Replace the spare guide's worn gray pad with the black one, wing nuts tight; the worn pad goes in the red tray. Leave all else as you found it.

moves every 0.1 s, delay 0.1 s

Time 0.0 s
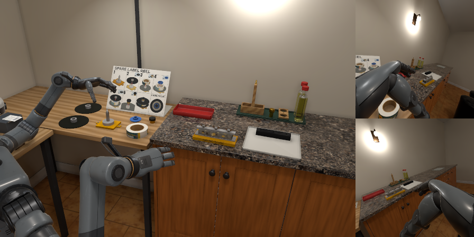C526 R481631450500560580596477517096t517487622i529606624m506607625r482607621e436693378 L413622572571554454433532433096t517513622i529394624m506393625r482393621e308675573

hold
R500499500 L500499500
R500496500e500496500 L500497500e500497500
R500493500e500493500 L500493500e500493500
R499489500e500490500 L500489500e500489500
R499486500e500486500 L500486500e500486500
R500483500e499483500 L499483500e499483500
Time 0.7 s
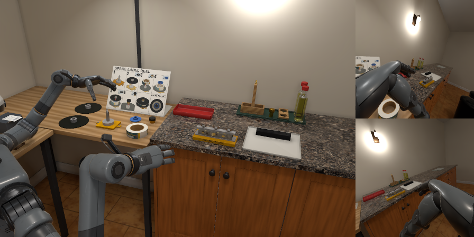C526 R481627450500560580596477517096t517487622i529606624m506607625r482607621e437688378 L413618572571554454433532433096t517513622i529394624m506393625r482393621e308670573

R500480500e499480500 L499480500e500480500
R500477500e500477500 L500477499e500477500
R500474500e502475500 L500474499e501475501
R500474500e502475500 L500474500e502476501
R500477500e501477500 L500477500e501477500
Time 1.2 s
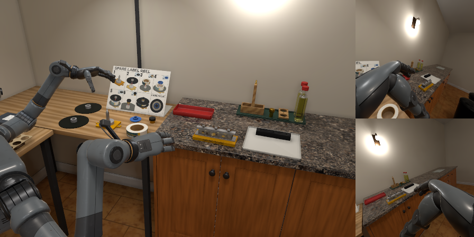C526 R481614450500560580596477517096t517487622i529606624m506607625r482607621e437675378 L413605572571554454433532433096t517513622i529394624m506393625r482393621e308658573

R500479500e500479500 L500479500e500479500
R500480499e500480500 L500480500e500480500
R500479499e500480500 L500479500e500480500
R500479500e500479500 L500479500e500479500
R500480500e499480500 L499480500e499480500
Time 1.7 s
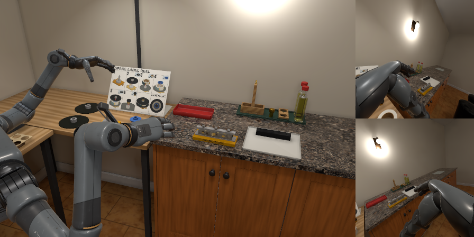C526 R481602450500560580596477517096t517487622i529606624m506607625r482607621e437664378 L413593572571554454433532433096t517513622i529394624m506393625r482393621e309646573

R500480500e499480500 L499480500e499480500
R499478500e500479500 L500478500e500478500
R499477500e501478500 L500477500e501478500
R500479500e500479500 L500479500e500479500
R500480500e499480500 L500480500e500480500
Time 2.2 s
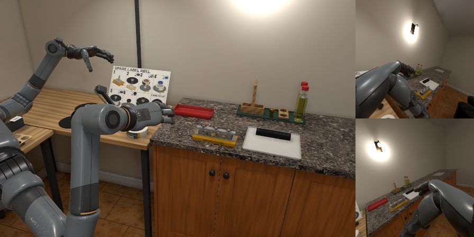C526 R481591450500560580596477517096t517487622i529606624m506607625r482607621e437652378 L413582572571554454433532433096t517513622i529394624m506393625r482393621e308634573

R500479500e500479500 L500479500e500479500
R500479500e500479500 L500479500e500479500
R500478500e500479500 L500478500e500478500
R500478500e500478500 L500478500e500478500
R500479500e500479500 L500479500e500479500
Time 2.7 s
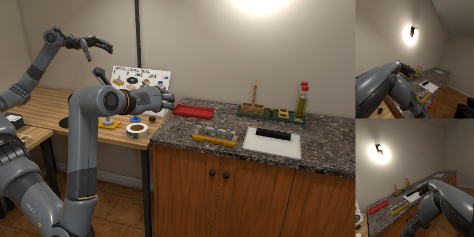C526 R481579450500560580596477517096t517487622i529606624m506607625r482607621e437640378 L413570572571554454433532433096t517513622i529394624m506393625r482393621e309622573

R500479500e500479500 L500479500e500479500
R500480500e500480500 L500480500e499480500
R500481500e500481500 L499481500e499481500
R500480500e500481500 L499480500e500481500
R500479500e500479500 L500479500e501479500
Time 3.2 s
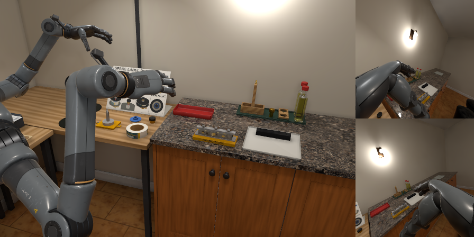C526 R481568450500560580596477517096t517487622i529606624m506607625r482607621e437629378 L413559572571554454433532433096t517513622i529394624m506393625r482393621e308611573

R499479500e500479500 L500479499e500479500
R499480499e500480500 L500480499e500480500
R500480499e500481500 L500480500e500481500
R500481500e500481500 L500481500e500481500
R500481501e500481500 L500481500e500481500
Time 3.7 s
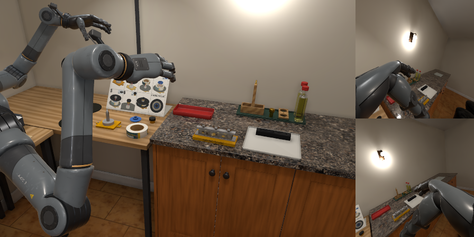C526 R481556450500560580596477517096t517487622i529606624m506607625r482607621e437618378 L413547572571554454433532433096t517513622i529394624m506393625r482393621e308600573

R500481500e500481500 L500481500e500481500
R500481500e499482500 L500481500e500482500
R500480500e500480500 L499480500e500480500
R500481500e500481500 L499481500e499480500
R500482500e499483500 L500482500e499482500
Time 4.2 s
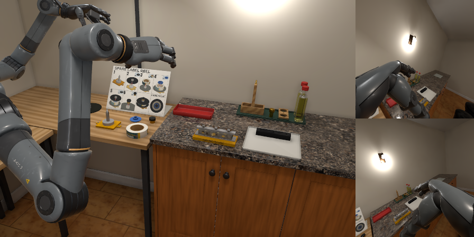C526 R481546450500560580596477517096t517487622i529606624m506607625r482607621e437608378 L413537572571554454433532433096t517513622i529394624m506393625r482393621e308590573

R500485500e498484500 L500485500e499484499
R500488500e497488500 L500488500e498487499
R499491500e499492500 L500492500e499491499
R499495500e500495500 L500495500e500495500
R500498500
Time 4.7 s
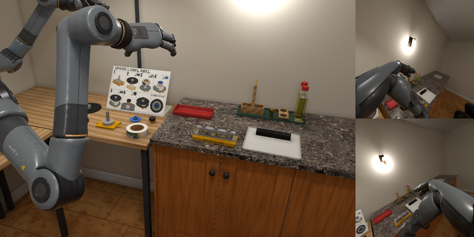C526 R481540450500560580596477517096t517487622i529606624m506607625r482607621e436602378 L413531572571554454433532433096t517513622i529394624m506393625r482393621e308584573

hold
hold
hold
hold
B503500496
B510500489
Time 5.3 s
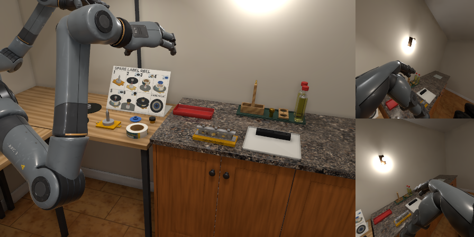C526 R481539450500560580596477517096t517487622i529606624m506607625r482607621e436602378 L413530572571554454433532433096t517513622i529394624m506393625r482393621e308583574

B519500478
B528499468
R506502502 L507502502 B536499458
B543498451
R503501499 B550497445
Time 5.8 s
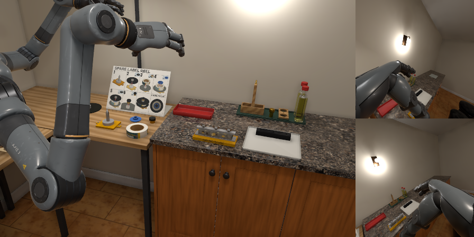C526 R490539443509560580597477507096t517487622i529606624m506607625r482607621e439602376 L437530571565554447426532441096t517513622i529394624m506393625r482393621e338583586

L502500499 B555497439
B560497436
B563496431
B566495427
R502501498 B567495426
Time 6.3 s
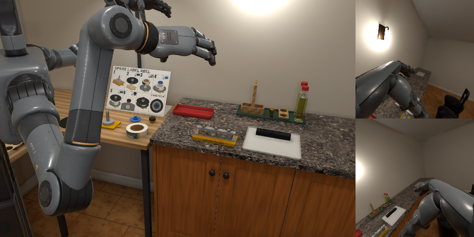C526 R510539423528560575596477482096t517487622i529606624m506607625r482607621e444602370 L490530561550554432414532461096t517513622i529394623m506393625r482393621e400583600

B567495428
L500499497 B566495428
B564495430
B560496435
B556497441
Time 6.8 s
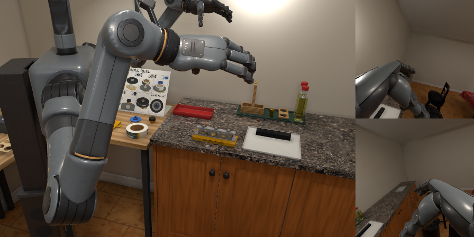C526 R526539395548560564587477456096t517487622i529606623m506607625r482607621e448602364 L546530533529554421406532487096t517513622i529394624m506393625r482393621e468583596

B551497446
B545497450
R497499500 B538498458
R497499500 L496498500 B530498469
B521499479
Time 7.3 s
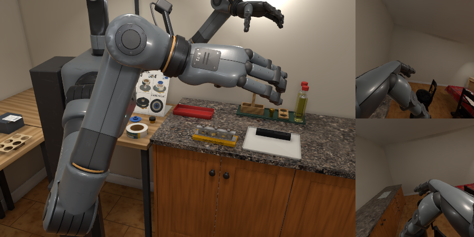C526 R534540373559560554577478440096t517487622i529606624m506607625r482607621e450602359 L580531504513554417405532506096t517513622i529394623m506393625r482393621e511583584

B513499487
R497498504 L495498504
hold
L497499502
hold
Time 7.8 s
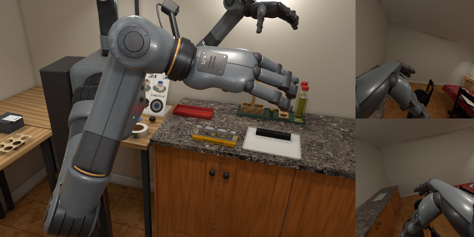C526 R534539372561560552576477438096t517487622i529606623m506607625r482607621e451602358 L583530502511554417406532508096t517513622i529394623m506393625r482393621e516583583

hold
hold
hold
hold
hold
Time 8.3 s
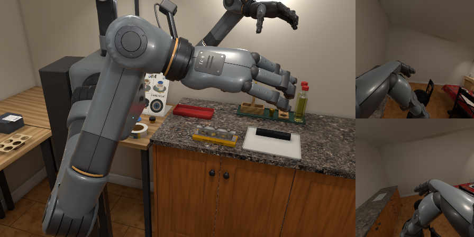C526 R534539371561560552575477438096t517487622i529606623m506607625r482607621e450602358 L583530501511554417406532508096t517513622i529394623m506393625r482393621e516583582

hold
B500500501
B500500505
B501500512
B501500521
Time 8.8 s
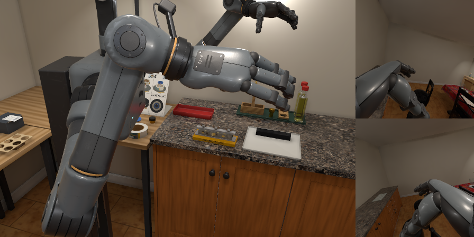C526 R535539372560560553576477439096t517487622i529606623m506607625r482607621e452602358 L583530503512554417406532507096t517513622i529394623m506393625r482393621e515583583

L500500502 B502500530
R501499503 L500500503 B502500537
B502500544
B503500550
L499500501 B504500555
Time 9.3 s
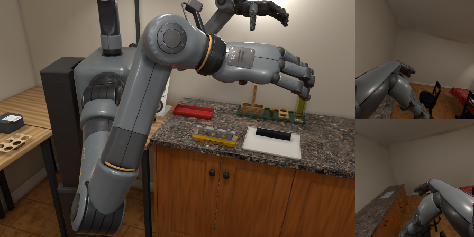C526 R549539386553560560583477449096t517487622i529606623m506607625r482607621e471602362 L580530521522554419405532495096t517513622i529394623m506393625r482393621e500583594

R500500500 B504500561
L500500501 B504500567
R500500501 B504500572
R500500502 B505500576
B505500580
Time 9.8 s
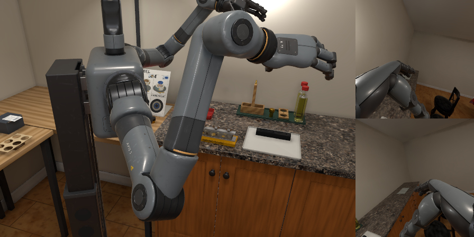C526 R572539416537560571593477471096t517487622i529606623m506607625r482607621e502602375 L568530555541554427409532473096t517513622i529394624m506393625r482393621e472583607

B505500582
B505500584
B505500585
B505500585
B506500584
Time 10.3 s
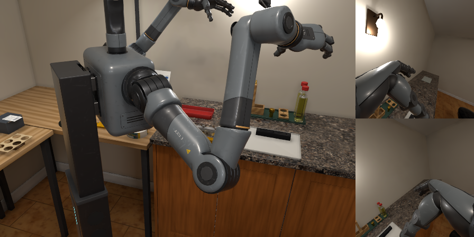C526 R588539461514560579597478500096t517487622i529606623m506607625r482607621e534602400 L542530593562554443422532446096t517513622i529394624m506393625r482393621e435583612

L499500500 B506500583
B505500582
B505500578
B505500573
B504500569
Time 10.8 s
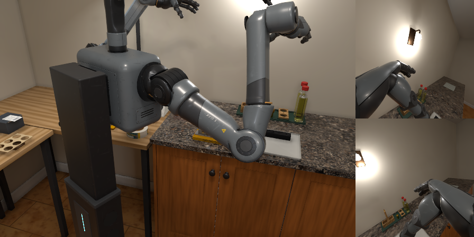C526 R589539508490560579593477529096t517487622i529606623m506607625r482607621e556602433 L506530620576554464441532425096t517513622i529394624m506393625r482393621e399583606

B504500564
B504500558
B504500551
R501500499 B503500545
L501500499 B503500537
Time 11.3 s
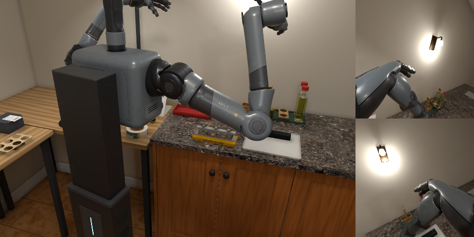C526 R582539541472560575584477549096t517487622i529606623m506607625r482607621e565602460 L476530632582554481459532414096t517513622i529394623m506393625r482393621e375583596

R500500498 B502500530
L501499499 B502500522
R501500498 B501500514
L502500499
hold
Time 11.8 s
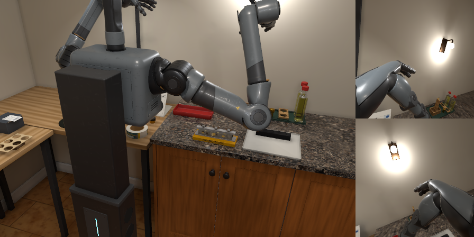C526 R576539554466560572579477557096t517487622i529606623m506607625r482607621e567602470 L463530635583554489467532411096t517513622i529394623m506393625r482393621e368583591

hold
R500500499
hold
hold
hold
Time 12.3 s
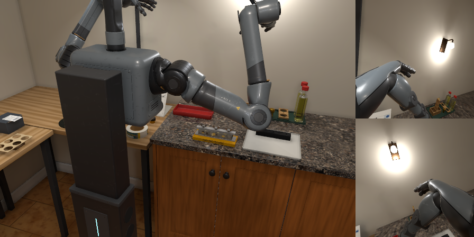C526 R577539553466560572580477556096t517487622i529606623m506607625r482607621e567602469 L464530635583554489467532411096t517513622i529394623m506393625r482393621e368583592

R501502501
R504509505498501499500
R508521511496501498500e496508500
R510533516494502497500e494514502
R511546521492502496500e491518501
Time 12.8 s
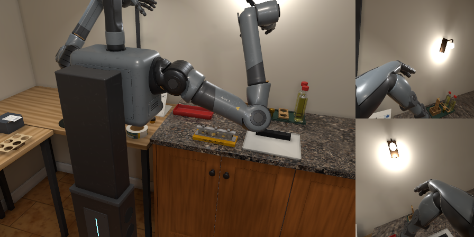C526 R579546557468563570580478556096t517487622i529606623m506607625r482607621e565605469 L464530635583554489467532411096t517513622i529394623m506393625r482393621e368583592

R511557525490502495500e488521499
R508568526489501493500e484525498
R501577525487499491500e480528497
R492582523486497489500e477529497
R483584520486495488500e473529495
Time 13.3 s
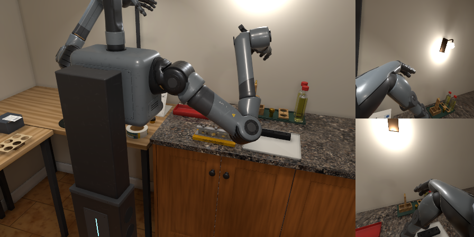C526 R583583569478580555577480560096t517487622i529606623m506607625r482607621e556619468 L464530635583554489467532411096t517513622i529394624m506393625r482393621e368583592

R473583516487493487500e470529493
R464578512488491486500e467527492
R457571509489489486500e465525492
R451561506491487486500e464521491
R448549504493487487500e464518491
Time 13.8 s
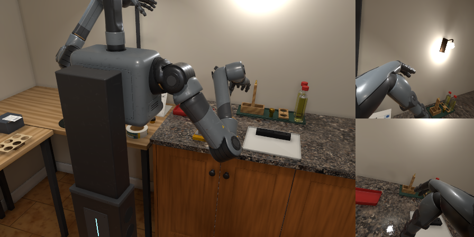C526 R566627576494594533560477576096t517487622i529606623m506607625r482607621e538633463 L464530635583554489467532411096t517513622i529394623m506393625r482393621e368583592

R449537502495487489500e466514492
R452528501496488490500e469511493
R458519501498490492500e474508494
R466511501499492494500e479506495
R475507500500494495500e484504497
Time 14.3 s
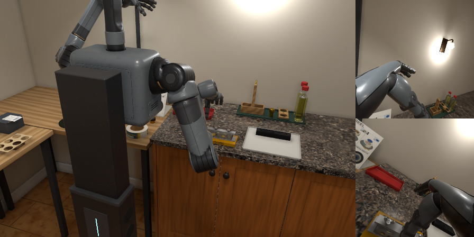C526 R539644576508596526536473589096t517487622i529606623m506607625r482607621e522639460 L464530635583554489467532411096t517513622i529394623m506393625r482393621e368583592

R485504500500496497500e490502497
R494501500
hold
hold
hold
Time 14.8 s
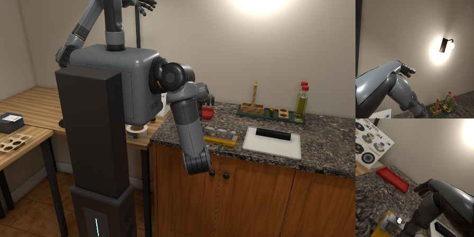C526 R535645576509596526532472591096t517487622i529606623m506607625r482607621e519639459 L464530635583554489467532411096t517513622i529394623m506393625r482393621e368583592

hold
Rm500497500
Rm500480498r501487502
Rm500453484r503461495
Ri500499500m500445461r505440469
Rm500462456r503450451
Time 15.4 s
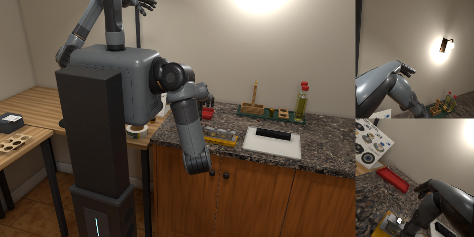C526 R535645576509596526532472591084t517487622i529606624m506570615r485577620e519639459 L464530635583554489467532411096t517513622i529394623m506393625r482393621e368583592

Rm500485469r501477456
Rr500495476
Rm500499496
Rt500501500i500497501r500500496
R499504496t500506502i499488502
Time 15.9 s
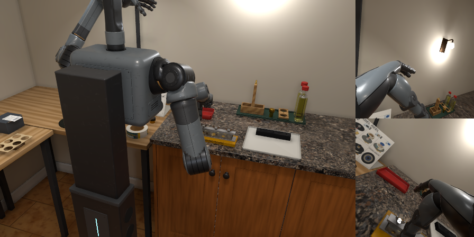C526 R535645576509596526532472591071t517487622i529605624m506544575r487540568e519639459 L464530635583554489467532411096t517513622i529394623m506393625r482393621e368583592

R498510491501500500500t500512502i498484501
R498516485t500514501i499487500
R497521481502501500500t500511500i499490500
R497524479502502499500t500509499
R497523480t500511500i500495500
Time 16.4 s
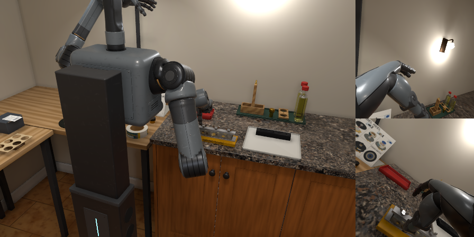C526 R534653569510596528533471590045t517503624i527585625m506543575r487540566e512635446 L464530635583554489467532411096t517513622i529394623m506393625r482393621e368583592

R497519486501501500500t500506500i500496500
R498516492t500504500i500496500
R499511497t500499500i500499500
Rt500508500i499491499m500500498r500500499
Rt500501500i500499500m500501500r500500501
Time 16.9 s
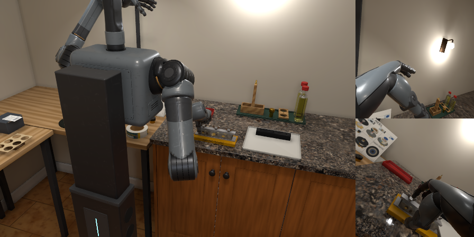C526 R533661563510595529534469589035t517511624i527580625m506543575r487540566e507632441 L464530635583554489467532411096t517513622i529394623m506393625r482393621e368583592

Rt500501500r500500501
Rm500500501
R501504500i500502500
R502510501500500499500
R501513501
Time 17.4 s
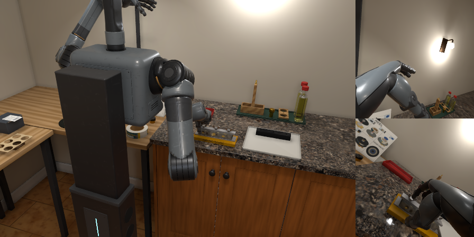C526 R533663563510595529534469589032t517513624i527580625m506544575r487540567e506633441 L464530635583554489467532411096t517513622i529394623m506393625r482393621e368583592

R500514501
R506510498
R514504496
R518501501
R516500510
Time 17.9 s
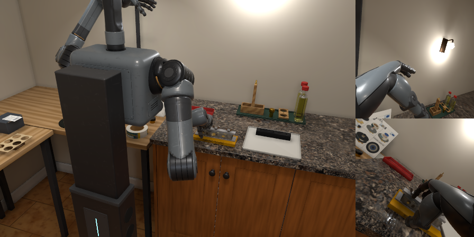C526 R538668563511595529533469589032t517513624i527580625m506544575r487540567e509632441 L464530635583554489467532411096t517513622i529394623m506393625r482393621e368583592

R509499517
R500499521
R489500519
R481500513i500503500
R479499502500499500500
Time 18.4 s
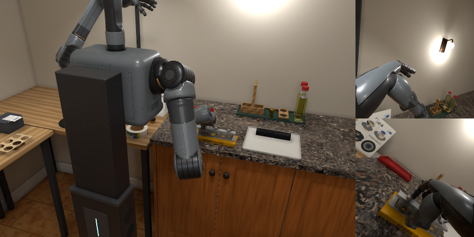C526 R538668571511595529534469589032t517513624i526579625m506544575r487540567e509637449 L464530635583554489467532411096t517513622i529394623m506393625r482393621e368583592

R479499492i500502500
R486499484
R496500479i500498500
R506500480i500496500
R515501485i500494500
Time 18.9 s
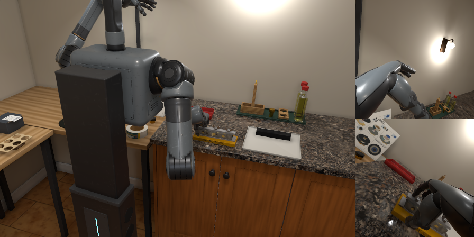C526 R532667564511595529533469589035t517513624i527584625m506544575r487540567e505633441 L463530635583554489467532411096t517513622i529394624m506393625r482393621e368583592

R520501494i500493500
R522500503500501500500
R517500513
R509501520
R498501521
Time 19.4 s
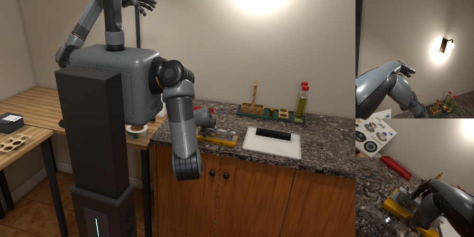C526 R541667567511595529533469589030t517513624i526575625m506544575r487540567e512634445 L464530634583554489467532411096t517513622i529394623m506393625r482393621e368583592

R488500518i501504500
R481499510
R477499501500499500500i501504500 L498500500
R480499491
R486499483
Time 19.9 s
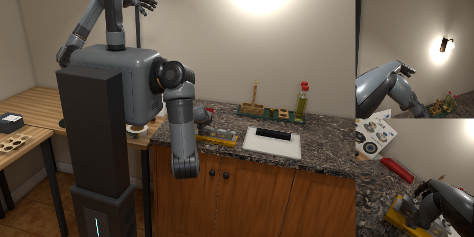C526 R534668571511595529533469589033t517513624i527582625m506544575r487540567e506636447 L464530635583554489467532411096t517513622i529394623m506393625r482393621e368583592

R498500479
R509500480500500500500i500496500
R517500487e512491488
R521501495i500495499e518496496
R520501506i500496499e518502506 L502500500
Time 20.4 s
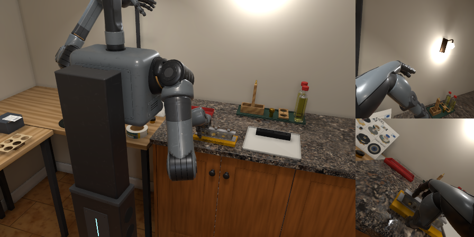C526 R536667563511595529533469589033t517513624i527580625m506544575r487540567e509632440 L463530635583554489467532411096t517513622i529394623m506393625r482393621e368583591

R516500515
R507500520
R496500522i500503501
R486500517
R480500509i501504501
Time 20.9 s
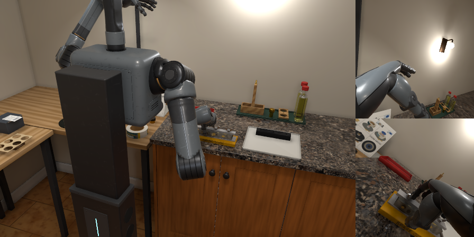C526 R539667571511595529533469589031t517513624i526578625m506544575r487540567e512636448 L464530635583554489467532411096t517513622i529394623m506393625r482393621e368583592

R478499498i500503500
R481499488 L497499499
R490500482
R500500479
R510500482i500496500 L502500499
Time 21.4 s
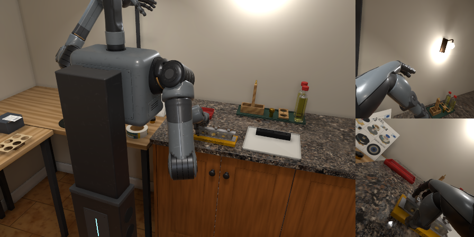C526 R532667566511595529533469589034t517513624i527584625m506544575r487540567e506633442 L463530635583554489467532411096t517513622i529394623m506393625r482393621e368583591

R518500488i500495500
R521500498i500495500
R521501508
R514501516
R505500521
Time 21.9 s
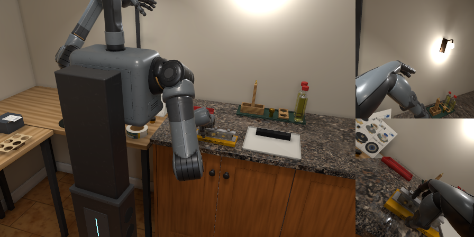C526 R540667565511595529533469589031t517513624i526577625m506544575r487540567e513633443 L464530634583554489467532411096t517513622i529394623m506393625r482393621e368583592

R493499518i500502500
R485499511
R486499504
hold
R501496500
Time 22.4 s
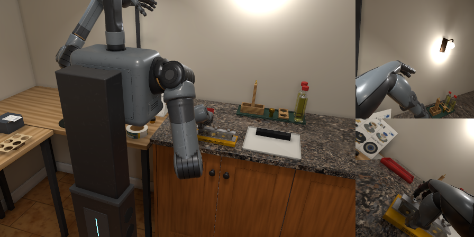C526 R536667571511595529533469589032t517513624i527580625m506544575r487540567e511636448 L464530635583554489467532411096t517513622i529394623m506393625r482393621e368583592

R505491501
R507487498
R508487493
R514490483
R521495473
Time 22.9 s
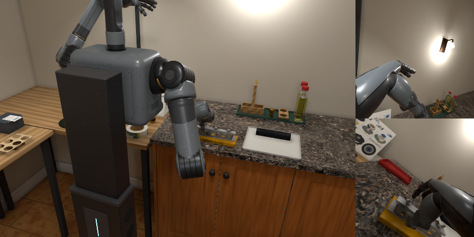C526 R539662569511595529533469589032t517513624i527580625m506544575r487540567e515634445 L464530635583554489467532411096t517513622i529394623m506393625r482393621e368583592

R523499471
R520502475
R513502485
hold
hold
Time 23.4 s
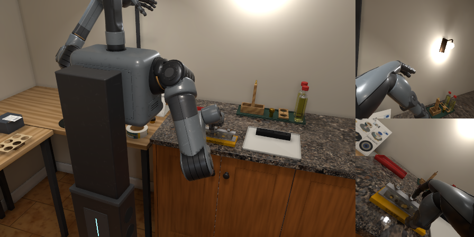C526 R549661558511595529533469589032t517513624i527580625m506544575r487540567e517626435 L464530634583554489467532411096t517513622i529394623m506393625r482393621e368583592

hold
R502506500
R503512500
R502514500
R502513501
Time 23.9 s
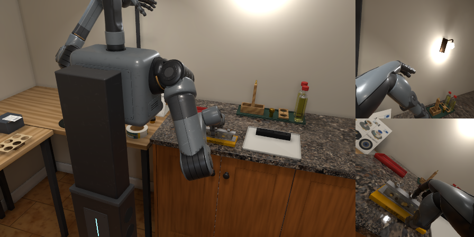C526 R550665558511595529533469589032t517513624i527580625m506544575r487540567e516627436 L464530635583554489467532411096t517513622i529394623m506393625r482393621e368583592

R509508501
R516503501
R515500508e518500507
R510500516
R502500519i500503500
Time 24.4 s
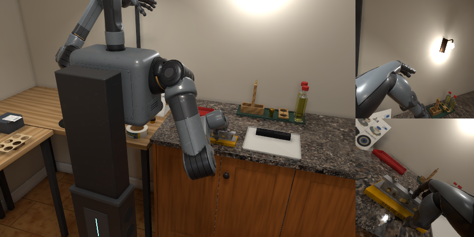C526 R555667560511595529533469589031t517513624i526577625m506544575r487540567e522628439 L464530634583554489467532411096t517513622i529394623m506393625r482393621e368583592

R493500520
R483500515i501505501
R478500506
R478499494i500502500 L497500500
R484499485 L497499498
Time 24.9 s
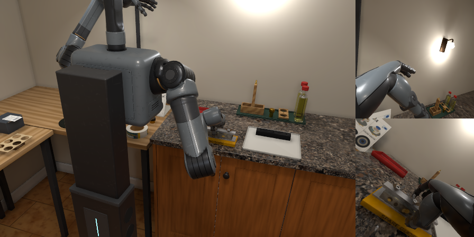C526 R549668567511595529533469589034t517513624i527583626m506544575r487540567e518632443 L464531635583554489467532411096t517513622i529394624m506393625r482393621e368583592

R495500480i500497500 L500499498
R505500479i500495500 L502499498
R515500483i500495500
R520500491500500501500
R520501502i500499500
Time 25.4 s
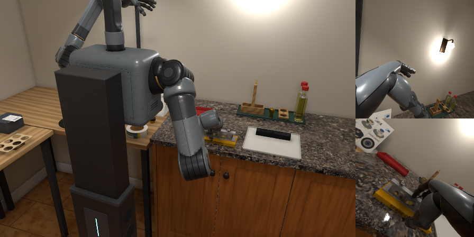C526 R550667558511595529533469589032t517513624i527580625m506544575r487540567e518626436 L464530635583554489467532411096t517513622i529394623m506393625r482393621e368583592

R516500512
R508500518
R501500520i500503500
R492500518
R483500515i501506500 L500501502
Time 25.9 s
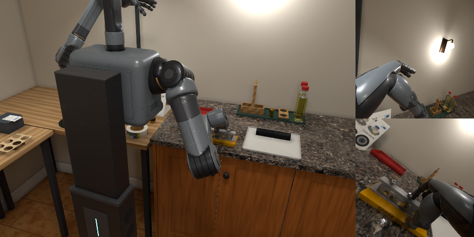C526 R555667564511595529533469589031t517513624i526576625m506544575r487540567e523630443 L464530634583554489467532411096t517513622i529394623m506393625r482393621e368583592

R478500506i501504500
R478499495
R484499485
R494500479i500497500
R506500479i500496500 L502499498
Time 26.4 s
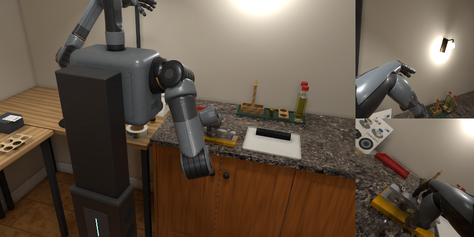C526 R546667563510595529533469589034t517513624i527583625m506544575r487540567e516630439 L463530635584554489467532411096t517513622i529394623m506393625r482393621e368583591

R515501484
R519501494i500498500
R519501503
R515500512
R510500517i500501500 L500500500
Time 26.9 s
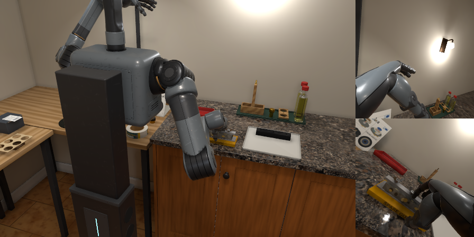C526 R554667559510595529533469589032t517513624i526578625m506544575r487540567e522627438 L464530635583554489467532411096t517513622i529394623m506393625r482393621e368583592

R501500520
R492500519i501505500
R483500514i501506500
R477499506
R478499495i500502500 L496500500
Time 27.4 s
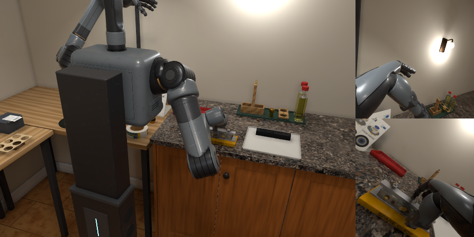C526 R552667567510595529534469589033t517513624i527581625m506544575r487540567e520632444 L465530635583554489467532411096t517513622i529394623m506393625r482393621e368583592

R484499485
R495500479i500497500
R507500478i500496500
R515501485
R519501494
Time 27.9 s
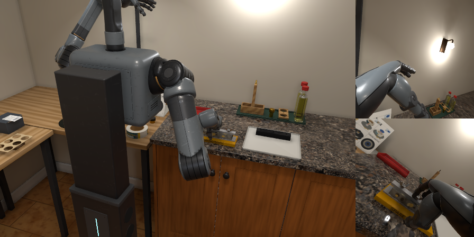C526 R548667558511595529533469589033t517513624i527581625m506544575r487540567e517627436 L464530634583554489467532411096t517513622i529394624m506393625r482393621e368583591

R519501504i500499500
R515499512
R509500517e515507516
R501500520i500503500
R492500517 L502500501
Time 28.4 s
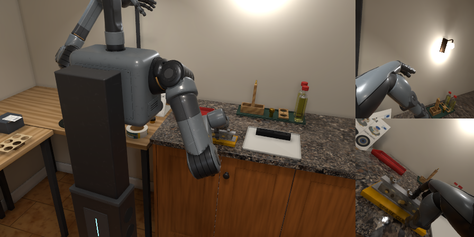C526 R555667562511595529533469589030t517513624i526576625m506544575r487540567e524628441 L463530634583554489467532411096t517513622i529394623m506393625r482393621e368583592

R484500511i501506501
R485499506
R491498503 L496500500
R499494501
R504489499i500499499
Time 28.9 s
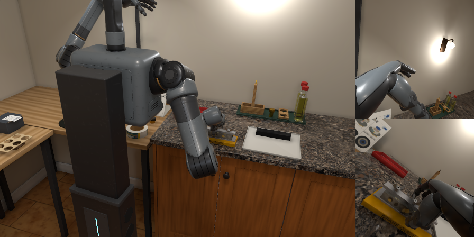C526 R551667566511595529533469589034t517513624i527583626m506544575r487540567e523631444 L463530635583554489467532411096t517513622i529394624m506393625r482393621e368583592

R508487495i500498499 L502499499
R510488490i500498500
R517492480 L500500500
R523496472i500499500
R522500472
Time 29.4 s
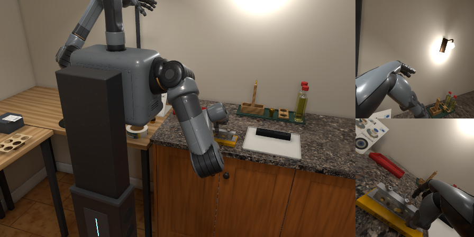C526 R557661560510595529533469589033t517513624i527580625m506544575r487540567e527623436 L464530635583554489467532411096t517513622i529394623m506393625r482393621e368583592

R518502478
R511502488
hold
hold
hold
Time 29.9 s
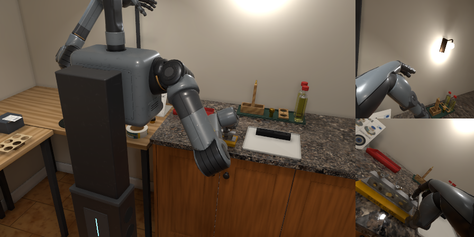C526 R564661553510595529533469589032t517513624i527580625m506544575r487540567e528618431 L464530635583554489467532411096t517513622i529394623m506393625r482393621e368583592

R499504500
R500509500
R500513500
R501513500499500499500
R508508498
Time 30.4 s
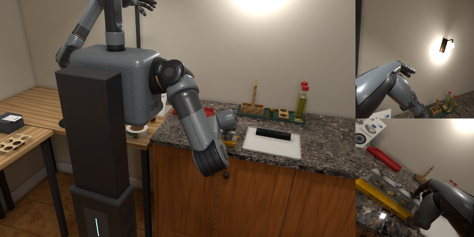C526 R564666553511595529533469589032t517513624i527580625m506544575r487540567e526620433 L464530635583554489467532411096t517513622i529394623m506393625r482393621e368583592

R514502497500500500500
R516500501
R514500509
R508500516
R501501519
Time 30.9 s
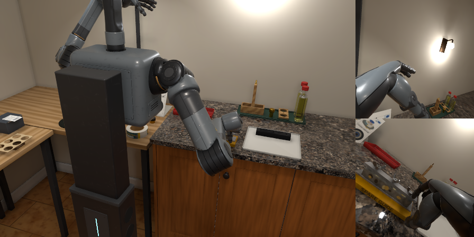C526 R570666555511595529533469589031t517513624i526578625m506544575r487540567e532620436 L464530634583554489467532411096t517513622i529394623m506393625r482393621e368583592

R492500518i500503500
R485500515i501505501
R479500508
R479499498i500502500 L497500500
R483499488
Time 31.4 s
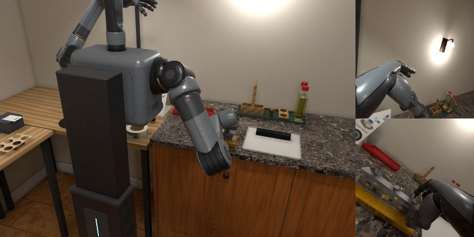C526 R564667561511595528533469589034t517513624i527583625m506544575r487540567e528625439 L464531635583554489467532411096t517513622i529394624m506393625r482393621e368583592

R491499482i500498500 L499499498
R501500480i500495500
R509500482i500494500
R515501488i500494499
R519501495i500494499
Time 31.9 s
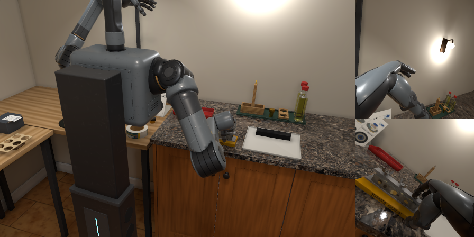C526 R565666553511595529532469589033t517513624i527581625m506544575r487540567e527619432 L464530635583554489467532411096t517513622i529394623m506393625r482393621e368583592

R518501503i500495499
R516500511i500498500
R509501517
R501501520i500503501
R492501518i501505501
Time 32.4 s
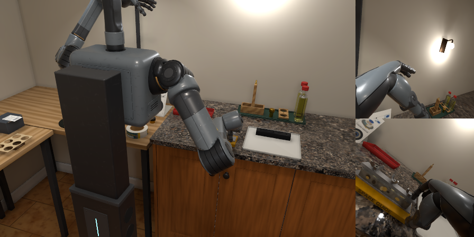C526 R570666557511595529533469589029t517513624i526574624m506544575r487540567e533621437 L464530634583554489467532411096t517513622i529394623m506393625r482393621e368583592

R484500515i501507501
R478499508i501507501 L497500502
R477498498i500502500 L495500501
R482499489
R491500482
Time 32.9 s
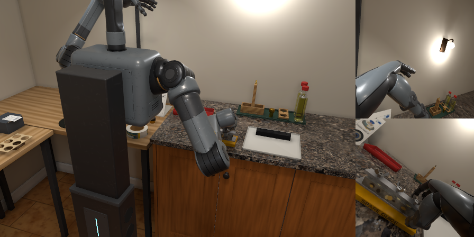C526 R562667560511595528533470589034t517513624i527583625m506544575r487540567e527624438 L463531635583554489467532411096t517513622i529394623m506393625r482393621e368583591

R503500479i500497500 L503499498
R512501482i500497500
R516501490
R518500498
R516500506e517495506
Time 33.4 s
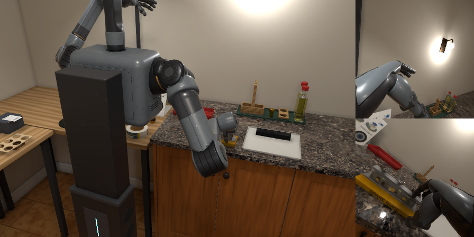C526 R566667552511595529533469589033t517513624i527580625m506544575r487540567e529618432 L464530635583554489467532411096t517513622i529394623m506393625r482393621e368583592

R513500512
R506500517
R500501519
R492501517
R484500513i501505500
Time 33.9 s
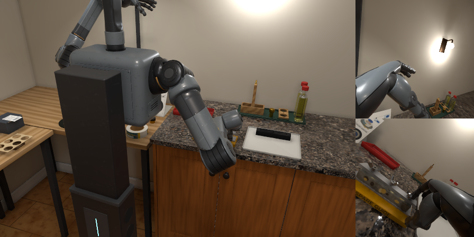C526 R570666559511595529533469589031t517513624i526577625m506544575r487540567e533622439 L464530634583554489467532411096t517513622i529394623m506393625r482393621e368583592

R478499506 L497501502
R478499497i500502500
R484499487
R492499481i500498500 L500499498
R503500480i500496500
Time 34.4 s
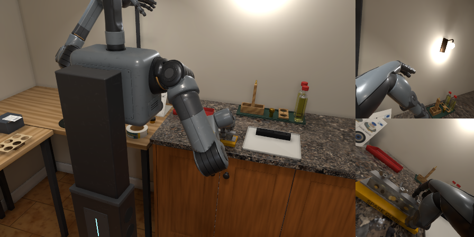C526 R561666558511595528533469589035t517513624i527585625m506544575r487540567e527622435 L463530635584554489467532411096t517513622i529394623m506393625r482393621e368583591

R511501483i500495500
R517501489i500494499
R519500497 L501500500
R518501505
R515501513i500499500
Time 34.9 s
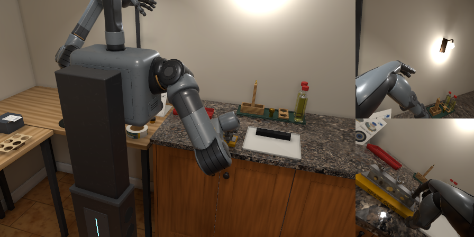C526 R568666553511595529532469589031t517513624i526578624m506544575r487540567e531617433 L463530635583554489467532411096t517513622i529394624m506393625r482393621e368583591

R508501518
R499501519i500502501
R491501515i501505501
R484500511i501507501 L498500502
R484499508i501505501
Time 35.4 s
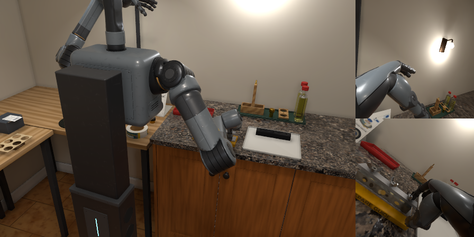C526 R569667559511595529534469589032t517513624i526579625m506544575r487540567e532623439 L465530634583554489467532411096t517513622i529394623m506393625r482393621e368583592

R491497503i500501500
R498493501 L497500499
R503489500i500498500
R505487499 L503500499
R503488499i500498500
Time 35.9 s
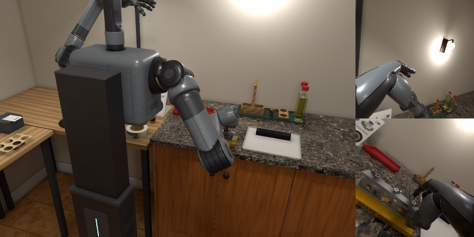C526 R567663561511595529533469589033t517513624i527581625m506544575r487540567e534621439 L463530635583554489467532411096t517513622i529394623m506393625r482393621e368583591

R500492500
hold
hold
hold
hold
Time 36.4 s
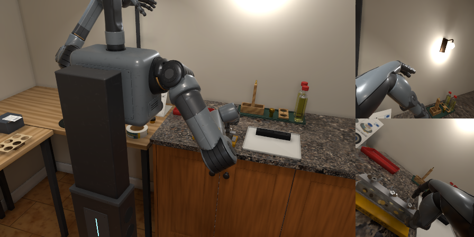C526 R567660561511595529533469589033t517513624i527580625m506544575r487540567e534621439 L464530635583554489467532411096t517513622i529394623m506393625r482393621e368583591

hold
R500499500500503501500t500505500i500494500
R500497500500506501500t500511500i499489500
R500496501499509502500t500507500i499492500
R501496501499511503500t500510499i499490498m500500499r500500499
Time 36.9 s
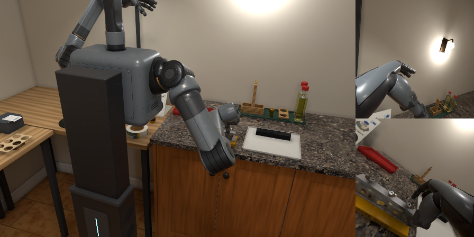C526 R567660561512595528539470587022t517520624i526572625m506544575r487540567e531624440 L464530635583554489467532411096t517513622i529394623m506393625r482393621e368583592

R501495502499514503500t500499500i500497500m500500499
R501495502499517503500t500501500i500499500
R500496502499518503500t501512497i499487496m500500499r500500499
R500496502498517504500t500502500i500501500m500500501r500500501e489516519
R501496502498517504500t500504499i500497499m500500501r500500501e493514520
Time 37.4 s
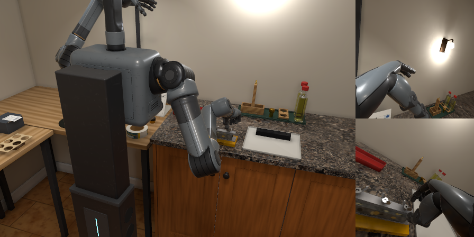C526 R568658561513597522564475572007t517529622i525561623m506544574r487540566e522634449 L464530635583554489467532411096t517513622i529394623m506393625r482393621e368583592

R502497501498517503500t499495501i500507502
R501497501498517503500
R501497502499517504500
R501498502499518504500
R501498502498518503500
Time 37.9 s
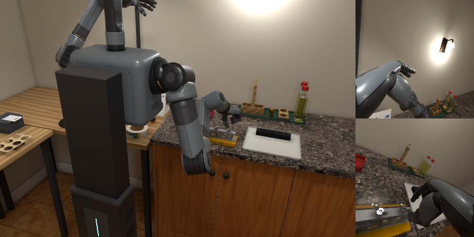C526 R569656562512598516586482548014t517525623i525567625m506544575r487540567e517641462 L464530635583554489467532411096t517513622i529394623m506393625r482393621e368583592

R501498502498517503500
R501499501498517504500
R501499501498517504500
R501499502499516503500e499503523
R501500501499514503500
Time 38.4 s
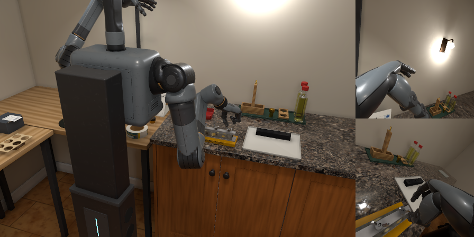C526 R569656562509599509598489517014t517525623i525567625m506544575r487540567e514644476 L464530635583554489467532411096t517513622i529394623m506393625r482393621e368583592

R501502501498511503500e506500514
R501503501499508501500e510499507
R501504500499505501500
Re505499500
hold
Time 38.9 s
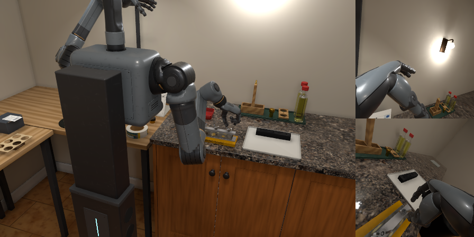C526 R570657563507600506600493501014t517525623i525567625m506544575r487540567e517644480 L464530635583554489467532411096t517513622i529394623m506393625r482393621e368583592

hold
hold
R501505499500501499500t500505500i499495500
R501510498
R500511498501501500500i499495500
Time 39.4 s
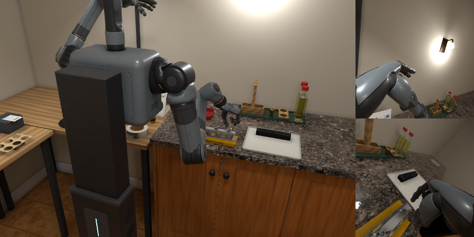C526 R570659562508600506600492500011t517527623i525565625m506544575r487540567e517644478 L464530635583554489467532411096t517513622i529394623m506393625r482393621e368583592

R500510499t500503500i499495500
R500508499t500503500i499495500
R500506500t500503500i499495500
R500503500t500503500i499494500
Rt500504501i499494500
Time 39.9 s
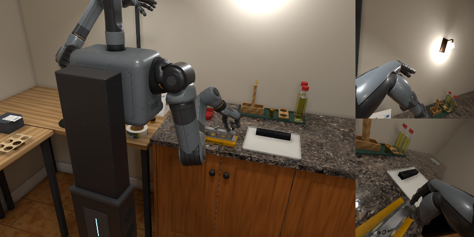C526 R570663562508599507600492499002t517532623i524557625m506544575r487540567e516644477 L464530635583554489467532411096t517513622i529394623m506393625r482393621e368583592

Rt500504500i499494499
Rt500505500
Rt500506500i500498500
Rt501506500
Rt501502499i500498499
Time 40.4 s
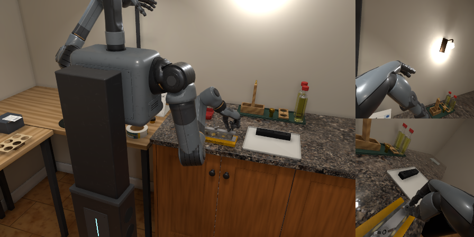C526 R570663562508599507600492499000t516537624i524553626m506544575r487540567e516644477 L464530635583554489467532411096t517513622i529394624m506393625r482393621e368583592

Rt501507497i499491496m500500499r500500499
Rt502512495i499485494m500500497r500500497
Rt502511496i499487495
Rt502507498i499493497m500500497r500500497
Rm500500497r500500497
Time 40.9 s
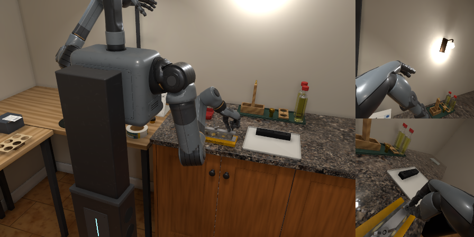C526 R570663562508599507600492499000t515538623i524551625m506544572r487540564e516644477 L464530635583554489467532411096t517513622i529394623m506393625r482393621e368583592

Rm500500497r500500497
Rm500500497r500500497
R500498500
R500496500m500500497r500501497
R500492499
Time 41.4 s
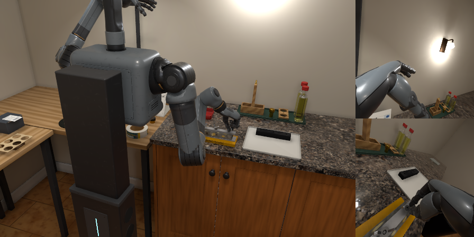C526 R570663562508599507600493500000t515538623i524552625m506544568r487540560e516644477 L464530635583554489467532411096t517513622i529394624m506393625r482393621e368583592

R500488499t503509498i499491497m500500497
R502487499500499500500t503510497i499489496r500501499
R506485498500496500500t503512496i499488495m500501498r500501499
R512490497500492500500t502508497r500501499
R518495497500489500500t502509497
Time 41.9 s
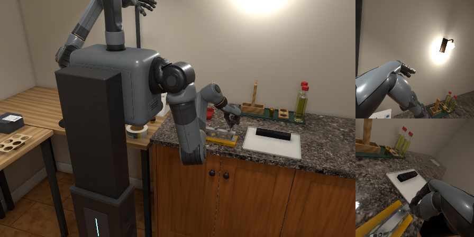C526 R573656561507599507600492506000t515541623i524547624m506545564r487542557e518643477 L463530635583554489467532411096t517513622i529394623m506393625r482393621e368583591

R522498496500487501500t503510497i499491496m500500501r500500501
R524499495501485501500t504511496i499489495r500500501
R525500495501483500500t504512496i499488495e516492480
R525503495501483500500t504513495i499487494m500500499r500500499e517491480
R525507495501483500500t504506498i500494497m500500497r500501498
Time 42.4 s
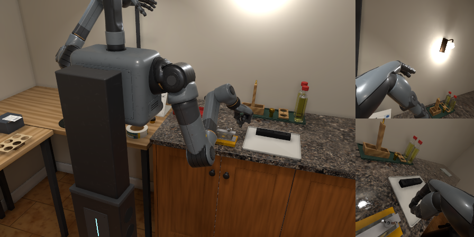C526 R584656560504599509595493531000t514542622i523547624m506545565r487542558e527640469 L464530635583554489467532411096t517513622i529394623m506393625r482393621e368583592

R526513495501484500500t503501500i500500499m500500498
R525521495502484500500t503501500i500501500m500500502r500500501
R522529496502485500500i500499500m500499504r500499503
R517532497501488500500t502501499m500499504r500498504
R513530497500492500500m500500503
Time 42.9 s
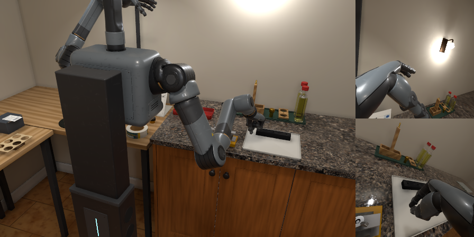C526 R598667558500599512580493559000t514540623i524549624m506544566r487542559e532636462 L464530635583554489467532411096t517513622i529394623m506393625r482393621e368583592

R507524498500495500500m500500502
R502516500r500500501
R500509500
hold
Ri500499500
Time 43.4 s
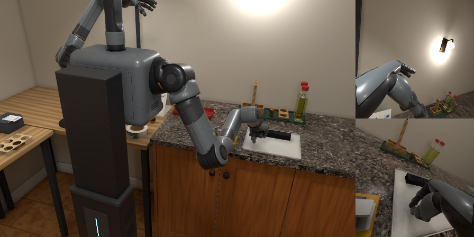C526 R600675557500599512578493563000t514539622i524549624m506544568r487541561e532635461 L464530635583554489467532411096t517513622i529394623m506393625r482393621e368583592

hold
hold
R500494500t501499500i500502500m500500501r500500501
R500488500t501488501i501514502m500500503r500499503
R500482499t501477501i502528502m500500506r500499505
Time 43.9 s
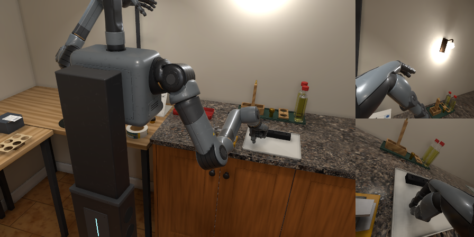C526 R600673557500599512578493562000t514538623i524549624m506544569r487541561e533635461 L464530635583554489467532411096t517513622i529394623m506393625r482393621e368583592

R499478499t501475501i503531501r500499505
R495473500501498499500t501483500i502521498
R488469500502496498500i501509498
R475469501502494494500t500498500m500500501
R463473502503491490500
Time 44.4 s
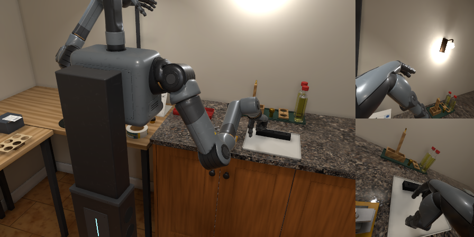C526 R596659557502599514575489565034t516512624i527580625m506544574r487540567e533634457 L464530635583554489467532411096t517513622i529394623m506393625r482393621e368583592

R455482502505489488500t501501500i500499500
R451491502505488488500e473498475
R450497503504487490500e475496476
R449500504504486494500e479494478
R449503504503485498500
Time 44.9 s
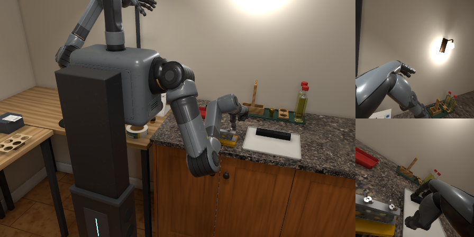C526 R571653559518595523554470578033t517513624i527580625m506544575r487540567e520632444 L464530635583554489467532411096t517513622i529394623m506393625r482393621e368583592

R451505504501484501500
R460507503501487502500
R469510503501490502500
R482514502500494501500
R493514501500497500500
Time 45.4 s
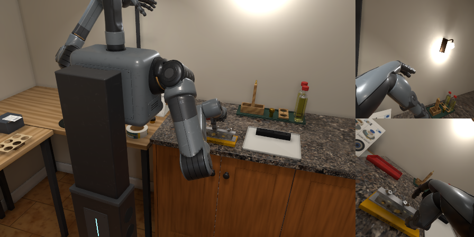C526 R548657560511595529535469588033t517513624i527579625m506544575r487540567e516629439 L464530635583554489467532411096t517513622i529394623m506393625r482393621e368583592

R498509500
hold
hold
hold
R499508499
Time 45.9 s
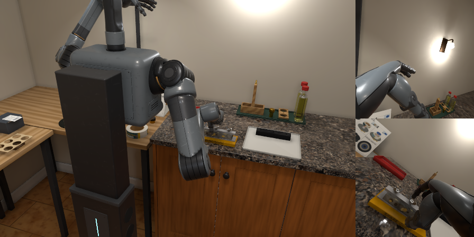C526 R548660560511595529534469589033t517513624i527579625m506544575r487540567e516629438 L464530635583554489467532411096t517513622i529394623m506393625r482393621e368583592

R497516499500499500500
R498517500
R500513499
R503507495
R506503491
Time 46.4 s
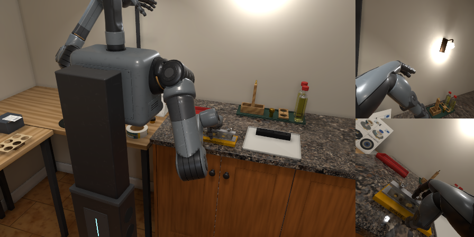C526 R547667559511595529533469589033t517513624i527579625m506544575r487540567e513629437 L464530635583554489467532411096t517513622i529394623m506393625r482393621e368583592

R511500492
R514500495
R514500501
R512500506
R510500511499500500500i500501500
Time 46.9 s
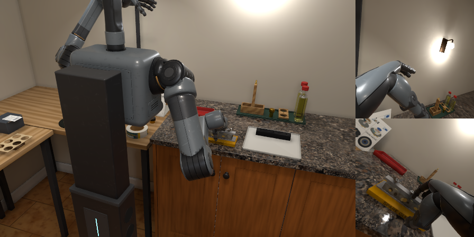C526 R554667558511595530533468589032t517513624i526578625m506544575r487540567e518627437 L464530635583554489467532411096t517513622i529394623m506393625r482393621e368583592

R507500514i500502500
R501501515i500503500
R496500515i500504500
R491500513i501505500
R486500510 L499500501
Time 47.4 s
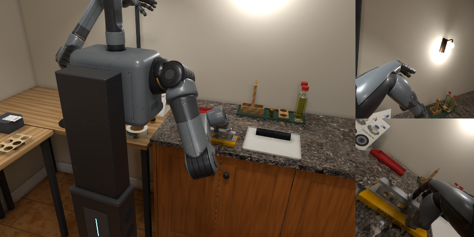C526 R554667565511595529534469589033t517513624i527580625m506544575r487540567e520631443 L465530635583554489467532411096t517513622i529394623m506393625r482393621e368583592

R482499505i500503500 L497500501
R482499499
R485499492
R490500488i500498500 L501499498
R496500485i500496500
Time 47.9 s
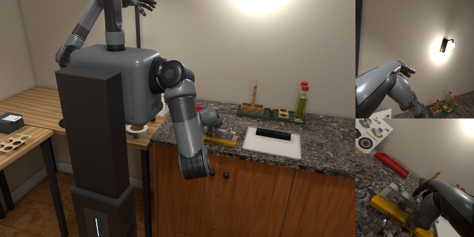C526 R547667563511595529533469589035t517513623i527585625m506544575r487540567e515631441 L464530635583554489467532411096t517513622i529394624m506393625r482393621e368583591

R501500485i500495500 L501500499
R506500486i500494499
R510500489i499494499
R513500493i500494499
R515500497i500496500
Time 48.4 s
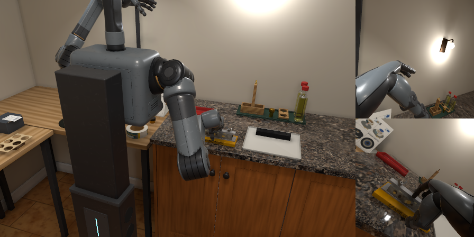C526 R550667557511595529533469589032t517513623i526579624m506544575r487540567e516627436 L463530635583554489467532411096t517513622i529394623m506393625r482393621e368583591

R515501503
R513501508
R509501512i500501501
R504501515i500503501
R497500514i500503500 L500500501
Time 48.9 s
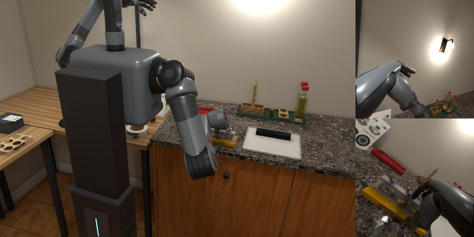C526 R555667563511595529533469589032t517513624i526578625m506544575r487540567e521629440 L464530635583554489467532411096t517513622i529394623m506393625r482393621e368583592

R492499511i500502500
R494499506
R497498502 L498499499
R501494499
R505489496 L501500499
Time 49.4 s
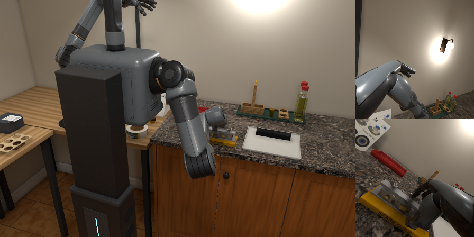C526 R554666565511595529533469589033t517513624i527581625m506544575r487540567e521631443 L464530635583554489467532411096t517513622i529394623m506393625r482393621e368583592

R506487494
R507487492
R511492486
R515497480
R515500480
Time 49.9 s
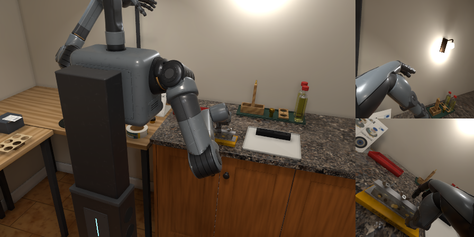C526 R559661559511595529533469589032t517513624i527580625m506544575r487540567e524625437 L464530635583554489467532411096t517513622i529394623m506393625r482393621e368583591

R512502484
R506501491
hold
hold
L499500501
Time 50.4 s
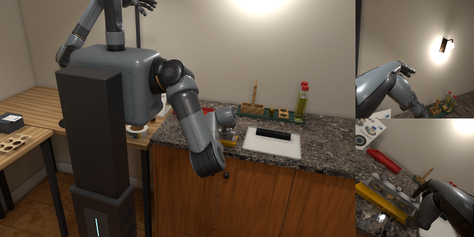C526 R562661554511595529533469589032t517513624i527580625m506544575r487540567e525621433 L464530635583554489467532411096t517513622i529394623m506393625r482393621e368583592

R500501500
R501506502
R500511503
R500512502500499500500
R500511500
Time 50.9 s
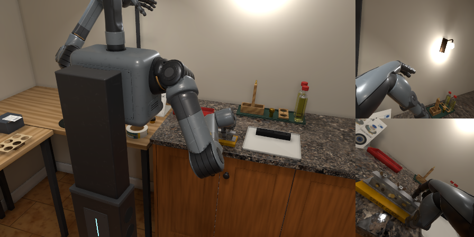C526 R562665555510595529532469589032t517513624i527580625m506544575r487540567e524623435 L464530635583554489467532411096t517513622i529394623m506393625r482393621e368583591

R503508495
R506503491
R510500492
R512500495
R513500500
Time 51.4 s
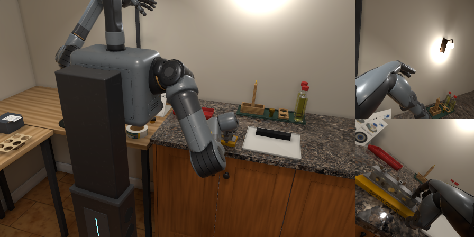C526 R566667552510595529532469590032t517513624i527580625m506544575r487540567e526620433 L464530635583554489467532411096t517513622i529394623m506393625r482393621e368583591

R512501504
R511500508
R509500512
R504500514
R498500513
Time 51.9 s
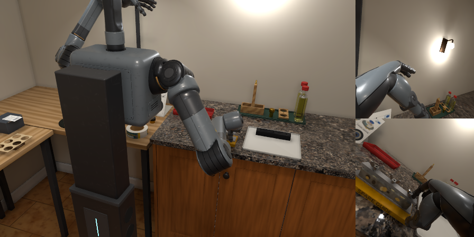C526 R571667557510595529532469590032t517513624i526579625m506544575r487540567e531622437 L464530635583554489467532411096t517513622i529394623m506393625r482393621e368583592

R493499511
R491499507
R493499504
R498499501
R502494499
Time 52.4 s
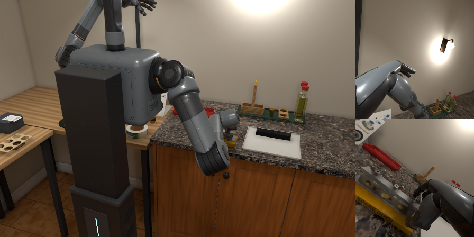C526 R568666561511595529532469589032t517513624i527580625m506544575r487540567e530625440 L464530635583554489467532411096t517513622i529394623m506393625r482393621e368583591

R505489498
R504487499
R501487500
R500492500
hold
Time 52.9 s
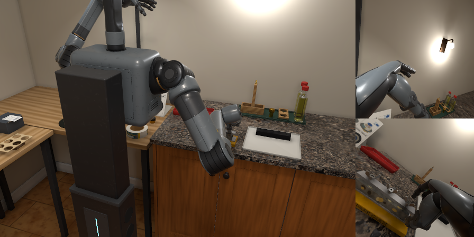C526 R569661560510595529532469589032t517513624i527580625m506544575r487540567e533622439 L464530635583554489467532411096t517513622i529394623m506393625r482393621e368583591

hold
hold
R500499500500503501500t500506500i500494500
R500497500499506502500t500511500i499489500
R500495502499509502500t500504500i500497500r500500499
R500495502499511503500t500509499i499493499m500500498r500500498
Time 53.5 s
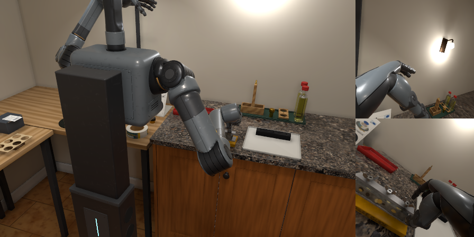C526 R569660560510596528538471588022t517520624i526572625m506544575r487540567e530625441 L464530635583554489467532411096t517513622i529394623m506393625r482393621e368583592

R500494503498513504500t500502500i500496500m500500499r500501500
R501494503497516504500t500503500m500500501r500500501
R501495503497517504500t500501500i500498500m500500501r500500501e490516520
R500495503497516504500t500509499i499491498m500500498r500500498e492514520
R500496503497516504500t500501500i500498500m500500499r500500499e493514522
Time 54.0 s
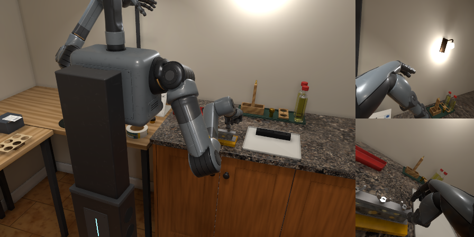C526 R570657561510597521563478574015t517524623i525567625m506544575r487540567e523634450 L464530635583554489467532411096t517513622i529394623m506393625r482393621e368583591

R501497503498517504500i500502500m500500501r500500501e494514523
R501497503498517504500
R501498503497516504500r500500501
R501499503497516504500
R501499503497515504500
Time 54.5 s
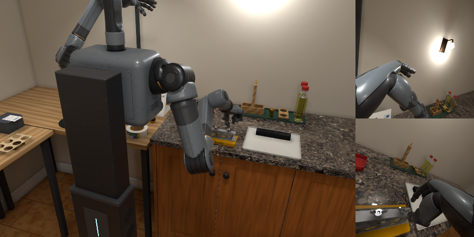C526 R570656563508599514585486551014t517525623i525567624m506544575r487540567e520641463 L464530635583554489467532411096t517513622i529394623m506393625r482393621e368583592

R500499503497513503500
R500500502498511502500
R501503501499508502500
R500504501499505502500
R500502500
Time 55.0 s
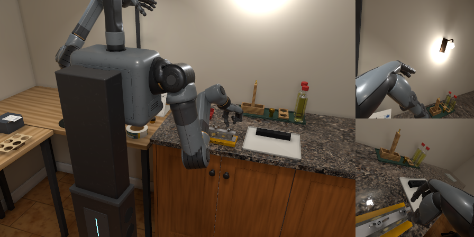C526 R570657563505599509594493533014t517525623i525567624m506544575r487540567e519643472 L464530635583554489467532411096t517513622i529394623m506393625r482393621e368583592

R500501500
hold
hold
R501505499t500503500i500499500
R502510497500499499500t500505500i500497500
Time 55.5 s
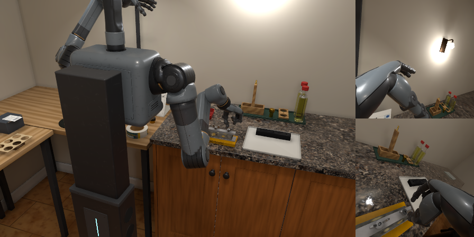C526 R571658563504600508595493532014t517525623i525567624m506544575r487540567e518643472 L464530635583554489467532411096t517513622i529394623m506393625r482393621e368583592

R502511497
R501510498t500504500i500497500
R500509500t500504500i500497500
R500506500i500497500
Rt500504500i500496500
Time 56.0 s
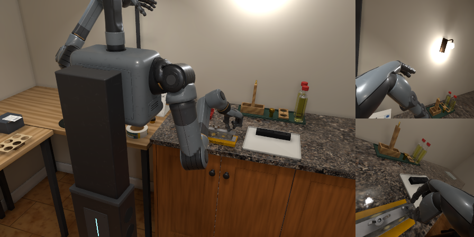C526 R571663563505600508594492533005t517532623i525562625m506544575r487540567e517643469 L464530635583554489467532411096t517513622i529394624m506393625r482393621e368583592

Rt500504500i500496500
R500500500t500504500i500496500
Rt500504500i500496500
Rt500504500i500496500
Rt500505500i500501500
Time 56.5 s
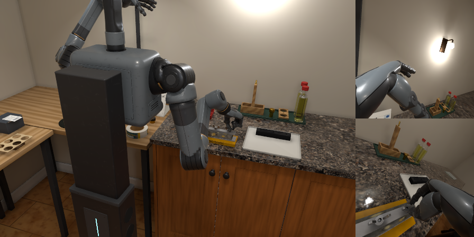C526 R571663563505600508594492532000t516537624i524557625m506544575r487540567e517643469 L464530635583554489467532411096t517513622i529394624m506393625r482393621e368583592

Rt500505500
Rt501502499i500497499
Rt501505498i499492498m500500498r500500498
Rt501505498i499491498m500500497r500500497
Rt501506498i499494498m500500497r500500497
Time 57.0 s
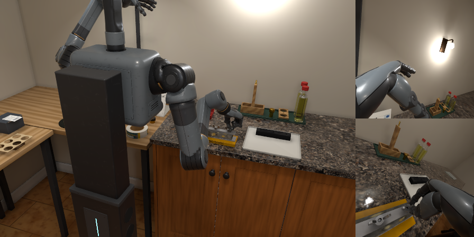C526 R571663563505600508594492532000t516540623i524555624m506544573r487540565e517643469 L464530635583554489467532411096t517513622i529394623m506393625r482393621e368583592

Rt502507498m500500497r500500497
Rm500500497r500500497
R500497500m500500497r500500497
R500495500m500500497r500500497
R500492500
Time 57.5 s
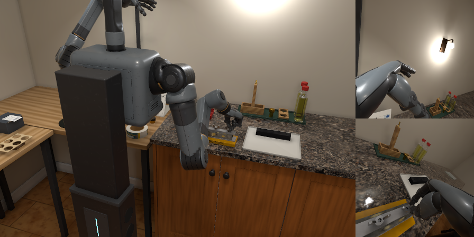C526 R571662563505600508594492533000t516540623i524555624m506544569r487540560e517643469 L464530635583554489467532411096t517513622i529394623m506393625r482393621e368583592

R501489499m500500497r500501498
R507487498500498500500
R514487497500496500500e513496499
R526490494500494501500t501506498i500494498m500501498r500501499e518493495
R536496492500491501500
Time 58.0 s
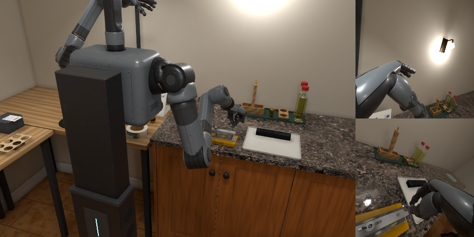C526 R577656561504600509592493538000t516541623i524555624m506544565r487542558e522641469 L463530635583554489467532411096t517513622i529394623m506393625r482393621e368583592

R542506491500489501500i499493498r500501499
R542516490500489501500t501508497i499492497
R535527492500491501500t501510496i499490496r500501499
R526534494500493501500t502511496i499489496m500500499
R517533496500495500500t503512495i499488495
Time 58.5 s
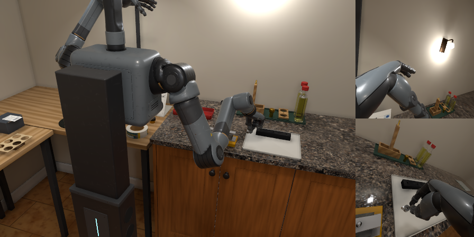C526 R597666557500600509584495554000t515541623i524554624m506545564r486543557e530637465 L464530635583554489467532411096t517513622i529394623m506393625r482393621e368583592

R510527497501497500500t504514495i499487494
R504520498
R501513499t503511496i499489495
R500507500t503506498i500494498
Rt503505499i500496499
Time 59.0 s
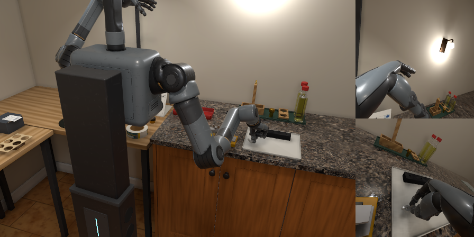C526 R600675557500600509583495556000t515541623i524554624m506545563r486543557e530638465 L464530635583554489467532411096t517513622i529394623m506393625r482393621e368583591

hold
Ri500494498m500500501
R500500500500499500500r500499500
R502502498501497501500
R504504497502495503500
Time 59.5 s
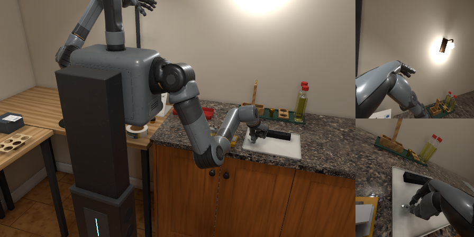C526 R601676557499600510582495558000t516541623i524555625m506545564r486542557e530637464 L464530635583554489467532411096t517513622i529394623m506393625r482393621e368583591

R505505497502495503500
R504504498502497502500
R502503499501498501500
R500502500
hold
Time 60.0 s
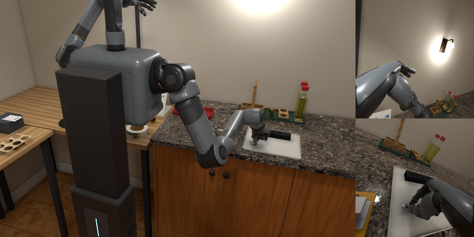C526 R602678556495599512578496562000t516541623i524555625m506545564r486542557e532636463 L464530635583554489467532411096t517513622i529394623m506393625r482393621e368583591

L500500500
hold
hold
Rt501503499i500497499
Rt500499500i500499500
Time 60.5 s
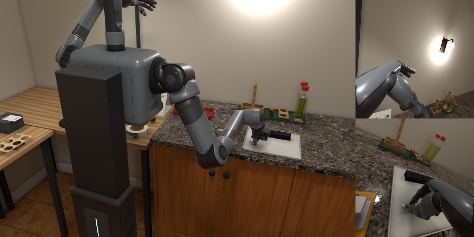C526 R602678556495599512578496562000t516541623i524555625m506545564r486542557e532636463 L464530635583554489467532411096t517513622i529394623m506393625r482393621e368583592

Ri500501500
Rt500498500i500502500
Rt500498500i500502500
Rt500497500i500503500
Rt501491500i501508500m500499504r500499504
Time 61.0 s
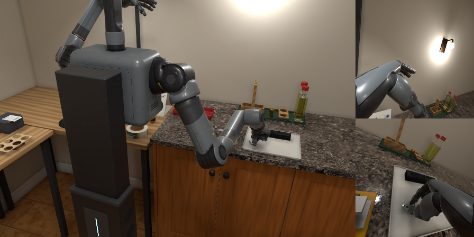C526 R602678556495599512578496562000t516538623i524558625m506545564r486542557e532636463 L464530635583554489467532411096t517513622i529394623m506393625r482393621e368583592

Rt501488500i501510500m500499507r500499505
Rt501490500m500499507r500499505
Rm500500506r500499505
Rr500499505
Rt500499500m500500502
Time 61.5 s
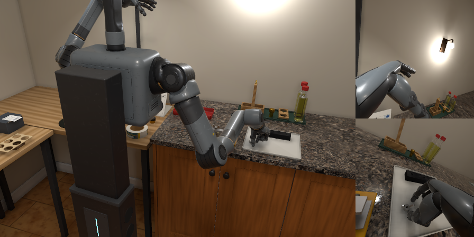C526 R602678556495599512578496562013t517526623i525568625m506544574r487540565e532636463 L464530635583554489467532411096t517513622i529394624m506393625r482393621e368583591

R500498500m500500501
R500494500m500500501
R500489500
R500485500
R498480500
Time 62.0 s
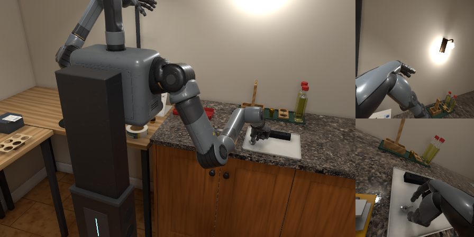C526 R602674556495599512578496562014t517525623i525568625m506544575r487540566e533635463 L464530635583554489467532411096t517513622i529394623m506393625r482393621e368583592

R495475501500501500500
R490469502500501499500
R484463504501502497500
R475466507503503493500
R465475509505504489500
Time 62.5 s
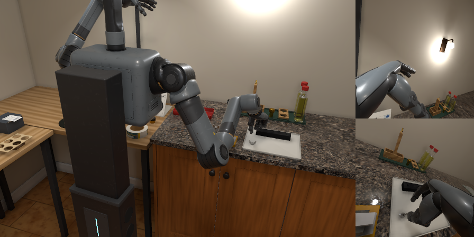C526 R594657558501599515580490560014t517525623i525568625m506544575r487540566e531636461 L464530635583554489467532411096t517513622i529394623m506393625r482393621e368583592

R457485511505504488500
R451493514504504490500e470510498
R450499516501504495500
R451503516496503503500
R457504515494502508500
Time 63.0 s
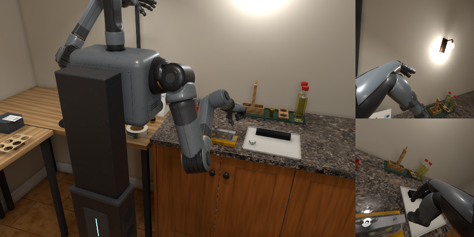C526 R569653565514598517582479553014t517525623i525568625m506544575r487540566e517641463 L464530635583554489467532411096t517513622i529394623m506393625r482393621e368583592

R464505513494501509500
R473506509495500507500
R483508505497500505500
R492507502
R497504501499500501500
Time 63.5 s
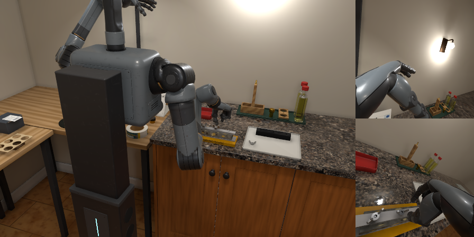C526 R556657569504599510584492553014t517525623i525568625m506544575r487540566e514644470 L464530635583554489467532411096t517513622i529394623m506393625r482393621e368583592

hold
hold
hold
R501504500t500504500i499495500
R501509500501500501500
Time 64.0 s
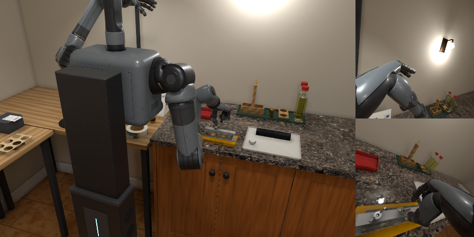C526 R556658569504600509584492553013t517526623i525567625m506544575r487540566e514644470 L464530635583554489467532411096t517513622i529394623m506393625r482393621e368583592

R501511500t500504500i499494500
R500510500t500503500i499494500
R500508500t500503500i499494500
R500506500t500503500i499494499
Rt500504500i499494499
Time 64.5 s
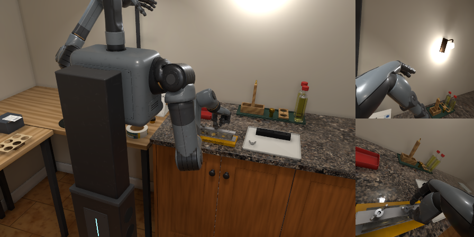C526 R556663569503600510585493553002t517532623i524557625m506544575r487540566e513643469 L464530635583554489467532411096t517513622i529394623m506393625r482393621e368583592

Rt500504500i500495500
Rt500504500i500496500
Rt500504500i500496500
Rt500505500i500500499
Rt501502499i500496498
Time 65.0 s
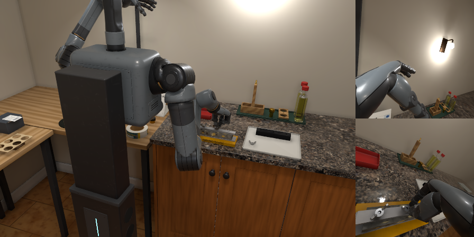C526 R556663569503600510585493553000t516536624i524553626m506544575r487540566e513643469 L464530635583554489467532411096t517513622i529394623m506393625r482393621e368583592

Rt501507498i499490496m500500498r500500498
Rt502514495i499487494m500500497r500500497
Rt502513496i499492496m500500497r500500497
Rt503509498i500498499m500500497r500500497
Rt503508498i500497498m500500497r500500497
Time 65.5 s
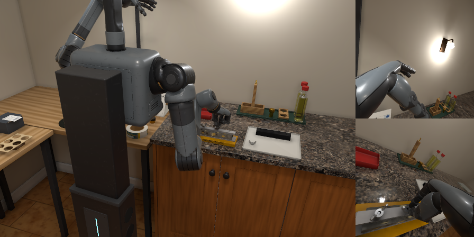C526 R556663569503600509585493553000t516537623i524551625m506544571r487540563e513643469 L464530635583554489467532411096t517513622i529394623m506393625r482393621e368583592

Rt503506498i500494497m500500497r500500497
Rt502505498m500500497r500500497
R500498500
R500495500m500500497r500501498
R500491500e505499501
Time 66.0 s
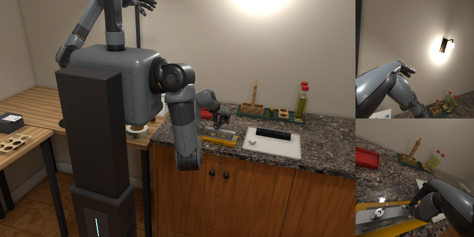C526 R556662569503600510585493553000t516537623i524551624m506544567r487541559e513643469 L464530635583554489467532411096t517513622i529394623m506393625r482393621e368583592

R501489499
R507487498501500499500m500501498r500501499
R514486496501499497500
R524488492503498494500
R535492488505497492500
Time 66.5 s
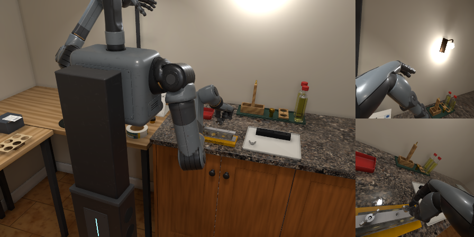C526 R565655567509599513583485554000t516537623i524551624m506545564r487542557e516642467 L464530635583554489467532411096t517513622i529394623m506393625r482393621e368583591

R542497485505497492500t502507498
R547498484504496492500t502508498i499492497
R549500484502496495500t503510497i499490496r500501499e520489483
R550502485499495500500t503511497i499488495e528487488
R549507487495495507500t503512496i499487494e535485497
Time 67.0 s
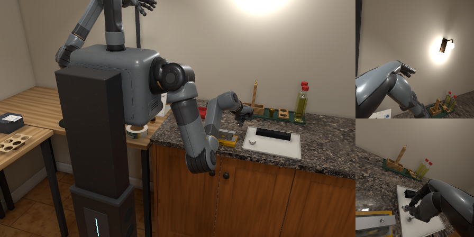C526 R591655559513598517577479561000t516537623i524551624m506545564r486543556e526637458 L464530635583554489467532411096t517513622i529394623m506393625r482393621e368583592

R547511488493495511500t503514495i499486493
R542521489494495510500
R536530490495496507500t504514495
R526535492497497504500
R517534495499498501500
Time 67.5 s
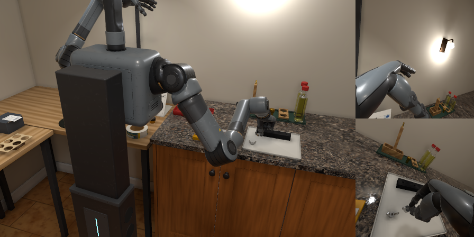C526 R610667554499600508574495567000t515538623i524550624m506545564r486543556e540631461 L464530635583554489467532411096t517513622i529394623m506393625r482393621e368583592

R509530497
R504523499
R502514500t505511496i499488495m500500499
R500507500t504506498i499493497
Rt504504499i499494498
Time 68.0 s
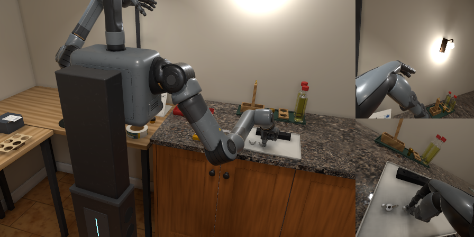C526 R613677553499600508574495567000t516538623i524551624m506545563r486543556e540632463 L464530635583554489467532411096t517513622i529394623m506393625r482393621e368583592

R499501500500499500500t504505499
Rt504508498i499491497
Rt503510497i499490495
Rt502508498i499492497
Rt501502499i500498499
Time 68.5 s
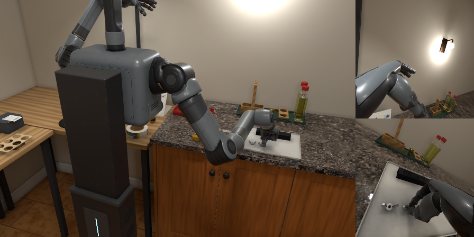C526 R613677553499600508573495568000t516537623i524551624m506545563r486543556e540631463 L464530635583554489467532411096t517513622i529394623m506393625r482393621e368583592

Rt500499500i500501500
Rt501498500i500501500
Rt501498500i500502500
R500501500t501497500i500503500
Rt501493500i501508500m500500502r500499502
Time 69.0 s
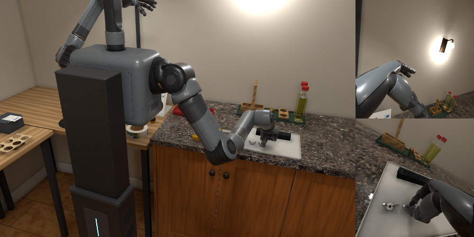C526 R613678553499600508573495568000t516535623i524554625m506545563r486543556e540632463 L464530635583554489467532411096t517513622i529394623m506393625r482393621e368583592

Rt500487500i501514500m500499506r500499505
Rt500490501m500500506r500499505
Rt500495501m500500506r500499505
Rm500500506r500499505
Rr500499504
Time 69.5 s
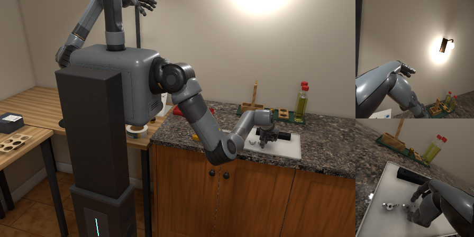C526 R613678553499600508573495568015t516524624i525567625m506544572r487541564e540632463 L464530635583554489467532411096t517513622i529394623m506393625r482393621e368583592

Rt501499500r500499503
R500496500m500500501
R500491500m500500501
R500487499t500501500
R500484499
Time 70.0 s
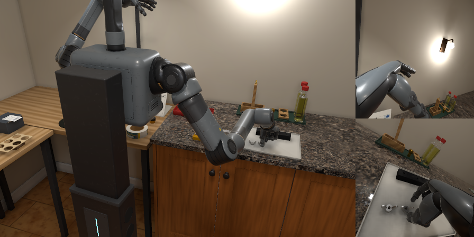C526 R613674553499600508573495568016t517523624i525567625m506544575r487540567e540631462 L464530635583554489467532411096t517513622i529394623m506393625r482393621e368583592

R497477500
R493472502500499500500t500501500
R485467505501497498500
R477464507502495496500
R465471511504493493500
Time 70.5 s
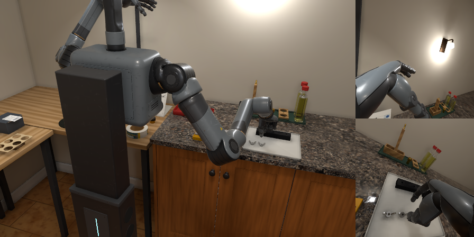C526 R606658556502599510570492571015t517525624i525567625m506544575r487540567e541629459 L464530635583554489467532411096t517513622i529394623m506393625r482393621e368583592

R455482514505491491500
R449490516506491490500
R448495518505490491500
R449498518503489493500
R450500518501489497500
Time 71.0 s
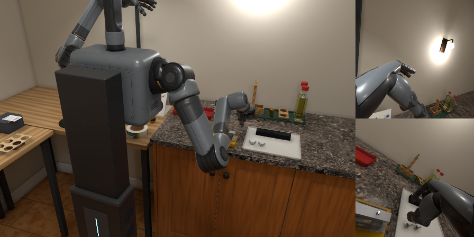C526 R580653564516597520553475581015t517525624i525567625m506544575r487540567e529633453 L464530635583554489467532411096t517513622i529394623m506393625r482393621e368583592

R450501518499489501500
R450502518497488505500e506501507
R452503519495488507500e512500512
R454503518493488508500
R460502515494490508500
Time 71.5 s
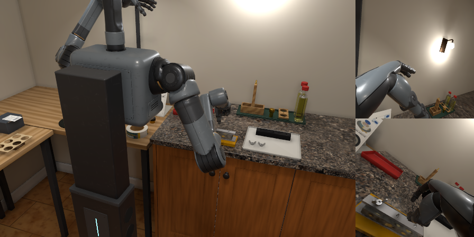C526 R552654574504599515536485592015t517525624i525567625m506544575r487540567e532635459 L464530635583554489467532411096t517513622i529394623m506393625r482393621e368583592

R468503512495492506500
R479505509497494504500
R488507505498497503500
R495505501
R499502500
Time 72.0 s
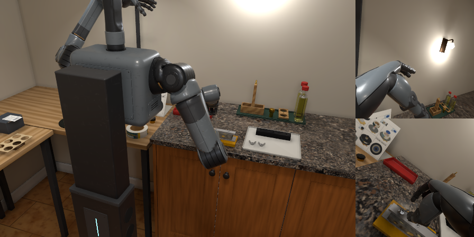C526 R541657577496600509528492596015t517525624i525567625m506544575r487540567e533636464 L464530635583554489467532411096t517513622i529394624m506393625r482393621e368583591

hold
R500500500500499500500
hold
hold
R500505500t500503500i500498500
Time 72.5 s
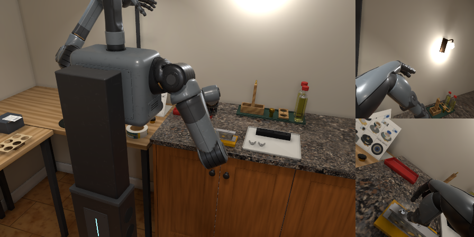C526 R541658577496599509528492596014t517525624i525567625m506544575r487540567e533636464 L464530635583554489467532411096t517513622i529394623m506393625r482393621e368583592

R500509500t500505500i500496500
R499511500t500505500i500496500
R499510500t500505500i500496500
R500508500t500504500i500496500
R500505500t500504500i500496500
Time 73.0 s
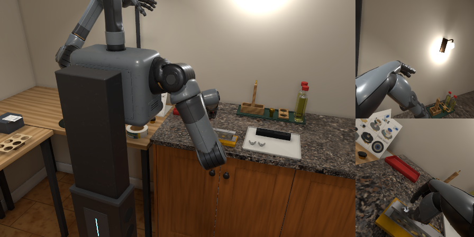C526 R541662577496600509528492596005t517532624i525562625m506544575r487540567e532636463 L464530635583554489467532411096t517513622i529394623m506393625r482393621e368583592

R500503500t500504500i500495500
Rt500505500i500495500
Rt500505500i500495500
Rt500505500i500495500
Rt500506500i500500499
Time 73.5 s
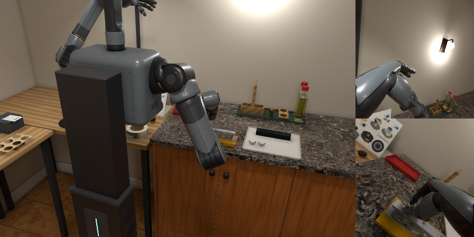C526 R541663577496600509528492596000t517537624i524555625m506544575r487540567e531636463 L464530635583554489467532411096t517513622i529394623m506393625r482393621e368583592

Rt500503499i500497499
Rt501506497i499493497m500500498r500500498
Rt502508497i499489497m500500497r500500497
Ri499491497m500500497r500500497
Rt502506498i500494498m500500497r500500497
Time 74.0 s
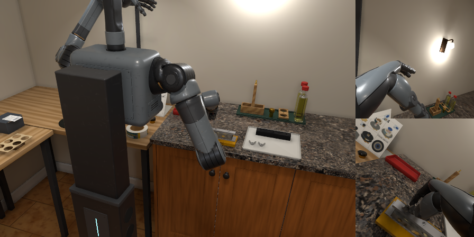C526 R541663577496600509528492596000t516539623i524553625m506544572r487540564e531636463 L464530635583554489467532411096t517513622i529394623m506393625r482393621e368583592

Rm500500497r500500497
Rm500500497r500500497
R500499500m500500497r500500497
R500497500
R500495500m500500497r500501498
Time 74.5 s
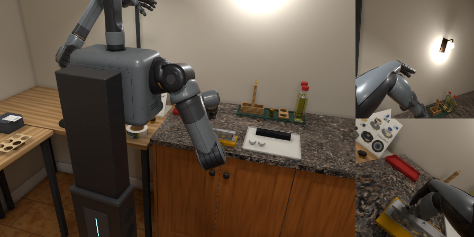C526 R541663577496599509528492596000t516539623i524553625m506544567r487540559e532636463 L464530635583554489467532411096t517513622i529394623m506393625r482393621e368583592

R500492500
R501489499
R506487497501501499500m500500499r500501499
R513486494501502498500
R524490490502504497500
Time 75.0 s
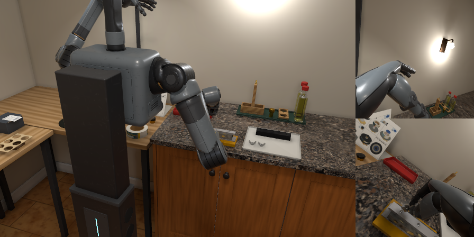C526 R544657576498599510529491595000t516539623i524553625m506544565r487542558e533635463 L464530635583554489467532411096t517513622i529394623m506393625r482393621e368583591

R533494487503507496500
R540496483504508494500
R544498482504509493500
R545499482505509493500t502508498r500501500
R546499482505509493500
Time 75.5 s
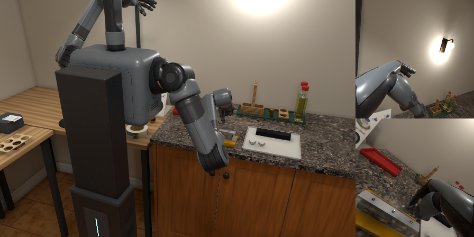C526 R566654568510598518541480589000t516539623i524553625m506544565r487542557e532632454 L464530635583554489467532411096t517513622i529394623m506393625r482393621e368583592

R546500481504509494500m500501499
R546500482503509495500t502509497i499492496r500500499
R546501482501509498500t502510497i499490496
R547502482500508501500t502512496i499489495
R547502483499508504500t503513495i499487495
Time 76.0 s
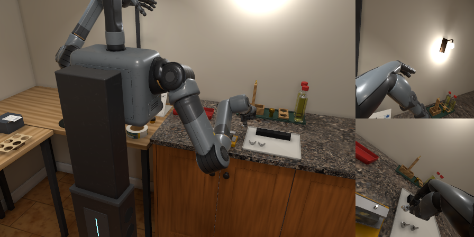C526 R592654559518596519553474580000t516540623i524553624m506545564r486543556e533630451 L464530635583554489467532411096t517513622i529394623m506393625r482393621e368583592

R547502483498508506500t503514495i499486494
R548502483497507508500
R548503483496507510500
R547506483496507510500
R545511483496507509500
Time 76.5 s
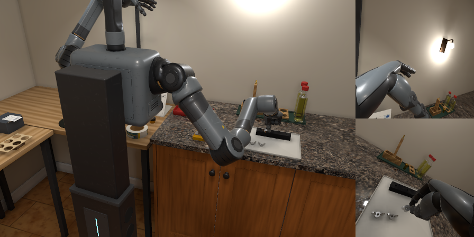C526 R618656550504599512567488573000t515540623i524553624m506545564r486543556e546624456 L464530635583554489467532411096t517513622i529394623m506393625r482393621e368583592

R539521486497506507500
R533530489498505504500
R524534491499504501500
R516533494499503500500
R509529496
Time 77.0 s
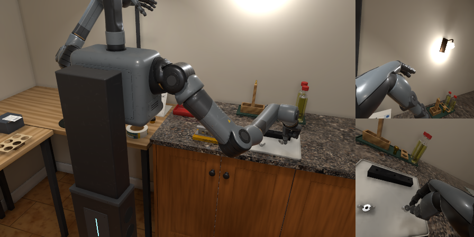C526 R635671544497600509574496567000t515540623i524553624m506545564r486543556e551623464 L464530635583554489467532411096t517513622i529394623m506393625r482393621e368583591

R505522498500501499500
R501514500t504511496i499488495m500500499
R500507500t504507498i499493497
Rt504506498i499494497
Rt504508498i499492497
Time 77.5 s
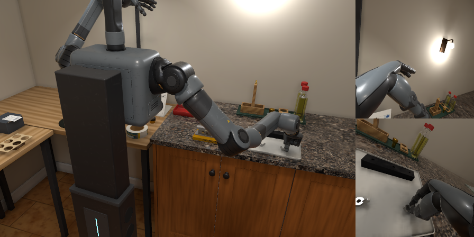C526 R637677543498600509575495566000t516540623i524554624m506545563r486543556e551624466 L464530635583554489467532411096t517513622i529394623m506393625r482393621e368583592

Rt504509497i499490496
Rt504511496i499488495
R500500500t504512495i499487494
hold
hold
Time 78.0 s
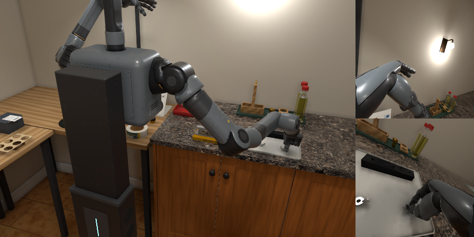C526 R637677543498600509575496566000t516540623i524553624m506545563r486543556e551624466 L464530635583554489467532411096t517513622i529394623m506393625r482393621e368583592

R500501500i499488495
Rt503511497i499490496
Rt502505499i500496499
Rt500499500i500500499
Ri500501500
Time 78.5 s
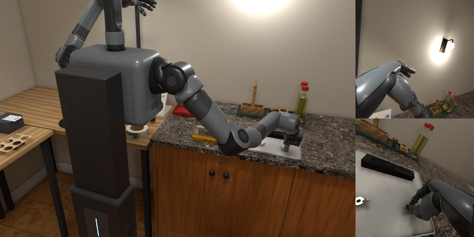C526 R637677543498600509575496566000t516539623i524554624m506545563r486543556e551624466 L464530635583554489467532411096t517513622i529394623m506393625r482393621e368583592

Rt500498500i500501500
Rt500498500i500502500
Rt500495500i500504500m500500501
Rt501491500i501508500m500499505r500499505
Rt502489500m500500506
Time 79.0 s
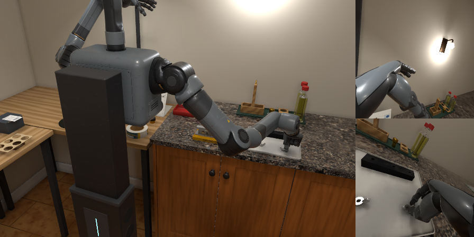C526 R637677543498600509575496566003t516533623i525561624m506544566r487542559e551624466 L464530635583554489467532411096t517513622i529394623m506393625r482393621e368583592

Rt501490501m500500506r500499505
Rt501493501m500500506r500499505
R499495500m500499505r500499505
R499488500m500499504
R499481500t500502500
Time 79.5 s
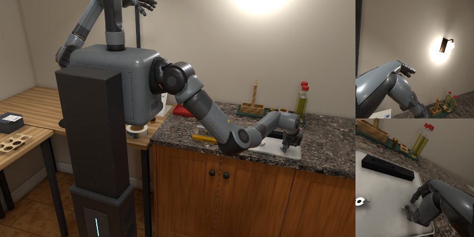C526 R637675543498600509575496566013t518524624i525563624m506544574r487540566e551623466 L464530635583554489467532411096t517513622i529394623m506393625r482393621e368583592

R499478500t499504500
R500485500t499504500
R500494500
hold
hold
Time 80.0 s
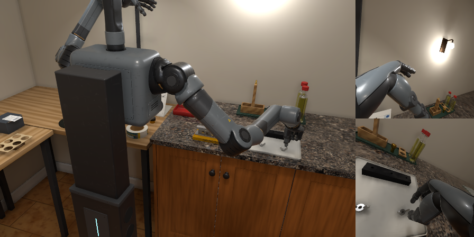C526 R636669543498600509575496566008t517529624i525563624m506544575r487540566e552622464 L464530635583554489467532411096t517513622i529394624m506393625r482393621e368583592

hold
Rt500498501i500505502
Rt500486502i502517503
Rt500472501i503531501
Rt500465498i503534498
Rt500472496i502524496
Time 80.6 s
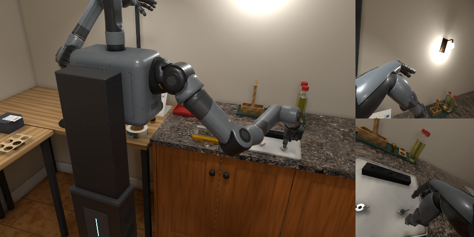C526 R636669543498600509575496566058t516497625i528599626m506544575r487540566e552622464 L464530635583554489467532411096t517513622i529394623m506393625r482393621e368583592

hold
hold
hold
R498492500t500501500i499495501
R495484501500500499500t500506502i499488502
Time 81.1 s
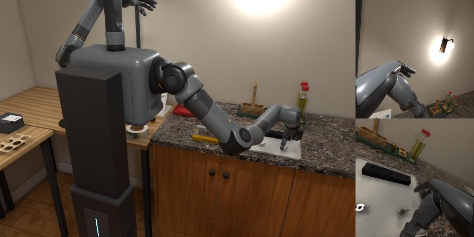C526 R636667543498600509575496566070t516488622i529604624m506544575r487540566e552622464 L464530635583554489467532411096t517513622i529394623m506393625r482393621e368583592

R487479504501499498500t500512502i498485499
R478479507501498497500t500515500i499488496
R467483510502498494500t500512496i499489489
R458488513504497491500t500509491i499488486
R453494515504497490500t500511485i499489489
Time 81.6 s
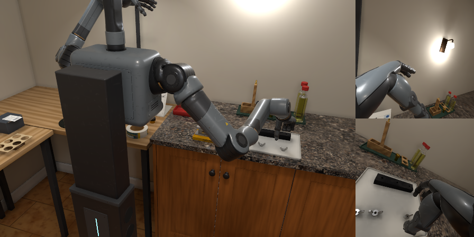C526 R622658548507599512572486569039t517506620i527580614m506544575r487540566e545625456 L464530635583554489467532411096t517513622i529394623m506393625r482393621e368583592

R452496515504497490500t500511488i499490495
R452498516503496492500t501511493i500496499
R453499517502496494500t501509498i500496500
R454499517501496496500t501501499i500496499
R454499516499496499500t500499500i500498500
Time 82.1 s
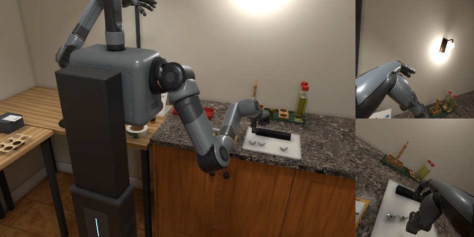C526 R596657556520596518564473572019t518521608i526570609m506544575r487540566e529633453 L464530635583554489467532411096t517513622i529394623m506393625r482393621e368583592

R454500516497496502500t500502500
R455500516495496505500
R455501517494495507500t500503499i500497499m500500499
R456502517493495508500t499501500i500500499m500501500
R457502517493495508500i500501500m500500501
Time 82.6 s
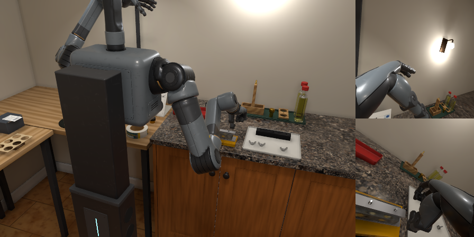C526 R571658565511599510560486579016t518523607i526568608m506544574r487540566e526637458 L464530635583554489467532411096t517513622i529394623m506393625r482393621e368583592

R458503516494495508500m500500501
R465507513495496506500e502504514
R475512509496498504500
R487514505498499502500
R494513502
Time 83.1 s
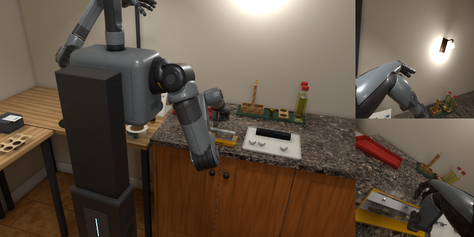C526 R554663570501600502556498583017t517523608i526569609m506544575r487540566e526639464 L464530635583554489467532411096t517513622i529394624m506393625r482393621e368583592

R498509500
hold
hold
hold
R500505500
R501510500500499500500
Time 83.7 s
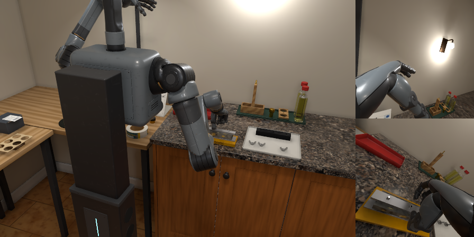C526 R554665570501600502556498583017t517523608i526569609m506544575r487540566e525639464 L464530635583554489467532411096t517513622i529394623m506393625r482393621e368583592

R501512500
R500511500
R500509500
R500506501
hold
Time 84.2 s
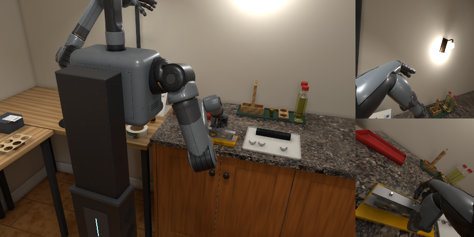C526 R554671570501600502555498583017t517523608i526569609m506544575r487540566e524639463 L464530635583554489467532411096t517513622i529394623m506393625r482393621e368583592

R500501500
hold
Rt501500500
Rt501503500i500497500
Rt500505500i499495500
hold
R500500500t500503500i500495500
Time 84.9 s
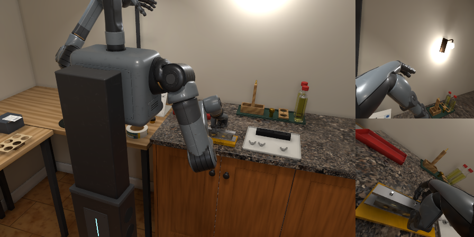C526 R554671570501600502555498583012t517526607i526566609m506544575r487540566e524639463 L464530635583554489467532411096t517513622i529394623m506393625r482393621e368583592

Ri499495500
Ri499495500
Rt500500499i500499499m500500499
Rt501504498i500496497m500500497r500500498
Rt501507497i499493496r500500497
Rt501507497m500500497
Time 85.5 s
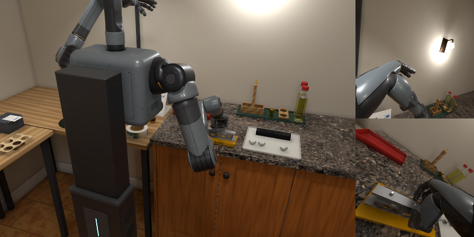C526 R554671570501600502555498583008t517528607i525562608m506544573r487540565e524639463 L464530635583554489467532411096t517513622i529394623m506393625r482393621e368583592

Rt501508497i499491496m500500497r500500497
Rt501508498m500500497r500500497
Rm500500497
Rm500500497r500500497
hold
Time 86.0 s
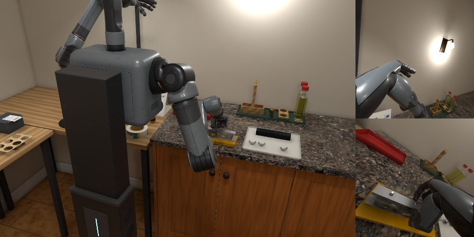C526 R554671570501600502555498583007t517529607i525561609m506544568r487540560e524639463 L464530635583554489467532411096t517513622i529394623m506393625r482393621e368583592

Rm500500497r500501497
R500496500
R500492500m500500497
R500489500m500501498r500501499
R500488499
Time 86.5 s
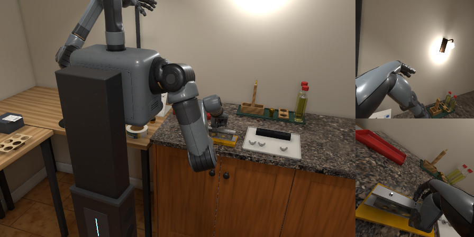C526 R554669570501600502555498583008t517529607i525561609m506544564r487541557e525639463 L464530635583554489467532411096t517513622i529394623m506393625r482393621e368583592

R500486499
R500485500
R500486500
R502487499
R511491497502500499500
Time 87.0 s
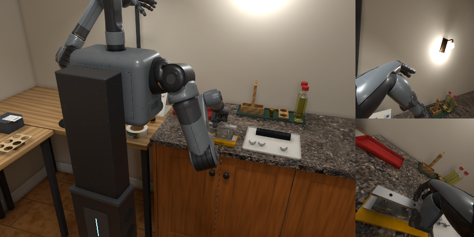C526 R554662570501600502555498583008t517529607i525561609m506545564r487542557e526639464 L464530635583554489467532411096t517513622i529394623m506393625r482393621e368583592

R522496496505500497500
R533499494507500496500
R541498491509500495500
R546498490509500493500
R549499490509500493500
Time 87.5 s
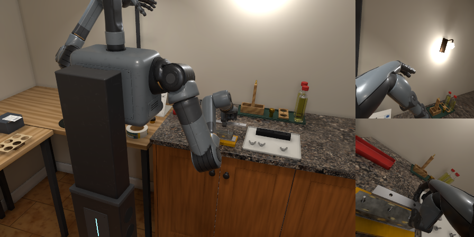C526 R571660568508599513554484582008t517529607i525561609m506545564r487542557e528636458 L464530635583554489467532411096t517513622i529394623m506393625r482393621e368583592

R551500491507501496500
R552500491503501498500e522487496
R553501492498500501500
R553503492494500504500
R552505493491500506500
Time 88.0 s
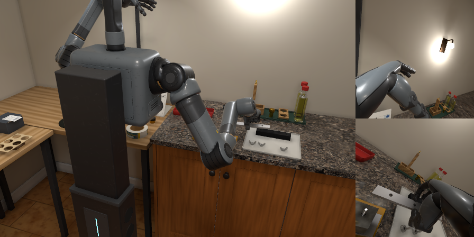C526 R599659564511598518554479581008t517529607i525561609m506545564r487542557e542628458 L464530635583554489467532411096t517513622i529394623m506393625r482393621e368583591

R551508494489500507500
R546517494491500506500
R538528495494500504500
R525535496496500502500
R515536498
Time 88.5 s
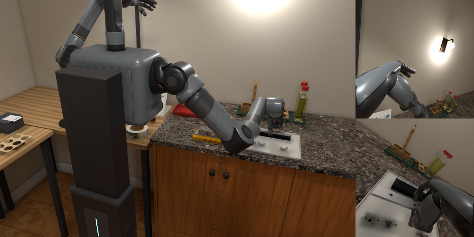C526 R624669561500600503556497583008t517529607i525561609m506545564r487542557e555621470 L464530635583554489467532411096t517513622i529394623m506393625r482393621e368583591

R506532499
R501524500
R499514501
R498507500
hold
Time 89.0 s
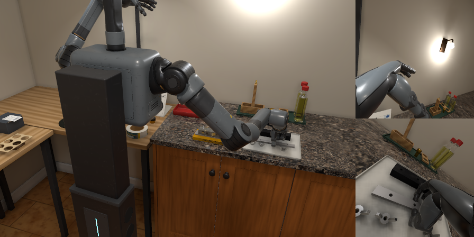C526 R627682560501600503556498583008t517529607i525561609m506545564r487542557e554623474 L464530635583554489467532411096t517513622i529394623m506393625r482393621e368583592

R499504500
hold
hold
R501500500
hold
hold
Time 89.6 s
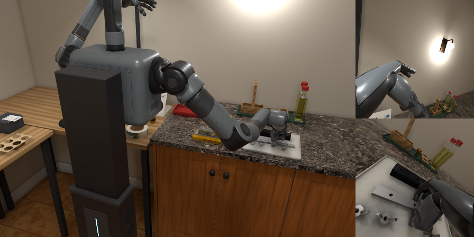C526 R627682560501600503556498583008t517529607i525561609m506545564r487542557e554623474 L464530635583554489467532411096t517513622i529394623m506393625r482393621e368583591

hold
R499501500t502507497i499492496
Rt501503499i500497498
Rt500499500i500501500
hold
Rt500498500i500502500
Rt500497500i500502500
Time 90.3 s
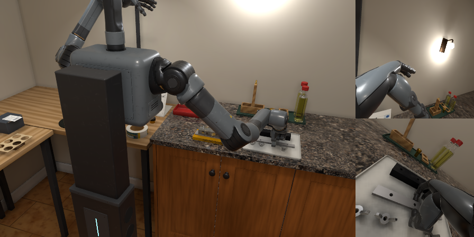C526 R627682560501600503556498583010t516527607i525563609m506545564r487542557e554623474 L464530635583554489467532411096t517513622i529394623m506393625r482393621e368583592

Rt500495501i500505500m500500501
Rt501494501i501507500m500499505r500499505
Rt501494501i501507500m500498507r500498506
Ri500502500m500499507r500498506
Rm500500506r500499505
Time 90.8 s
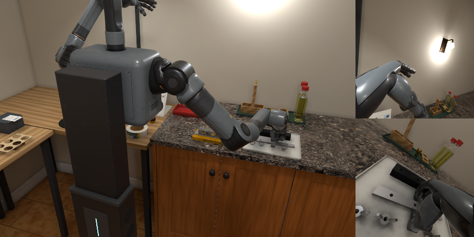C526 R627682560501600502556498583019t517521607i526570609m506543571r487540563e554623474 L464530635583554489467532411096t517513622i529394623m506393625r482393621e368583592

R500497499
R499492499i500499500r500500502
R499484499t500501500m500500501r500500501
R500478499t500503500
R501474500
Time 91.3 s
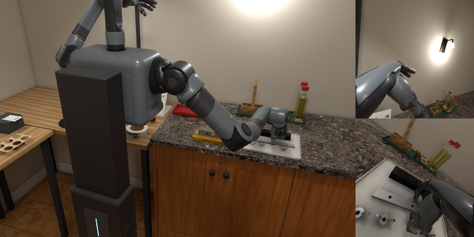C526 R627676560501600502556497583019t517521608i526569609m506543574r487540566e555622472 L464530635583554489467532411096t517513622i529394623m506393625r482393621e368583592

R501475500t500502500
R500484500
R500494499
hold
R500500500
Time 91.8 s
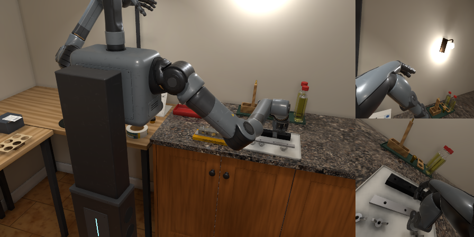C526 R627668560501600503556498583017t517523608i526569609m506543575r487540566e556620470 L464530635583554489467532411096t517513622i529394623m506393625r482393621e368583592

hold
Rt500499502i500503504m500500502
Rt499491510i501512513m500503518
Rt499477515i502526515m500520538
Rt500469511i502528509m500552544
Rt501476504i502521501m500554530
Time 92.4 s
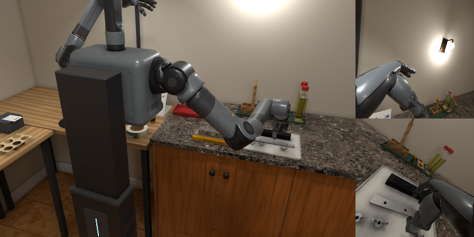C526 R627669560501600502556498583062t516501623i528596625m506564615r487540566e556620471 L464530635583554489467532411096t517513622i529394623m506393625r482393621e368583592

Ri501510499m500540510
Rt500494499i500505499m500519500
hold
hold
R498493500t500509502i500496502m500496500
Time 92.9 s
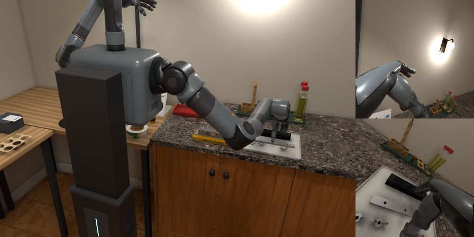C526 R627668560501600502556498583096t517487622i529607623m506606625r487540566e556620471 L464530635583554489467532411096t517513622i529394623m506393625r482393621e368583591

R495485500501499500500t500515502i499491502m500490500
R488478501502499498500t500516501i499489501m500488500
R479476502503499496500t500511500i499488500m500488500
R467480503505498494500t500509500i499490500m500488500
R458486505507497493500t500506500i499490500m500490500
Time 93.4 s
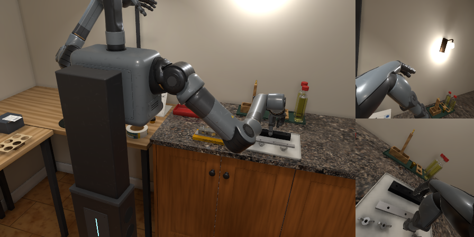C526 R617658561506600507553490584067t517507624i528590625m506590625r487540566e553621463 L464530635583554489467532411096t517513622i529394623m506393625r482393621e368583592

R453492506507496492500t500507500i500499500m500499500
R451496507507496491500t500501500i500500499m500499500
R451498508506496493500t500499500i500501500
R452498508505496495500t500504500i500497500m500496500
R452499507504496497500t500499500m500498500
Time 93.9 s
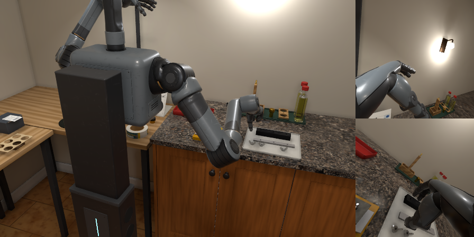C526 R592656565519596520544473586058t517511624i527586625m506585625r487540566e537629453 L464530635583554489467532411096t517513622i529394623m506393625r482393621e368583592

R452501507503495500500t500503500m500498500
R453501508502495502500t500498500i500498500
R454502508501495504500
R454502508500495505500
R456503507499495505500
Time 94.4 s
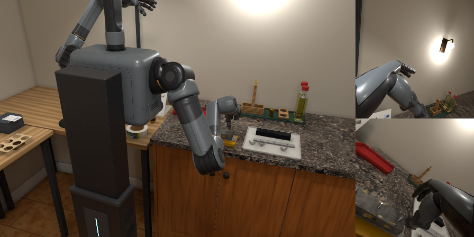C526 R565657569514596524537472588056t517511624i527583625m506583625r487540566e527633451 L464530635583554489467532411096t517513622i529394624m506393625r482393621e368583592

R464507506499496504500
R473510504500497502500
R484513502501498501500
R494513501
R499508501
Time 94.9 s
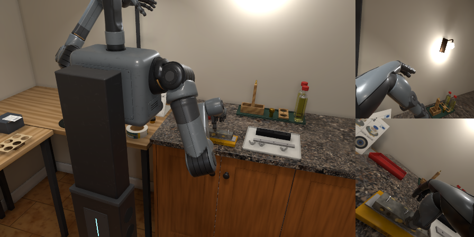C526 R553662570509596525534474590056t517511624i527583625m506583625r487540566e521635451 L464530635583554489467532411096t517513622i529394623m506393625r482393621e368583591

R500502500
hold
hold
R500505500t500502500i500497500m500497500
R499511500t500504500i500495500m500495500
R499514500499499500500i500495500m500495500
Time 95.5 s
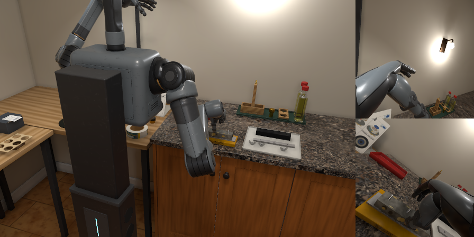C526 R552665570509597525534474590053t517512624i527582625m506581625r487540566e520635451 L464530635583554489467532411096t517513622i529394624m506393625r482393621e368583591

R499513500t500504500i500495500m500495500
R500512500t500504500i500495500m500495500
R500511500t500504500i500495500m500495500
R499508500t500504500i500495500m500495500
R499505500t500505500i499495500m500499500
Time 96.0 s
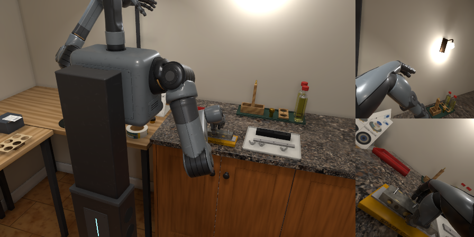C526 R552671570509597524533475591040t517517624i526574625m506574625r487540566e519636451 L464530635583554489467532411096t517513622i529394623m506393625r482393621e368583591

Rt500505499i500498499m500498499
Rt501514498i500494499m500494498r500501498
Rt502522495i499490498m500489497r500500497
Rt502523494i499488497m500488496r500500497
Rt502524494i499487497m500487496r500500497
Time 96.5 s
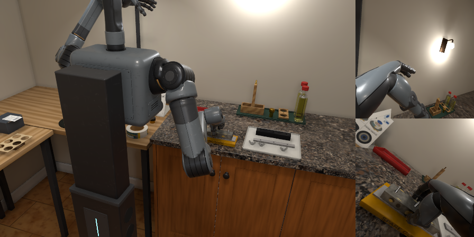C526 R552672570509597524534475591036t517520624i526572625m506573624r487540564e519636451 L464530635583554489467532411096t517513622i529394623m506393625r482393621e368583591

Rr500500497
Rr500500497
Rr500500497
hold
R501497500t503524494r500501498
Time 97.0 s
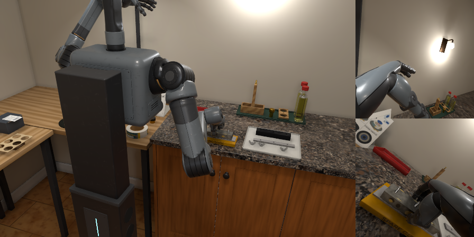C526 R552672570509597524533475591036t517520624i526572624m506572624r487540559e519636451 L464530635583554489467532411096t517513622i529394623m506393625r482393621e368583591

R501492500
R500486500
R500483500r500501499
R500481499
R500479499
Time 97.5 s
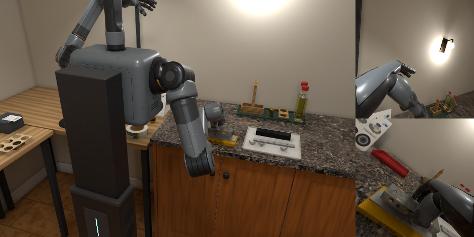C526 R552665570509597524533475591036t517520624i526572624m506572624r487542557e521635451 L464530635583554489467532411096t517513622i529394623m506393625r482393621e368583591

R501479500
R500481502
R496487513501500500500
R493494525502500499500
R490499537502499499500
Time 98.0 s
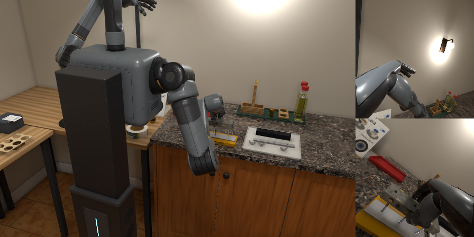C526 R551657576509596526533473590036t517520624i526572624m506572624r487542557e524637456 L464530634583554489467532411096t517513622i529394623m506393625r482393621e368583592

R488499544502499499500
R486498547503499499500
R485498548503499499500
R486499548503499499500
R486499547502499499500
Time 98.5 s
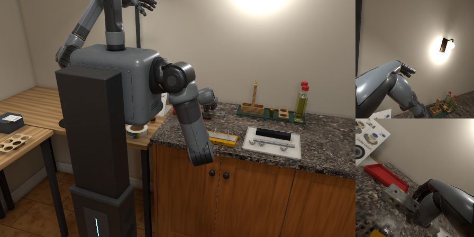C526 R543657604510595530531468590036t517520624i526572624m506572624r487542557e524642480 L464530635583554489467532411096t517513622i529394624m506393625r482393621e368583592

R486499547501498499500
R486500548500498500500
R487501549499499501500
R486501549498499501500e501488547
R486501548497499501500e510482546
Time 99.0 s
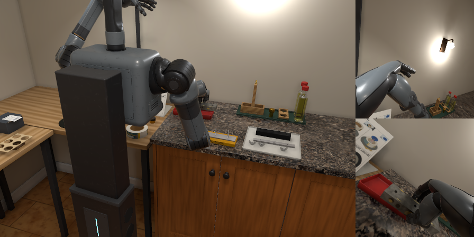C526 R535658631509596527530471591035t517520624i526572624m506572624r487542557e523639506 L464530635583554489467532411096t517513622i529394624m506393625r482393621e368583591

R486503547497499501500e509479545
R488508544498499501500e508477542
R489514540498498501500e507476537
R494520528499499500500e504481526
R496523516e498490514
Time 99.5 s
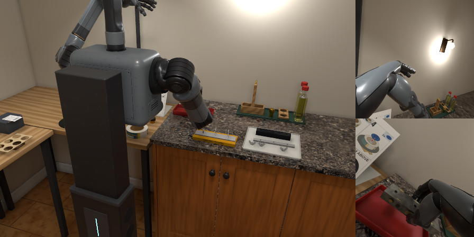C526 R530663650507597523528476593035t517520624i526572624m506572624r487542557e526627528 L464530635583554489467532411096t517513622i529394623m506393625r482393621e368583592

R498520507e498496506
R499514502e501498502
R501507499
R501503499
hold
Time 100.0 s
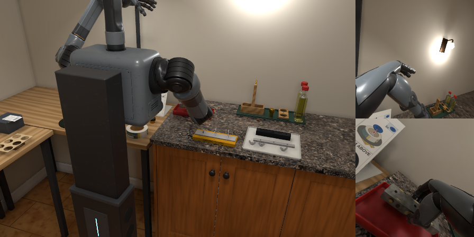C526 R530670652507597524529475593035t517520624i526572624m506572624r487542557e526626530 L464530635583554489467532411096t517513622i529394623m506393625r482393621e368583592

hold
R500503496499500501500
R500506493498501501500
R500510494498501501500
R500514498
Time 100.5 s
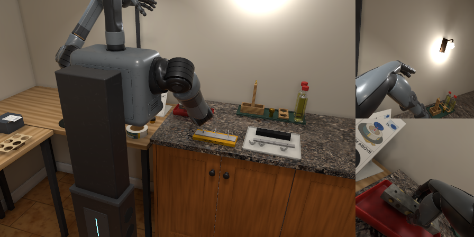C526 R529673650506597522530478593035t517520624i526572624m506572624r487542557e526627529 L464530635583554489467532411096t517513622i529394624m506393625r482393621e368583592

R500514499
R500511500
R500507500
R500504500e503497501
hold
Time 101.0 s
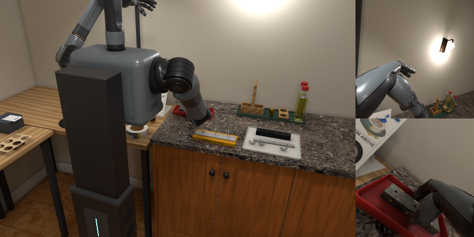C526 R529678650506598521530478593035t517520624i526572624m506572624r487542557e525626529 L464530635583554489467532411096t517513622i529394623m506393625r482393621e368583591

R501501499
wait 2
Rt501513498i500494499m500494499
Rt499500500i500499500m500499500
Rt500499500i500501500m500501500
Rt500499500i500501500m500501500
Rt500498500i500502500m500502500
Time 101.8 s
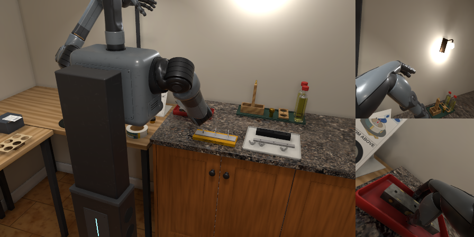C526 R529678650506598521530478593040t517518624i526574625m506574625r487542557e525626529 L464530635583554489467532411096t517513622i529394623m506393625r482393621e368583591

Rt500497500i500502500m500502500
Rt500492500i501508500m500508500r500499504
Rt500491500i501507500m500507500r500499505
Rt500491500i500504500m500504500r500499505
Rt500493500r500499505
Rt500494500r500499504
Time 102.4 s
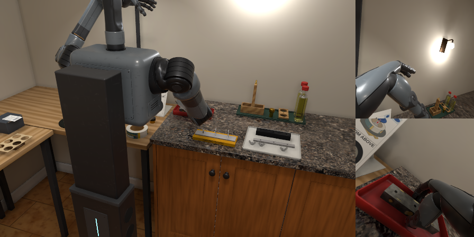C526 R529678650506598521530478593052t517513623i527581625m506581625r487540563e525626529 L464530635583554489467532411096t517513622i529394623m506393625r482393621e368583591

Rt500494500r500500503
R500498499
R500491499r500500501
R500481500500500500500t500499500
R500472500t500504500
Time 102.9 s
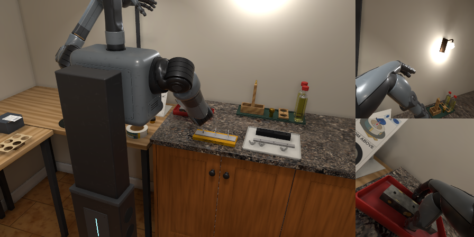C526 R529674650506598521530478593057t517508624i527581625m506581625r487540566e526626529 L464530635583554489467532411096t517513622i529394623m506393625r482393621e368583591

R504470493
R510473481501500500500
R517481469502501499500t500502500
R523490460504501498500
R526497455504501498500e521512452
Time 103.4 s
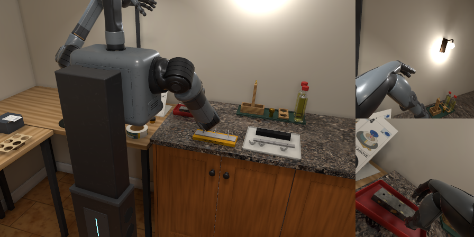C526 R536661638508597525530474592053t517512624i527581625m506581625r487540566e535630516 L464530635583554489467532411096t517513622i529394623m506393625r482393621e368583591

R527499454504501499500e520508450
R529499456503501499500
R532500459502501499500
R536501463
R540502466499501500500
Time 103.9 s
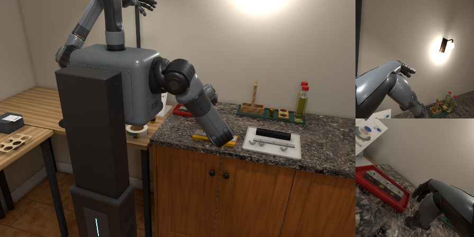C526 R553660615511595530530468590052t517512624i527581625m506581625r487540567e545631491 L464530635583554489467532411096t517513622i529394623m506393625r482393621e368583592

R544502469498501501500
R545502473497501501500
R547502476496501502500e523477482
R548502478495501502500e524474486
R549503479495501502500
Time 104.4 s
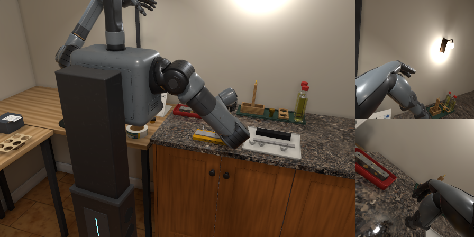C526 R581661600509597523533475591052t517512624i527581625m506581625r487540566e556621479 L464530635583554489467532411096t517513622i529394623m506393625r482393621e368583591

R549502481495500502500
R548502481495500502500
R548502481495501502500
R548502481495501502500
R548501481495500502500
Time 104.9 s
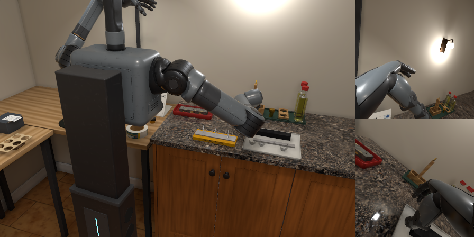C526 R605662591505599515534484593052t517512624i527581625m506581625r487540567e566607477 L464530635583554489467532411096t517513622i529394623m506393625r482393621e368583591

R548502481495500502500
R547502481495500502500
R541504483496500501500
R533507487496500501500
R522511491
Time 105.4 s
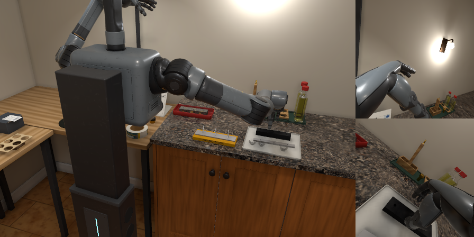C526 R628664581502600507534492594052t517512624i527581625m506581625r487540567e569601484 L464530635583554489467532411096t517513622i529394623m506393625r482393621e368583591

R512513496
R504511499
hold
R499501499
hold
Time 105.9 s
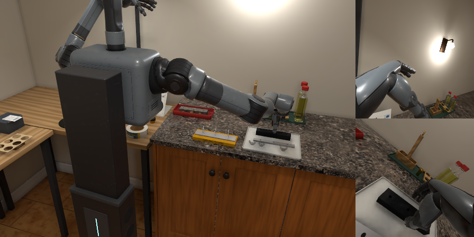C526 R631668580502600507535493594052t517512624i527581625m506581625r487540567e569602487 L464530635583554489467532411096t517513622i529394623m506393625r482393621e368583591

hold
R500504500500501500500t500505500i500495500m500495500
R499509501
R498512501500501500500i500495500m500494500
R498511500t500504500i500495500m500494500
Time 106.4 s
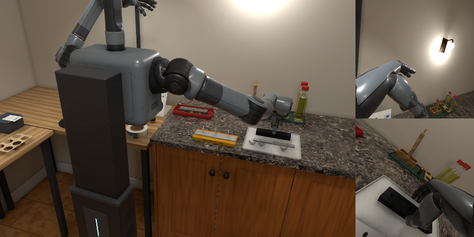C526 R631671580502600507536493593043t517517624i526576625m506576625r487540567e568604488 L464530635583554489467532411096t517513622i529394623m506393625r482393621e368583591

R499511500500501499500t500504500i500495500m500494500
R499510500t500504500i500495500m500494500
R499507500t500499500i499495500m500499500
R499505499t501510498i500495499m500494498r500500499
R500504499t502523495i499490498m500489496r500500497
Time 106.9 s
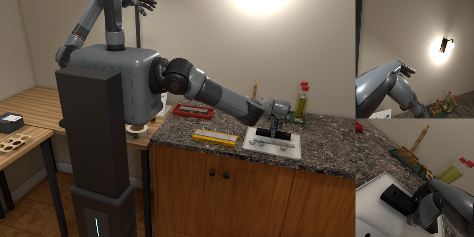C526 R631675580503600507536492593036t517519623i526571625m506571625r487540566e567606489 L464530635583554489467532411096t517513622i529394623m506393625r482393621e368583591

R500503499t503532491i499486496m500485494
Rr500500497
Rt503531491i499484496m500483495r500500497
Rr500500497
Rm500484494r500500497
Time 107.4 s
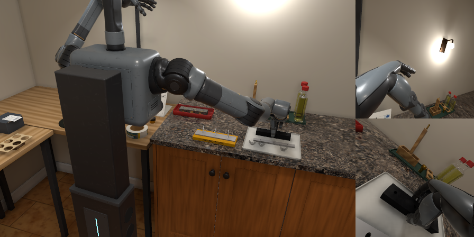C526 R631675580503600507536493593034t517520623i526571625m506571625r487540561e567606489 L464530635583554489467532411096t517513622i529394623m506393625r482393621e368583591

R500502499
R500499499t503532490r500501497
R500495499
R500489499
R500483500500500500500t504532490r500501499
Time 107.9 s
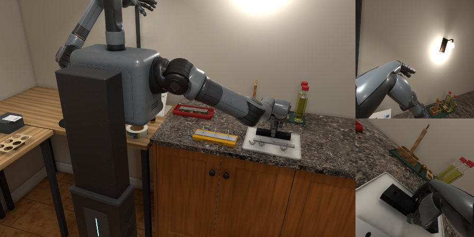C526 R631673580503600507536493593034t516520623i526570625m506571625r487541558e567605487 L464530635583554489467532411096t517513622i529394623m506393625r482393621e368583591

R497477499
R492473499
R485468497502501500500
R476467495504501499500
R464474493506500498500
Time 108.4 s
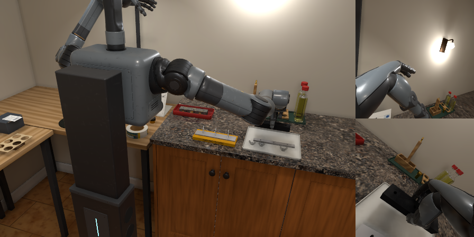C526 R624658579504600509537490592034t517520623i526571625m506571625r487542557e570598476 L464530635583554489467532411096t517513622i529394624m506393625r482393621e368583591

R454484493509500497500
R448492493510500496500
R446497494510499497500
R447499495507500498500
R448499495504500499500
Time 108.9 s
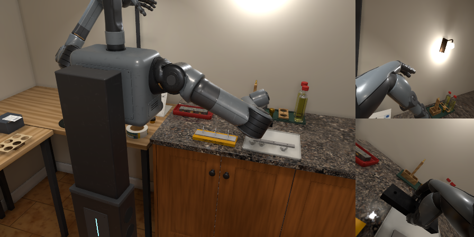C526 R596654576510597524535474590034t517520623i526571625m506571625r487542557e561605456 L464530635583554489467532411096t517513622i529394623m506393625r482393621e368583592

R449500495500500500500
R448502495497500502500
R448502496494499503500
R449503496491499504500
R453503497491500504500e502503508
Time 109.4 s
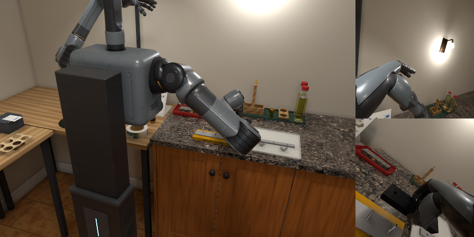C526 R568655573507598517535482592034t517520623i526571625m506571625r487542557e554612452 L464530635583554489467532411096t517513622i529394623m506393625r482393621e368583591

R459504498492500503500
R468505498493499503500
R477507499495499502500
R488507499
R496506500499500501500
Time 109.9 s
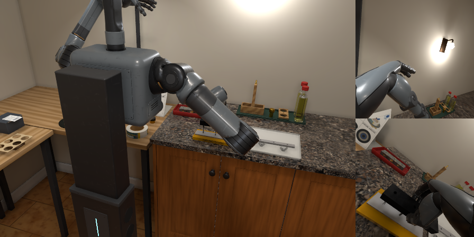C526 R552659571503600506536493593034t517520623i526571625m506571625r487542557e554615456 L464530635583554489467532411096t517513622i529394623m506393625r482393621e368583591

R500504500
hold
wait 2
R499500500
R499501501500499501500
R500501502
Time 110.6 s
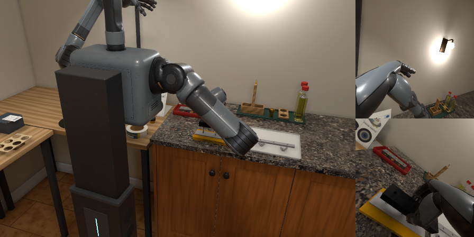C526 R552659571503600506536494593034t517520623i526571625m506571625r487542557e554616456 L464530635583554489467532411096t517513622i529394624m506393625r482393621e368583591

R500502501
R500504500
R500505500
R499505500
R499504500
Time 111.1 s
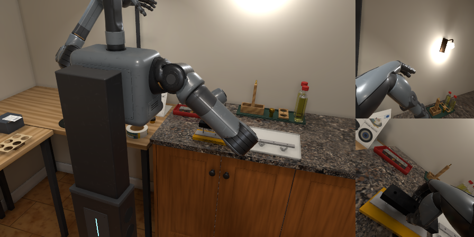C526 R552661572502600506535494593034t517520623i526571625m506571625r487542557e554616457 L464530635583554489467532411096t517513622i529394623m506393625r482393621e368583592

R500504500
R501505500
R500505500
R500505500
R500505499
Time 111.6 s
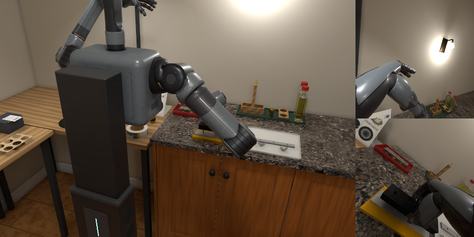C526 R552664572502600506535494593034t517520623i526571625m506571625r487542557e553617457 L464530635583554489467532411096t517513622i529394623m506393625r482393621e368583592

R499505499
R499505500
R500505500
R500505500
R500505500
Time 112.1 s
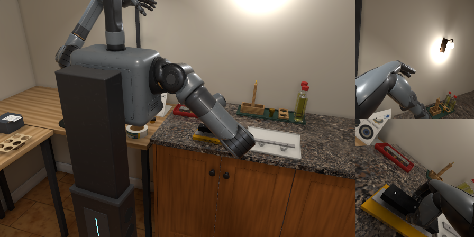C526 R552667572502600506535494593034t517520623i526571625m506571625r487542557e552618457 L464530635583554489467532411096t517513622i529394623m506393625r482393621e368583591

R500504500
R500504500
R500505500
R500505500
R500505500
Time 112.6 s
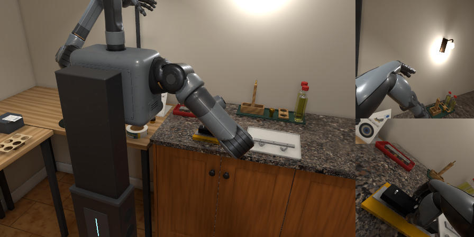C526 R552670572502600506535494593034t517520623i526571625m506571625r487542557e551619457 L464530635583554489467532411096t517513622i529394623m506393625r482393621e368583591

R499505500
R499503500
hold
R500500500
hold
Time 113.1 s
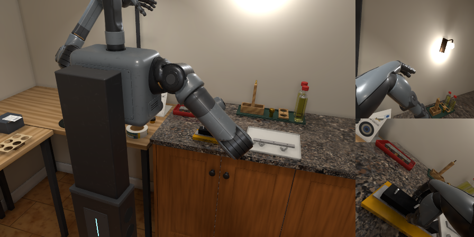C526 R552671572502600506535494593034t517520623i526571625m506571625r487542557e551620457 L464530635583554489467532411096t517513622i529394624m506393625r482393621e368583591

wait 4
Rt502517497i499492499m500492498
Rt500501500i500499500m500499500
Rt500499500i500501500m500501500
Rt500499500i500501500m500501500
Rt500499500i500502500m500502500
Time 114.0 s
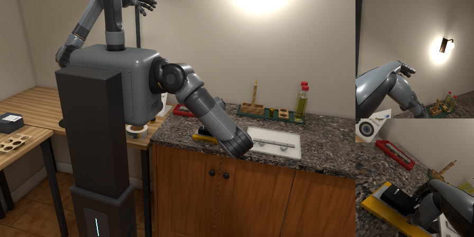C526 R552671572502600506535494593038t517518624i526572625m506573625r487542557e551620457 L464530635583554489467532411096t517513622i529394624m506393625r482393621e368583591

Rt500498500i500503500m500502500
Rt500495500i501506500m500506500r500499504
Rt500497500i500504500r500499505
Rt500499500m500503500r500499505
Rt500501500r500499505
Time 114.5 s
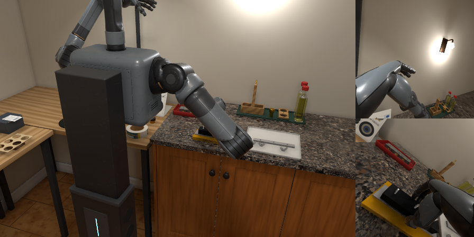C526 R552671572502600506535494593047t517514624i526578625m506578625r487541562e551620457 L464530635583554489467532411096t517513622i529394623m506393625r482393621e368583591

R500497500r500499504
R500492499r500500503
R500486499r500500502
R500481499
R500478500
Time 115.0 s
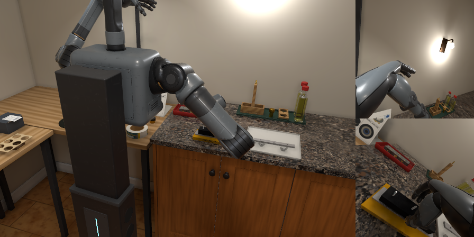C526 R552664571502600506535494593047t517515624i526578625m506578625r487540567e552618456 L464530635583554489467532411096t517513622i529394623m506393625r482393621e368583592

R501478500
R501483500
R500492500
hold
hold
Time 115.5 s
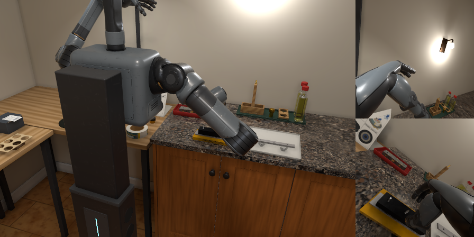C526 R552659572502600506535494593047t517515624i526578625m506578625r487540567e554616457 L464530635583554489467532411096t517513622i529394623m506393625r482393621e368583591

hold
Ri500502500m500499499
Rt500494501i501508501m500490495
Rt500484501i502518501m500474480
Rt500477499i502520500m500469462
Rt501479497i502518497m500480463
Rm500492476
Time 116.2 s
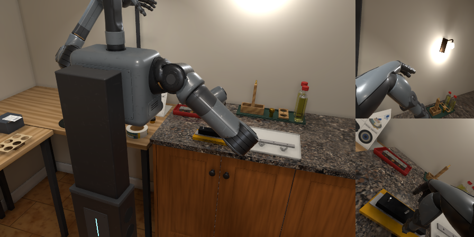C526 R552659572502600506535494593067t517490623i529602625m506545584r487540567e554616457 L464530635583554489467532411096t517513622i529394623m506393625r482393621e368583592

Rm500499489
Rm500499494
Rm500500496
R501500500t499509502i499492502
R507500498501501499500t500514502i499486502
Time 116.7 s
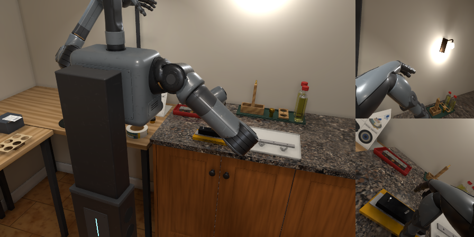C526 R552659572502600506535494593068t517489622i529603624m506544575r487540567e554616457 L464530635583554489467532411096t517513622i529394624m506393625r482393621e368583591

R516500497502502497500t500516498i499485498
R524500495503502496500t500511495i499489495
R531500493504503495500t500511488i500490488
R538501491506504493500t500512486i499489486
R544501491507504492500t500511490i499489490
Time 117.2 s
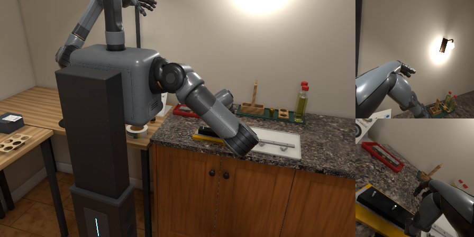C526 R567658569511599513539484591033t517513613i527580613m506544575r487540567e552614451 L464530635583554489467532411096t517513622i529394623m506393625r482393621e368583591

R546501491506504494500t500510495i499490496
R547501491504505495500t500502499i500496499
R547502491501505497500t500508498i499492497m500499497r500501498e506491499
R547503492499504501500t500503500i500498500m500499500r500501500
R548503493497504504500t500503499i499495499m500500499r500500499
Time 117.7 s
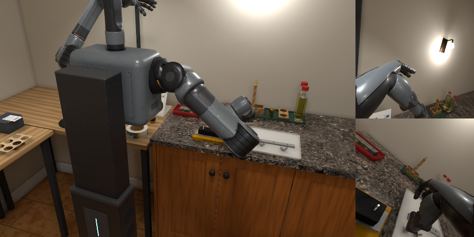C526 R593659565518597517544477587015t517524607i526568608m506544574r487541566e554610449 L464530635583554489467532411096t517513622i529394623m506393625r482393621e368583591

R548504492495504507500t500498500i500502501m500500501r500499501
R548504492493504509500t500499500i500502501
R547507493491504509500m500500501r500500501
R542515494493503508500
R535522495495503506500
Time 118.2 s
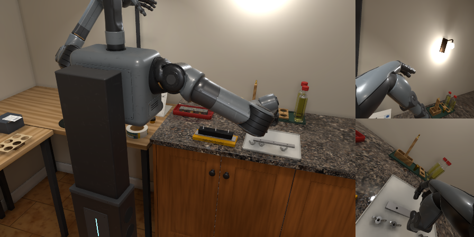C526 R618663561504600504553495585017t517523607i526570609m506544575r487540567e566598460 L464530635583554489467532411096t517513622i529394623m506393625r482393621e368583591

R525526497497502503500
R515526498
R507522498500501499500
R502516499
R500508500
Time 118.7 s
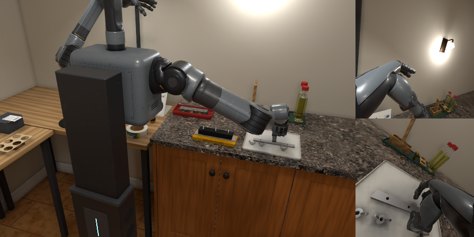C526 R627676560501600501555498583017t517523607i526570609m506544575r487540567e566603467 L464530635583554489467532411096t517513622i529394623m506393625r482393621e368583591

R500502500500500500500
hold
hold
R500504501
R500509503500499500500
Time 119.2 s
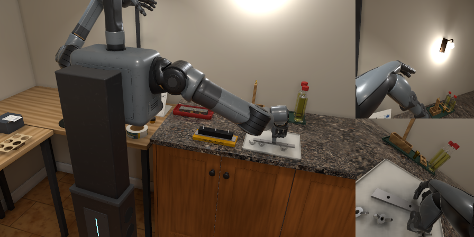C526 R627677560501600501555498583017t517523607i526570609m506544575r487540567e566604468 L464530635583554489467532411096t517513622i529394623m506393625r482393621e368583591

R500512503
R501511502
R500508501
R500505500
R500503499
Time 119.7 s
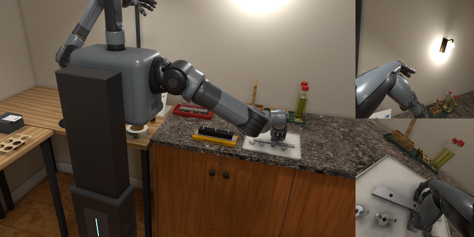C526 R627682561501600501555498584017t517523607i526569609m506544575r487540567e565607471 L464530635583554489467532411096t517513622i529394623m506393625r482393621e368583591

hold
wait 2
Rt500505500i500495500
hold
hold
Rt500498500i500495500
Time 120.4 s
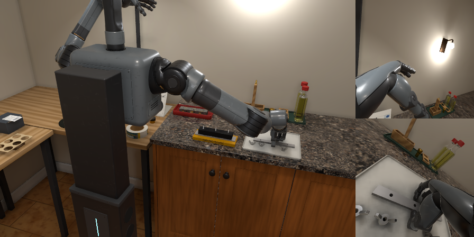C526 R627682561501600502555498584012t517526607i526566609m506544575r487540567e565607471 L464530635583554489467532411096t517513622i529394623m506393625r482393621e368583591

hold
Ri500495500
Ri500495500
hold
Ri500500501
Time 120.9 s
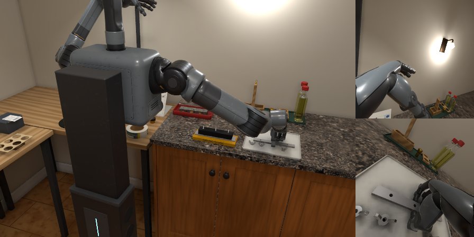C526 R627682561501600502555498584011t517524607i525560609m506544575r487540567e565607471 L464530635583554489467532411096t517513622i529394623m506393625r482393621e368583591

Rt500503499i500498498m500500499r500500499
Rt501507499i500494497m500500497r500500497
Rt501509498i500492496
Rm500500497r500500497
Rt500508498i499490496m500500497r500500497
Rm500500497r500500497
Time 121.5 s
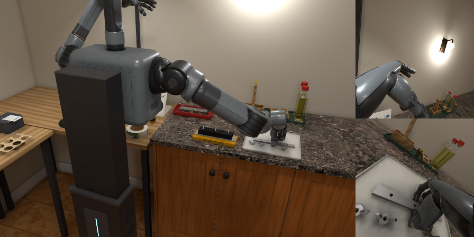C526 R627682561501600502555498584008t518527607i525560609m506544571r487540563e565607471 L464530635583554489467532411096t517513622i529394623m506393625r482393621e368583591

Rt501507497i499489495m500500497r500500497
hold
R501500500i499490495m500500497r500501497
R501496500
R501491500m500500497r500501498
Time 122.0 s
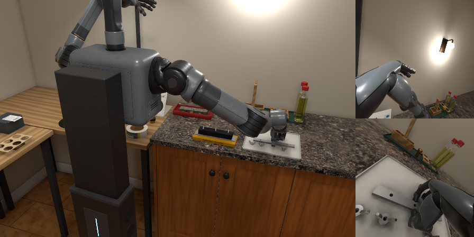C526 R627681561501600501555498584008t517528608i525561610m506544566r487541558e565606470 L464530635583554489467532411096t517513622i529394623m506393625r482393621e368583591

R501486500
R498481500
R495475500i499489494m500501499r500501499
R490470501501500499500
R484466501502500499500
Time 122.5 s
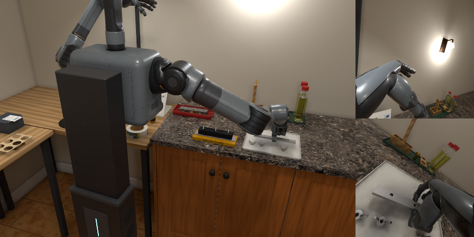C526 R626672561501600502554498584008t517528608i525561610m506544564r487542557e566601465 L464530635583554489467532411096t517513622i529394623m506393625r482393621e368583591

R474468502504501498500
R463474504507501495500
R454484505510500494500
R449492507511500493500
R449496507509501494500
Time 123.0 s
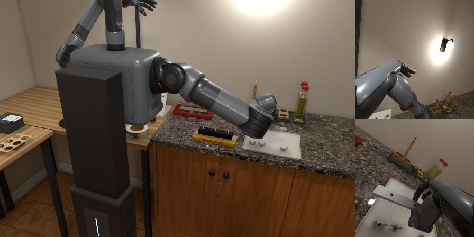C526 R607659563509599514554483583008t517528608i525561610m506545564r486542557e559605451 L464530635583554489467532411096t517513622i529394623m506393625r482393621e368583591

R449498508507501496500
R449500509503500499500
R450502509499500502500
R451503510495500504500e497510508
R451505510492500506500e504507514
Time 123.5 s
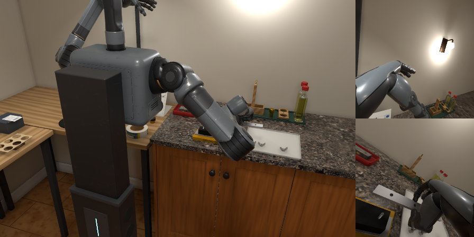C526 R579659567513597519554477581008t517528608i525560610m506545564r486542557e549617450 L464530635583554489467532411096t517513622i529394623m506393625r482393621e368583591

R453505509491499507500
R457504508491499506500
R465505507492500505500
R474507505494500504500
R484508503497500503500
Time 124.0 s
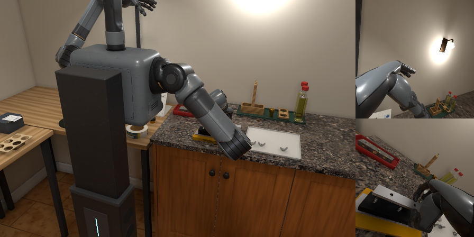C526 R557662571503600504556495583008t517528608i525561610m506545564r486543557e549622460 L464530635583554489467532411096t517513622i529394623m506393625r482393621e368583591

R493507501
R499505500
hold
hold
hold
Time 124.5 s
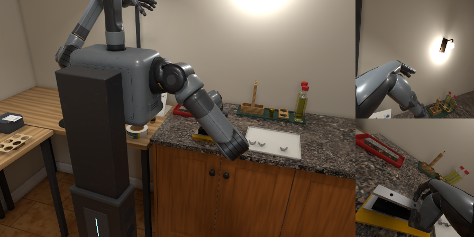C526 R554665571501600502556498583008t517528608i525561610m506545564r486542557e548623460 L464530635583554489467532411096t517513622i529394623m506393625r482393621e368583591

hold
R499501499500499500500
R499504499501499499500
R500505499
R500505500
R499505500
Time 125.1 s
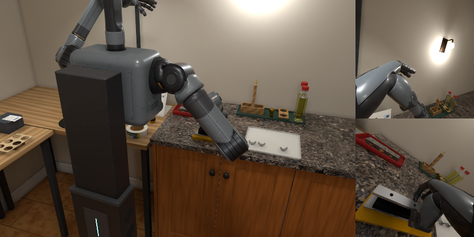C526 R554667571502600503555496583008t517528608i525561610m506545564r486542557e548624459 L464530635583554489467532411096t517513622i529394623m506393625r482393621e368583592

R499505500
R500506500
R500506500
R500505500
R500504500
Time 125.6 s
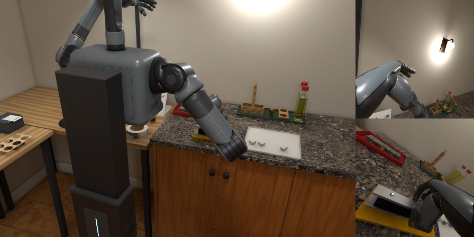C526 R554670571502600503555496583008t517528608i525561610m506545564r486542557e547625459 L464530635583554489467532411096t517513622i529394623m506393625r482393621e368583592

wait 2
R500501499t501505498i499492495
Rt501502500i500497499
Rt500499500i500501500
Rt500498500i500501500
R500501500t500497500i500502500
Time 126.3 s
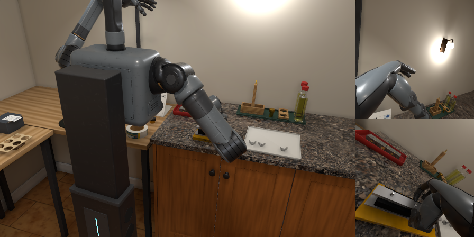C526 R554671571502600503555496583009t517528608i525562610m506545564r486542557e547625459 L464530635583554489467532411096t517513622i529394623m506393625r482393621e368583591

Rt500497500i500502500
Rt500494502i501507500m500500502r500499502
Rt500493501i501509499m500499505r500499505
Rm500500506r500499505
Rt500495500i500501500m500500506r500499506
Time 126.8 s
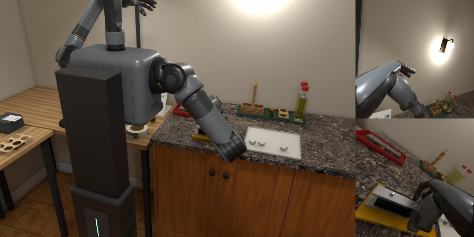C526 R554671571502600503555496583020t517521608i526571609m506544568r487541561e547625459 L464530635583554489467532411096t517513622i529394623m506393625r482393621e368583591

R500500500m500500506r500499505
R500495500i500498500r500499504
R500488500t500501500m500500503
R500482500t500504500e507493500
R500478499t500505500
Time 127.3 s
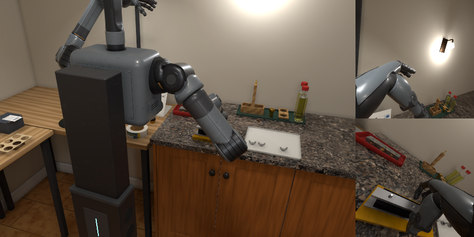C526 R554665571502600503555496583020t517521608i526569609m506544575r487540566e548623459 L464530635583554489467532411096t517513622i529394623m506393625r482393621e368583591

R501477499
R501479500
R500487500
R500495500
hold
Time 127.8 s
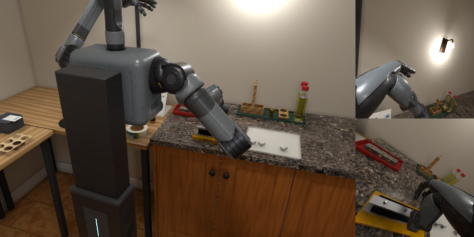C526 R554658571502600503555496583017t517523608i526569609m506544575r487540566e550621460 L464530635583554489467532411096t517513622i529394623m506393625r482393621e368583591

hold
R500500500
Rt500498503i500504506
Rt499489512i501515514
Rt499475515i502527514
Rt500469510i503529507
hold
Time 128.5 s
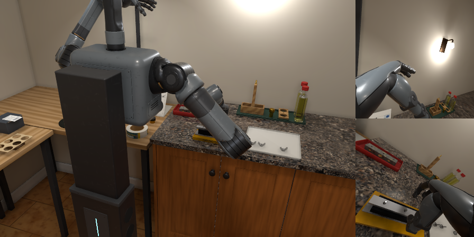C526 R554658571502600503555496583047t516505622i528592625m506544575r487540566e550621460 L464530635583554489467532411096t517513622i529394623m506393625r482393621e368583591

hold
Rt500495499
hold
hold
R505494498t500507502i499495501
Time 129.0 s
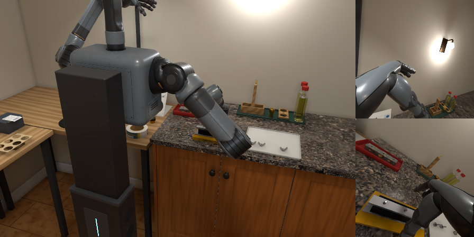C526 R554658571502600503555496583071t516487622i529605624m506544575r487540566e550621460 L464530635583554489467532411096t517513622i529394623m506393625r482393621e368583591

R511488496501501499500t500513502i499489501
R520489493503502497500t500514502i499488501
R529492489504503495500i499489500
R538495485505504494500t500505500i499489500
R544497483506504493500i499490499
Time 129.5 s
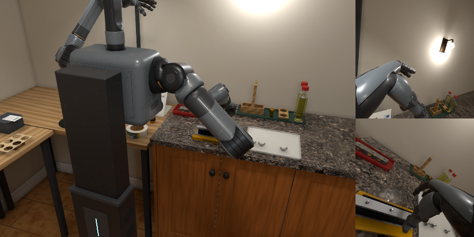C526 R567653567509599509558488581046t517504625i527587625m506544575r487540566e550617453 L464530635583554489467532411096t517513622i529394623m506393625r482393621e368583591

R546499482506504493500t500503498i499489500
R546500482506505493500t500508499i499488500e493494481
R547500483505505495500t500510500i499488500e495494486
R548500483503504497500t500511500i500495500e499493491
R548501483502504500500t500510500i500496500e505489495
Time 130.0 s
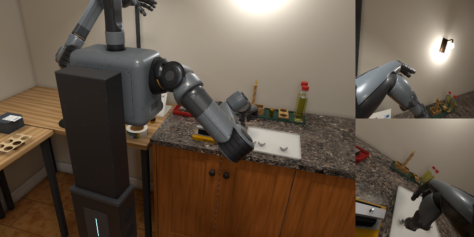C526 R593652558519597517562475574027t517513624i526570625m506544575r487540566e548613444 L464530635583554489467532411096t517513622i529394623m506393625r482393621e368583591

R548503483500504503500t500509500
R548503484498504506500t500501500
R548503484497504508500t500502500i499494499m500500499
R548505484496504509500i500499500m500499500
R547509485496503509500t500505500
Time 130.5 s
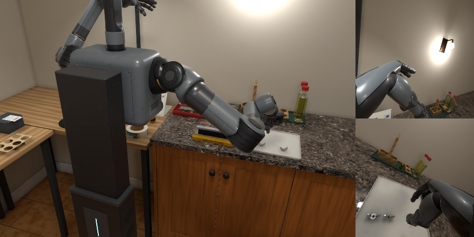C526 R619654549508599512570485570018t517520624i525566625m506544574r487540566e557603446 L464530635583554489467532411096t517513622i529394623m506393625r482393621e368583592

R541518487497503507500t500506499i500497499
R533527489498503505500t500502500i500501500
R523530492t500501500m500501500
R514528495500501500500
R507523497
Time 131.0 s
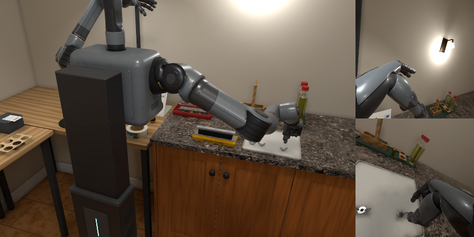C526 R637668544501600510574493567015t517524624i525567625m506544575r487540566e562603455 L464530635583554489467532411096t517513622i529394623m506393625r482393621e368583592

R502516499
R500508500
hold
R500500500
hold
R500501500t500503500i500498500
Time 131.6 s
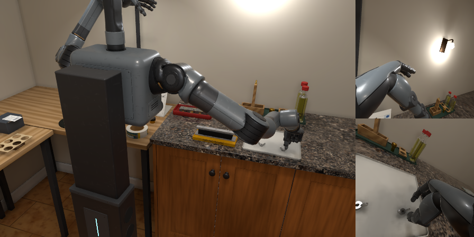C526 R637671544501600510574493567015t517524624i525567625m506544575r487540566e561605457 L464530635583554489467532411096t517513622i529394623m506393625r482393621e368583591

R499506501500499500500t500505500i500496500
R499511501500498500500i500495500
R499513501500498500500t500504500i500495500
R499512501t500504500i500495500
R500509501500499500500t500504500i500495500
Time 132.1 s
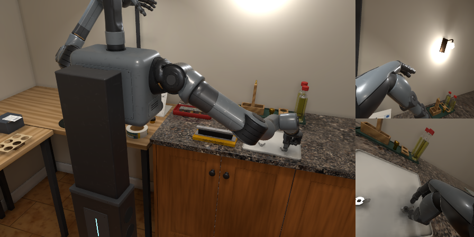C526 R637676544501600510572493569006t517531624i525561625m506544575r487540566e561607459 L464530635583554489467532411096t517513622i529394623m506393625r482393621e368583591

R500507500t500504500i500495500
Rt500505500i500495500
Rt500505500i500495500
R501506500t500506500i499494500
Rt500507500
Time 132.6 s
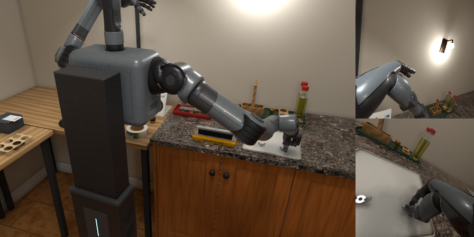C526 R637677544501600510572493569000t516533624i524554626m506544575r487540566e561608459 L463530634584554489467532411096t517513622i529394623m506393625r482393621e368583591

Rt500508499
Rt501507498i500496499
Rt501511497i499491497m500500499r500500499
Rt502516495i499487495m500500497r500500497
Rt502518494i499487494
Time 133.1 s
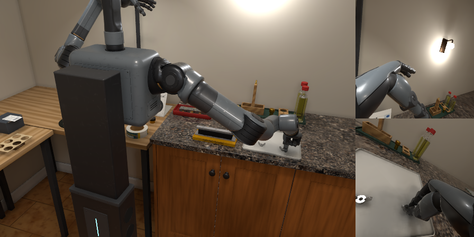C526 R636677544501600510572493569000t516535625i524549624m506544574r487540565e561607459 L463530634584554489467532411096t517513622i529394623m506393625r482393621e368583592

Rt502519494i499488495m500500497r500500497
Rm500500497r500500497
Rt503519494i499488495m500500497r500500497
R502502501m500500497r500500497
hold
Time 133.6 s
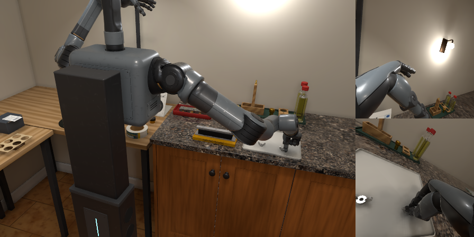C526 R636677545501600509572493569000t514536624i524548624m506544568r487540560e561608459 L463530635583554489467532411096t517513622i529394623m506393625r482393621e368583591

R502502500500500500500t505518494m500500497r500501497
hold
Rm500500497
R500500500m500500497r500501499
hold
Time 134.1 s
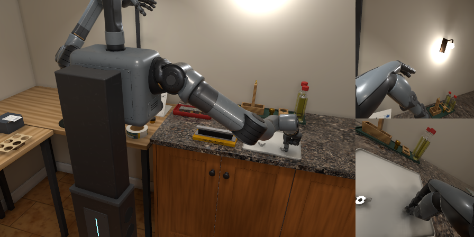C526 R637677545501600509572493569000t514537624i524548624m506544564r487541557e561607459 L464530635583554489467532411096t517513622i529394623m506393625r482393621e368583592

hold
hold
hold
Rt503510497i499493497r500501500
Rt500501500i500499500r500501500
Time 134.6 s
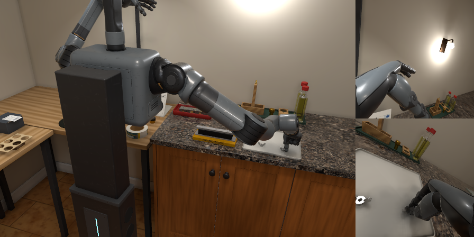C526 R637677545501600509572493569000t514536624i524548624m506544563r486542557e561607459 L464530635583554489467532411096t517513622i529394623m506393625r482393621e368583592

Rt500499500i500501500r500499500
Rt500499500i500502501r500499500
Rt500499500i500503501
Rt501498500
Rt502493499i501515501m500499504r500499503
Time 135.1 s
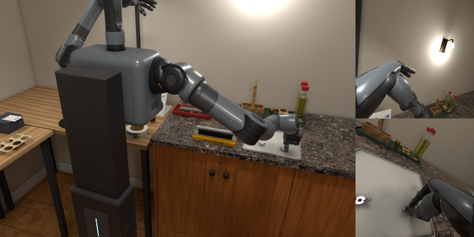C526 R637677545501600509572493569000t514534624i524551625m506544563r487542557e561607459 L464530635583554489467532411096t517513622i529394623m506393625r482393621e368583592

Rt503487499i502519499m500500506r500499505
Rt503483498m500500506r500498506
Rt503486498i501507499m500500506r500499506
Rt501494500m500500505r500500505
Rt500503501i500499501m500500504
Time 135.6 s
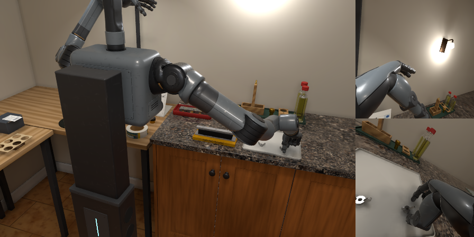C526 R637677544501600509572493569023t518517622i525568624m506544572r487540565e561607459 L464530635583554489467532411096t517513622i529394624m506393625r482393621e368583592

Rt499508501
hold
Rt499506500
Rt500502500
R500499500
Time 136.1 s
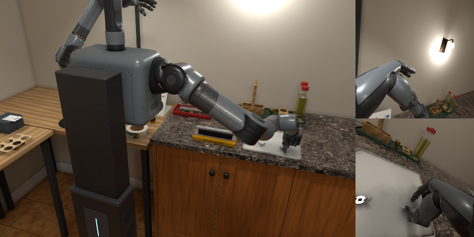C526 R637677544501600509572493569014t517525623i525568625m506544574r487540566e561607459 L464530635583554489467532411096t517513622i529394624m506393625r482393621e368583592

R500498499
R500494498
R500489498
R501488499
R502494501
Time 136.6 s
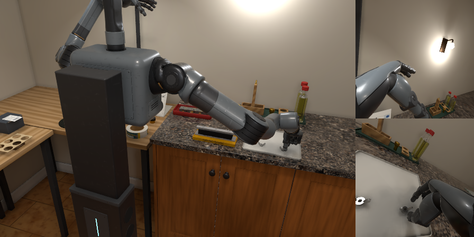C526 R637672544501600510572493569014t517525623i525568625m506544574r487540566e561605458 L464530635583554489467532411096t517513622i529394623m506393625r482393621e368583592

R502501501
hold
R501500500501500499500
R500499500
R499500500500500500500
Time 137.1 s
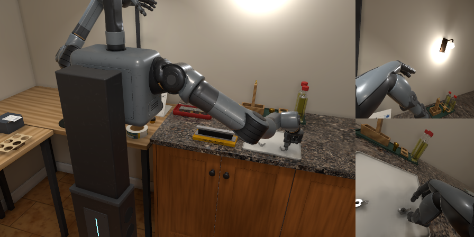C526 R637673544501599510572492569014t517525623i525568625m506544574r487540566e561606458 L464530635583554489467532411096t517513622i529394623m506393625r482393621e368583592

R499502500500501500500t500504501i499494500
R499505500500502500500
R499508500500503500500t500504500i499494500
R499510501t500506500i499494500
R499509500500502500500t500506500i499494500
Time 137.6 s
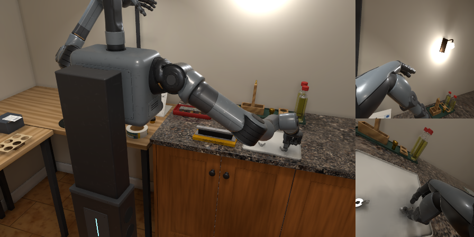C526 R637677544502599510574492567004t517531624i525559625m506544574r487540566e560608459 L464530635583554489467532411096t517513622i529394623m506393625r482393621e368583592

R499506500t500505500i499493500
R499506499t500507499i499493499
Rt500507499i499494499
Rt501507499
hold
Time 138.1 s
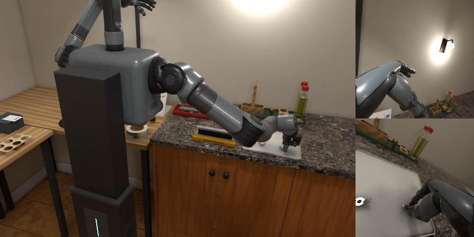C526 R636677544502599510575492566000t516534624i524552625m506544574r487540566e560609459 L463530634584554489467532411096t517513622i529394624m506393625r482393621e368583592

Rt501505499i500498499
Rt501510497i499493497m500500499r500500499
Rt502515495i499488495m500500497r500500497
Rt502516495i499488495
Rm500500497r500500497
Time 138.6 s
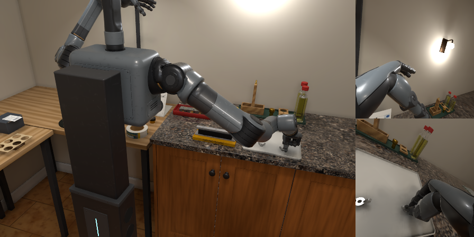C526 R636677544501599510575492566000t516536624i524549624m506544572r487540564e560609459 L463530635584554489467532411096t517513622i529394623m506393625r482393621e368583592

Rm500500497r500500497
Rm500500497r500500497
Rm500500497r500500497
hold
R502502501m500500497r500501497
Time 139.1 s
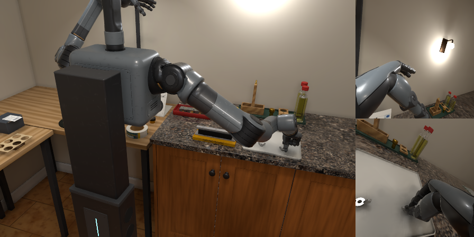C526 R636677544502599510575492566000t516536624i524549624m506544568r487540560e560609459 L463530634584554489467532411096t517513622i529394624m506393625r482393621e368583592

hold
Rt503515495m500500497
R500501499m500501498r500501499
hold
R500500500
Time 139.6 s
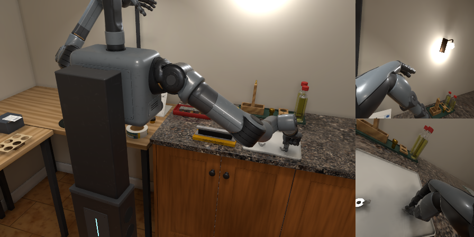C526 R637677545502599510575492566000t515537624i524549624m506545564r487542557e560609459 L464530635583554489467532411096t517513622i529394624m506393625r482393621e368583592

hold
hold
hold
Rt504512496i499490496r500501500
Rt502505499i500496499
Rt500499500i500500499r500499500
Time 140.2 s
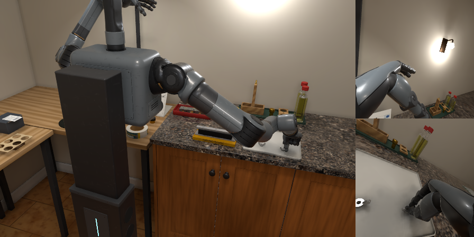C526 R637677545502599510575492566000t515537623i524550625m506545564r486543557e560609459 L464530635583554489467532411096t517513622i529394623m506393625r482393621e368583592

Rt500498500i500500499r500499500
Rt500498500i500502500
Rt500499500i500504500
Rt501497499i501511501m500500501
Rt502491499i502518499m500499505r500499505
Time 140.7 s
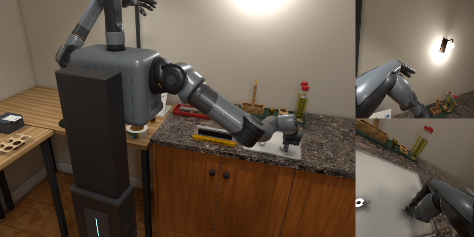C526 R637677545502599510575492566000t514534624i524550625m506545564r487542557e560609459 L464530635583554489467532411096t517513622i529394623m506393625r482393621e368583592

Rt503486500i502520499m500500506
Rt502489500i501511500m500500506r500499506
Rt501492500i500503501m500500506r500500505
Rt501495500r500500504
Rm500500503
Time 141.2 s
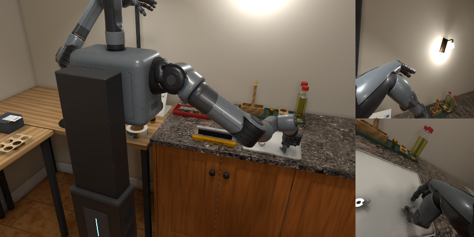C526 R637677544502599510575492566019t517521623i525569625m506544573r487540565e560609459 L464530635583554489467532411096t517513622i529394623m506393625r482393621e368583592

R501499500t500499501
R501497499r500500501
R500491499t500502501
R500486499t500505500
R501490500
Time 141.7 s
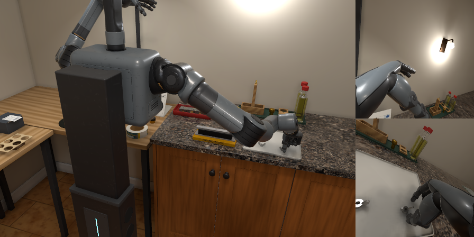C526 R637674544502599510575492566019t517520624i525568625m506544575r487541567e560607458 L464530635583554489467532411096t517513622i529394623m506393625r482393621e368583592

R502497500499500500500t499504500
R502501501
R501501501
hold
hold
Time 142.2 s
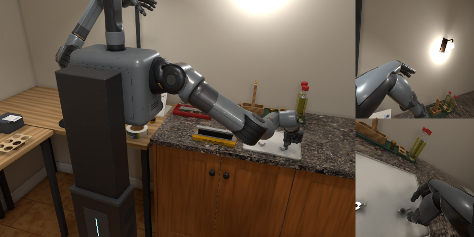C526 R638673544502600509575493566015t517525624i525568625m506544575r487541567e561607458 L464530635583554489467532411096t517513622i529394623m506393625r482393621e368583592

hold
hold
R498505500t500505500i499495500
R497509500501500500500t500506500
R497510500t500506500i499494500
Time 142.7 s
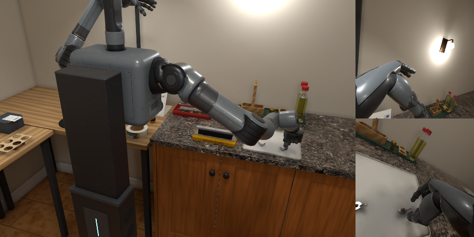C526 R637674544501600509575493566011t517527624i525565625m506544575r487541567e560608458 L464530635583554489467532411096t517513622i529394623m506393625r482393621e368583591

R498509499t500506500i499494500
R499507500t500506500i499494500
R499506500t500506500i499494500
Rt500507499i499494499
Rt501508499i499493499
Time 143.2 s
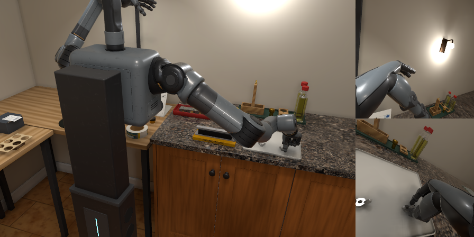C526 R636677544502599510575492566000t516534624i524556625m506544575r487541567e559610459 L463530634584554489467532411096t517513622i529394623m506393625r482393621e368583592

Rt501504499i500497500
Rt502509497i500494498m500500499r500500499
Rt502515495i499490495m500500497r500500497
R502506500t502517494i499489494
Ri499491496m500500497r500500497
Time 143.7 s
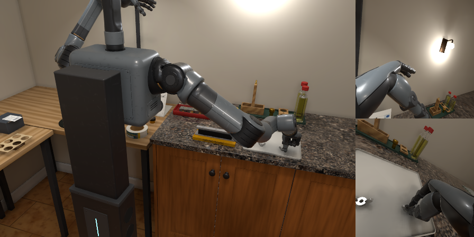C526 R636677544501599510575492566000t515536624i524550624m506544573r487541565e560609459 L463530634584554489467532411096t517513622i529394623m506393625r482393621e368583592

Rt503516495m500500497r500500497
Rm500500497r500500497
Rt504514496i499490496m500500497r500500497
R502504500
R502500500m500500497r500501497
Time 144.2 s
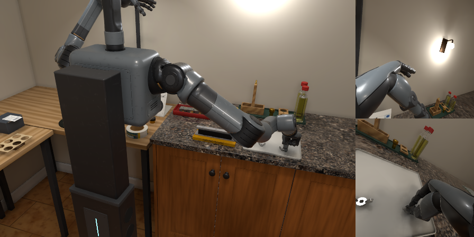C526 R636677544502599510575492566000t515538623i524551624m506544568r487541560e560610459 L463530634584554489467532411096t517513622i529394624m506393625r482393621e368583591

R502493500
R499483501i499489495m500500497r500501498
R494474501
R489466501500501500500m500501498r500501499
R484461504500501499500
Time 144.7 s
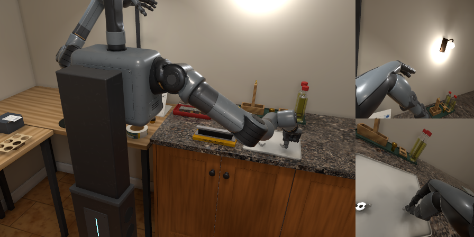C526 R635669545502599510575492566000t514539623i524551624m506544564r487542557e560605454 L464530635583554489467532411096t517513622i529394623m506393625r482393621e368583592

R474464508502501497500
R463471512503501496500
R454483515503501494500
R449492517504502492500
R447497517505502492500
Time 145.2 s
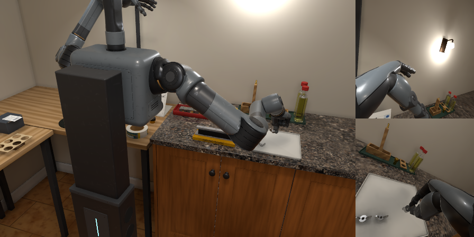C526 R616654551510598514575483564000t514539623i524551624m506545563r486543557e552610446 L464530635583554489467532411096t517513622i529394623m506393625r482393621e368583592

R447497518505501493500e476526498
R447499519503501495500e481522502
R448500519502501497500e484521507
R448501519501501500500t505513496e487519510
R448502518499500502500e491517514
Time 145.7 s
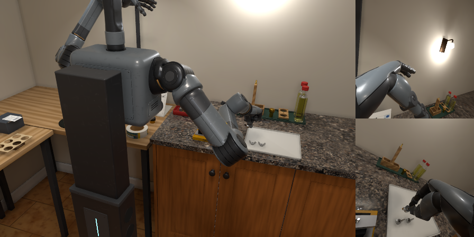C526 R587653560520596520575472560000t514539623i524551624m506545563r486543557e542622448 L464530635583554489467532411096t517513622i529394623m506393625r482393621e368583592

R449502518498500504500e495516518
R450503519497500507500e497515523
R450504519496500508500e496516526
R451504518496500507500e494516528
R455504516496499507500e493515528
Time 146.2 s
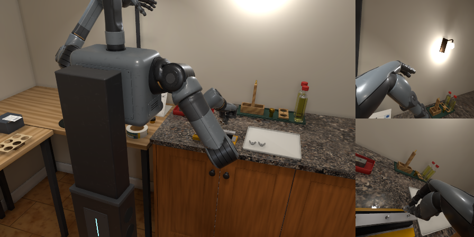C526 R556656570510598514578483560000t515539624i524551624m506545563r486543557e538631460 L464530635583554489467532411096t517513622i529394623m506393625r482393621e368583592

R459503515496499506500e493513526
R468505511497500505500e493510520
R478507508498500504500
R489508504
R497507501
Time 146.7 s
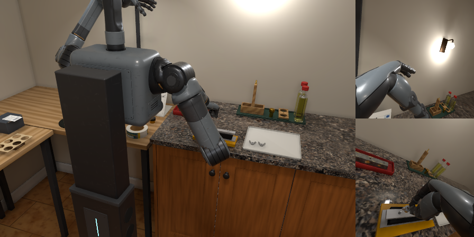C526 R541659575503600509579492561000t515539624i524551624m506545563r486543557e535636470 L464530635583554489467532411096t517513622i529394624m506393625r482393621e368583591

hold
hold
R500500500
Rt506513496
hold
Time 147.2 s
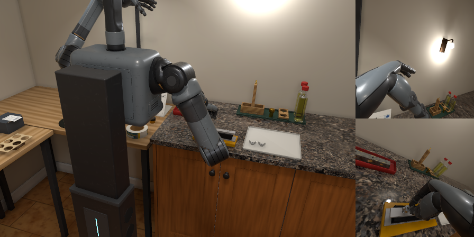C526 R541660575502600509579493561000t515539624i524551624m506545563r486543557e535636469 L464530635583554489467532411096t517513622i529394623m506393625r482393621e368583592

R499501500
R499503500
R500504500
R500504500
R500503500
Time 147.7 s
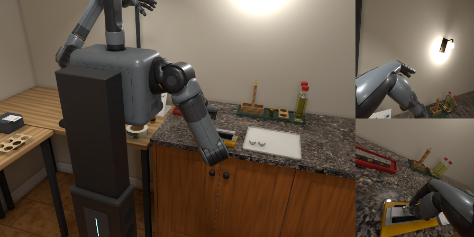C526 R541662575502600509579493561000t516538624i524551624m506545563r486543557e534636469 L464530635583554489467532411096t517513622i529394623m506393625r482393621e368583591

R500503500
R500503500
R499504500
R499504500
R500500500
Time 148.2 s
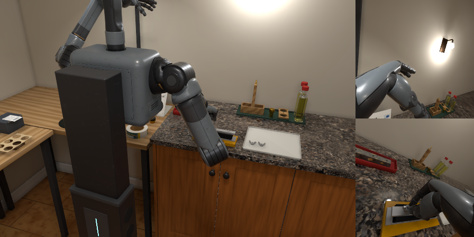C526 R541663575502600509579492561000t515539624i524551624m506545563r486543557e534636469 L464530635583554489467532411096t517513622i529394623m506393625r482393621e368583592

hold
R499500501
hold
hold
hold
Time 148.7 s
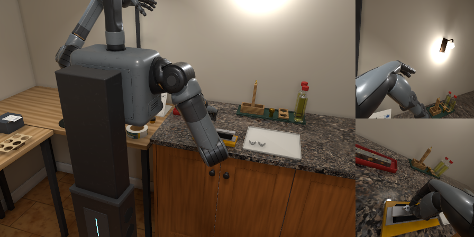C526 R541663575502600509579493561000t515539624i524551624m506545563r486543557e534636469 L464530635583554489467532411096t517513622i529394623m506393625r482393621e368583591

hold
R499501500
R499502500
R500503500
R500503500
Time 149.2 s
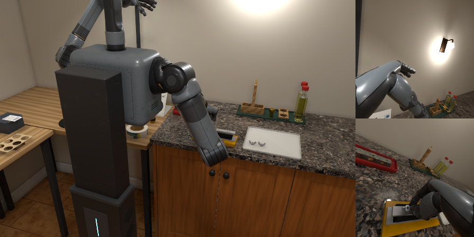C526 R541663575502600509579492561000t515539624i524551624m506545563r486543557e534636469 L464530635583554489467532411096t517513622i529394624m506393625r482393621e368583591

R499502500
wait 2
Rt504509497i499492496
Rt501502499i500498499
Rt500499500i500501500
Rt500498500i500501500
Rt501498500i500501500
Rt501497500i500502500
Rt502493500i501506500m500499502r500499502
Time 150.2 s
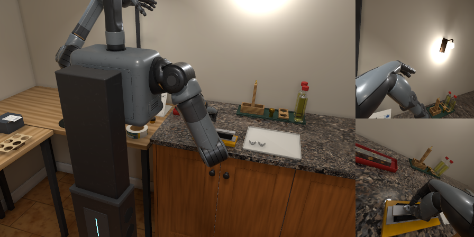C526 R541664575502600509579493561000t514538623i524555625m506545563r486543557e534636469 L464530635583554489467532411096t517513622i529394623m506393625r482393621e368583592

Rt502486500i501512500m500499506r500499505
Rt503484500i501512500m500498507r500498506
Rm500499507r500499506
Rt500498500m500500505r500499505
Rt500502500m500501504
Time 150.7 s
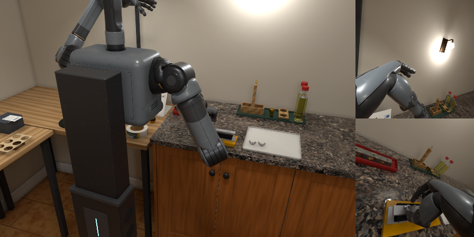C526 R541664575502600509579493561018t517521623i525567625m506543572r487540564e534636469 L464530635583554489467532411096t517513622i529394623m506393625r482393621e368583591

Rt500503500
R500495500
R500490500
R500487500
R502484499
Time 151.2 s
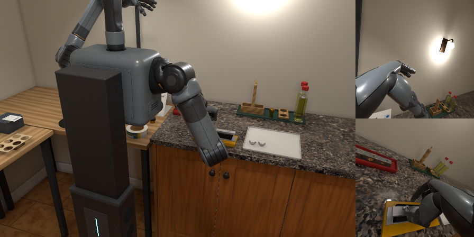C526 R541662575502600509579493561015t517524623i525568625m506544575r487540566e534637469 L464530635583554489467532411096t517513622i529394623m506393625r482393621e368583591

R510483496501500499500
R521485492502500497500
R533490488504500495500
R542494485505500493500e510485472
R547498483505500493500e509483469
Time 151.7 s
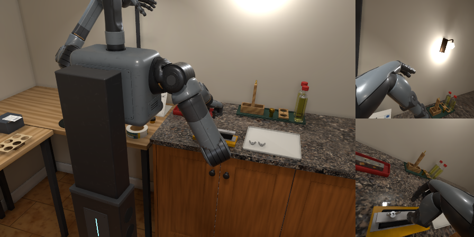C526 R552654572508599514578485561015t517524623i525568625m506544575r487540566e538632462 L464530635583554489467532411096t517513622i529394624m506393625r482393621e368583591

R549499482505501493500e505483470
R550500482504500494500e505483474
R550500483e507483479
R551502484499500501500e512483486
R552503484497499504500e517481492
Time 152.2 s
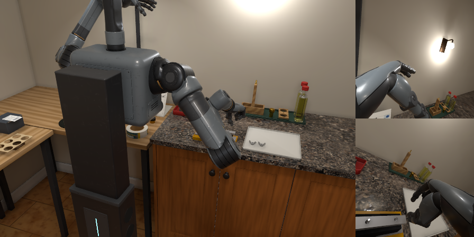C526 R579653563516597520576475560015t517524623i525568625m506544575r487540566e543623449 L464530635583554489467532411096t517513622i529394623m506393625r482393621e368583591

R552505484495499507500e521478497
R550508484494499509500
R545517486495499507500
R537526489496499505500
R526529492
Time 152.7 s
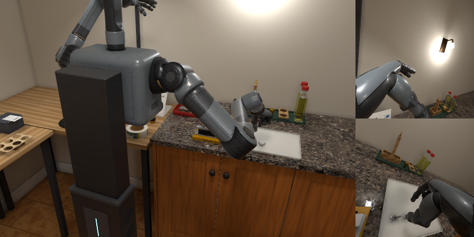C526 R606659555503599511577491563015t517524623i525568625m506544575r487540566e552614451 L464530635583554489467532411096t517513622i529394623m506393625r482393621e368583591

R516528495
R508524497
R503516499
R500508500
hold
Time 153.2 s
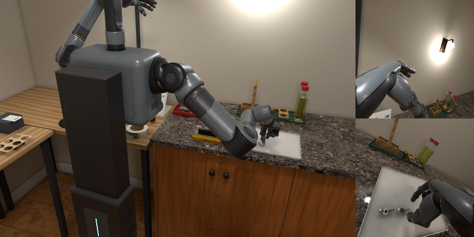C526 R613671553502599510577492564015t517524623i525568625m506544575r487540566e551616453 L464530635583554489467532411096t517513622i529394623m506393625r482393621e368583591

hold
R500501499t500499500
R499505500500503500500t500503500i500496500
R498509501499505500500
R498510502499505500500i500496500
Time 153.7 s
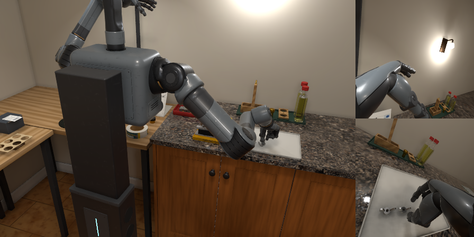C526 R612674553502600509579493560012t517526623i525565625m506544575r487540566e550619454 L464530635583554489467532411096t517513622i529394624m506393625r482393621e368583591

R498509502500504500500t500503500i500496500
R498508500i500496500
R499506499t500503500i500496500
R500503500t500503500i500496500
Rt500503500i500496500
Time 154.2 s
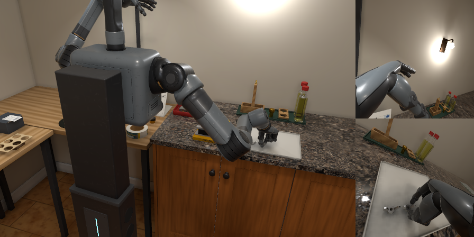C526 R612677553502600509581493558005t517530623i525559625m506544575r487540566e548621456 L464530635583554489467532411096t517513622i529394624m506393625r482393621e368583591

Rt500503500i500496500
Rt500503500i500495500
Rt500503500i500495500
Rt500503500i500495500
Rt500501500i500498499
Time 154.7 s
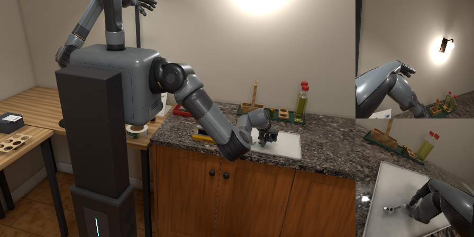C526 R612677554502600509581493558000t517534623i524554626m506544575r487540566e549621456 L464530635583554489467532411096t517513622i529394623m506393625r482393621e368583591

Rt500504499i499494497m500500499r500500499
Rt500507498i499491496m500500497r500500497
Rt501504499i500496498
Rt501504499i500496499m500500497r500500497
Rm500500497r500500497
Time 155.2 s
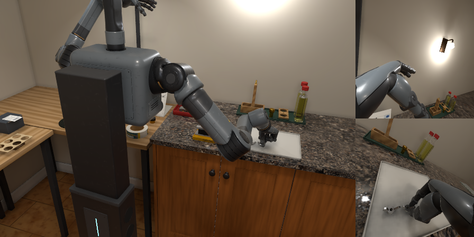C526 R612677554502600509581493558000t516535623i524551624m506544572r487540563e549621456 L464530635583554489467532411096t517513622i529394624m506393625r482393621e368583591

Rm500500497r500500497
Rm500500497
Rm500500497r500501498
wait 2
R500494499
R500488499
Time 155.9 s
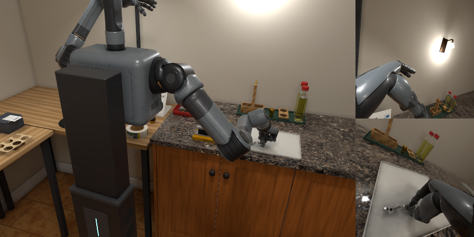C526 R612677554502600509581493558000t516535623i524551624m506544567r487541559e549621456 L464530635583554489467532411096t517513622i529394623m506393625r482393621e368583591

R497482500
R494477501500501500500
R491470502t501505499i499495498m500500499r500501499e505491494
R486466504501501499500e504491493
R475467507503502496500t502506499i500494498m500500499e496499492
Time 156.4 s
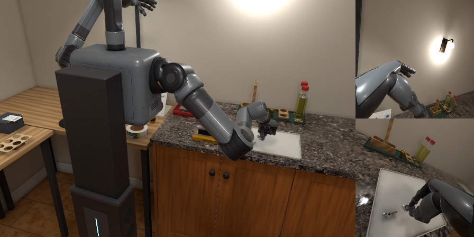C526 R607662555503599510582491557000t516535623i524551624m506544566r487542558e550617452 L464530635583554489467532411096t517513622i529394623m506393625r482393621e368583591

R465472509505503493500t502507498i500493497m500500498r500501499
R458483511506503491500t502508498i499492497m500501498
R453492512506503491500t502509497i499491496r500500499
R452497514504503495500t502511496i499490495r500500499
R453501514501502499500i499489495e488515510
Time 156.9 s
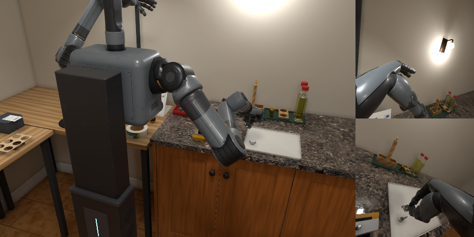C526 R587654560517597519582476551000t516536623i524550624m506545564r486543557e540625451 L464530635583554489467532411096t517513622i529394623m506393625r482393621e368583591

R454504515498502503500e494513515
R455506515496502507500e495514521
R458506513495501508500e496513523
R463506511495501508500
R472507509496501507500
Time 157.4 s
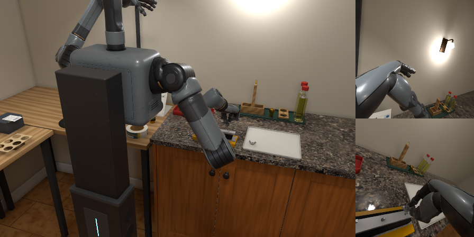C526 R563657566510599513586485549000t516536623i524550624m506545564r486543557e537633461 L464530635583554489467532411096t517513622i529394623m506393625r482393621e368583592

R481508506497500505500
R490509503
R497507501499500501500
hold
hold
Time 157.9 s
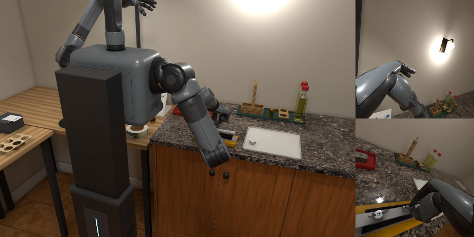C526 R556661569504600509587493548000t516536623i524550624m506545564r486543557e535635464 L464530635583554489467532411096t517513622i529394623m506393625r482393621e368583592

hold
R501500501
R501501501
R501501501
R501502501
R500502500t504510497i499489495
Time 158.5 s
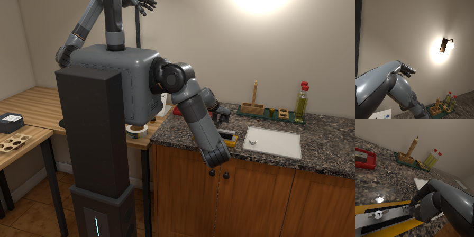C526 R556661569504600509587493549000t516536623i524550624m506545564r486543557e535635465 L464530635583554489467532411096t517513622i529394623m506393625r482393621e368583591

R500502500
R500503500
R500504500
R500504500
R500503500
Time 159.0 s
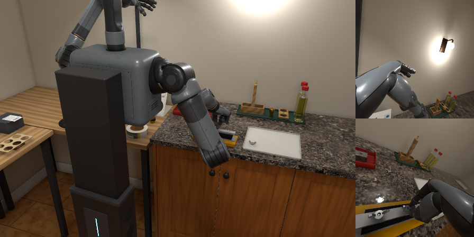C526 R556663569504600509587493549000t516536623i524550624m506545564r486543557e535635465 L464530635583554489467532411096t517513622i529394623m506393625r482393621e368583591

R500503500
R500503500
hold
hold
R500500500
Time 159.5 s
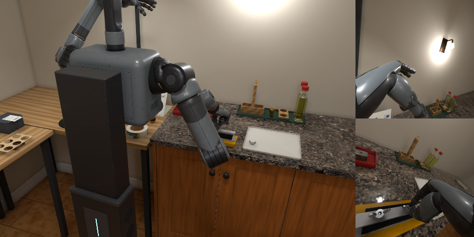C526 R556664569504600509587492548000t516536623i524549624m506545564r486543557e535635464 L464530635583554489467532411096t517513622i529394623m506393625r482393621e368583592

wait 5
Rt502506498i499493497
Rt501501500i500499500
Rt500499500i500501500
Rt500498500i500501500
R501501500t500498500i500502500
Rt500497500i500502500
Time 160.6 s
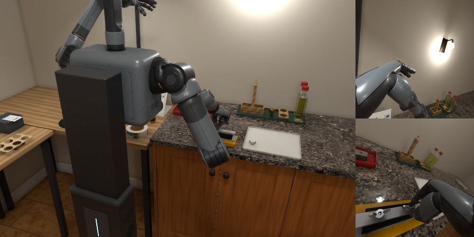C526 R556664569504600509587493549000t515535623i524552624m506545564r486543557e535635464 L464530635583554489467532411096t517513622i529394623m506393625r482393621e368583591

Rt501491500i501511500m500499503r500499503
Rt502486500i502515500m500500506r500499505
Rt501489501m500500506r500499505
Rt501496501m500500506r500499505
Rt500502501m500499505r500499505
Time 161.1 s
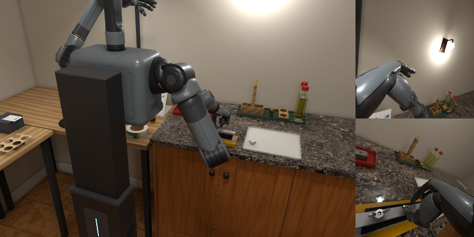C526 R556664569504600509587493548018t517521623i525566624m506545570r487542562e535635464 L464530635583554489467532411096t517513622i529394623m506393625r482393621e368583591

Rt500504500m500499504r500499504
R500498500
R500494500
R500490499
R500486499
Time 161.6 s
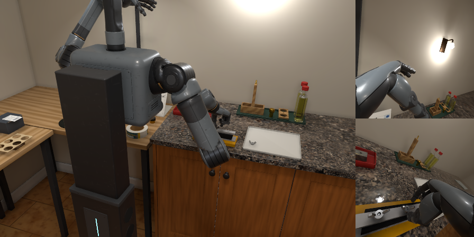C526 R556661569504600509587493548014t517525624i525567624m506544575r487540566e535635465 L464530635583554489467532411096t517513622i529394623m506393625r482393621e368583591

R503484499500500499500
R511484496502499497500
R522486492504499495500
R532491488506498492500
R541495486506497491500e506484471
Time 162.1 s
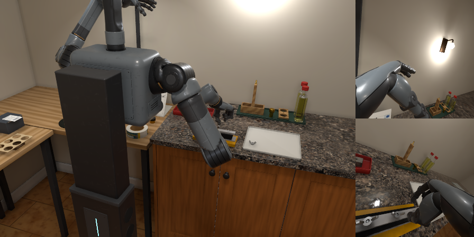C526 R563654567509599513586485549014t517525624i525567624m506544575r487540566e537632459 L464530635583554489467532411096t517513622i529394623m506393625r482393621e368583591

R546498485504496493500e508482474
R548501485501496498500e511482481
R547505487496496505500e518482491
R544511489493496509500e522482499
R538521491494496508500e517486502
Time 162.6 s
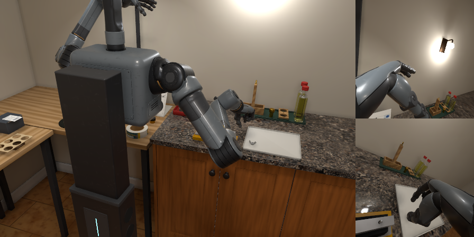C526 R588654560510598515581483556014t517525624i525567624m506544575r487540566e545622452 L464530635583554489467532411096t517513622i529394623m506393625r482393621e368583591

R531529492496497506500
R522530493498498503500
R513527496
R506521498500499499500
R502514499
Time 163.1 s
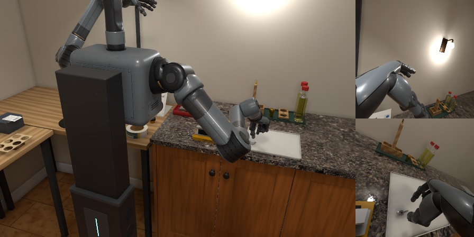C526 R602669557502600510580493560014t517525624i525567624m506544575r487540566e547621454 L464530635583554489467532411096t517513622i529394623m506393625r482393621e368583591

hold
hold
hold
R499505500t500501500
R499510501t500505500i500497500
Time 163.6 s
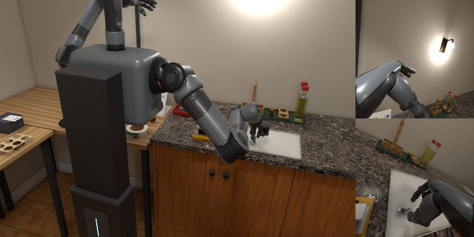C526 R602671556503599510579492560014t517525624i525567624m506544575r487540566e546622454 L464530635583554489467532411096t517513622i529394623m506393625r482393621e368583591

R499511502500501501500
R499511501t500504500i500497500
R499508501t500504500i500497500
R500505500t500504500i500497500
R500502500t500504500i500497500
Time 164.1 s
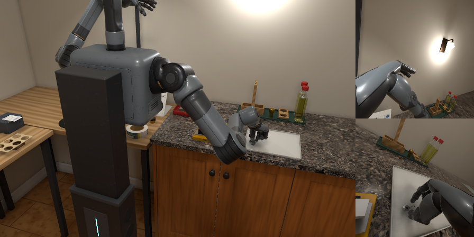C526 R601677557502600510580493560005t517532624i525563624m506544575r487540566e545624455 L464530635583554489467532411096t517513622i529394623m506393625r482393621e368583591

Rt500504500i500497500
Rt500504500i500497500
R500500500t500504500i500497500
Rt500505500i500496500
Rt500505500
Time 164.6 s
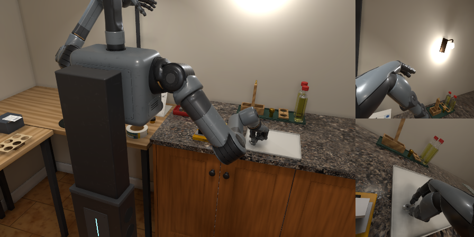C526 R601677557502600510580493560000t517538624i525558625m506544575r487540566e545624455 L464530635583554489467532411096t517513622i529394623m506393625r482393621e368583591

Rt500505500i500496500
Ri499496500
Rt501504498i500496498
Rt501509496i499492496m500500497r500500497
Rt502513495i499489495
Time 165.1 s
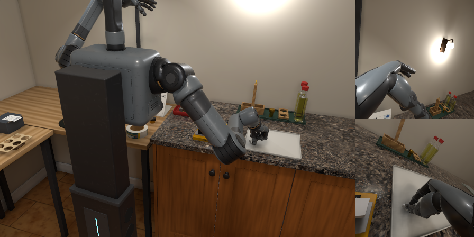C526 R601677557502600510580493560000t516541623i524556624m506544574r487540566e545624455 L464530635583554489467532411096t517513622i529394623m506393625r482393621e368583591

Rm500500497r500500497
R500499500t503511496m500500497r500500497
R500494500m500500497r500500497
R499488500m500500497r500500497
R497481500500501500500
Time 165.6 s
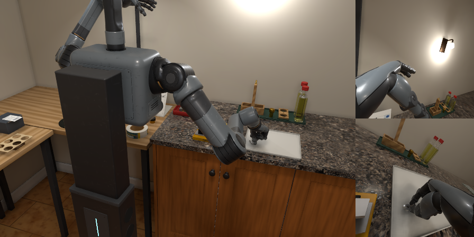C526 R601675557502600510580493560000t516543623i524555624m506544569r487540561e545623455 L464530635583554489467532411096t517513622i529394623m506393625r482393621e368583591

R494475500500502500500m500500497r500501497
R489467502500503500500
R482464504500505500500m500500497r500501498e504496499
R469471507499509500500e499504504
R457481509499512500500i499489495m500501498r500501499e493513511
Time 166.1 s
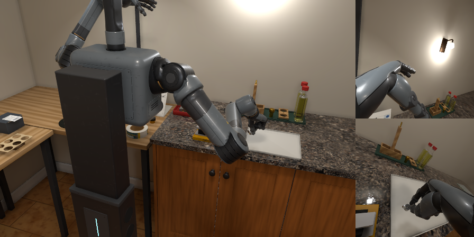C526 R595660558503599510584492554000t516543623i524555624m506544565r487542557e546623454 L464530635583554489467532411096t517513622i529394623m506393625r482393621e368583591

R454491510500512499500e490516514
R457500510500511499500
R466506508499509500500
R476508506499506501500
R488508503500503501500
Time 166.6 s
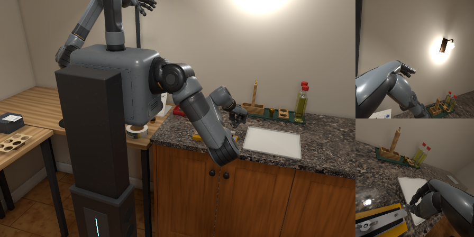C526 R573658562506599508593492536000t515542623i524555624m506545564r486542557e540631461 L464530635583554489467532411096t517513622i529394623m506393625r482393621e368583592

R496507501
hold
R500502499
hold
R500500500
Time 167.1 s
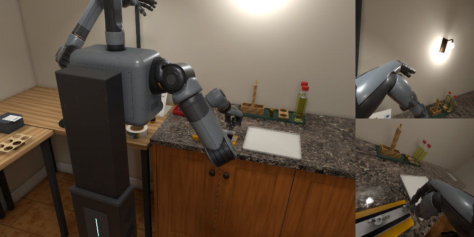C526 R571661563505600508593492535000t515542623i524555624m506545564r486542557e539631461 L464530635583554489467532411096t517513622i529394623m506393625r482393621e368583592

hold
R499500500
R498501499t505510496
R498501499
R499502500
R499503500
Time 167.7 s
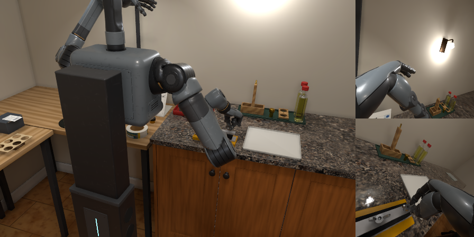C526 R571661563505600508593492535000t516542623i524555624m506545564r486542557e539631461 L464530635583554489467532411096t517513622i529394623m506393625r482393621e368583592

R500503500
R500503500
R500504500
R500504499
R500503500
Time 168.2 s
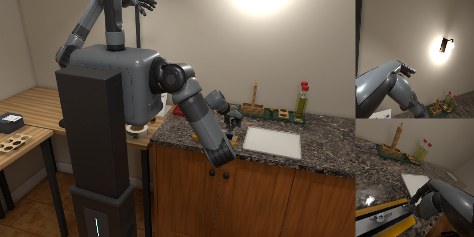C526 R571663563505600508593492535000t516542623i524555624m506545564r486542557e539631461 L464530635583554489467532411096t517513622i529394624m506393625r482393621e368583592

hold
hold
R500500500
hold
hold
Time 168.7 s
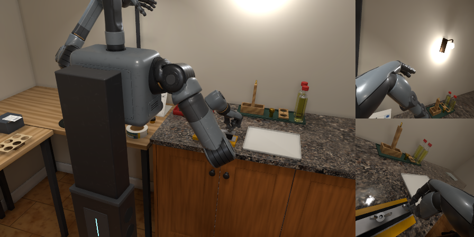C526 R571663562505600508593492535000t516542623i524555624m506545564r486542557e538632461 L464530635583554489467532411096t517513622i529394623m506393625r482393621e368583592

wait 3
Rt502506498i500494498
R500500500t500501500i500499500
Rt500499500i500501500
R500500500t500498500i500501500
Ri500502500
Rt501497500i500503500
Rt501488500i501510500m500499504r500499503
R500499500t501479500i501515500m500500506r500498506
R500495500t501475500i502518501m500500506r500498506
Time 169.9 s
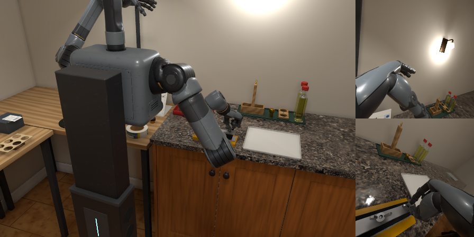C526 R571663562505600508593492535004t517533623i525563624m506544566r487542558e539632461 L464530635583554489467532411096t517513622i529394623m506393625r482393621e368583592

R500490500t500483500i501515501m500500506r500499506
R499488498500498499500t500492500i501507500m500500505r500500504
R499488497501494498500i500502500m500500504r500500503
R498488495502491497500
R497489493502488497500
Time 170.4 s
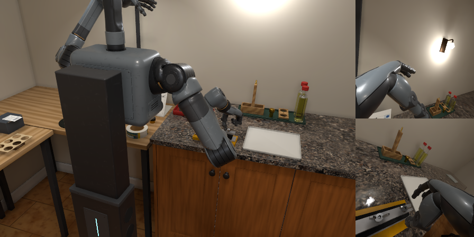C526 R570658562506599510591490540033t517512623i527580625m506544574r487540566e540629457 L464530635583554489467532411096t517513622i529394623m506393625r482393621e368583592

R497491493502486497500
R497493492502486496500
R497495492502485496500
R497497492503485496500
R496499492503485496500
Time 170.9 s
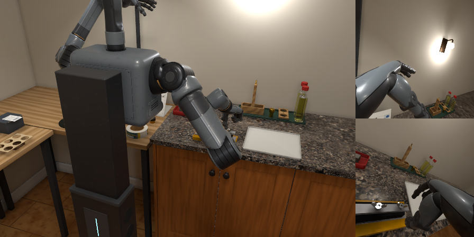C526 R568654558510598515576483563033t517512623i527580625m506544575r487540567e540621444 L464530635583554489467532411096t517513622i529394623m506393625r482393621e368583592

R496500492503484496500
R497501492503484496500
R497503492502485496500
R497505493502485496500e501479483
R497507493503486496500e501480485
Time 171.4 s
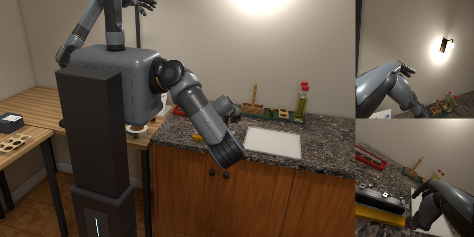C526 R566654554512597523552474581033t517512623i527580625m506544575r487540567e540610433 L464530635583554489467532411096t517513622i529394623m506393625r482393621e368583592

R497509493502488497500e499485489
R498511495501490498500
R498511497501493498500
R498511498501496499500
R499507499
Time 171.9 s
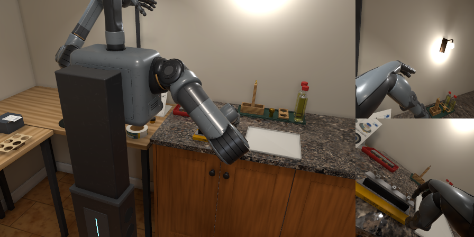C526 R565659552512595528535469589033t517512623i527580625m506544575r487540567e539606430 L464530635583554489467532411096t517513622i529394623m506393625r482393621e368583591

R500502500500499500500
R500500500
hold
R500501500
R500505501
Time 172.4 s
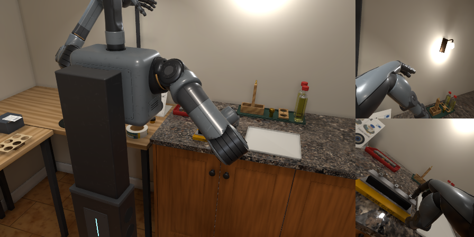C526 R564661552511595529534469589033t517512623i527580625m506544575r487540567e539606430 L464530635583554489467532411096t517513622i529394623m506393625r482393621e368583591

R501509502500499500500
R501511502
R499511502500499501500
R493507505
R488502510
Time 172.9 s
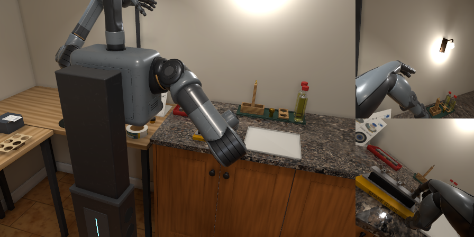C526 R564666553510595529533470590033t517512623i527580625m506544575r487540567e538610432 L464530635583554489467532411096t517513622i529394623m506393625r482393621e368583591

R491500515
R499499518
R509500516
R517500511
R520501502i500502500
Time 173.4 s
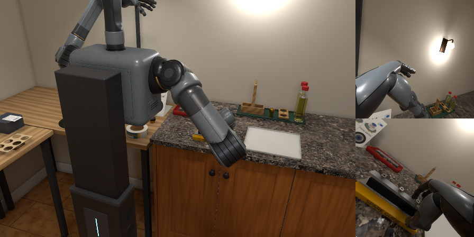C526 R565666561510595529532470590032t517512623i526578625m506544575r487540567e542613438 L464530635583554489467532411096t517513622i529394623m506393625r482393621e368583591

R519500494i500503500
R515500486
R508501480
R498501479
R490500482i500496500
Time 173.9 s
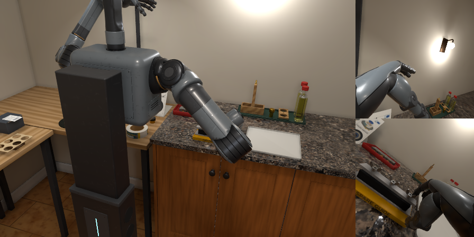C526 R570666555510595529532470590036t517512623i527585625m506544575r487540567e542608434 L464530635583554489467532411096t517513622i529394623m506393625r482393621e368583591

R483500489i499494500
R479500498i499493500
R481499508
R486499515i500497500
R495500519
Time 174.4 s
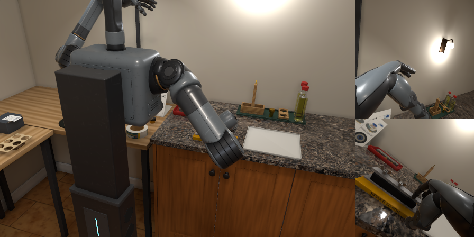C526 R562666555510595529533469589031t517512623i526576625m506544575r487540567e537612433 L464530634583554489467532411096t517513622i529394623m506393625r482393621e368583592

R504501519i500502500e513507515
R513501514e516501513
R518501507i500504500e514496508
R520501498i501505500e509491501
R518500490e504488494
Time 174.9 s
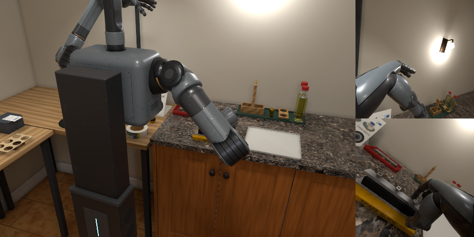C526 R567666561510595529532469590032t517513623i526579625m506544575r487540567e544612438 L464530635583554489467532411096t517513622i529394623m506393625r482393621e368583591

R512500482i500503500e498488488
R504501479e492491484
R495501480i500498500e486495484 L501499498
R487500484i500495500e484499486
R481500493i499493500e486504492
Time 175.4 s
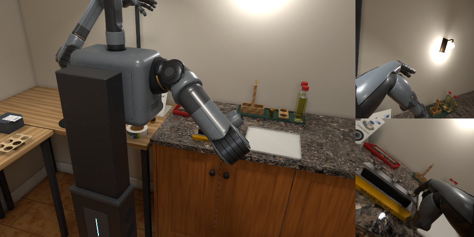C526 R567666552510595529533470589035t517512623i527584625m506544575r487540567e540608431 L464530635583554489467532411096t517513622i529394623m506393625r482393621e368583592

R479499504i499493500e490509499 L498500500
R482499513i500495500e497512507
R489500518e503512512
R500500519e509509515
R509500518i500502500e514504515 L500500501
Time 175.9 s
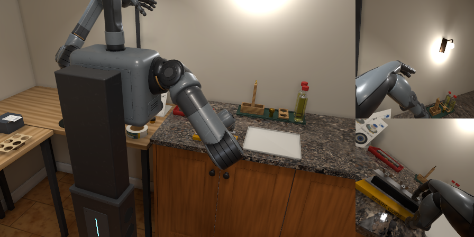C526 R562666558510595529533469589031t517513623i526575625m506544575r487540567e539614435 L464530635583554489467532411096t517513622i529394624m506393625r482393621e368583592

R517501510i500504500e514498510 L501500500
R520501502e511494504
R519501493i501505500e507490497
R515500485e501488491
R508501480i500502500e494490486
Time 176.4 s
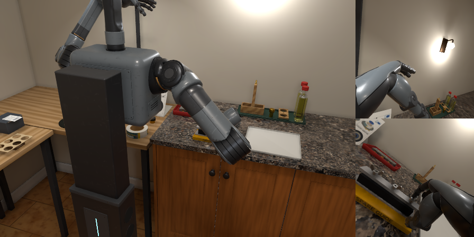C526 R570666559510595529532469590034t517513623i527582625m506544575r487540567e544610437 L463530635583554489467532411096t517513622i529394623m506393625r482393621e368583591

R499501479i500499500e489492484
R490500482i500496500e485497485
R483500488i499494500e484502489 L500499499
R479500498i499493500e488507496 L499500500
R480499508i499494500e493510503
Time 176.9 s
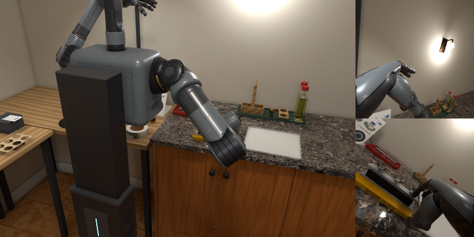C526 R565666552510595529533469589033t517512623i527580625m506544575r487540567e537610431 L464530635583554489467532411096t517513622i529394623m506393625r482393621e368583592

R487500516e500512510
R495500520e507511514
R505500516e511506513
R512501511i500503501e513500510 L500500501
R511501505i500504501 L501500500
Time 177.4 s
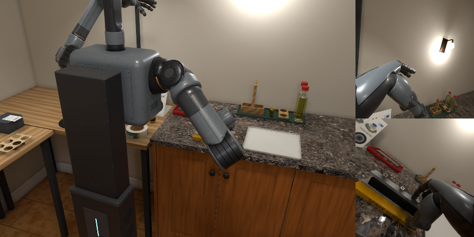C526 R564666560510595529532469590031t517513623i526575625m506544575r487540567e541614437 L464530635583554489467532411096t517513622i529394623m506393625r482393621e368583591

R505499501i501505501 L501500499
R501495499i501506500
R498489500i501506500
R495485499i501506500
R490485498
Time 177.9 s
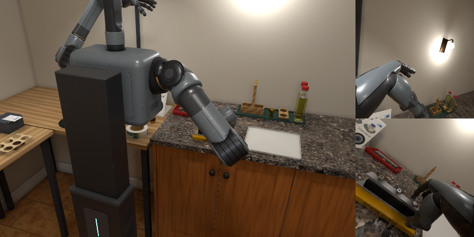C526 R563662560510595529532470590034t517513623i527581625m506544575r487540567e542612437 L464530635583554489467532411096t517513622i529394623m506393625r482393621e368583591

R480490496i500499500
R471495495
R471500495
R478501497501500500500
R488501498
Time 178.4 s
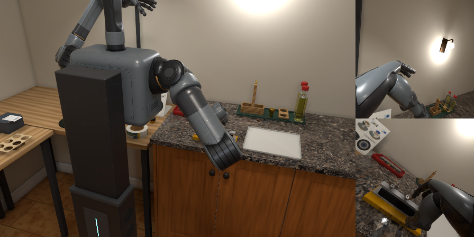C526 R550660558510595529533469589033t517512623i527580625m506544575r487540567e535615433 L464530635583554489467532411096t517513622i529394623m506393625r482393621e368583592

R497501499500500500500
hold
hold
R500507500
R499515501
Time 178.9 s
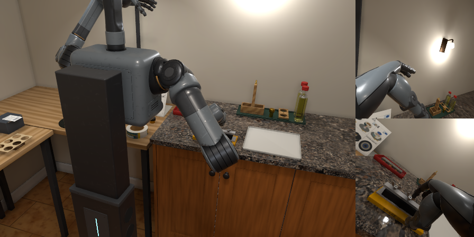C526 R550662558510595529533469589033t517512623i527580625m506544575r487540567e533616433 L464530635583554489467532411096t517513622i529394623m506393625r482393621e368583592

R499516501
R499512501
R494507504
R488502510
R492500515
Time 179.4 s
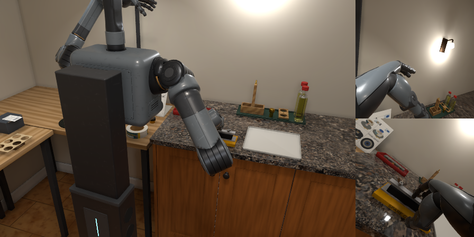C526 R547667560510595529533469589033t517512623i527580625m506544575r487540567e530621436 L464530635583554489467532411096t517513622i529394623m506393625r482393621e368583591

R499500518e511508517
R509500516e515503515
R516500511
R520501503
R519501494
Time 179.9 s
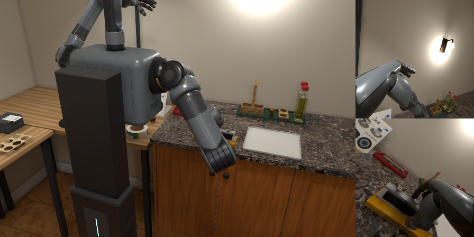C526 R552667567510595529533469589032t517512623i526579625m506544575r487540567e536622442 L464530635583554489467532411096t517513622i529394623m506393625r482393621e368583591

R515501486i500502499
R508500481
R499500480
R490500482i500496500
R483500489i499494500
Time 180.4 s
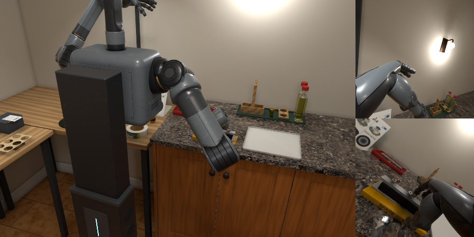C526 R554667559510595529533469589036t517512623i527585624m506544575r487540567e534618435 L464530635583554489467532411096t517513622i529394624m506393625r482393621e368583591

R479500498i499493500
R480499508i499493500
R485500515 L499500501
R495500519
R505501519i500501500
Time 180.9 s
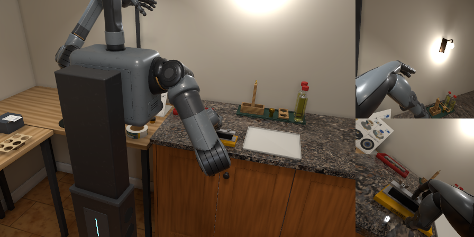C526 R546667562511595529533469589031t517512623i526575624m506544575r487540567e530623438 L464530635583554489467532411096t517513622i529394624m506393625r482393621e368583592

R513501515i500503501
R518501507i500505501
R519501498i501505501
R517500490i501505500
R511500483
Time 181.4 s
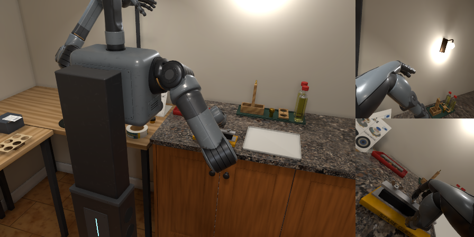C526 R554667565510595529532469589033t517513623i527581625m506544575r487540567e536621441 L463530635583554489467532411096t517513622i529394623m506393625r482393621e368583591

R504500479
R495500480
R487500484i500495500e488495487
R481500494i499494500
R478500503i499493500
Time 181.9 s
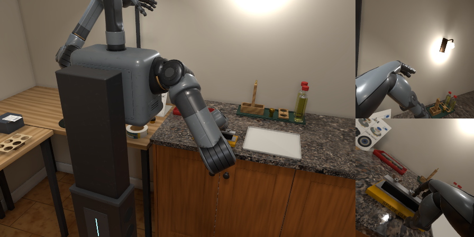C526 R551667557510595529533469589035t517512623i527583625m506544575r487540567e531618434 L464530635583554489467532411096t517513622i529394623m506393625r482393621e368583592

R482500512i500494499
R489500518
R500500520
R509500518i500502500
R516501510i500504501
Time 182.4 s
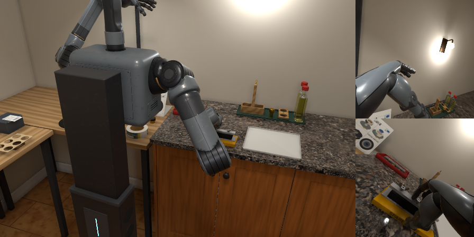C526 R548667566510595529533469589031t517513623i526575624m506544575r487540567e532624441 L464530635583554489467532411096t517513622i529394623m506393625r482393621e368583592

R520501502
R519501493i500504501
R515501486i500504500
R507500481i500502500
R499500479
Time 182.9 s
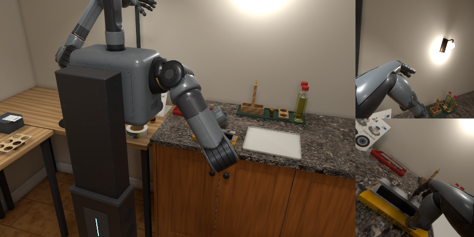C526 R555667562510595529532469589035t517513623i527584625m506544575r487540567e535620438 L464530635583554489467532411096t517513622i529394623m506393625r482393621e368583591

R490500482i500496500
R483499488
R479500498i499493500
R480500508i499494500
R486499516i500496500
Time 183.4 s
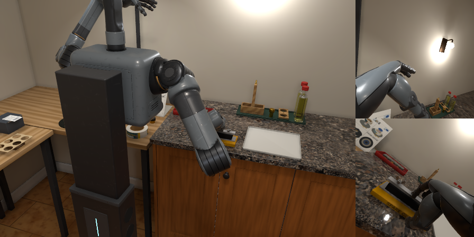C526 R548667558510595529533469589032t517512623i526578625m506544575r487540567e528621435 L464530634583554489467532411096t517513622i529394624m506393625r482393621e368583592

R495500520e509510517
R505501517i500501500
R512501511
R510501505i500503500
R505500501i500504500
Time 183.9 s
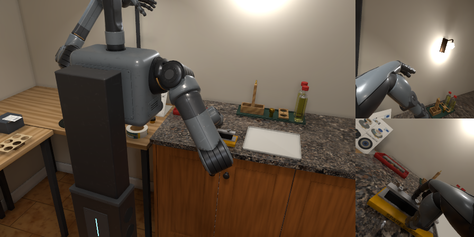C526 R549667566510595529532469589030t517513623i526575625m506544575r487540567e533624441 L464530635583554489467532411096t517513622i529394624m506393625r482393621e368583591

R501495500i501506500
R498489500i501507500
R495485500
R491486498i500504500
R481490496i500499500
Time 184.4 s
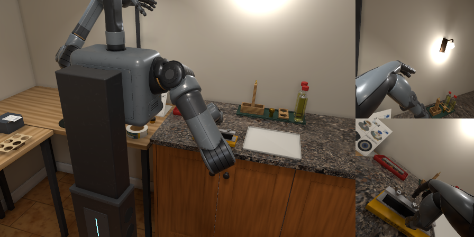C526 R546661565510595529533469589034t517513623i527582625m506544575r487540567e534623441 L464530635583554489467532411096t517513622i529394623m506393625r482393621e368583592

R473495494
R474499495
R480501497i500499500
R489501498
hold
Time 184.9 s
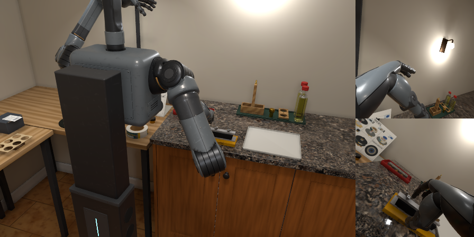C526 R536661563511595529533469589033t517512623i527580625m506544575r487540567e527625438 L464530635583554489467532411096t517513622i529394624m506393625r482393621e368583592

hold
hold
R501507500
R501513500
R501514500500501500500
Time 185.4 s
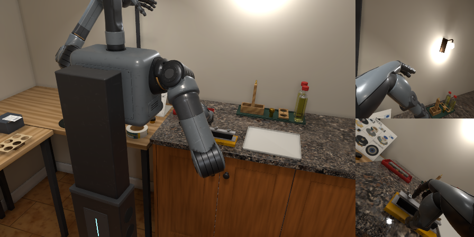C526 R536664563510595529533469589033t517512623i527580625m506544575r487540567e526626438 L464530635583554489467532411096t517513622i529394623m506393625r482393621e368583592

R499513500
R492507502e496504503
R486502505
R488499511
R493500517
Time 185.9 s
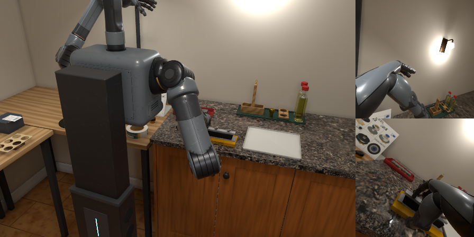C526 R532667565511595529534469589033t517512623i527580625m506544575r487540567e523629441 L464530635583554489467532411096t517513622i529394624m506393625r482393621e368583592

R502500518
R509501516
R516501510
R519501502
R518500494i500503501
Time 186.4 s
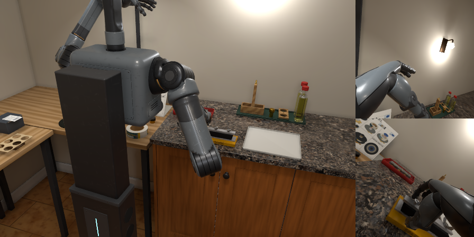C526 R537667572511595529533469589033t517512623i526579625m506544575r487540567e527631447 L464530635583554489467532411096t517513622i529394623m506393625r482393621e368583591

R515500487
R508500482
R500500480i500498500
R492501483i500496499
R485500488i500495499
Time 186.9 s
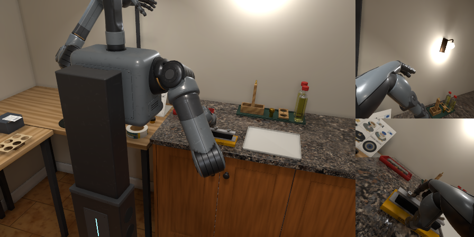C526 R539667564511595529533469589035t517512623i527584625m506544575r487540567e526627440 L464530635583554489467532411096t517513622i529394623m506393625r482393621e368583592

R481500496i499494499
R480500504i500494500
R484500512
R491500518
R500500520e511508518
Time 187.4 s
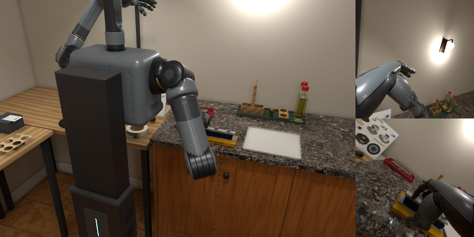C526 R532667567511595529534469589031t517512623i526576625m506544575r487540567e521631443 L464530634583554489467532411096t517513622i529394623m506393625r482393621e368583592

R508501517i500502500
R515501510i500504500
R518501503i500505500
R518500495
R516500487i500504501
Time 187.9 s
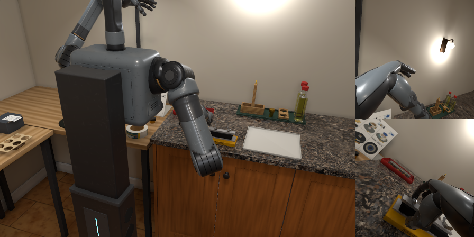C526 R538667571510595529533469589033t517513623i527579625m506544575r487540567e527630447 L463530635583554489467532411096t517513622i529394623m506393625r482393621e368583591

R509500482
R501500480
R492500483i500497500
R485500488i500495500
R481500496i499494499
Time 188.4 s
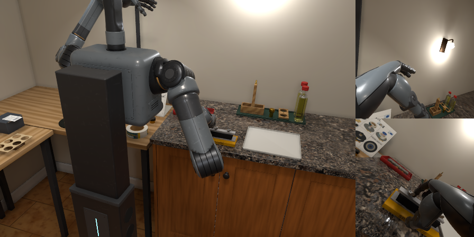C526 R538667563511595529534469589035t517512623i527584625m506544575r487540567e524627439 L464530635583554489467532411096t517513622i529394623m506393625r482393621e368583592

R480500504i499493499
R484500512
R490500518i500498500
R499501519
R508501517i500502500
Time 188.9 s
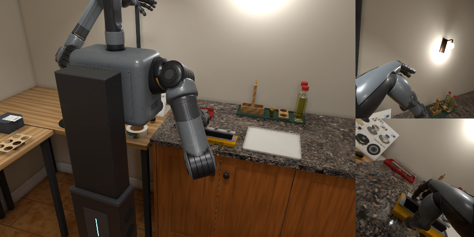C526 R532667569511595529534469589031t517513623i526576624m506544575r487540567e521632445 L464530635583554489467532411096t517513622i529394623m506393625r482393621e368583591

R515501511i500503501
R518501504i500504501
R518500496i500504500
R516500488i500504500
R510500482e504488483
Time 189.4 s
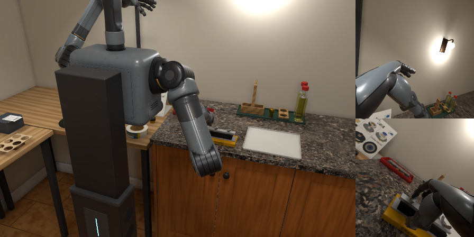C526 R540668569511595529533469589034t517513623i527583625m506544575r487540567e526630445 L464530635583554489467532411096t517513622i529394623m506393625r482393621e368583591

R501500480e498488481
R493500483i500497500e490493484
R486500488i500495500
R481500495i499494500
R480500503i499493500
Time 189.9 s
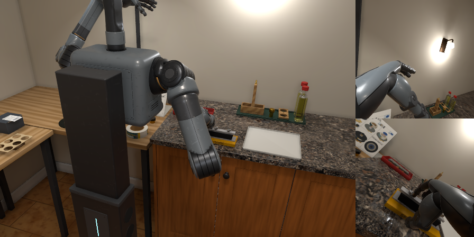C526 R536668563511595529534469589034t517512623i527582625m506544575r487540567e522627439 L464530635583554489467532411096t517513622i529394623m506393625r482393621e368583592

R484500512i500495500
R490500517i500497499
R500500518
R507501515i500502500
R507501508i500504501
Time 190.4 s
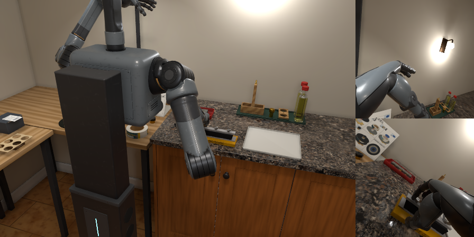C526 R533668570511595529534469589030t517513623i526574624m506544575r487540567e522632446 L464530635583554489467532411096t517513622i529394623m506393625r482393621e368583592

R503500503i501506501
R500495500i501506500
R498489499i501507500
R498485499
R499486500i500504500
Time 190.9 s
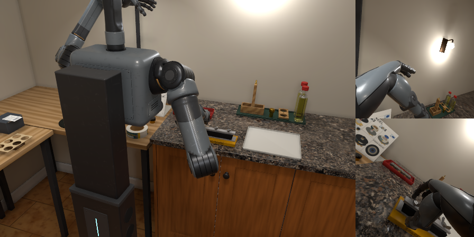C526 R532663570511595529534469589034t517513623i527582625m506544575r487540567e523632446 L464530635583554489467532411096t517513622i529394623m506393625r482393621e368583591

R500491500i500499500
hold
hold
Ri500499500
R500500500500499500500t500503500i500497500
R501498500499495499500t500508500i499492500
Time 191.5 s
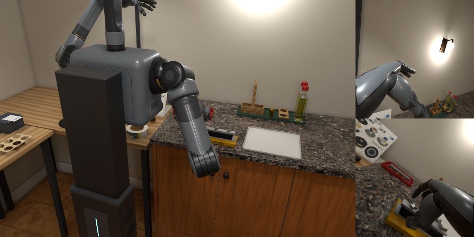C526 R532661570511595529533469589033t517513623i527580625m506544575r487540567e524632446 L464530635583554489467532411096t517513622i529394623m506393625r482393621e368583592

R502495501498490499500t500512500i499488500
R503495502496485499500t500511500i499488500
R504496503495481499500t500509500i500495500e551471506
R505496505494476498500t500501500i500496500
R504496506493472498500t500502500
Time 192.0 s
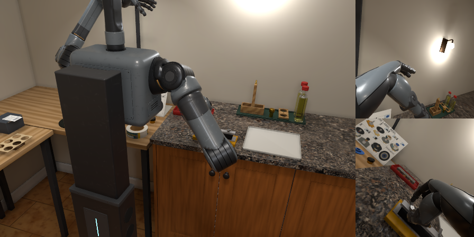C526 R534659572505597524503476597012t517526623i525567625m506544575r487540567e547619449 L464530635583554489467532411096t517513622i529394623m506393625r482393621e368583592

R503497505492471498500t500499500
R504498505492470498500t500505499i499495498m500500499r500500499
R504498506493470499500t500499500i500499500m500499500r500500501
R506498506493471499500t500503499i499496499m500500499r500500499e528449538
R506497505492472498500t501507499i500493498m500500497r500500497e516471535
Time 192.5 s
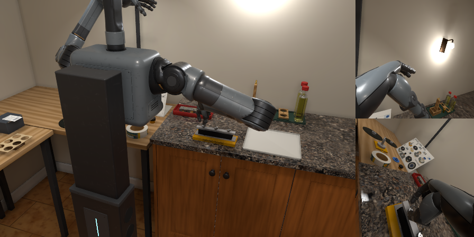C526 R535658574500599513455489589009t517528623i525563624m506544574r487540567e571588467 L464530635583554489467532411096t517513622i529394623m506393625r482393621e368583591

R504497505493472498500t500500501i500502501m500500501r500501500
R502498505494475499500t500499501i500502501m500500501r500500501
R501500504495480499500t499497501i500505502m500500502r500500502
R500503502496486499500
R500505501497491500500t500499500i500502500
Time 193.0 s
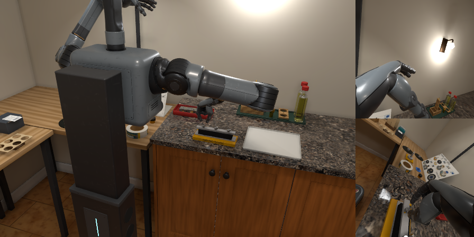C526 R538657577500600501420499560008t517529623i525563625m506544575r487540566e573588480 L464530635583554489467532411096t517513622i529394624m506393625r482393621e368583591

hold
hold
R500500500500500500500
hold
R500501501
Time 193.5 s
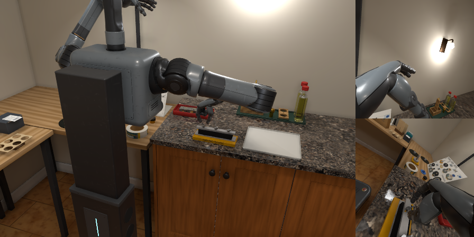C526 R538658577500600500418500557009t517528623i525564625m506544575r487540567e573590481 L464530635583554489467532411096t517513622i529394623m506393625r482393621e368583591

R500505502500499500500
R499509504
R500510504
R500510502500499500500
R500508501
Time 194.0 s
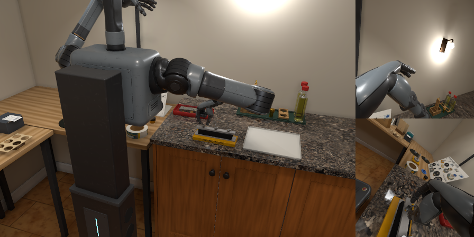C526 R538662578500600500417500556009t517528623i525564625m506544575r487540567e572593483 L464530635583554489467532411096t517513622i529394623m506393625r482393621e368583591

R500505500
hold
hold
hold
R501500499500515499500t500501500
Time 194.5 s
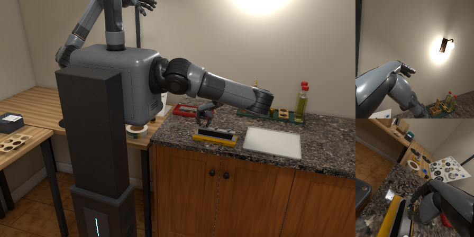C526 R538664579500600500419500558009t517528623i525564625m506544575r487540567e572594484 L464530635583554489467532411096t517513622i529394624m506393625r482393621e368583591

R501500499500530499500t501505499i500496499m500500499r500500499
R501500497500534500500t500502500i500499500m500500501r500500501
R501500497501534500500t500502500i500498500m500500501r500500501
R500499498501535500500t501506499i500493498m500500498r500500499
R500499498501535500500t503511497i499487496r500500497
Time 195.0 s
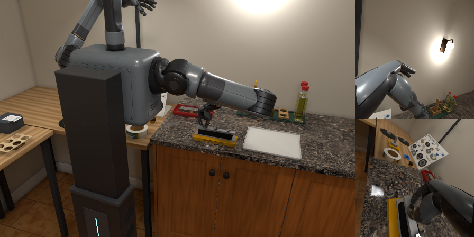C526 R538664577500600499463501593006t515531623i525564625m506544575r487540567e571594473 L464530635583554489467532411096t517513622i529394624m506393625r482393621e368583591

R500499498501535500500t503512497i499486496m500500497
R500499498501536500500m500500497r500500497
R500498498501536500500m500500497r500500497
R500498498500535500500t504510497m500500497r500500497
R499498498500535499500t504509498m500500497r500500497
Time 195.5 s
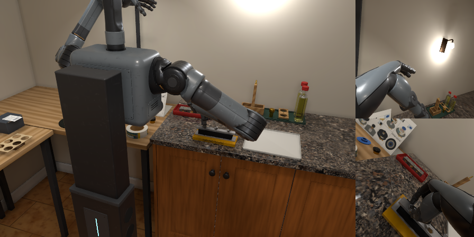C526 R538664576499600500528500596001t513535622i525560624m506544570r487540562e560613468 L464530635583554489467532411096t517513622i529394624m506393625r482393621e368583591

R499498498500535499500t505507498i499492497m500500497r500500497
R498498498500535500500t505505499i499493498m500500497
R498497498499533500500t506504500i500494499m500500497r500501498
R498497498499525500500t506502500i499495499m500501498e485518519
R498498498500517499500i500495499m500501500r500501500
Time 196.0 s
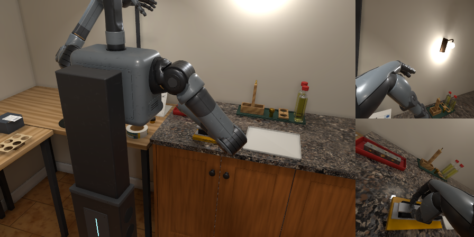C526 R537664576499600500577500564001t510535622i525562625m506544565r487541558e549628475 L464531635583554489467532411096t517513622i529394623m506393625r482393621e368583591

R498498498500513499500t507500501i500496499m500500502r500500502
R498498497499512500500t507500501i500497499m500499504r500500503
R500499498500496500500m500499504r500500503
Rr500500503
Rm500500502
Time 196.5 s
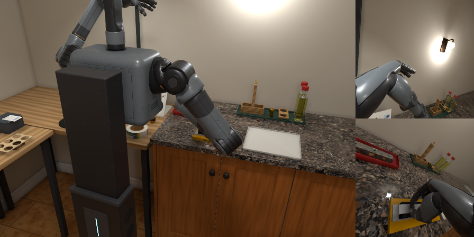C526 R537664576500600501580499560002t512534623i525562625m506544569r487541562e547629476 L464530635583554489467532411096t517513622i529394624m506393625r482393621e368583592

hold
hold
R500499499499493500500t506500500m500500501
R502498499498485500500t505498500i500499499m500500502r500499502
R502497499499482500500t504495501i500502500m500500504r500499503
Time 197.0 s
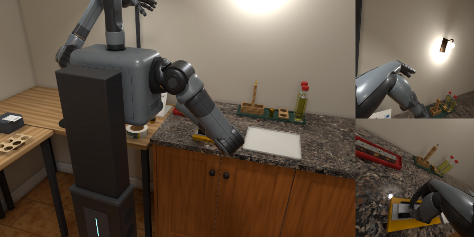C526 R538664576500600500573500568003t514533623i525562625m506544571r487541563e550627474 L464530635583554489467532411096t517513622i529394623m506393625r482393621e368583592

R501495499500482500500t503495501r500499503
R501491499500481500500t502496500i500502500r500500502
R501488500500481500500i500501500e517479491
R501487501500482500500
R501488501500482500500
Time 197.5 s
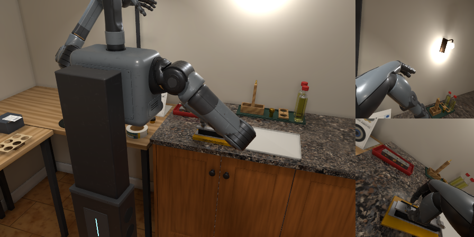C526 R538659576501600500546500589009t517528623i525564625m506544575r487540566e558617470 L464530635583554489467532411096t517513622i529394623m506393625r482393621e368583592

R502493499500484501500
R505497498500486501500
R507499497500483500500
R510500496500478500500
R512500496500473500500
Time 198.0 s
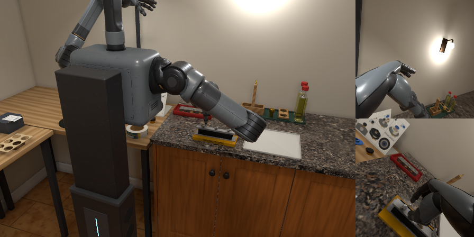C526 R542657575500600499507500600010t517528623i525564625m506544575r487540566e564606465 L464530635583554489467532411096t517513622i529394623m506393625r482393621e368583591

R513499495500469500500
R514499495500467501500
R515498495499467501500
R515498496499468500500
R514498496500469500500e505489512
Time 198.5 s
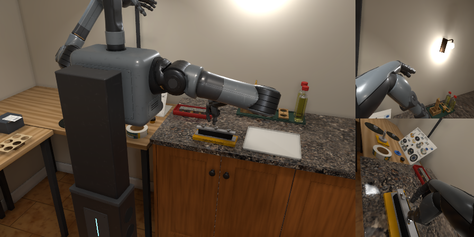C526 R548656573501600499454501589010t517528623i525564625m506544575r487540566e572583468 L464530635583554489467532411096t517513622i529394623m506393625r482393621e368583591

R511499496500473501500
R508500497500478501500
R506502498500484501500
R504505498499490500500
R501505499499495500500
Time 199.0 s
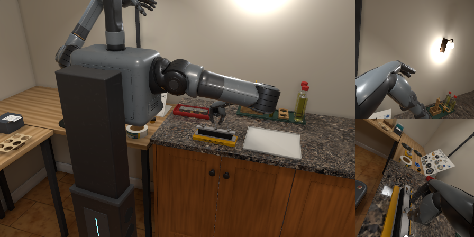C526 R553657571500600500425500566010t517528623i525564625m506544575r487540566e572587472 L464530635583554489467532411096t517513622i529394623m506393625r482393621e368583591

R500502500
hold
hold
R499505502
R499511504
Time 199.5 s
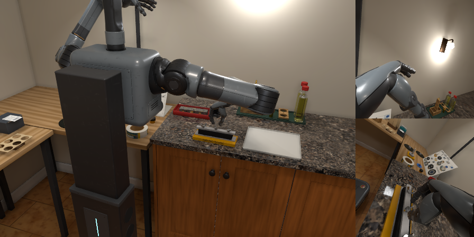C526 R553659572500600499425500566010t517528623i525564625m506544575r487540566e572588473 L464530635583554489467532411096t517513622i529394623m506393625r482393621e368583591

R500512504
R500511503501499500500
R500509502
R500506500
hold
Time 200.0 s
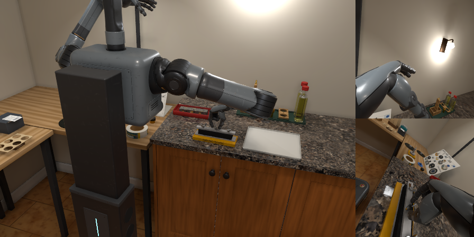C526 R553664573500600500424500565010t517528623i525564625m506544575r487540566e572592475 L464530635583554489467532411096t517513622i529394623m506393625r482393621e368583591

hold
hold
hold
R501500499500515500500t500501501i500498500
R502501498500530500500t501504500i500495499
R502501497500535500500t501509498i499491497m500500497r500500497
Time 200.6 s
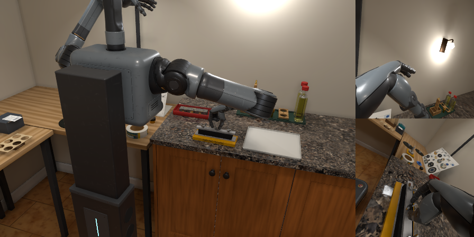C526 R553664573500600500435500576009t517528624i525563625m506544575r487540566e572589471 L464530635583554489467532411096t517513622i529394623m506393625r482393621e368583591

R501500497500535500500t501514496i499486495
R501500498500535500500m500500497r500500497
R500499499501535500500t502510497m500500497r500500497
R501499499501535500500i499490497m500500497r500500497
R501499498501535499500m500500497r500500497
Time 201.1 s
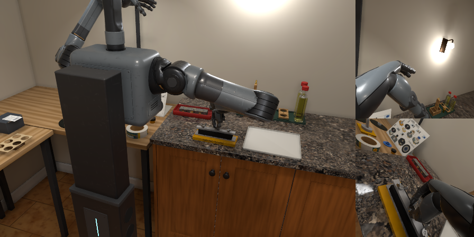C526 R553664572499600499494501600001t515534622i525559624m506544570r487540562e567596461 L464530635583554489467532411096t517513622i529394624m506393625r482393621e368583591

R500499498500535499500m500500497r500500497
R500499499500535500500t503505499i499493498m500500497
R500499499500534500500t504500500i500497499m500500497r500501498
R499498498500534499500m500501499r500502500
R498498498500535499500t503502500m500500501r500501501
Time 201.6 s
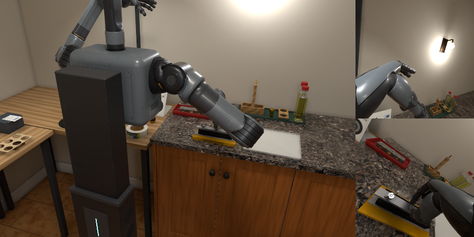C526 R553664571499600500556500583002t514533622i525560625m506544565r487541558e556617462 L464530635583554489467532411096t517513622i529394623m506393625r482393621e368583591

R498498498500535500500
R497498498500534500500t504503500i500495499
R497498498499533500500
R497498498499525500500e488515523
R497498498499516499500i500496499
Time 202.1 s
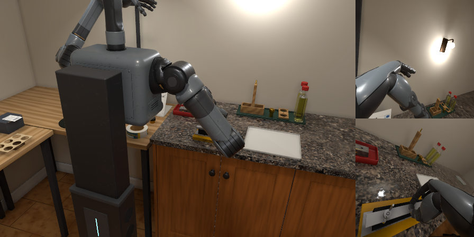C526 R553664571499600501594500534001t510535622i525561625m506544567r487542559e546630475 L464530635583554489467532411096t517513622i529394623m506393625r482393621e368583591

R499499498500499500500t507500501i500497499m500500501r500500501
R500499498m500500502r500499502
Rm500500502
Rm500500502
hold
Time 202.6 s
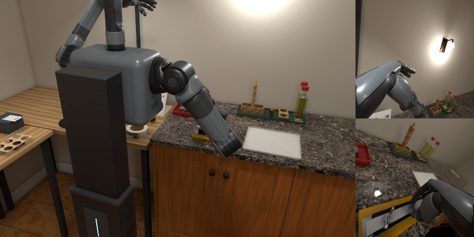C526 R553664570500600501595500532001t511535622i525561625m506544569r487541561e546630474 L464530635583554489467532411096t517513622i529394624m506393625r482393621e368583591

R499499499500499500500r500500501
R500498498499494500500t506499500i500498499m500500501r500500502
R501498497499487499500t506496501i500500499m500500503r500500503
R502497498499483499500t505494501i500502500m500500505r500500504
R502495498499481500500t504494501i500503500r500500504
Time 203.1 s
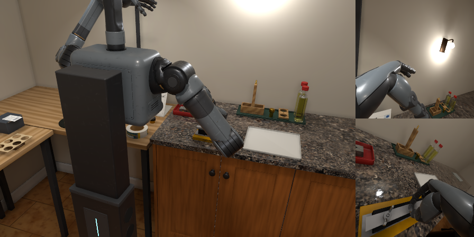C526 R553664570500600500588500547004t514532623i525562625m506544573r487541564e549627470 L464530635583554489467532411096t517513622i529394623m506393625r482393621e368583591

R501491498500481500500t503495501
R501489499500481500500t502497500i500502500
R501488500500481500500t501499500
R501488500500482500500i500499500
R501491500500484500500t500501500i500499500
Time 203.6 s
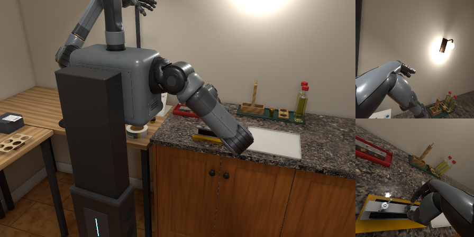C526 R553659570500600500569500572011t517527624i525565625m506544575r487541567e555618463 L464530635583554489467532411096t517513622i529394624m506393625r482393621e368583591

R503497499500486501500
R505499498500485501500
R507499497500482500500
R508499497500477500500
R510500497500473500500e516464489
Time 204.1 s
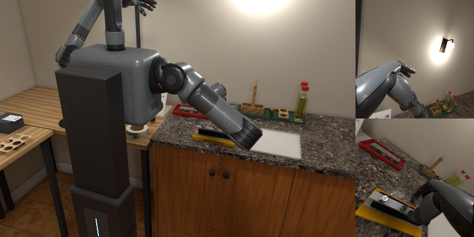C526 R556657569500600499542500591009t517528624i525564625m506544575r487541567e560608458 L464530635583554489467532411096t517513622i529394623m506393625r482393621e368583591

R511499497500471500500e517460492
R511499496500470501500e517457499
R510499496500470501500
R511499497500471500500
R511499497500471500500
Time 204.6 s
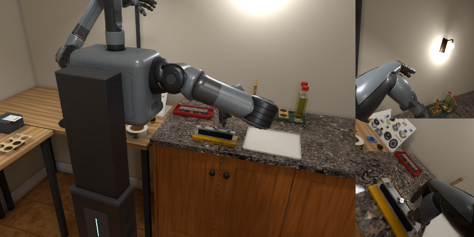C526 R561656568501600499488501599009t517528624i525564625m506544575r487541567e569586458 L464530635583554489467532411096t517513622i529394623m506393625r482393621e368583591

R510499497500471501500e507488513
R510499497500471501500e503507512
R509499497500471501500
R507499498500474501500
R505500498499478501500
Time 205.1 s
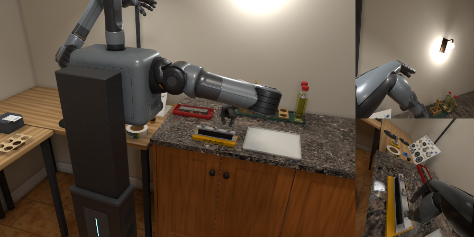C526 R567655566500600500436500577009t517528624i525564625m506544575r487541567e571587465 L464530635583554489467532411096t517513622i529394623m506393625r482393621e368583591

R504503498499485500500
R502506499500491500500
R501504499500495500500
R500501500
hold
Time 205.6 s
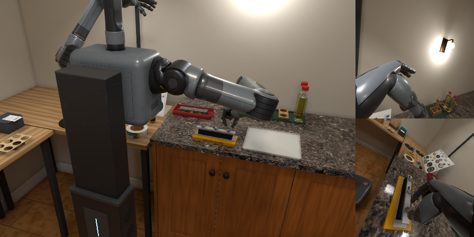C526 R568657566500600500424500565009t517528624i525564625m506544575r487541567e571591469 L464530635583554489467532411096t517513622i529394623m506393625r482393621e368583591

hold
R500505501
R500511503
R500513504
R500511503
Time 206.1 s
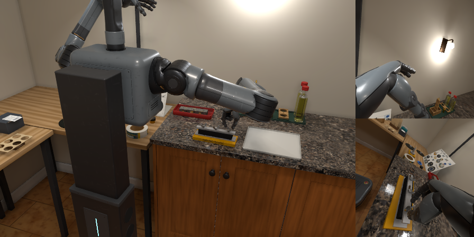C526 R568660567500600500424500565009t517528624i525564625m506544575r487541567e570594470 L464530635583554489467532411096t517513622i529394623m506393625r482393621e368583591

R500508501
R499506500
hold
hold
hold
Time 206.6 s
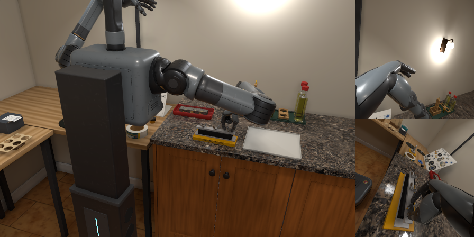C526 R568664567500600500424500565009t517528624i525564625m506544575r487541567e570595471 L464530635583554489467532411096t517513622i529394624m506393625r482393621e368583591

R502500500500515500500t500503500i500497500
R503500499500530499500i500497499r500500499
R502500497500534499500t500507498i499493498m500500498r500500498
R502500496500535500500t501511497i499489497m500500497r500500497
R502500497500535500500t501512497i499487496m500500497r500500497
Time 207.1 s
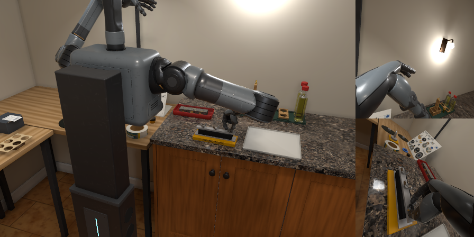C526 R569664566500600499462501593002t517534622i525561624m506544573r487541565e569588462 L463530635583554489467532411096t517513622i529394623m506393625r482393621e368583591

R501500498500535500500t501509497m500500497r500500497
R501500499501534499500i499488496m500500497r500500497
R501500498501534499500t502507498m500500497r500500497
R501500498501535499500t502506499i499491497m500500497r500500497
R501499498501536499500t502502500i500495499m500500497r500500497
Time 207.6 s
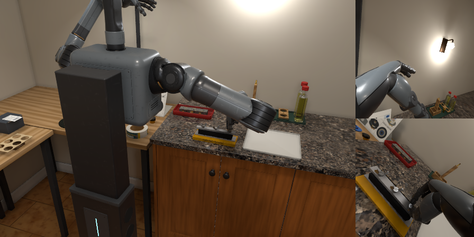C526 R569664566500600499526501597001t516535622i525560624m506544568r487541560e563599454 L464530635583554489467532411096t517513622i529394623m506393625r482393621e368583591

R501499498500535500500r500501498
R501499498500534500500t501503499
R500499498500534499500t501501500i500495499r500501501
R499499498500535499500m500500501r500500502
R499499497500535499500t503502500m500500502
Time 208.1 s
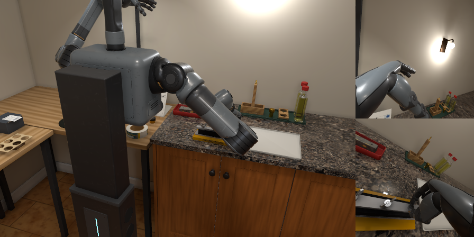C526 R568664565500600500580500561002t514534623i525561625m506544566r487542559e552619459 L464530635583554489467532411096t517513622i529394623m506393625r482393621e368583591

R499499497499534500500t503501500i500497499r500499502e488524527
R498499497499534500500m500500502
R498499497499533500500t504500501i500497499m500500503r500499502
R498499497499526500500t505499501i500498499r500500502
R498499496499517499500m500500502r500500502
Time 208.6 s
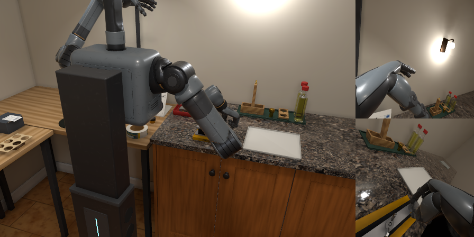C526 R568664565500600500600500506002t510534623i525562625m506544570r487541562e544631474 L464531636583554489467532411096t517513622i529394623m506393625r482393621e368583591

R500499498500494500500m500500502r500500502
R500499498
hold
hold
R499499499 L499500500
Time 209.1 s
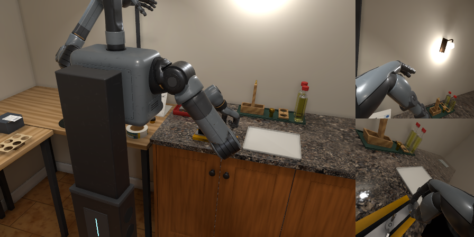C526 R568664565500600501599500512003t512534623i525562625m506544572r487541564e545630472 L464530635583554489467532411096t517513622i529394623m506393625r482393621e368583592

R499499499500497500500t504497501i500500501
R501498498499490500500t504483503i501514503m500500501r500500501
R502498498499484500500t504463501i503534501m500500502r500500502
R502498498500482500500t501459498i504540498m500500503r500500502
R501495500500482500500t501470496i503528496m500500502 L500500500
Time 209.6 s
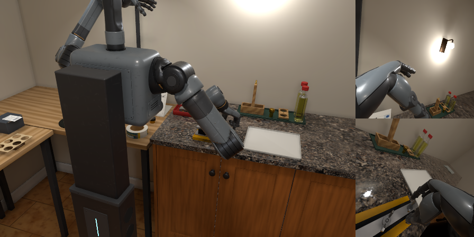C526 R568663564500600500595500531050t516502625i528593627m506544574r487541566e548627467 L464530635583554489467532411096t517513622i529394623m506393625r482393621e368583591

R501491500500482500500e512484485
R500488500500481500500
R500487500500481500500
R501486500501484499500
R501484498503490497500
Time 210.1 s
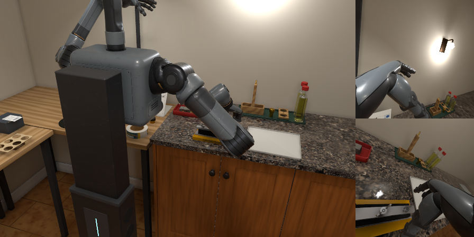C526 R569656564502600500578498563070t517487622i529604624m506544575r487541566e553618459 L464530635583554489467532411096t517513622i529394623m506393625r482393621e368583591

R501482496506495495500 L501500500
R502478493508496492500
R503474490508496490500
R504474488508495490500
R505476488508495491500
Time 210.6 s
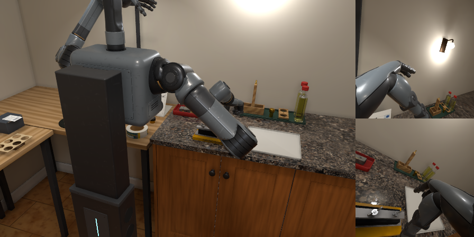C526 R570644561515598514571479568070t517487622i529604624m506544575r487541566e551613448 L464530635583554489467532411096t517513622i529394623m506393625r482393621e368583592

R504480490507496493500
R503485493506497494500
R503490495504498496500e494494488 L500500500
R502494497502499498500
hold
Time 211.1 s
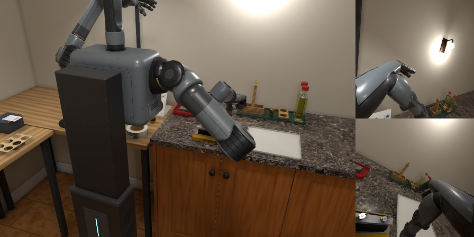C526 R572636558523594524564467569070t517487622i529604624m506544575r487541566e547610439 L464530635583554489467532411096t517513622i529394623m506393625r482393621e368583592

hold
hold
hold
hold
hold
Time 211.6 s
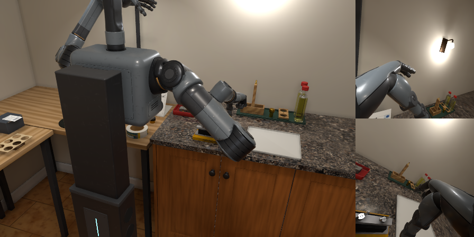C526 R572636558523594524564466569070t517487622i529604624m506544575r487541566e547610439 L464530635583554489467532411096t517513622i529394623m506393625r482393621e368583592

hold
hold
hold
hold
hold
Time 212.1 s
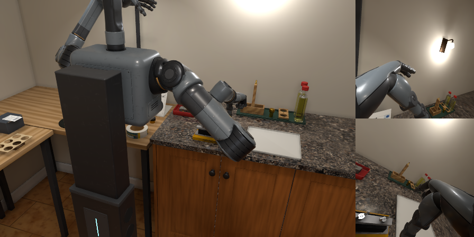C526 R572636558523594524564466569070t517487622i529604624m506544575r487541566e547610439 L464530635583554489467532411096t517513622i529394623m506393625r482393621e368583592

done
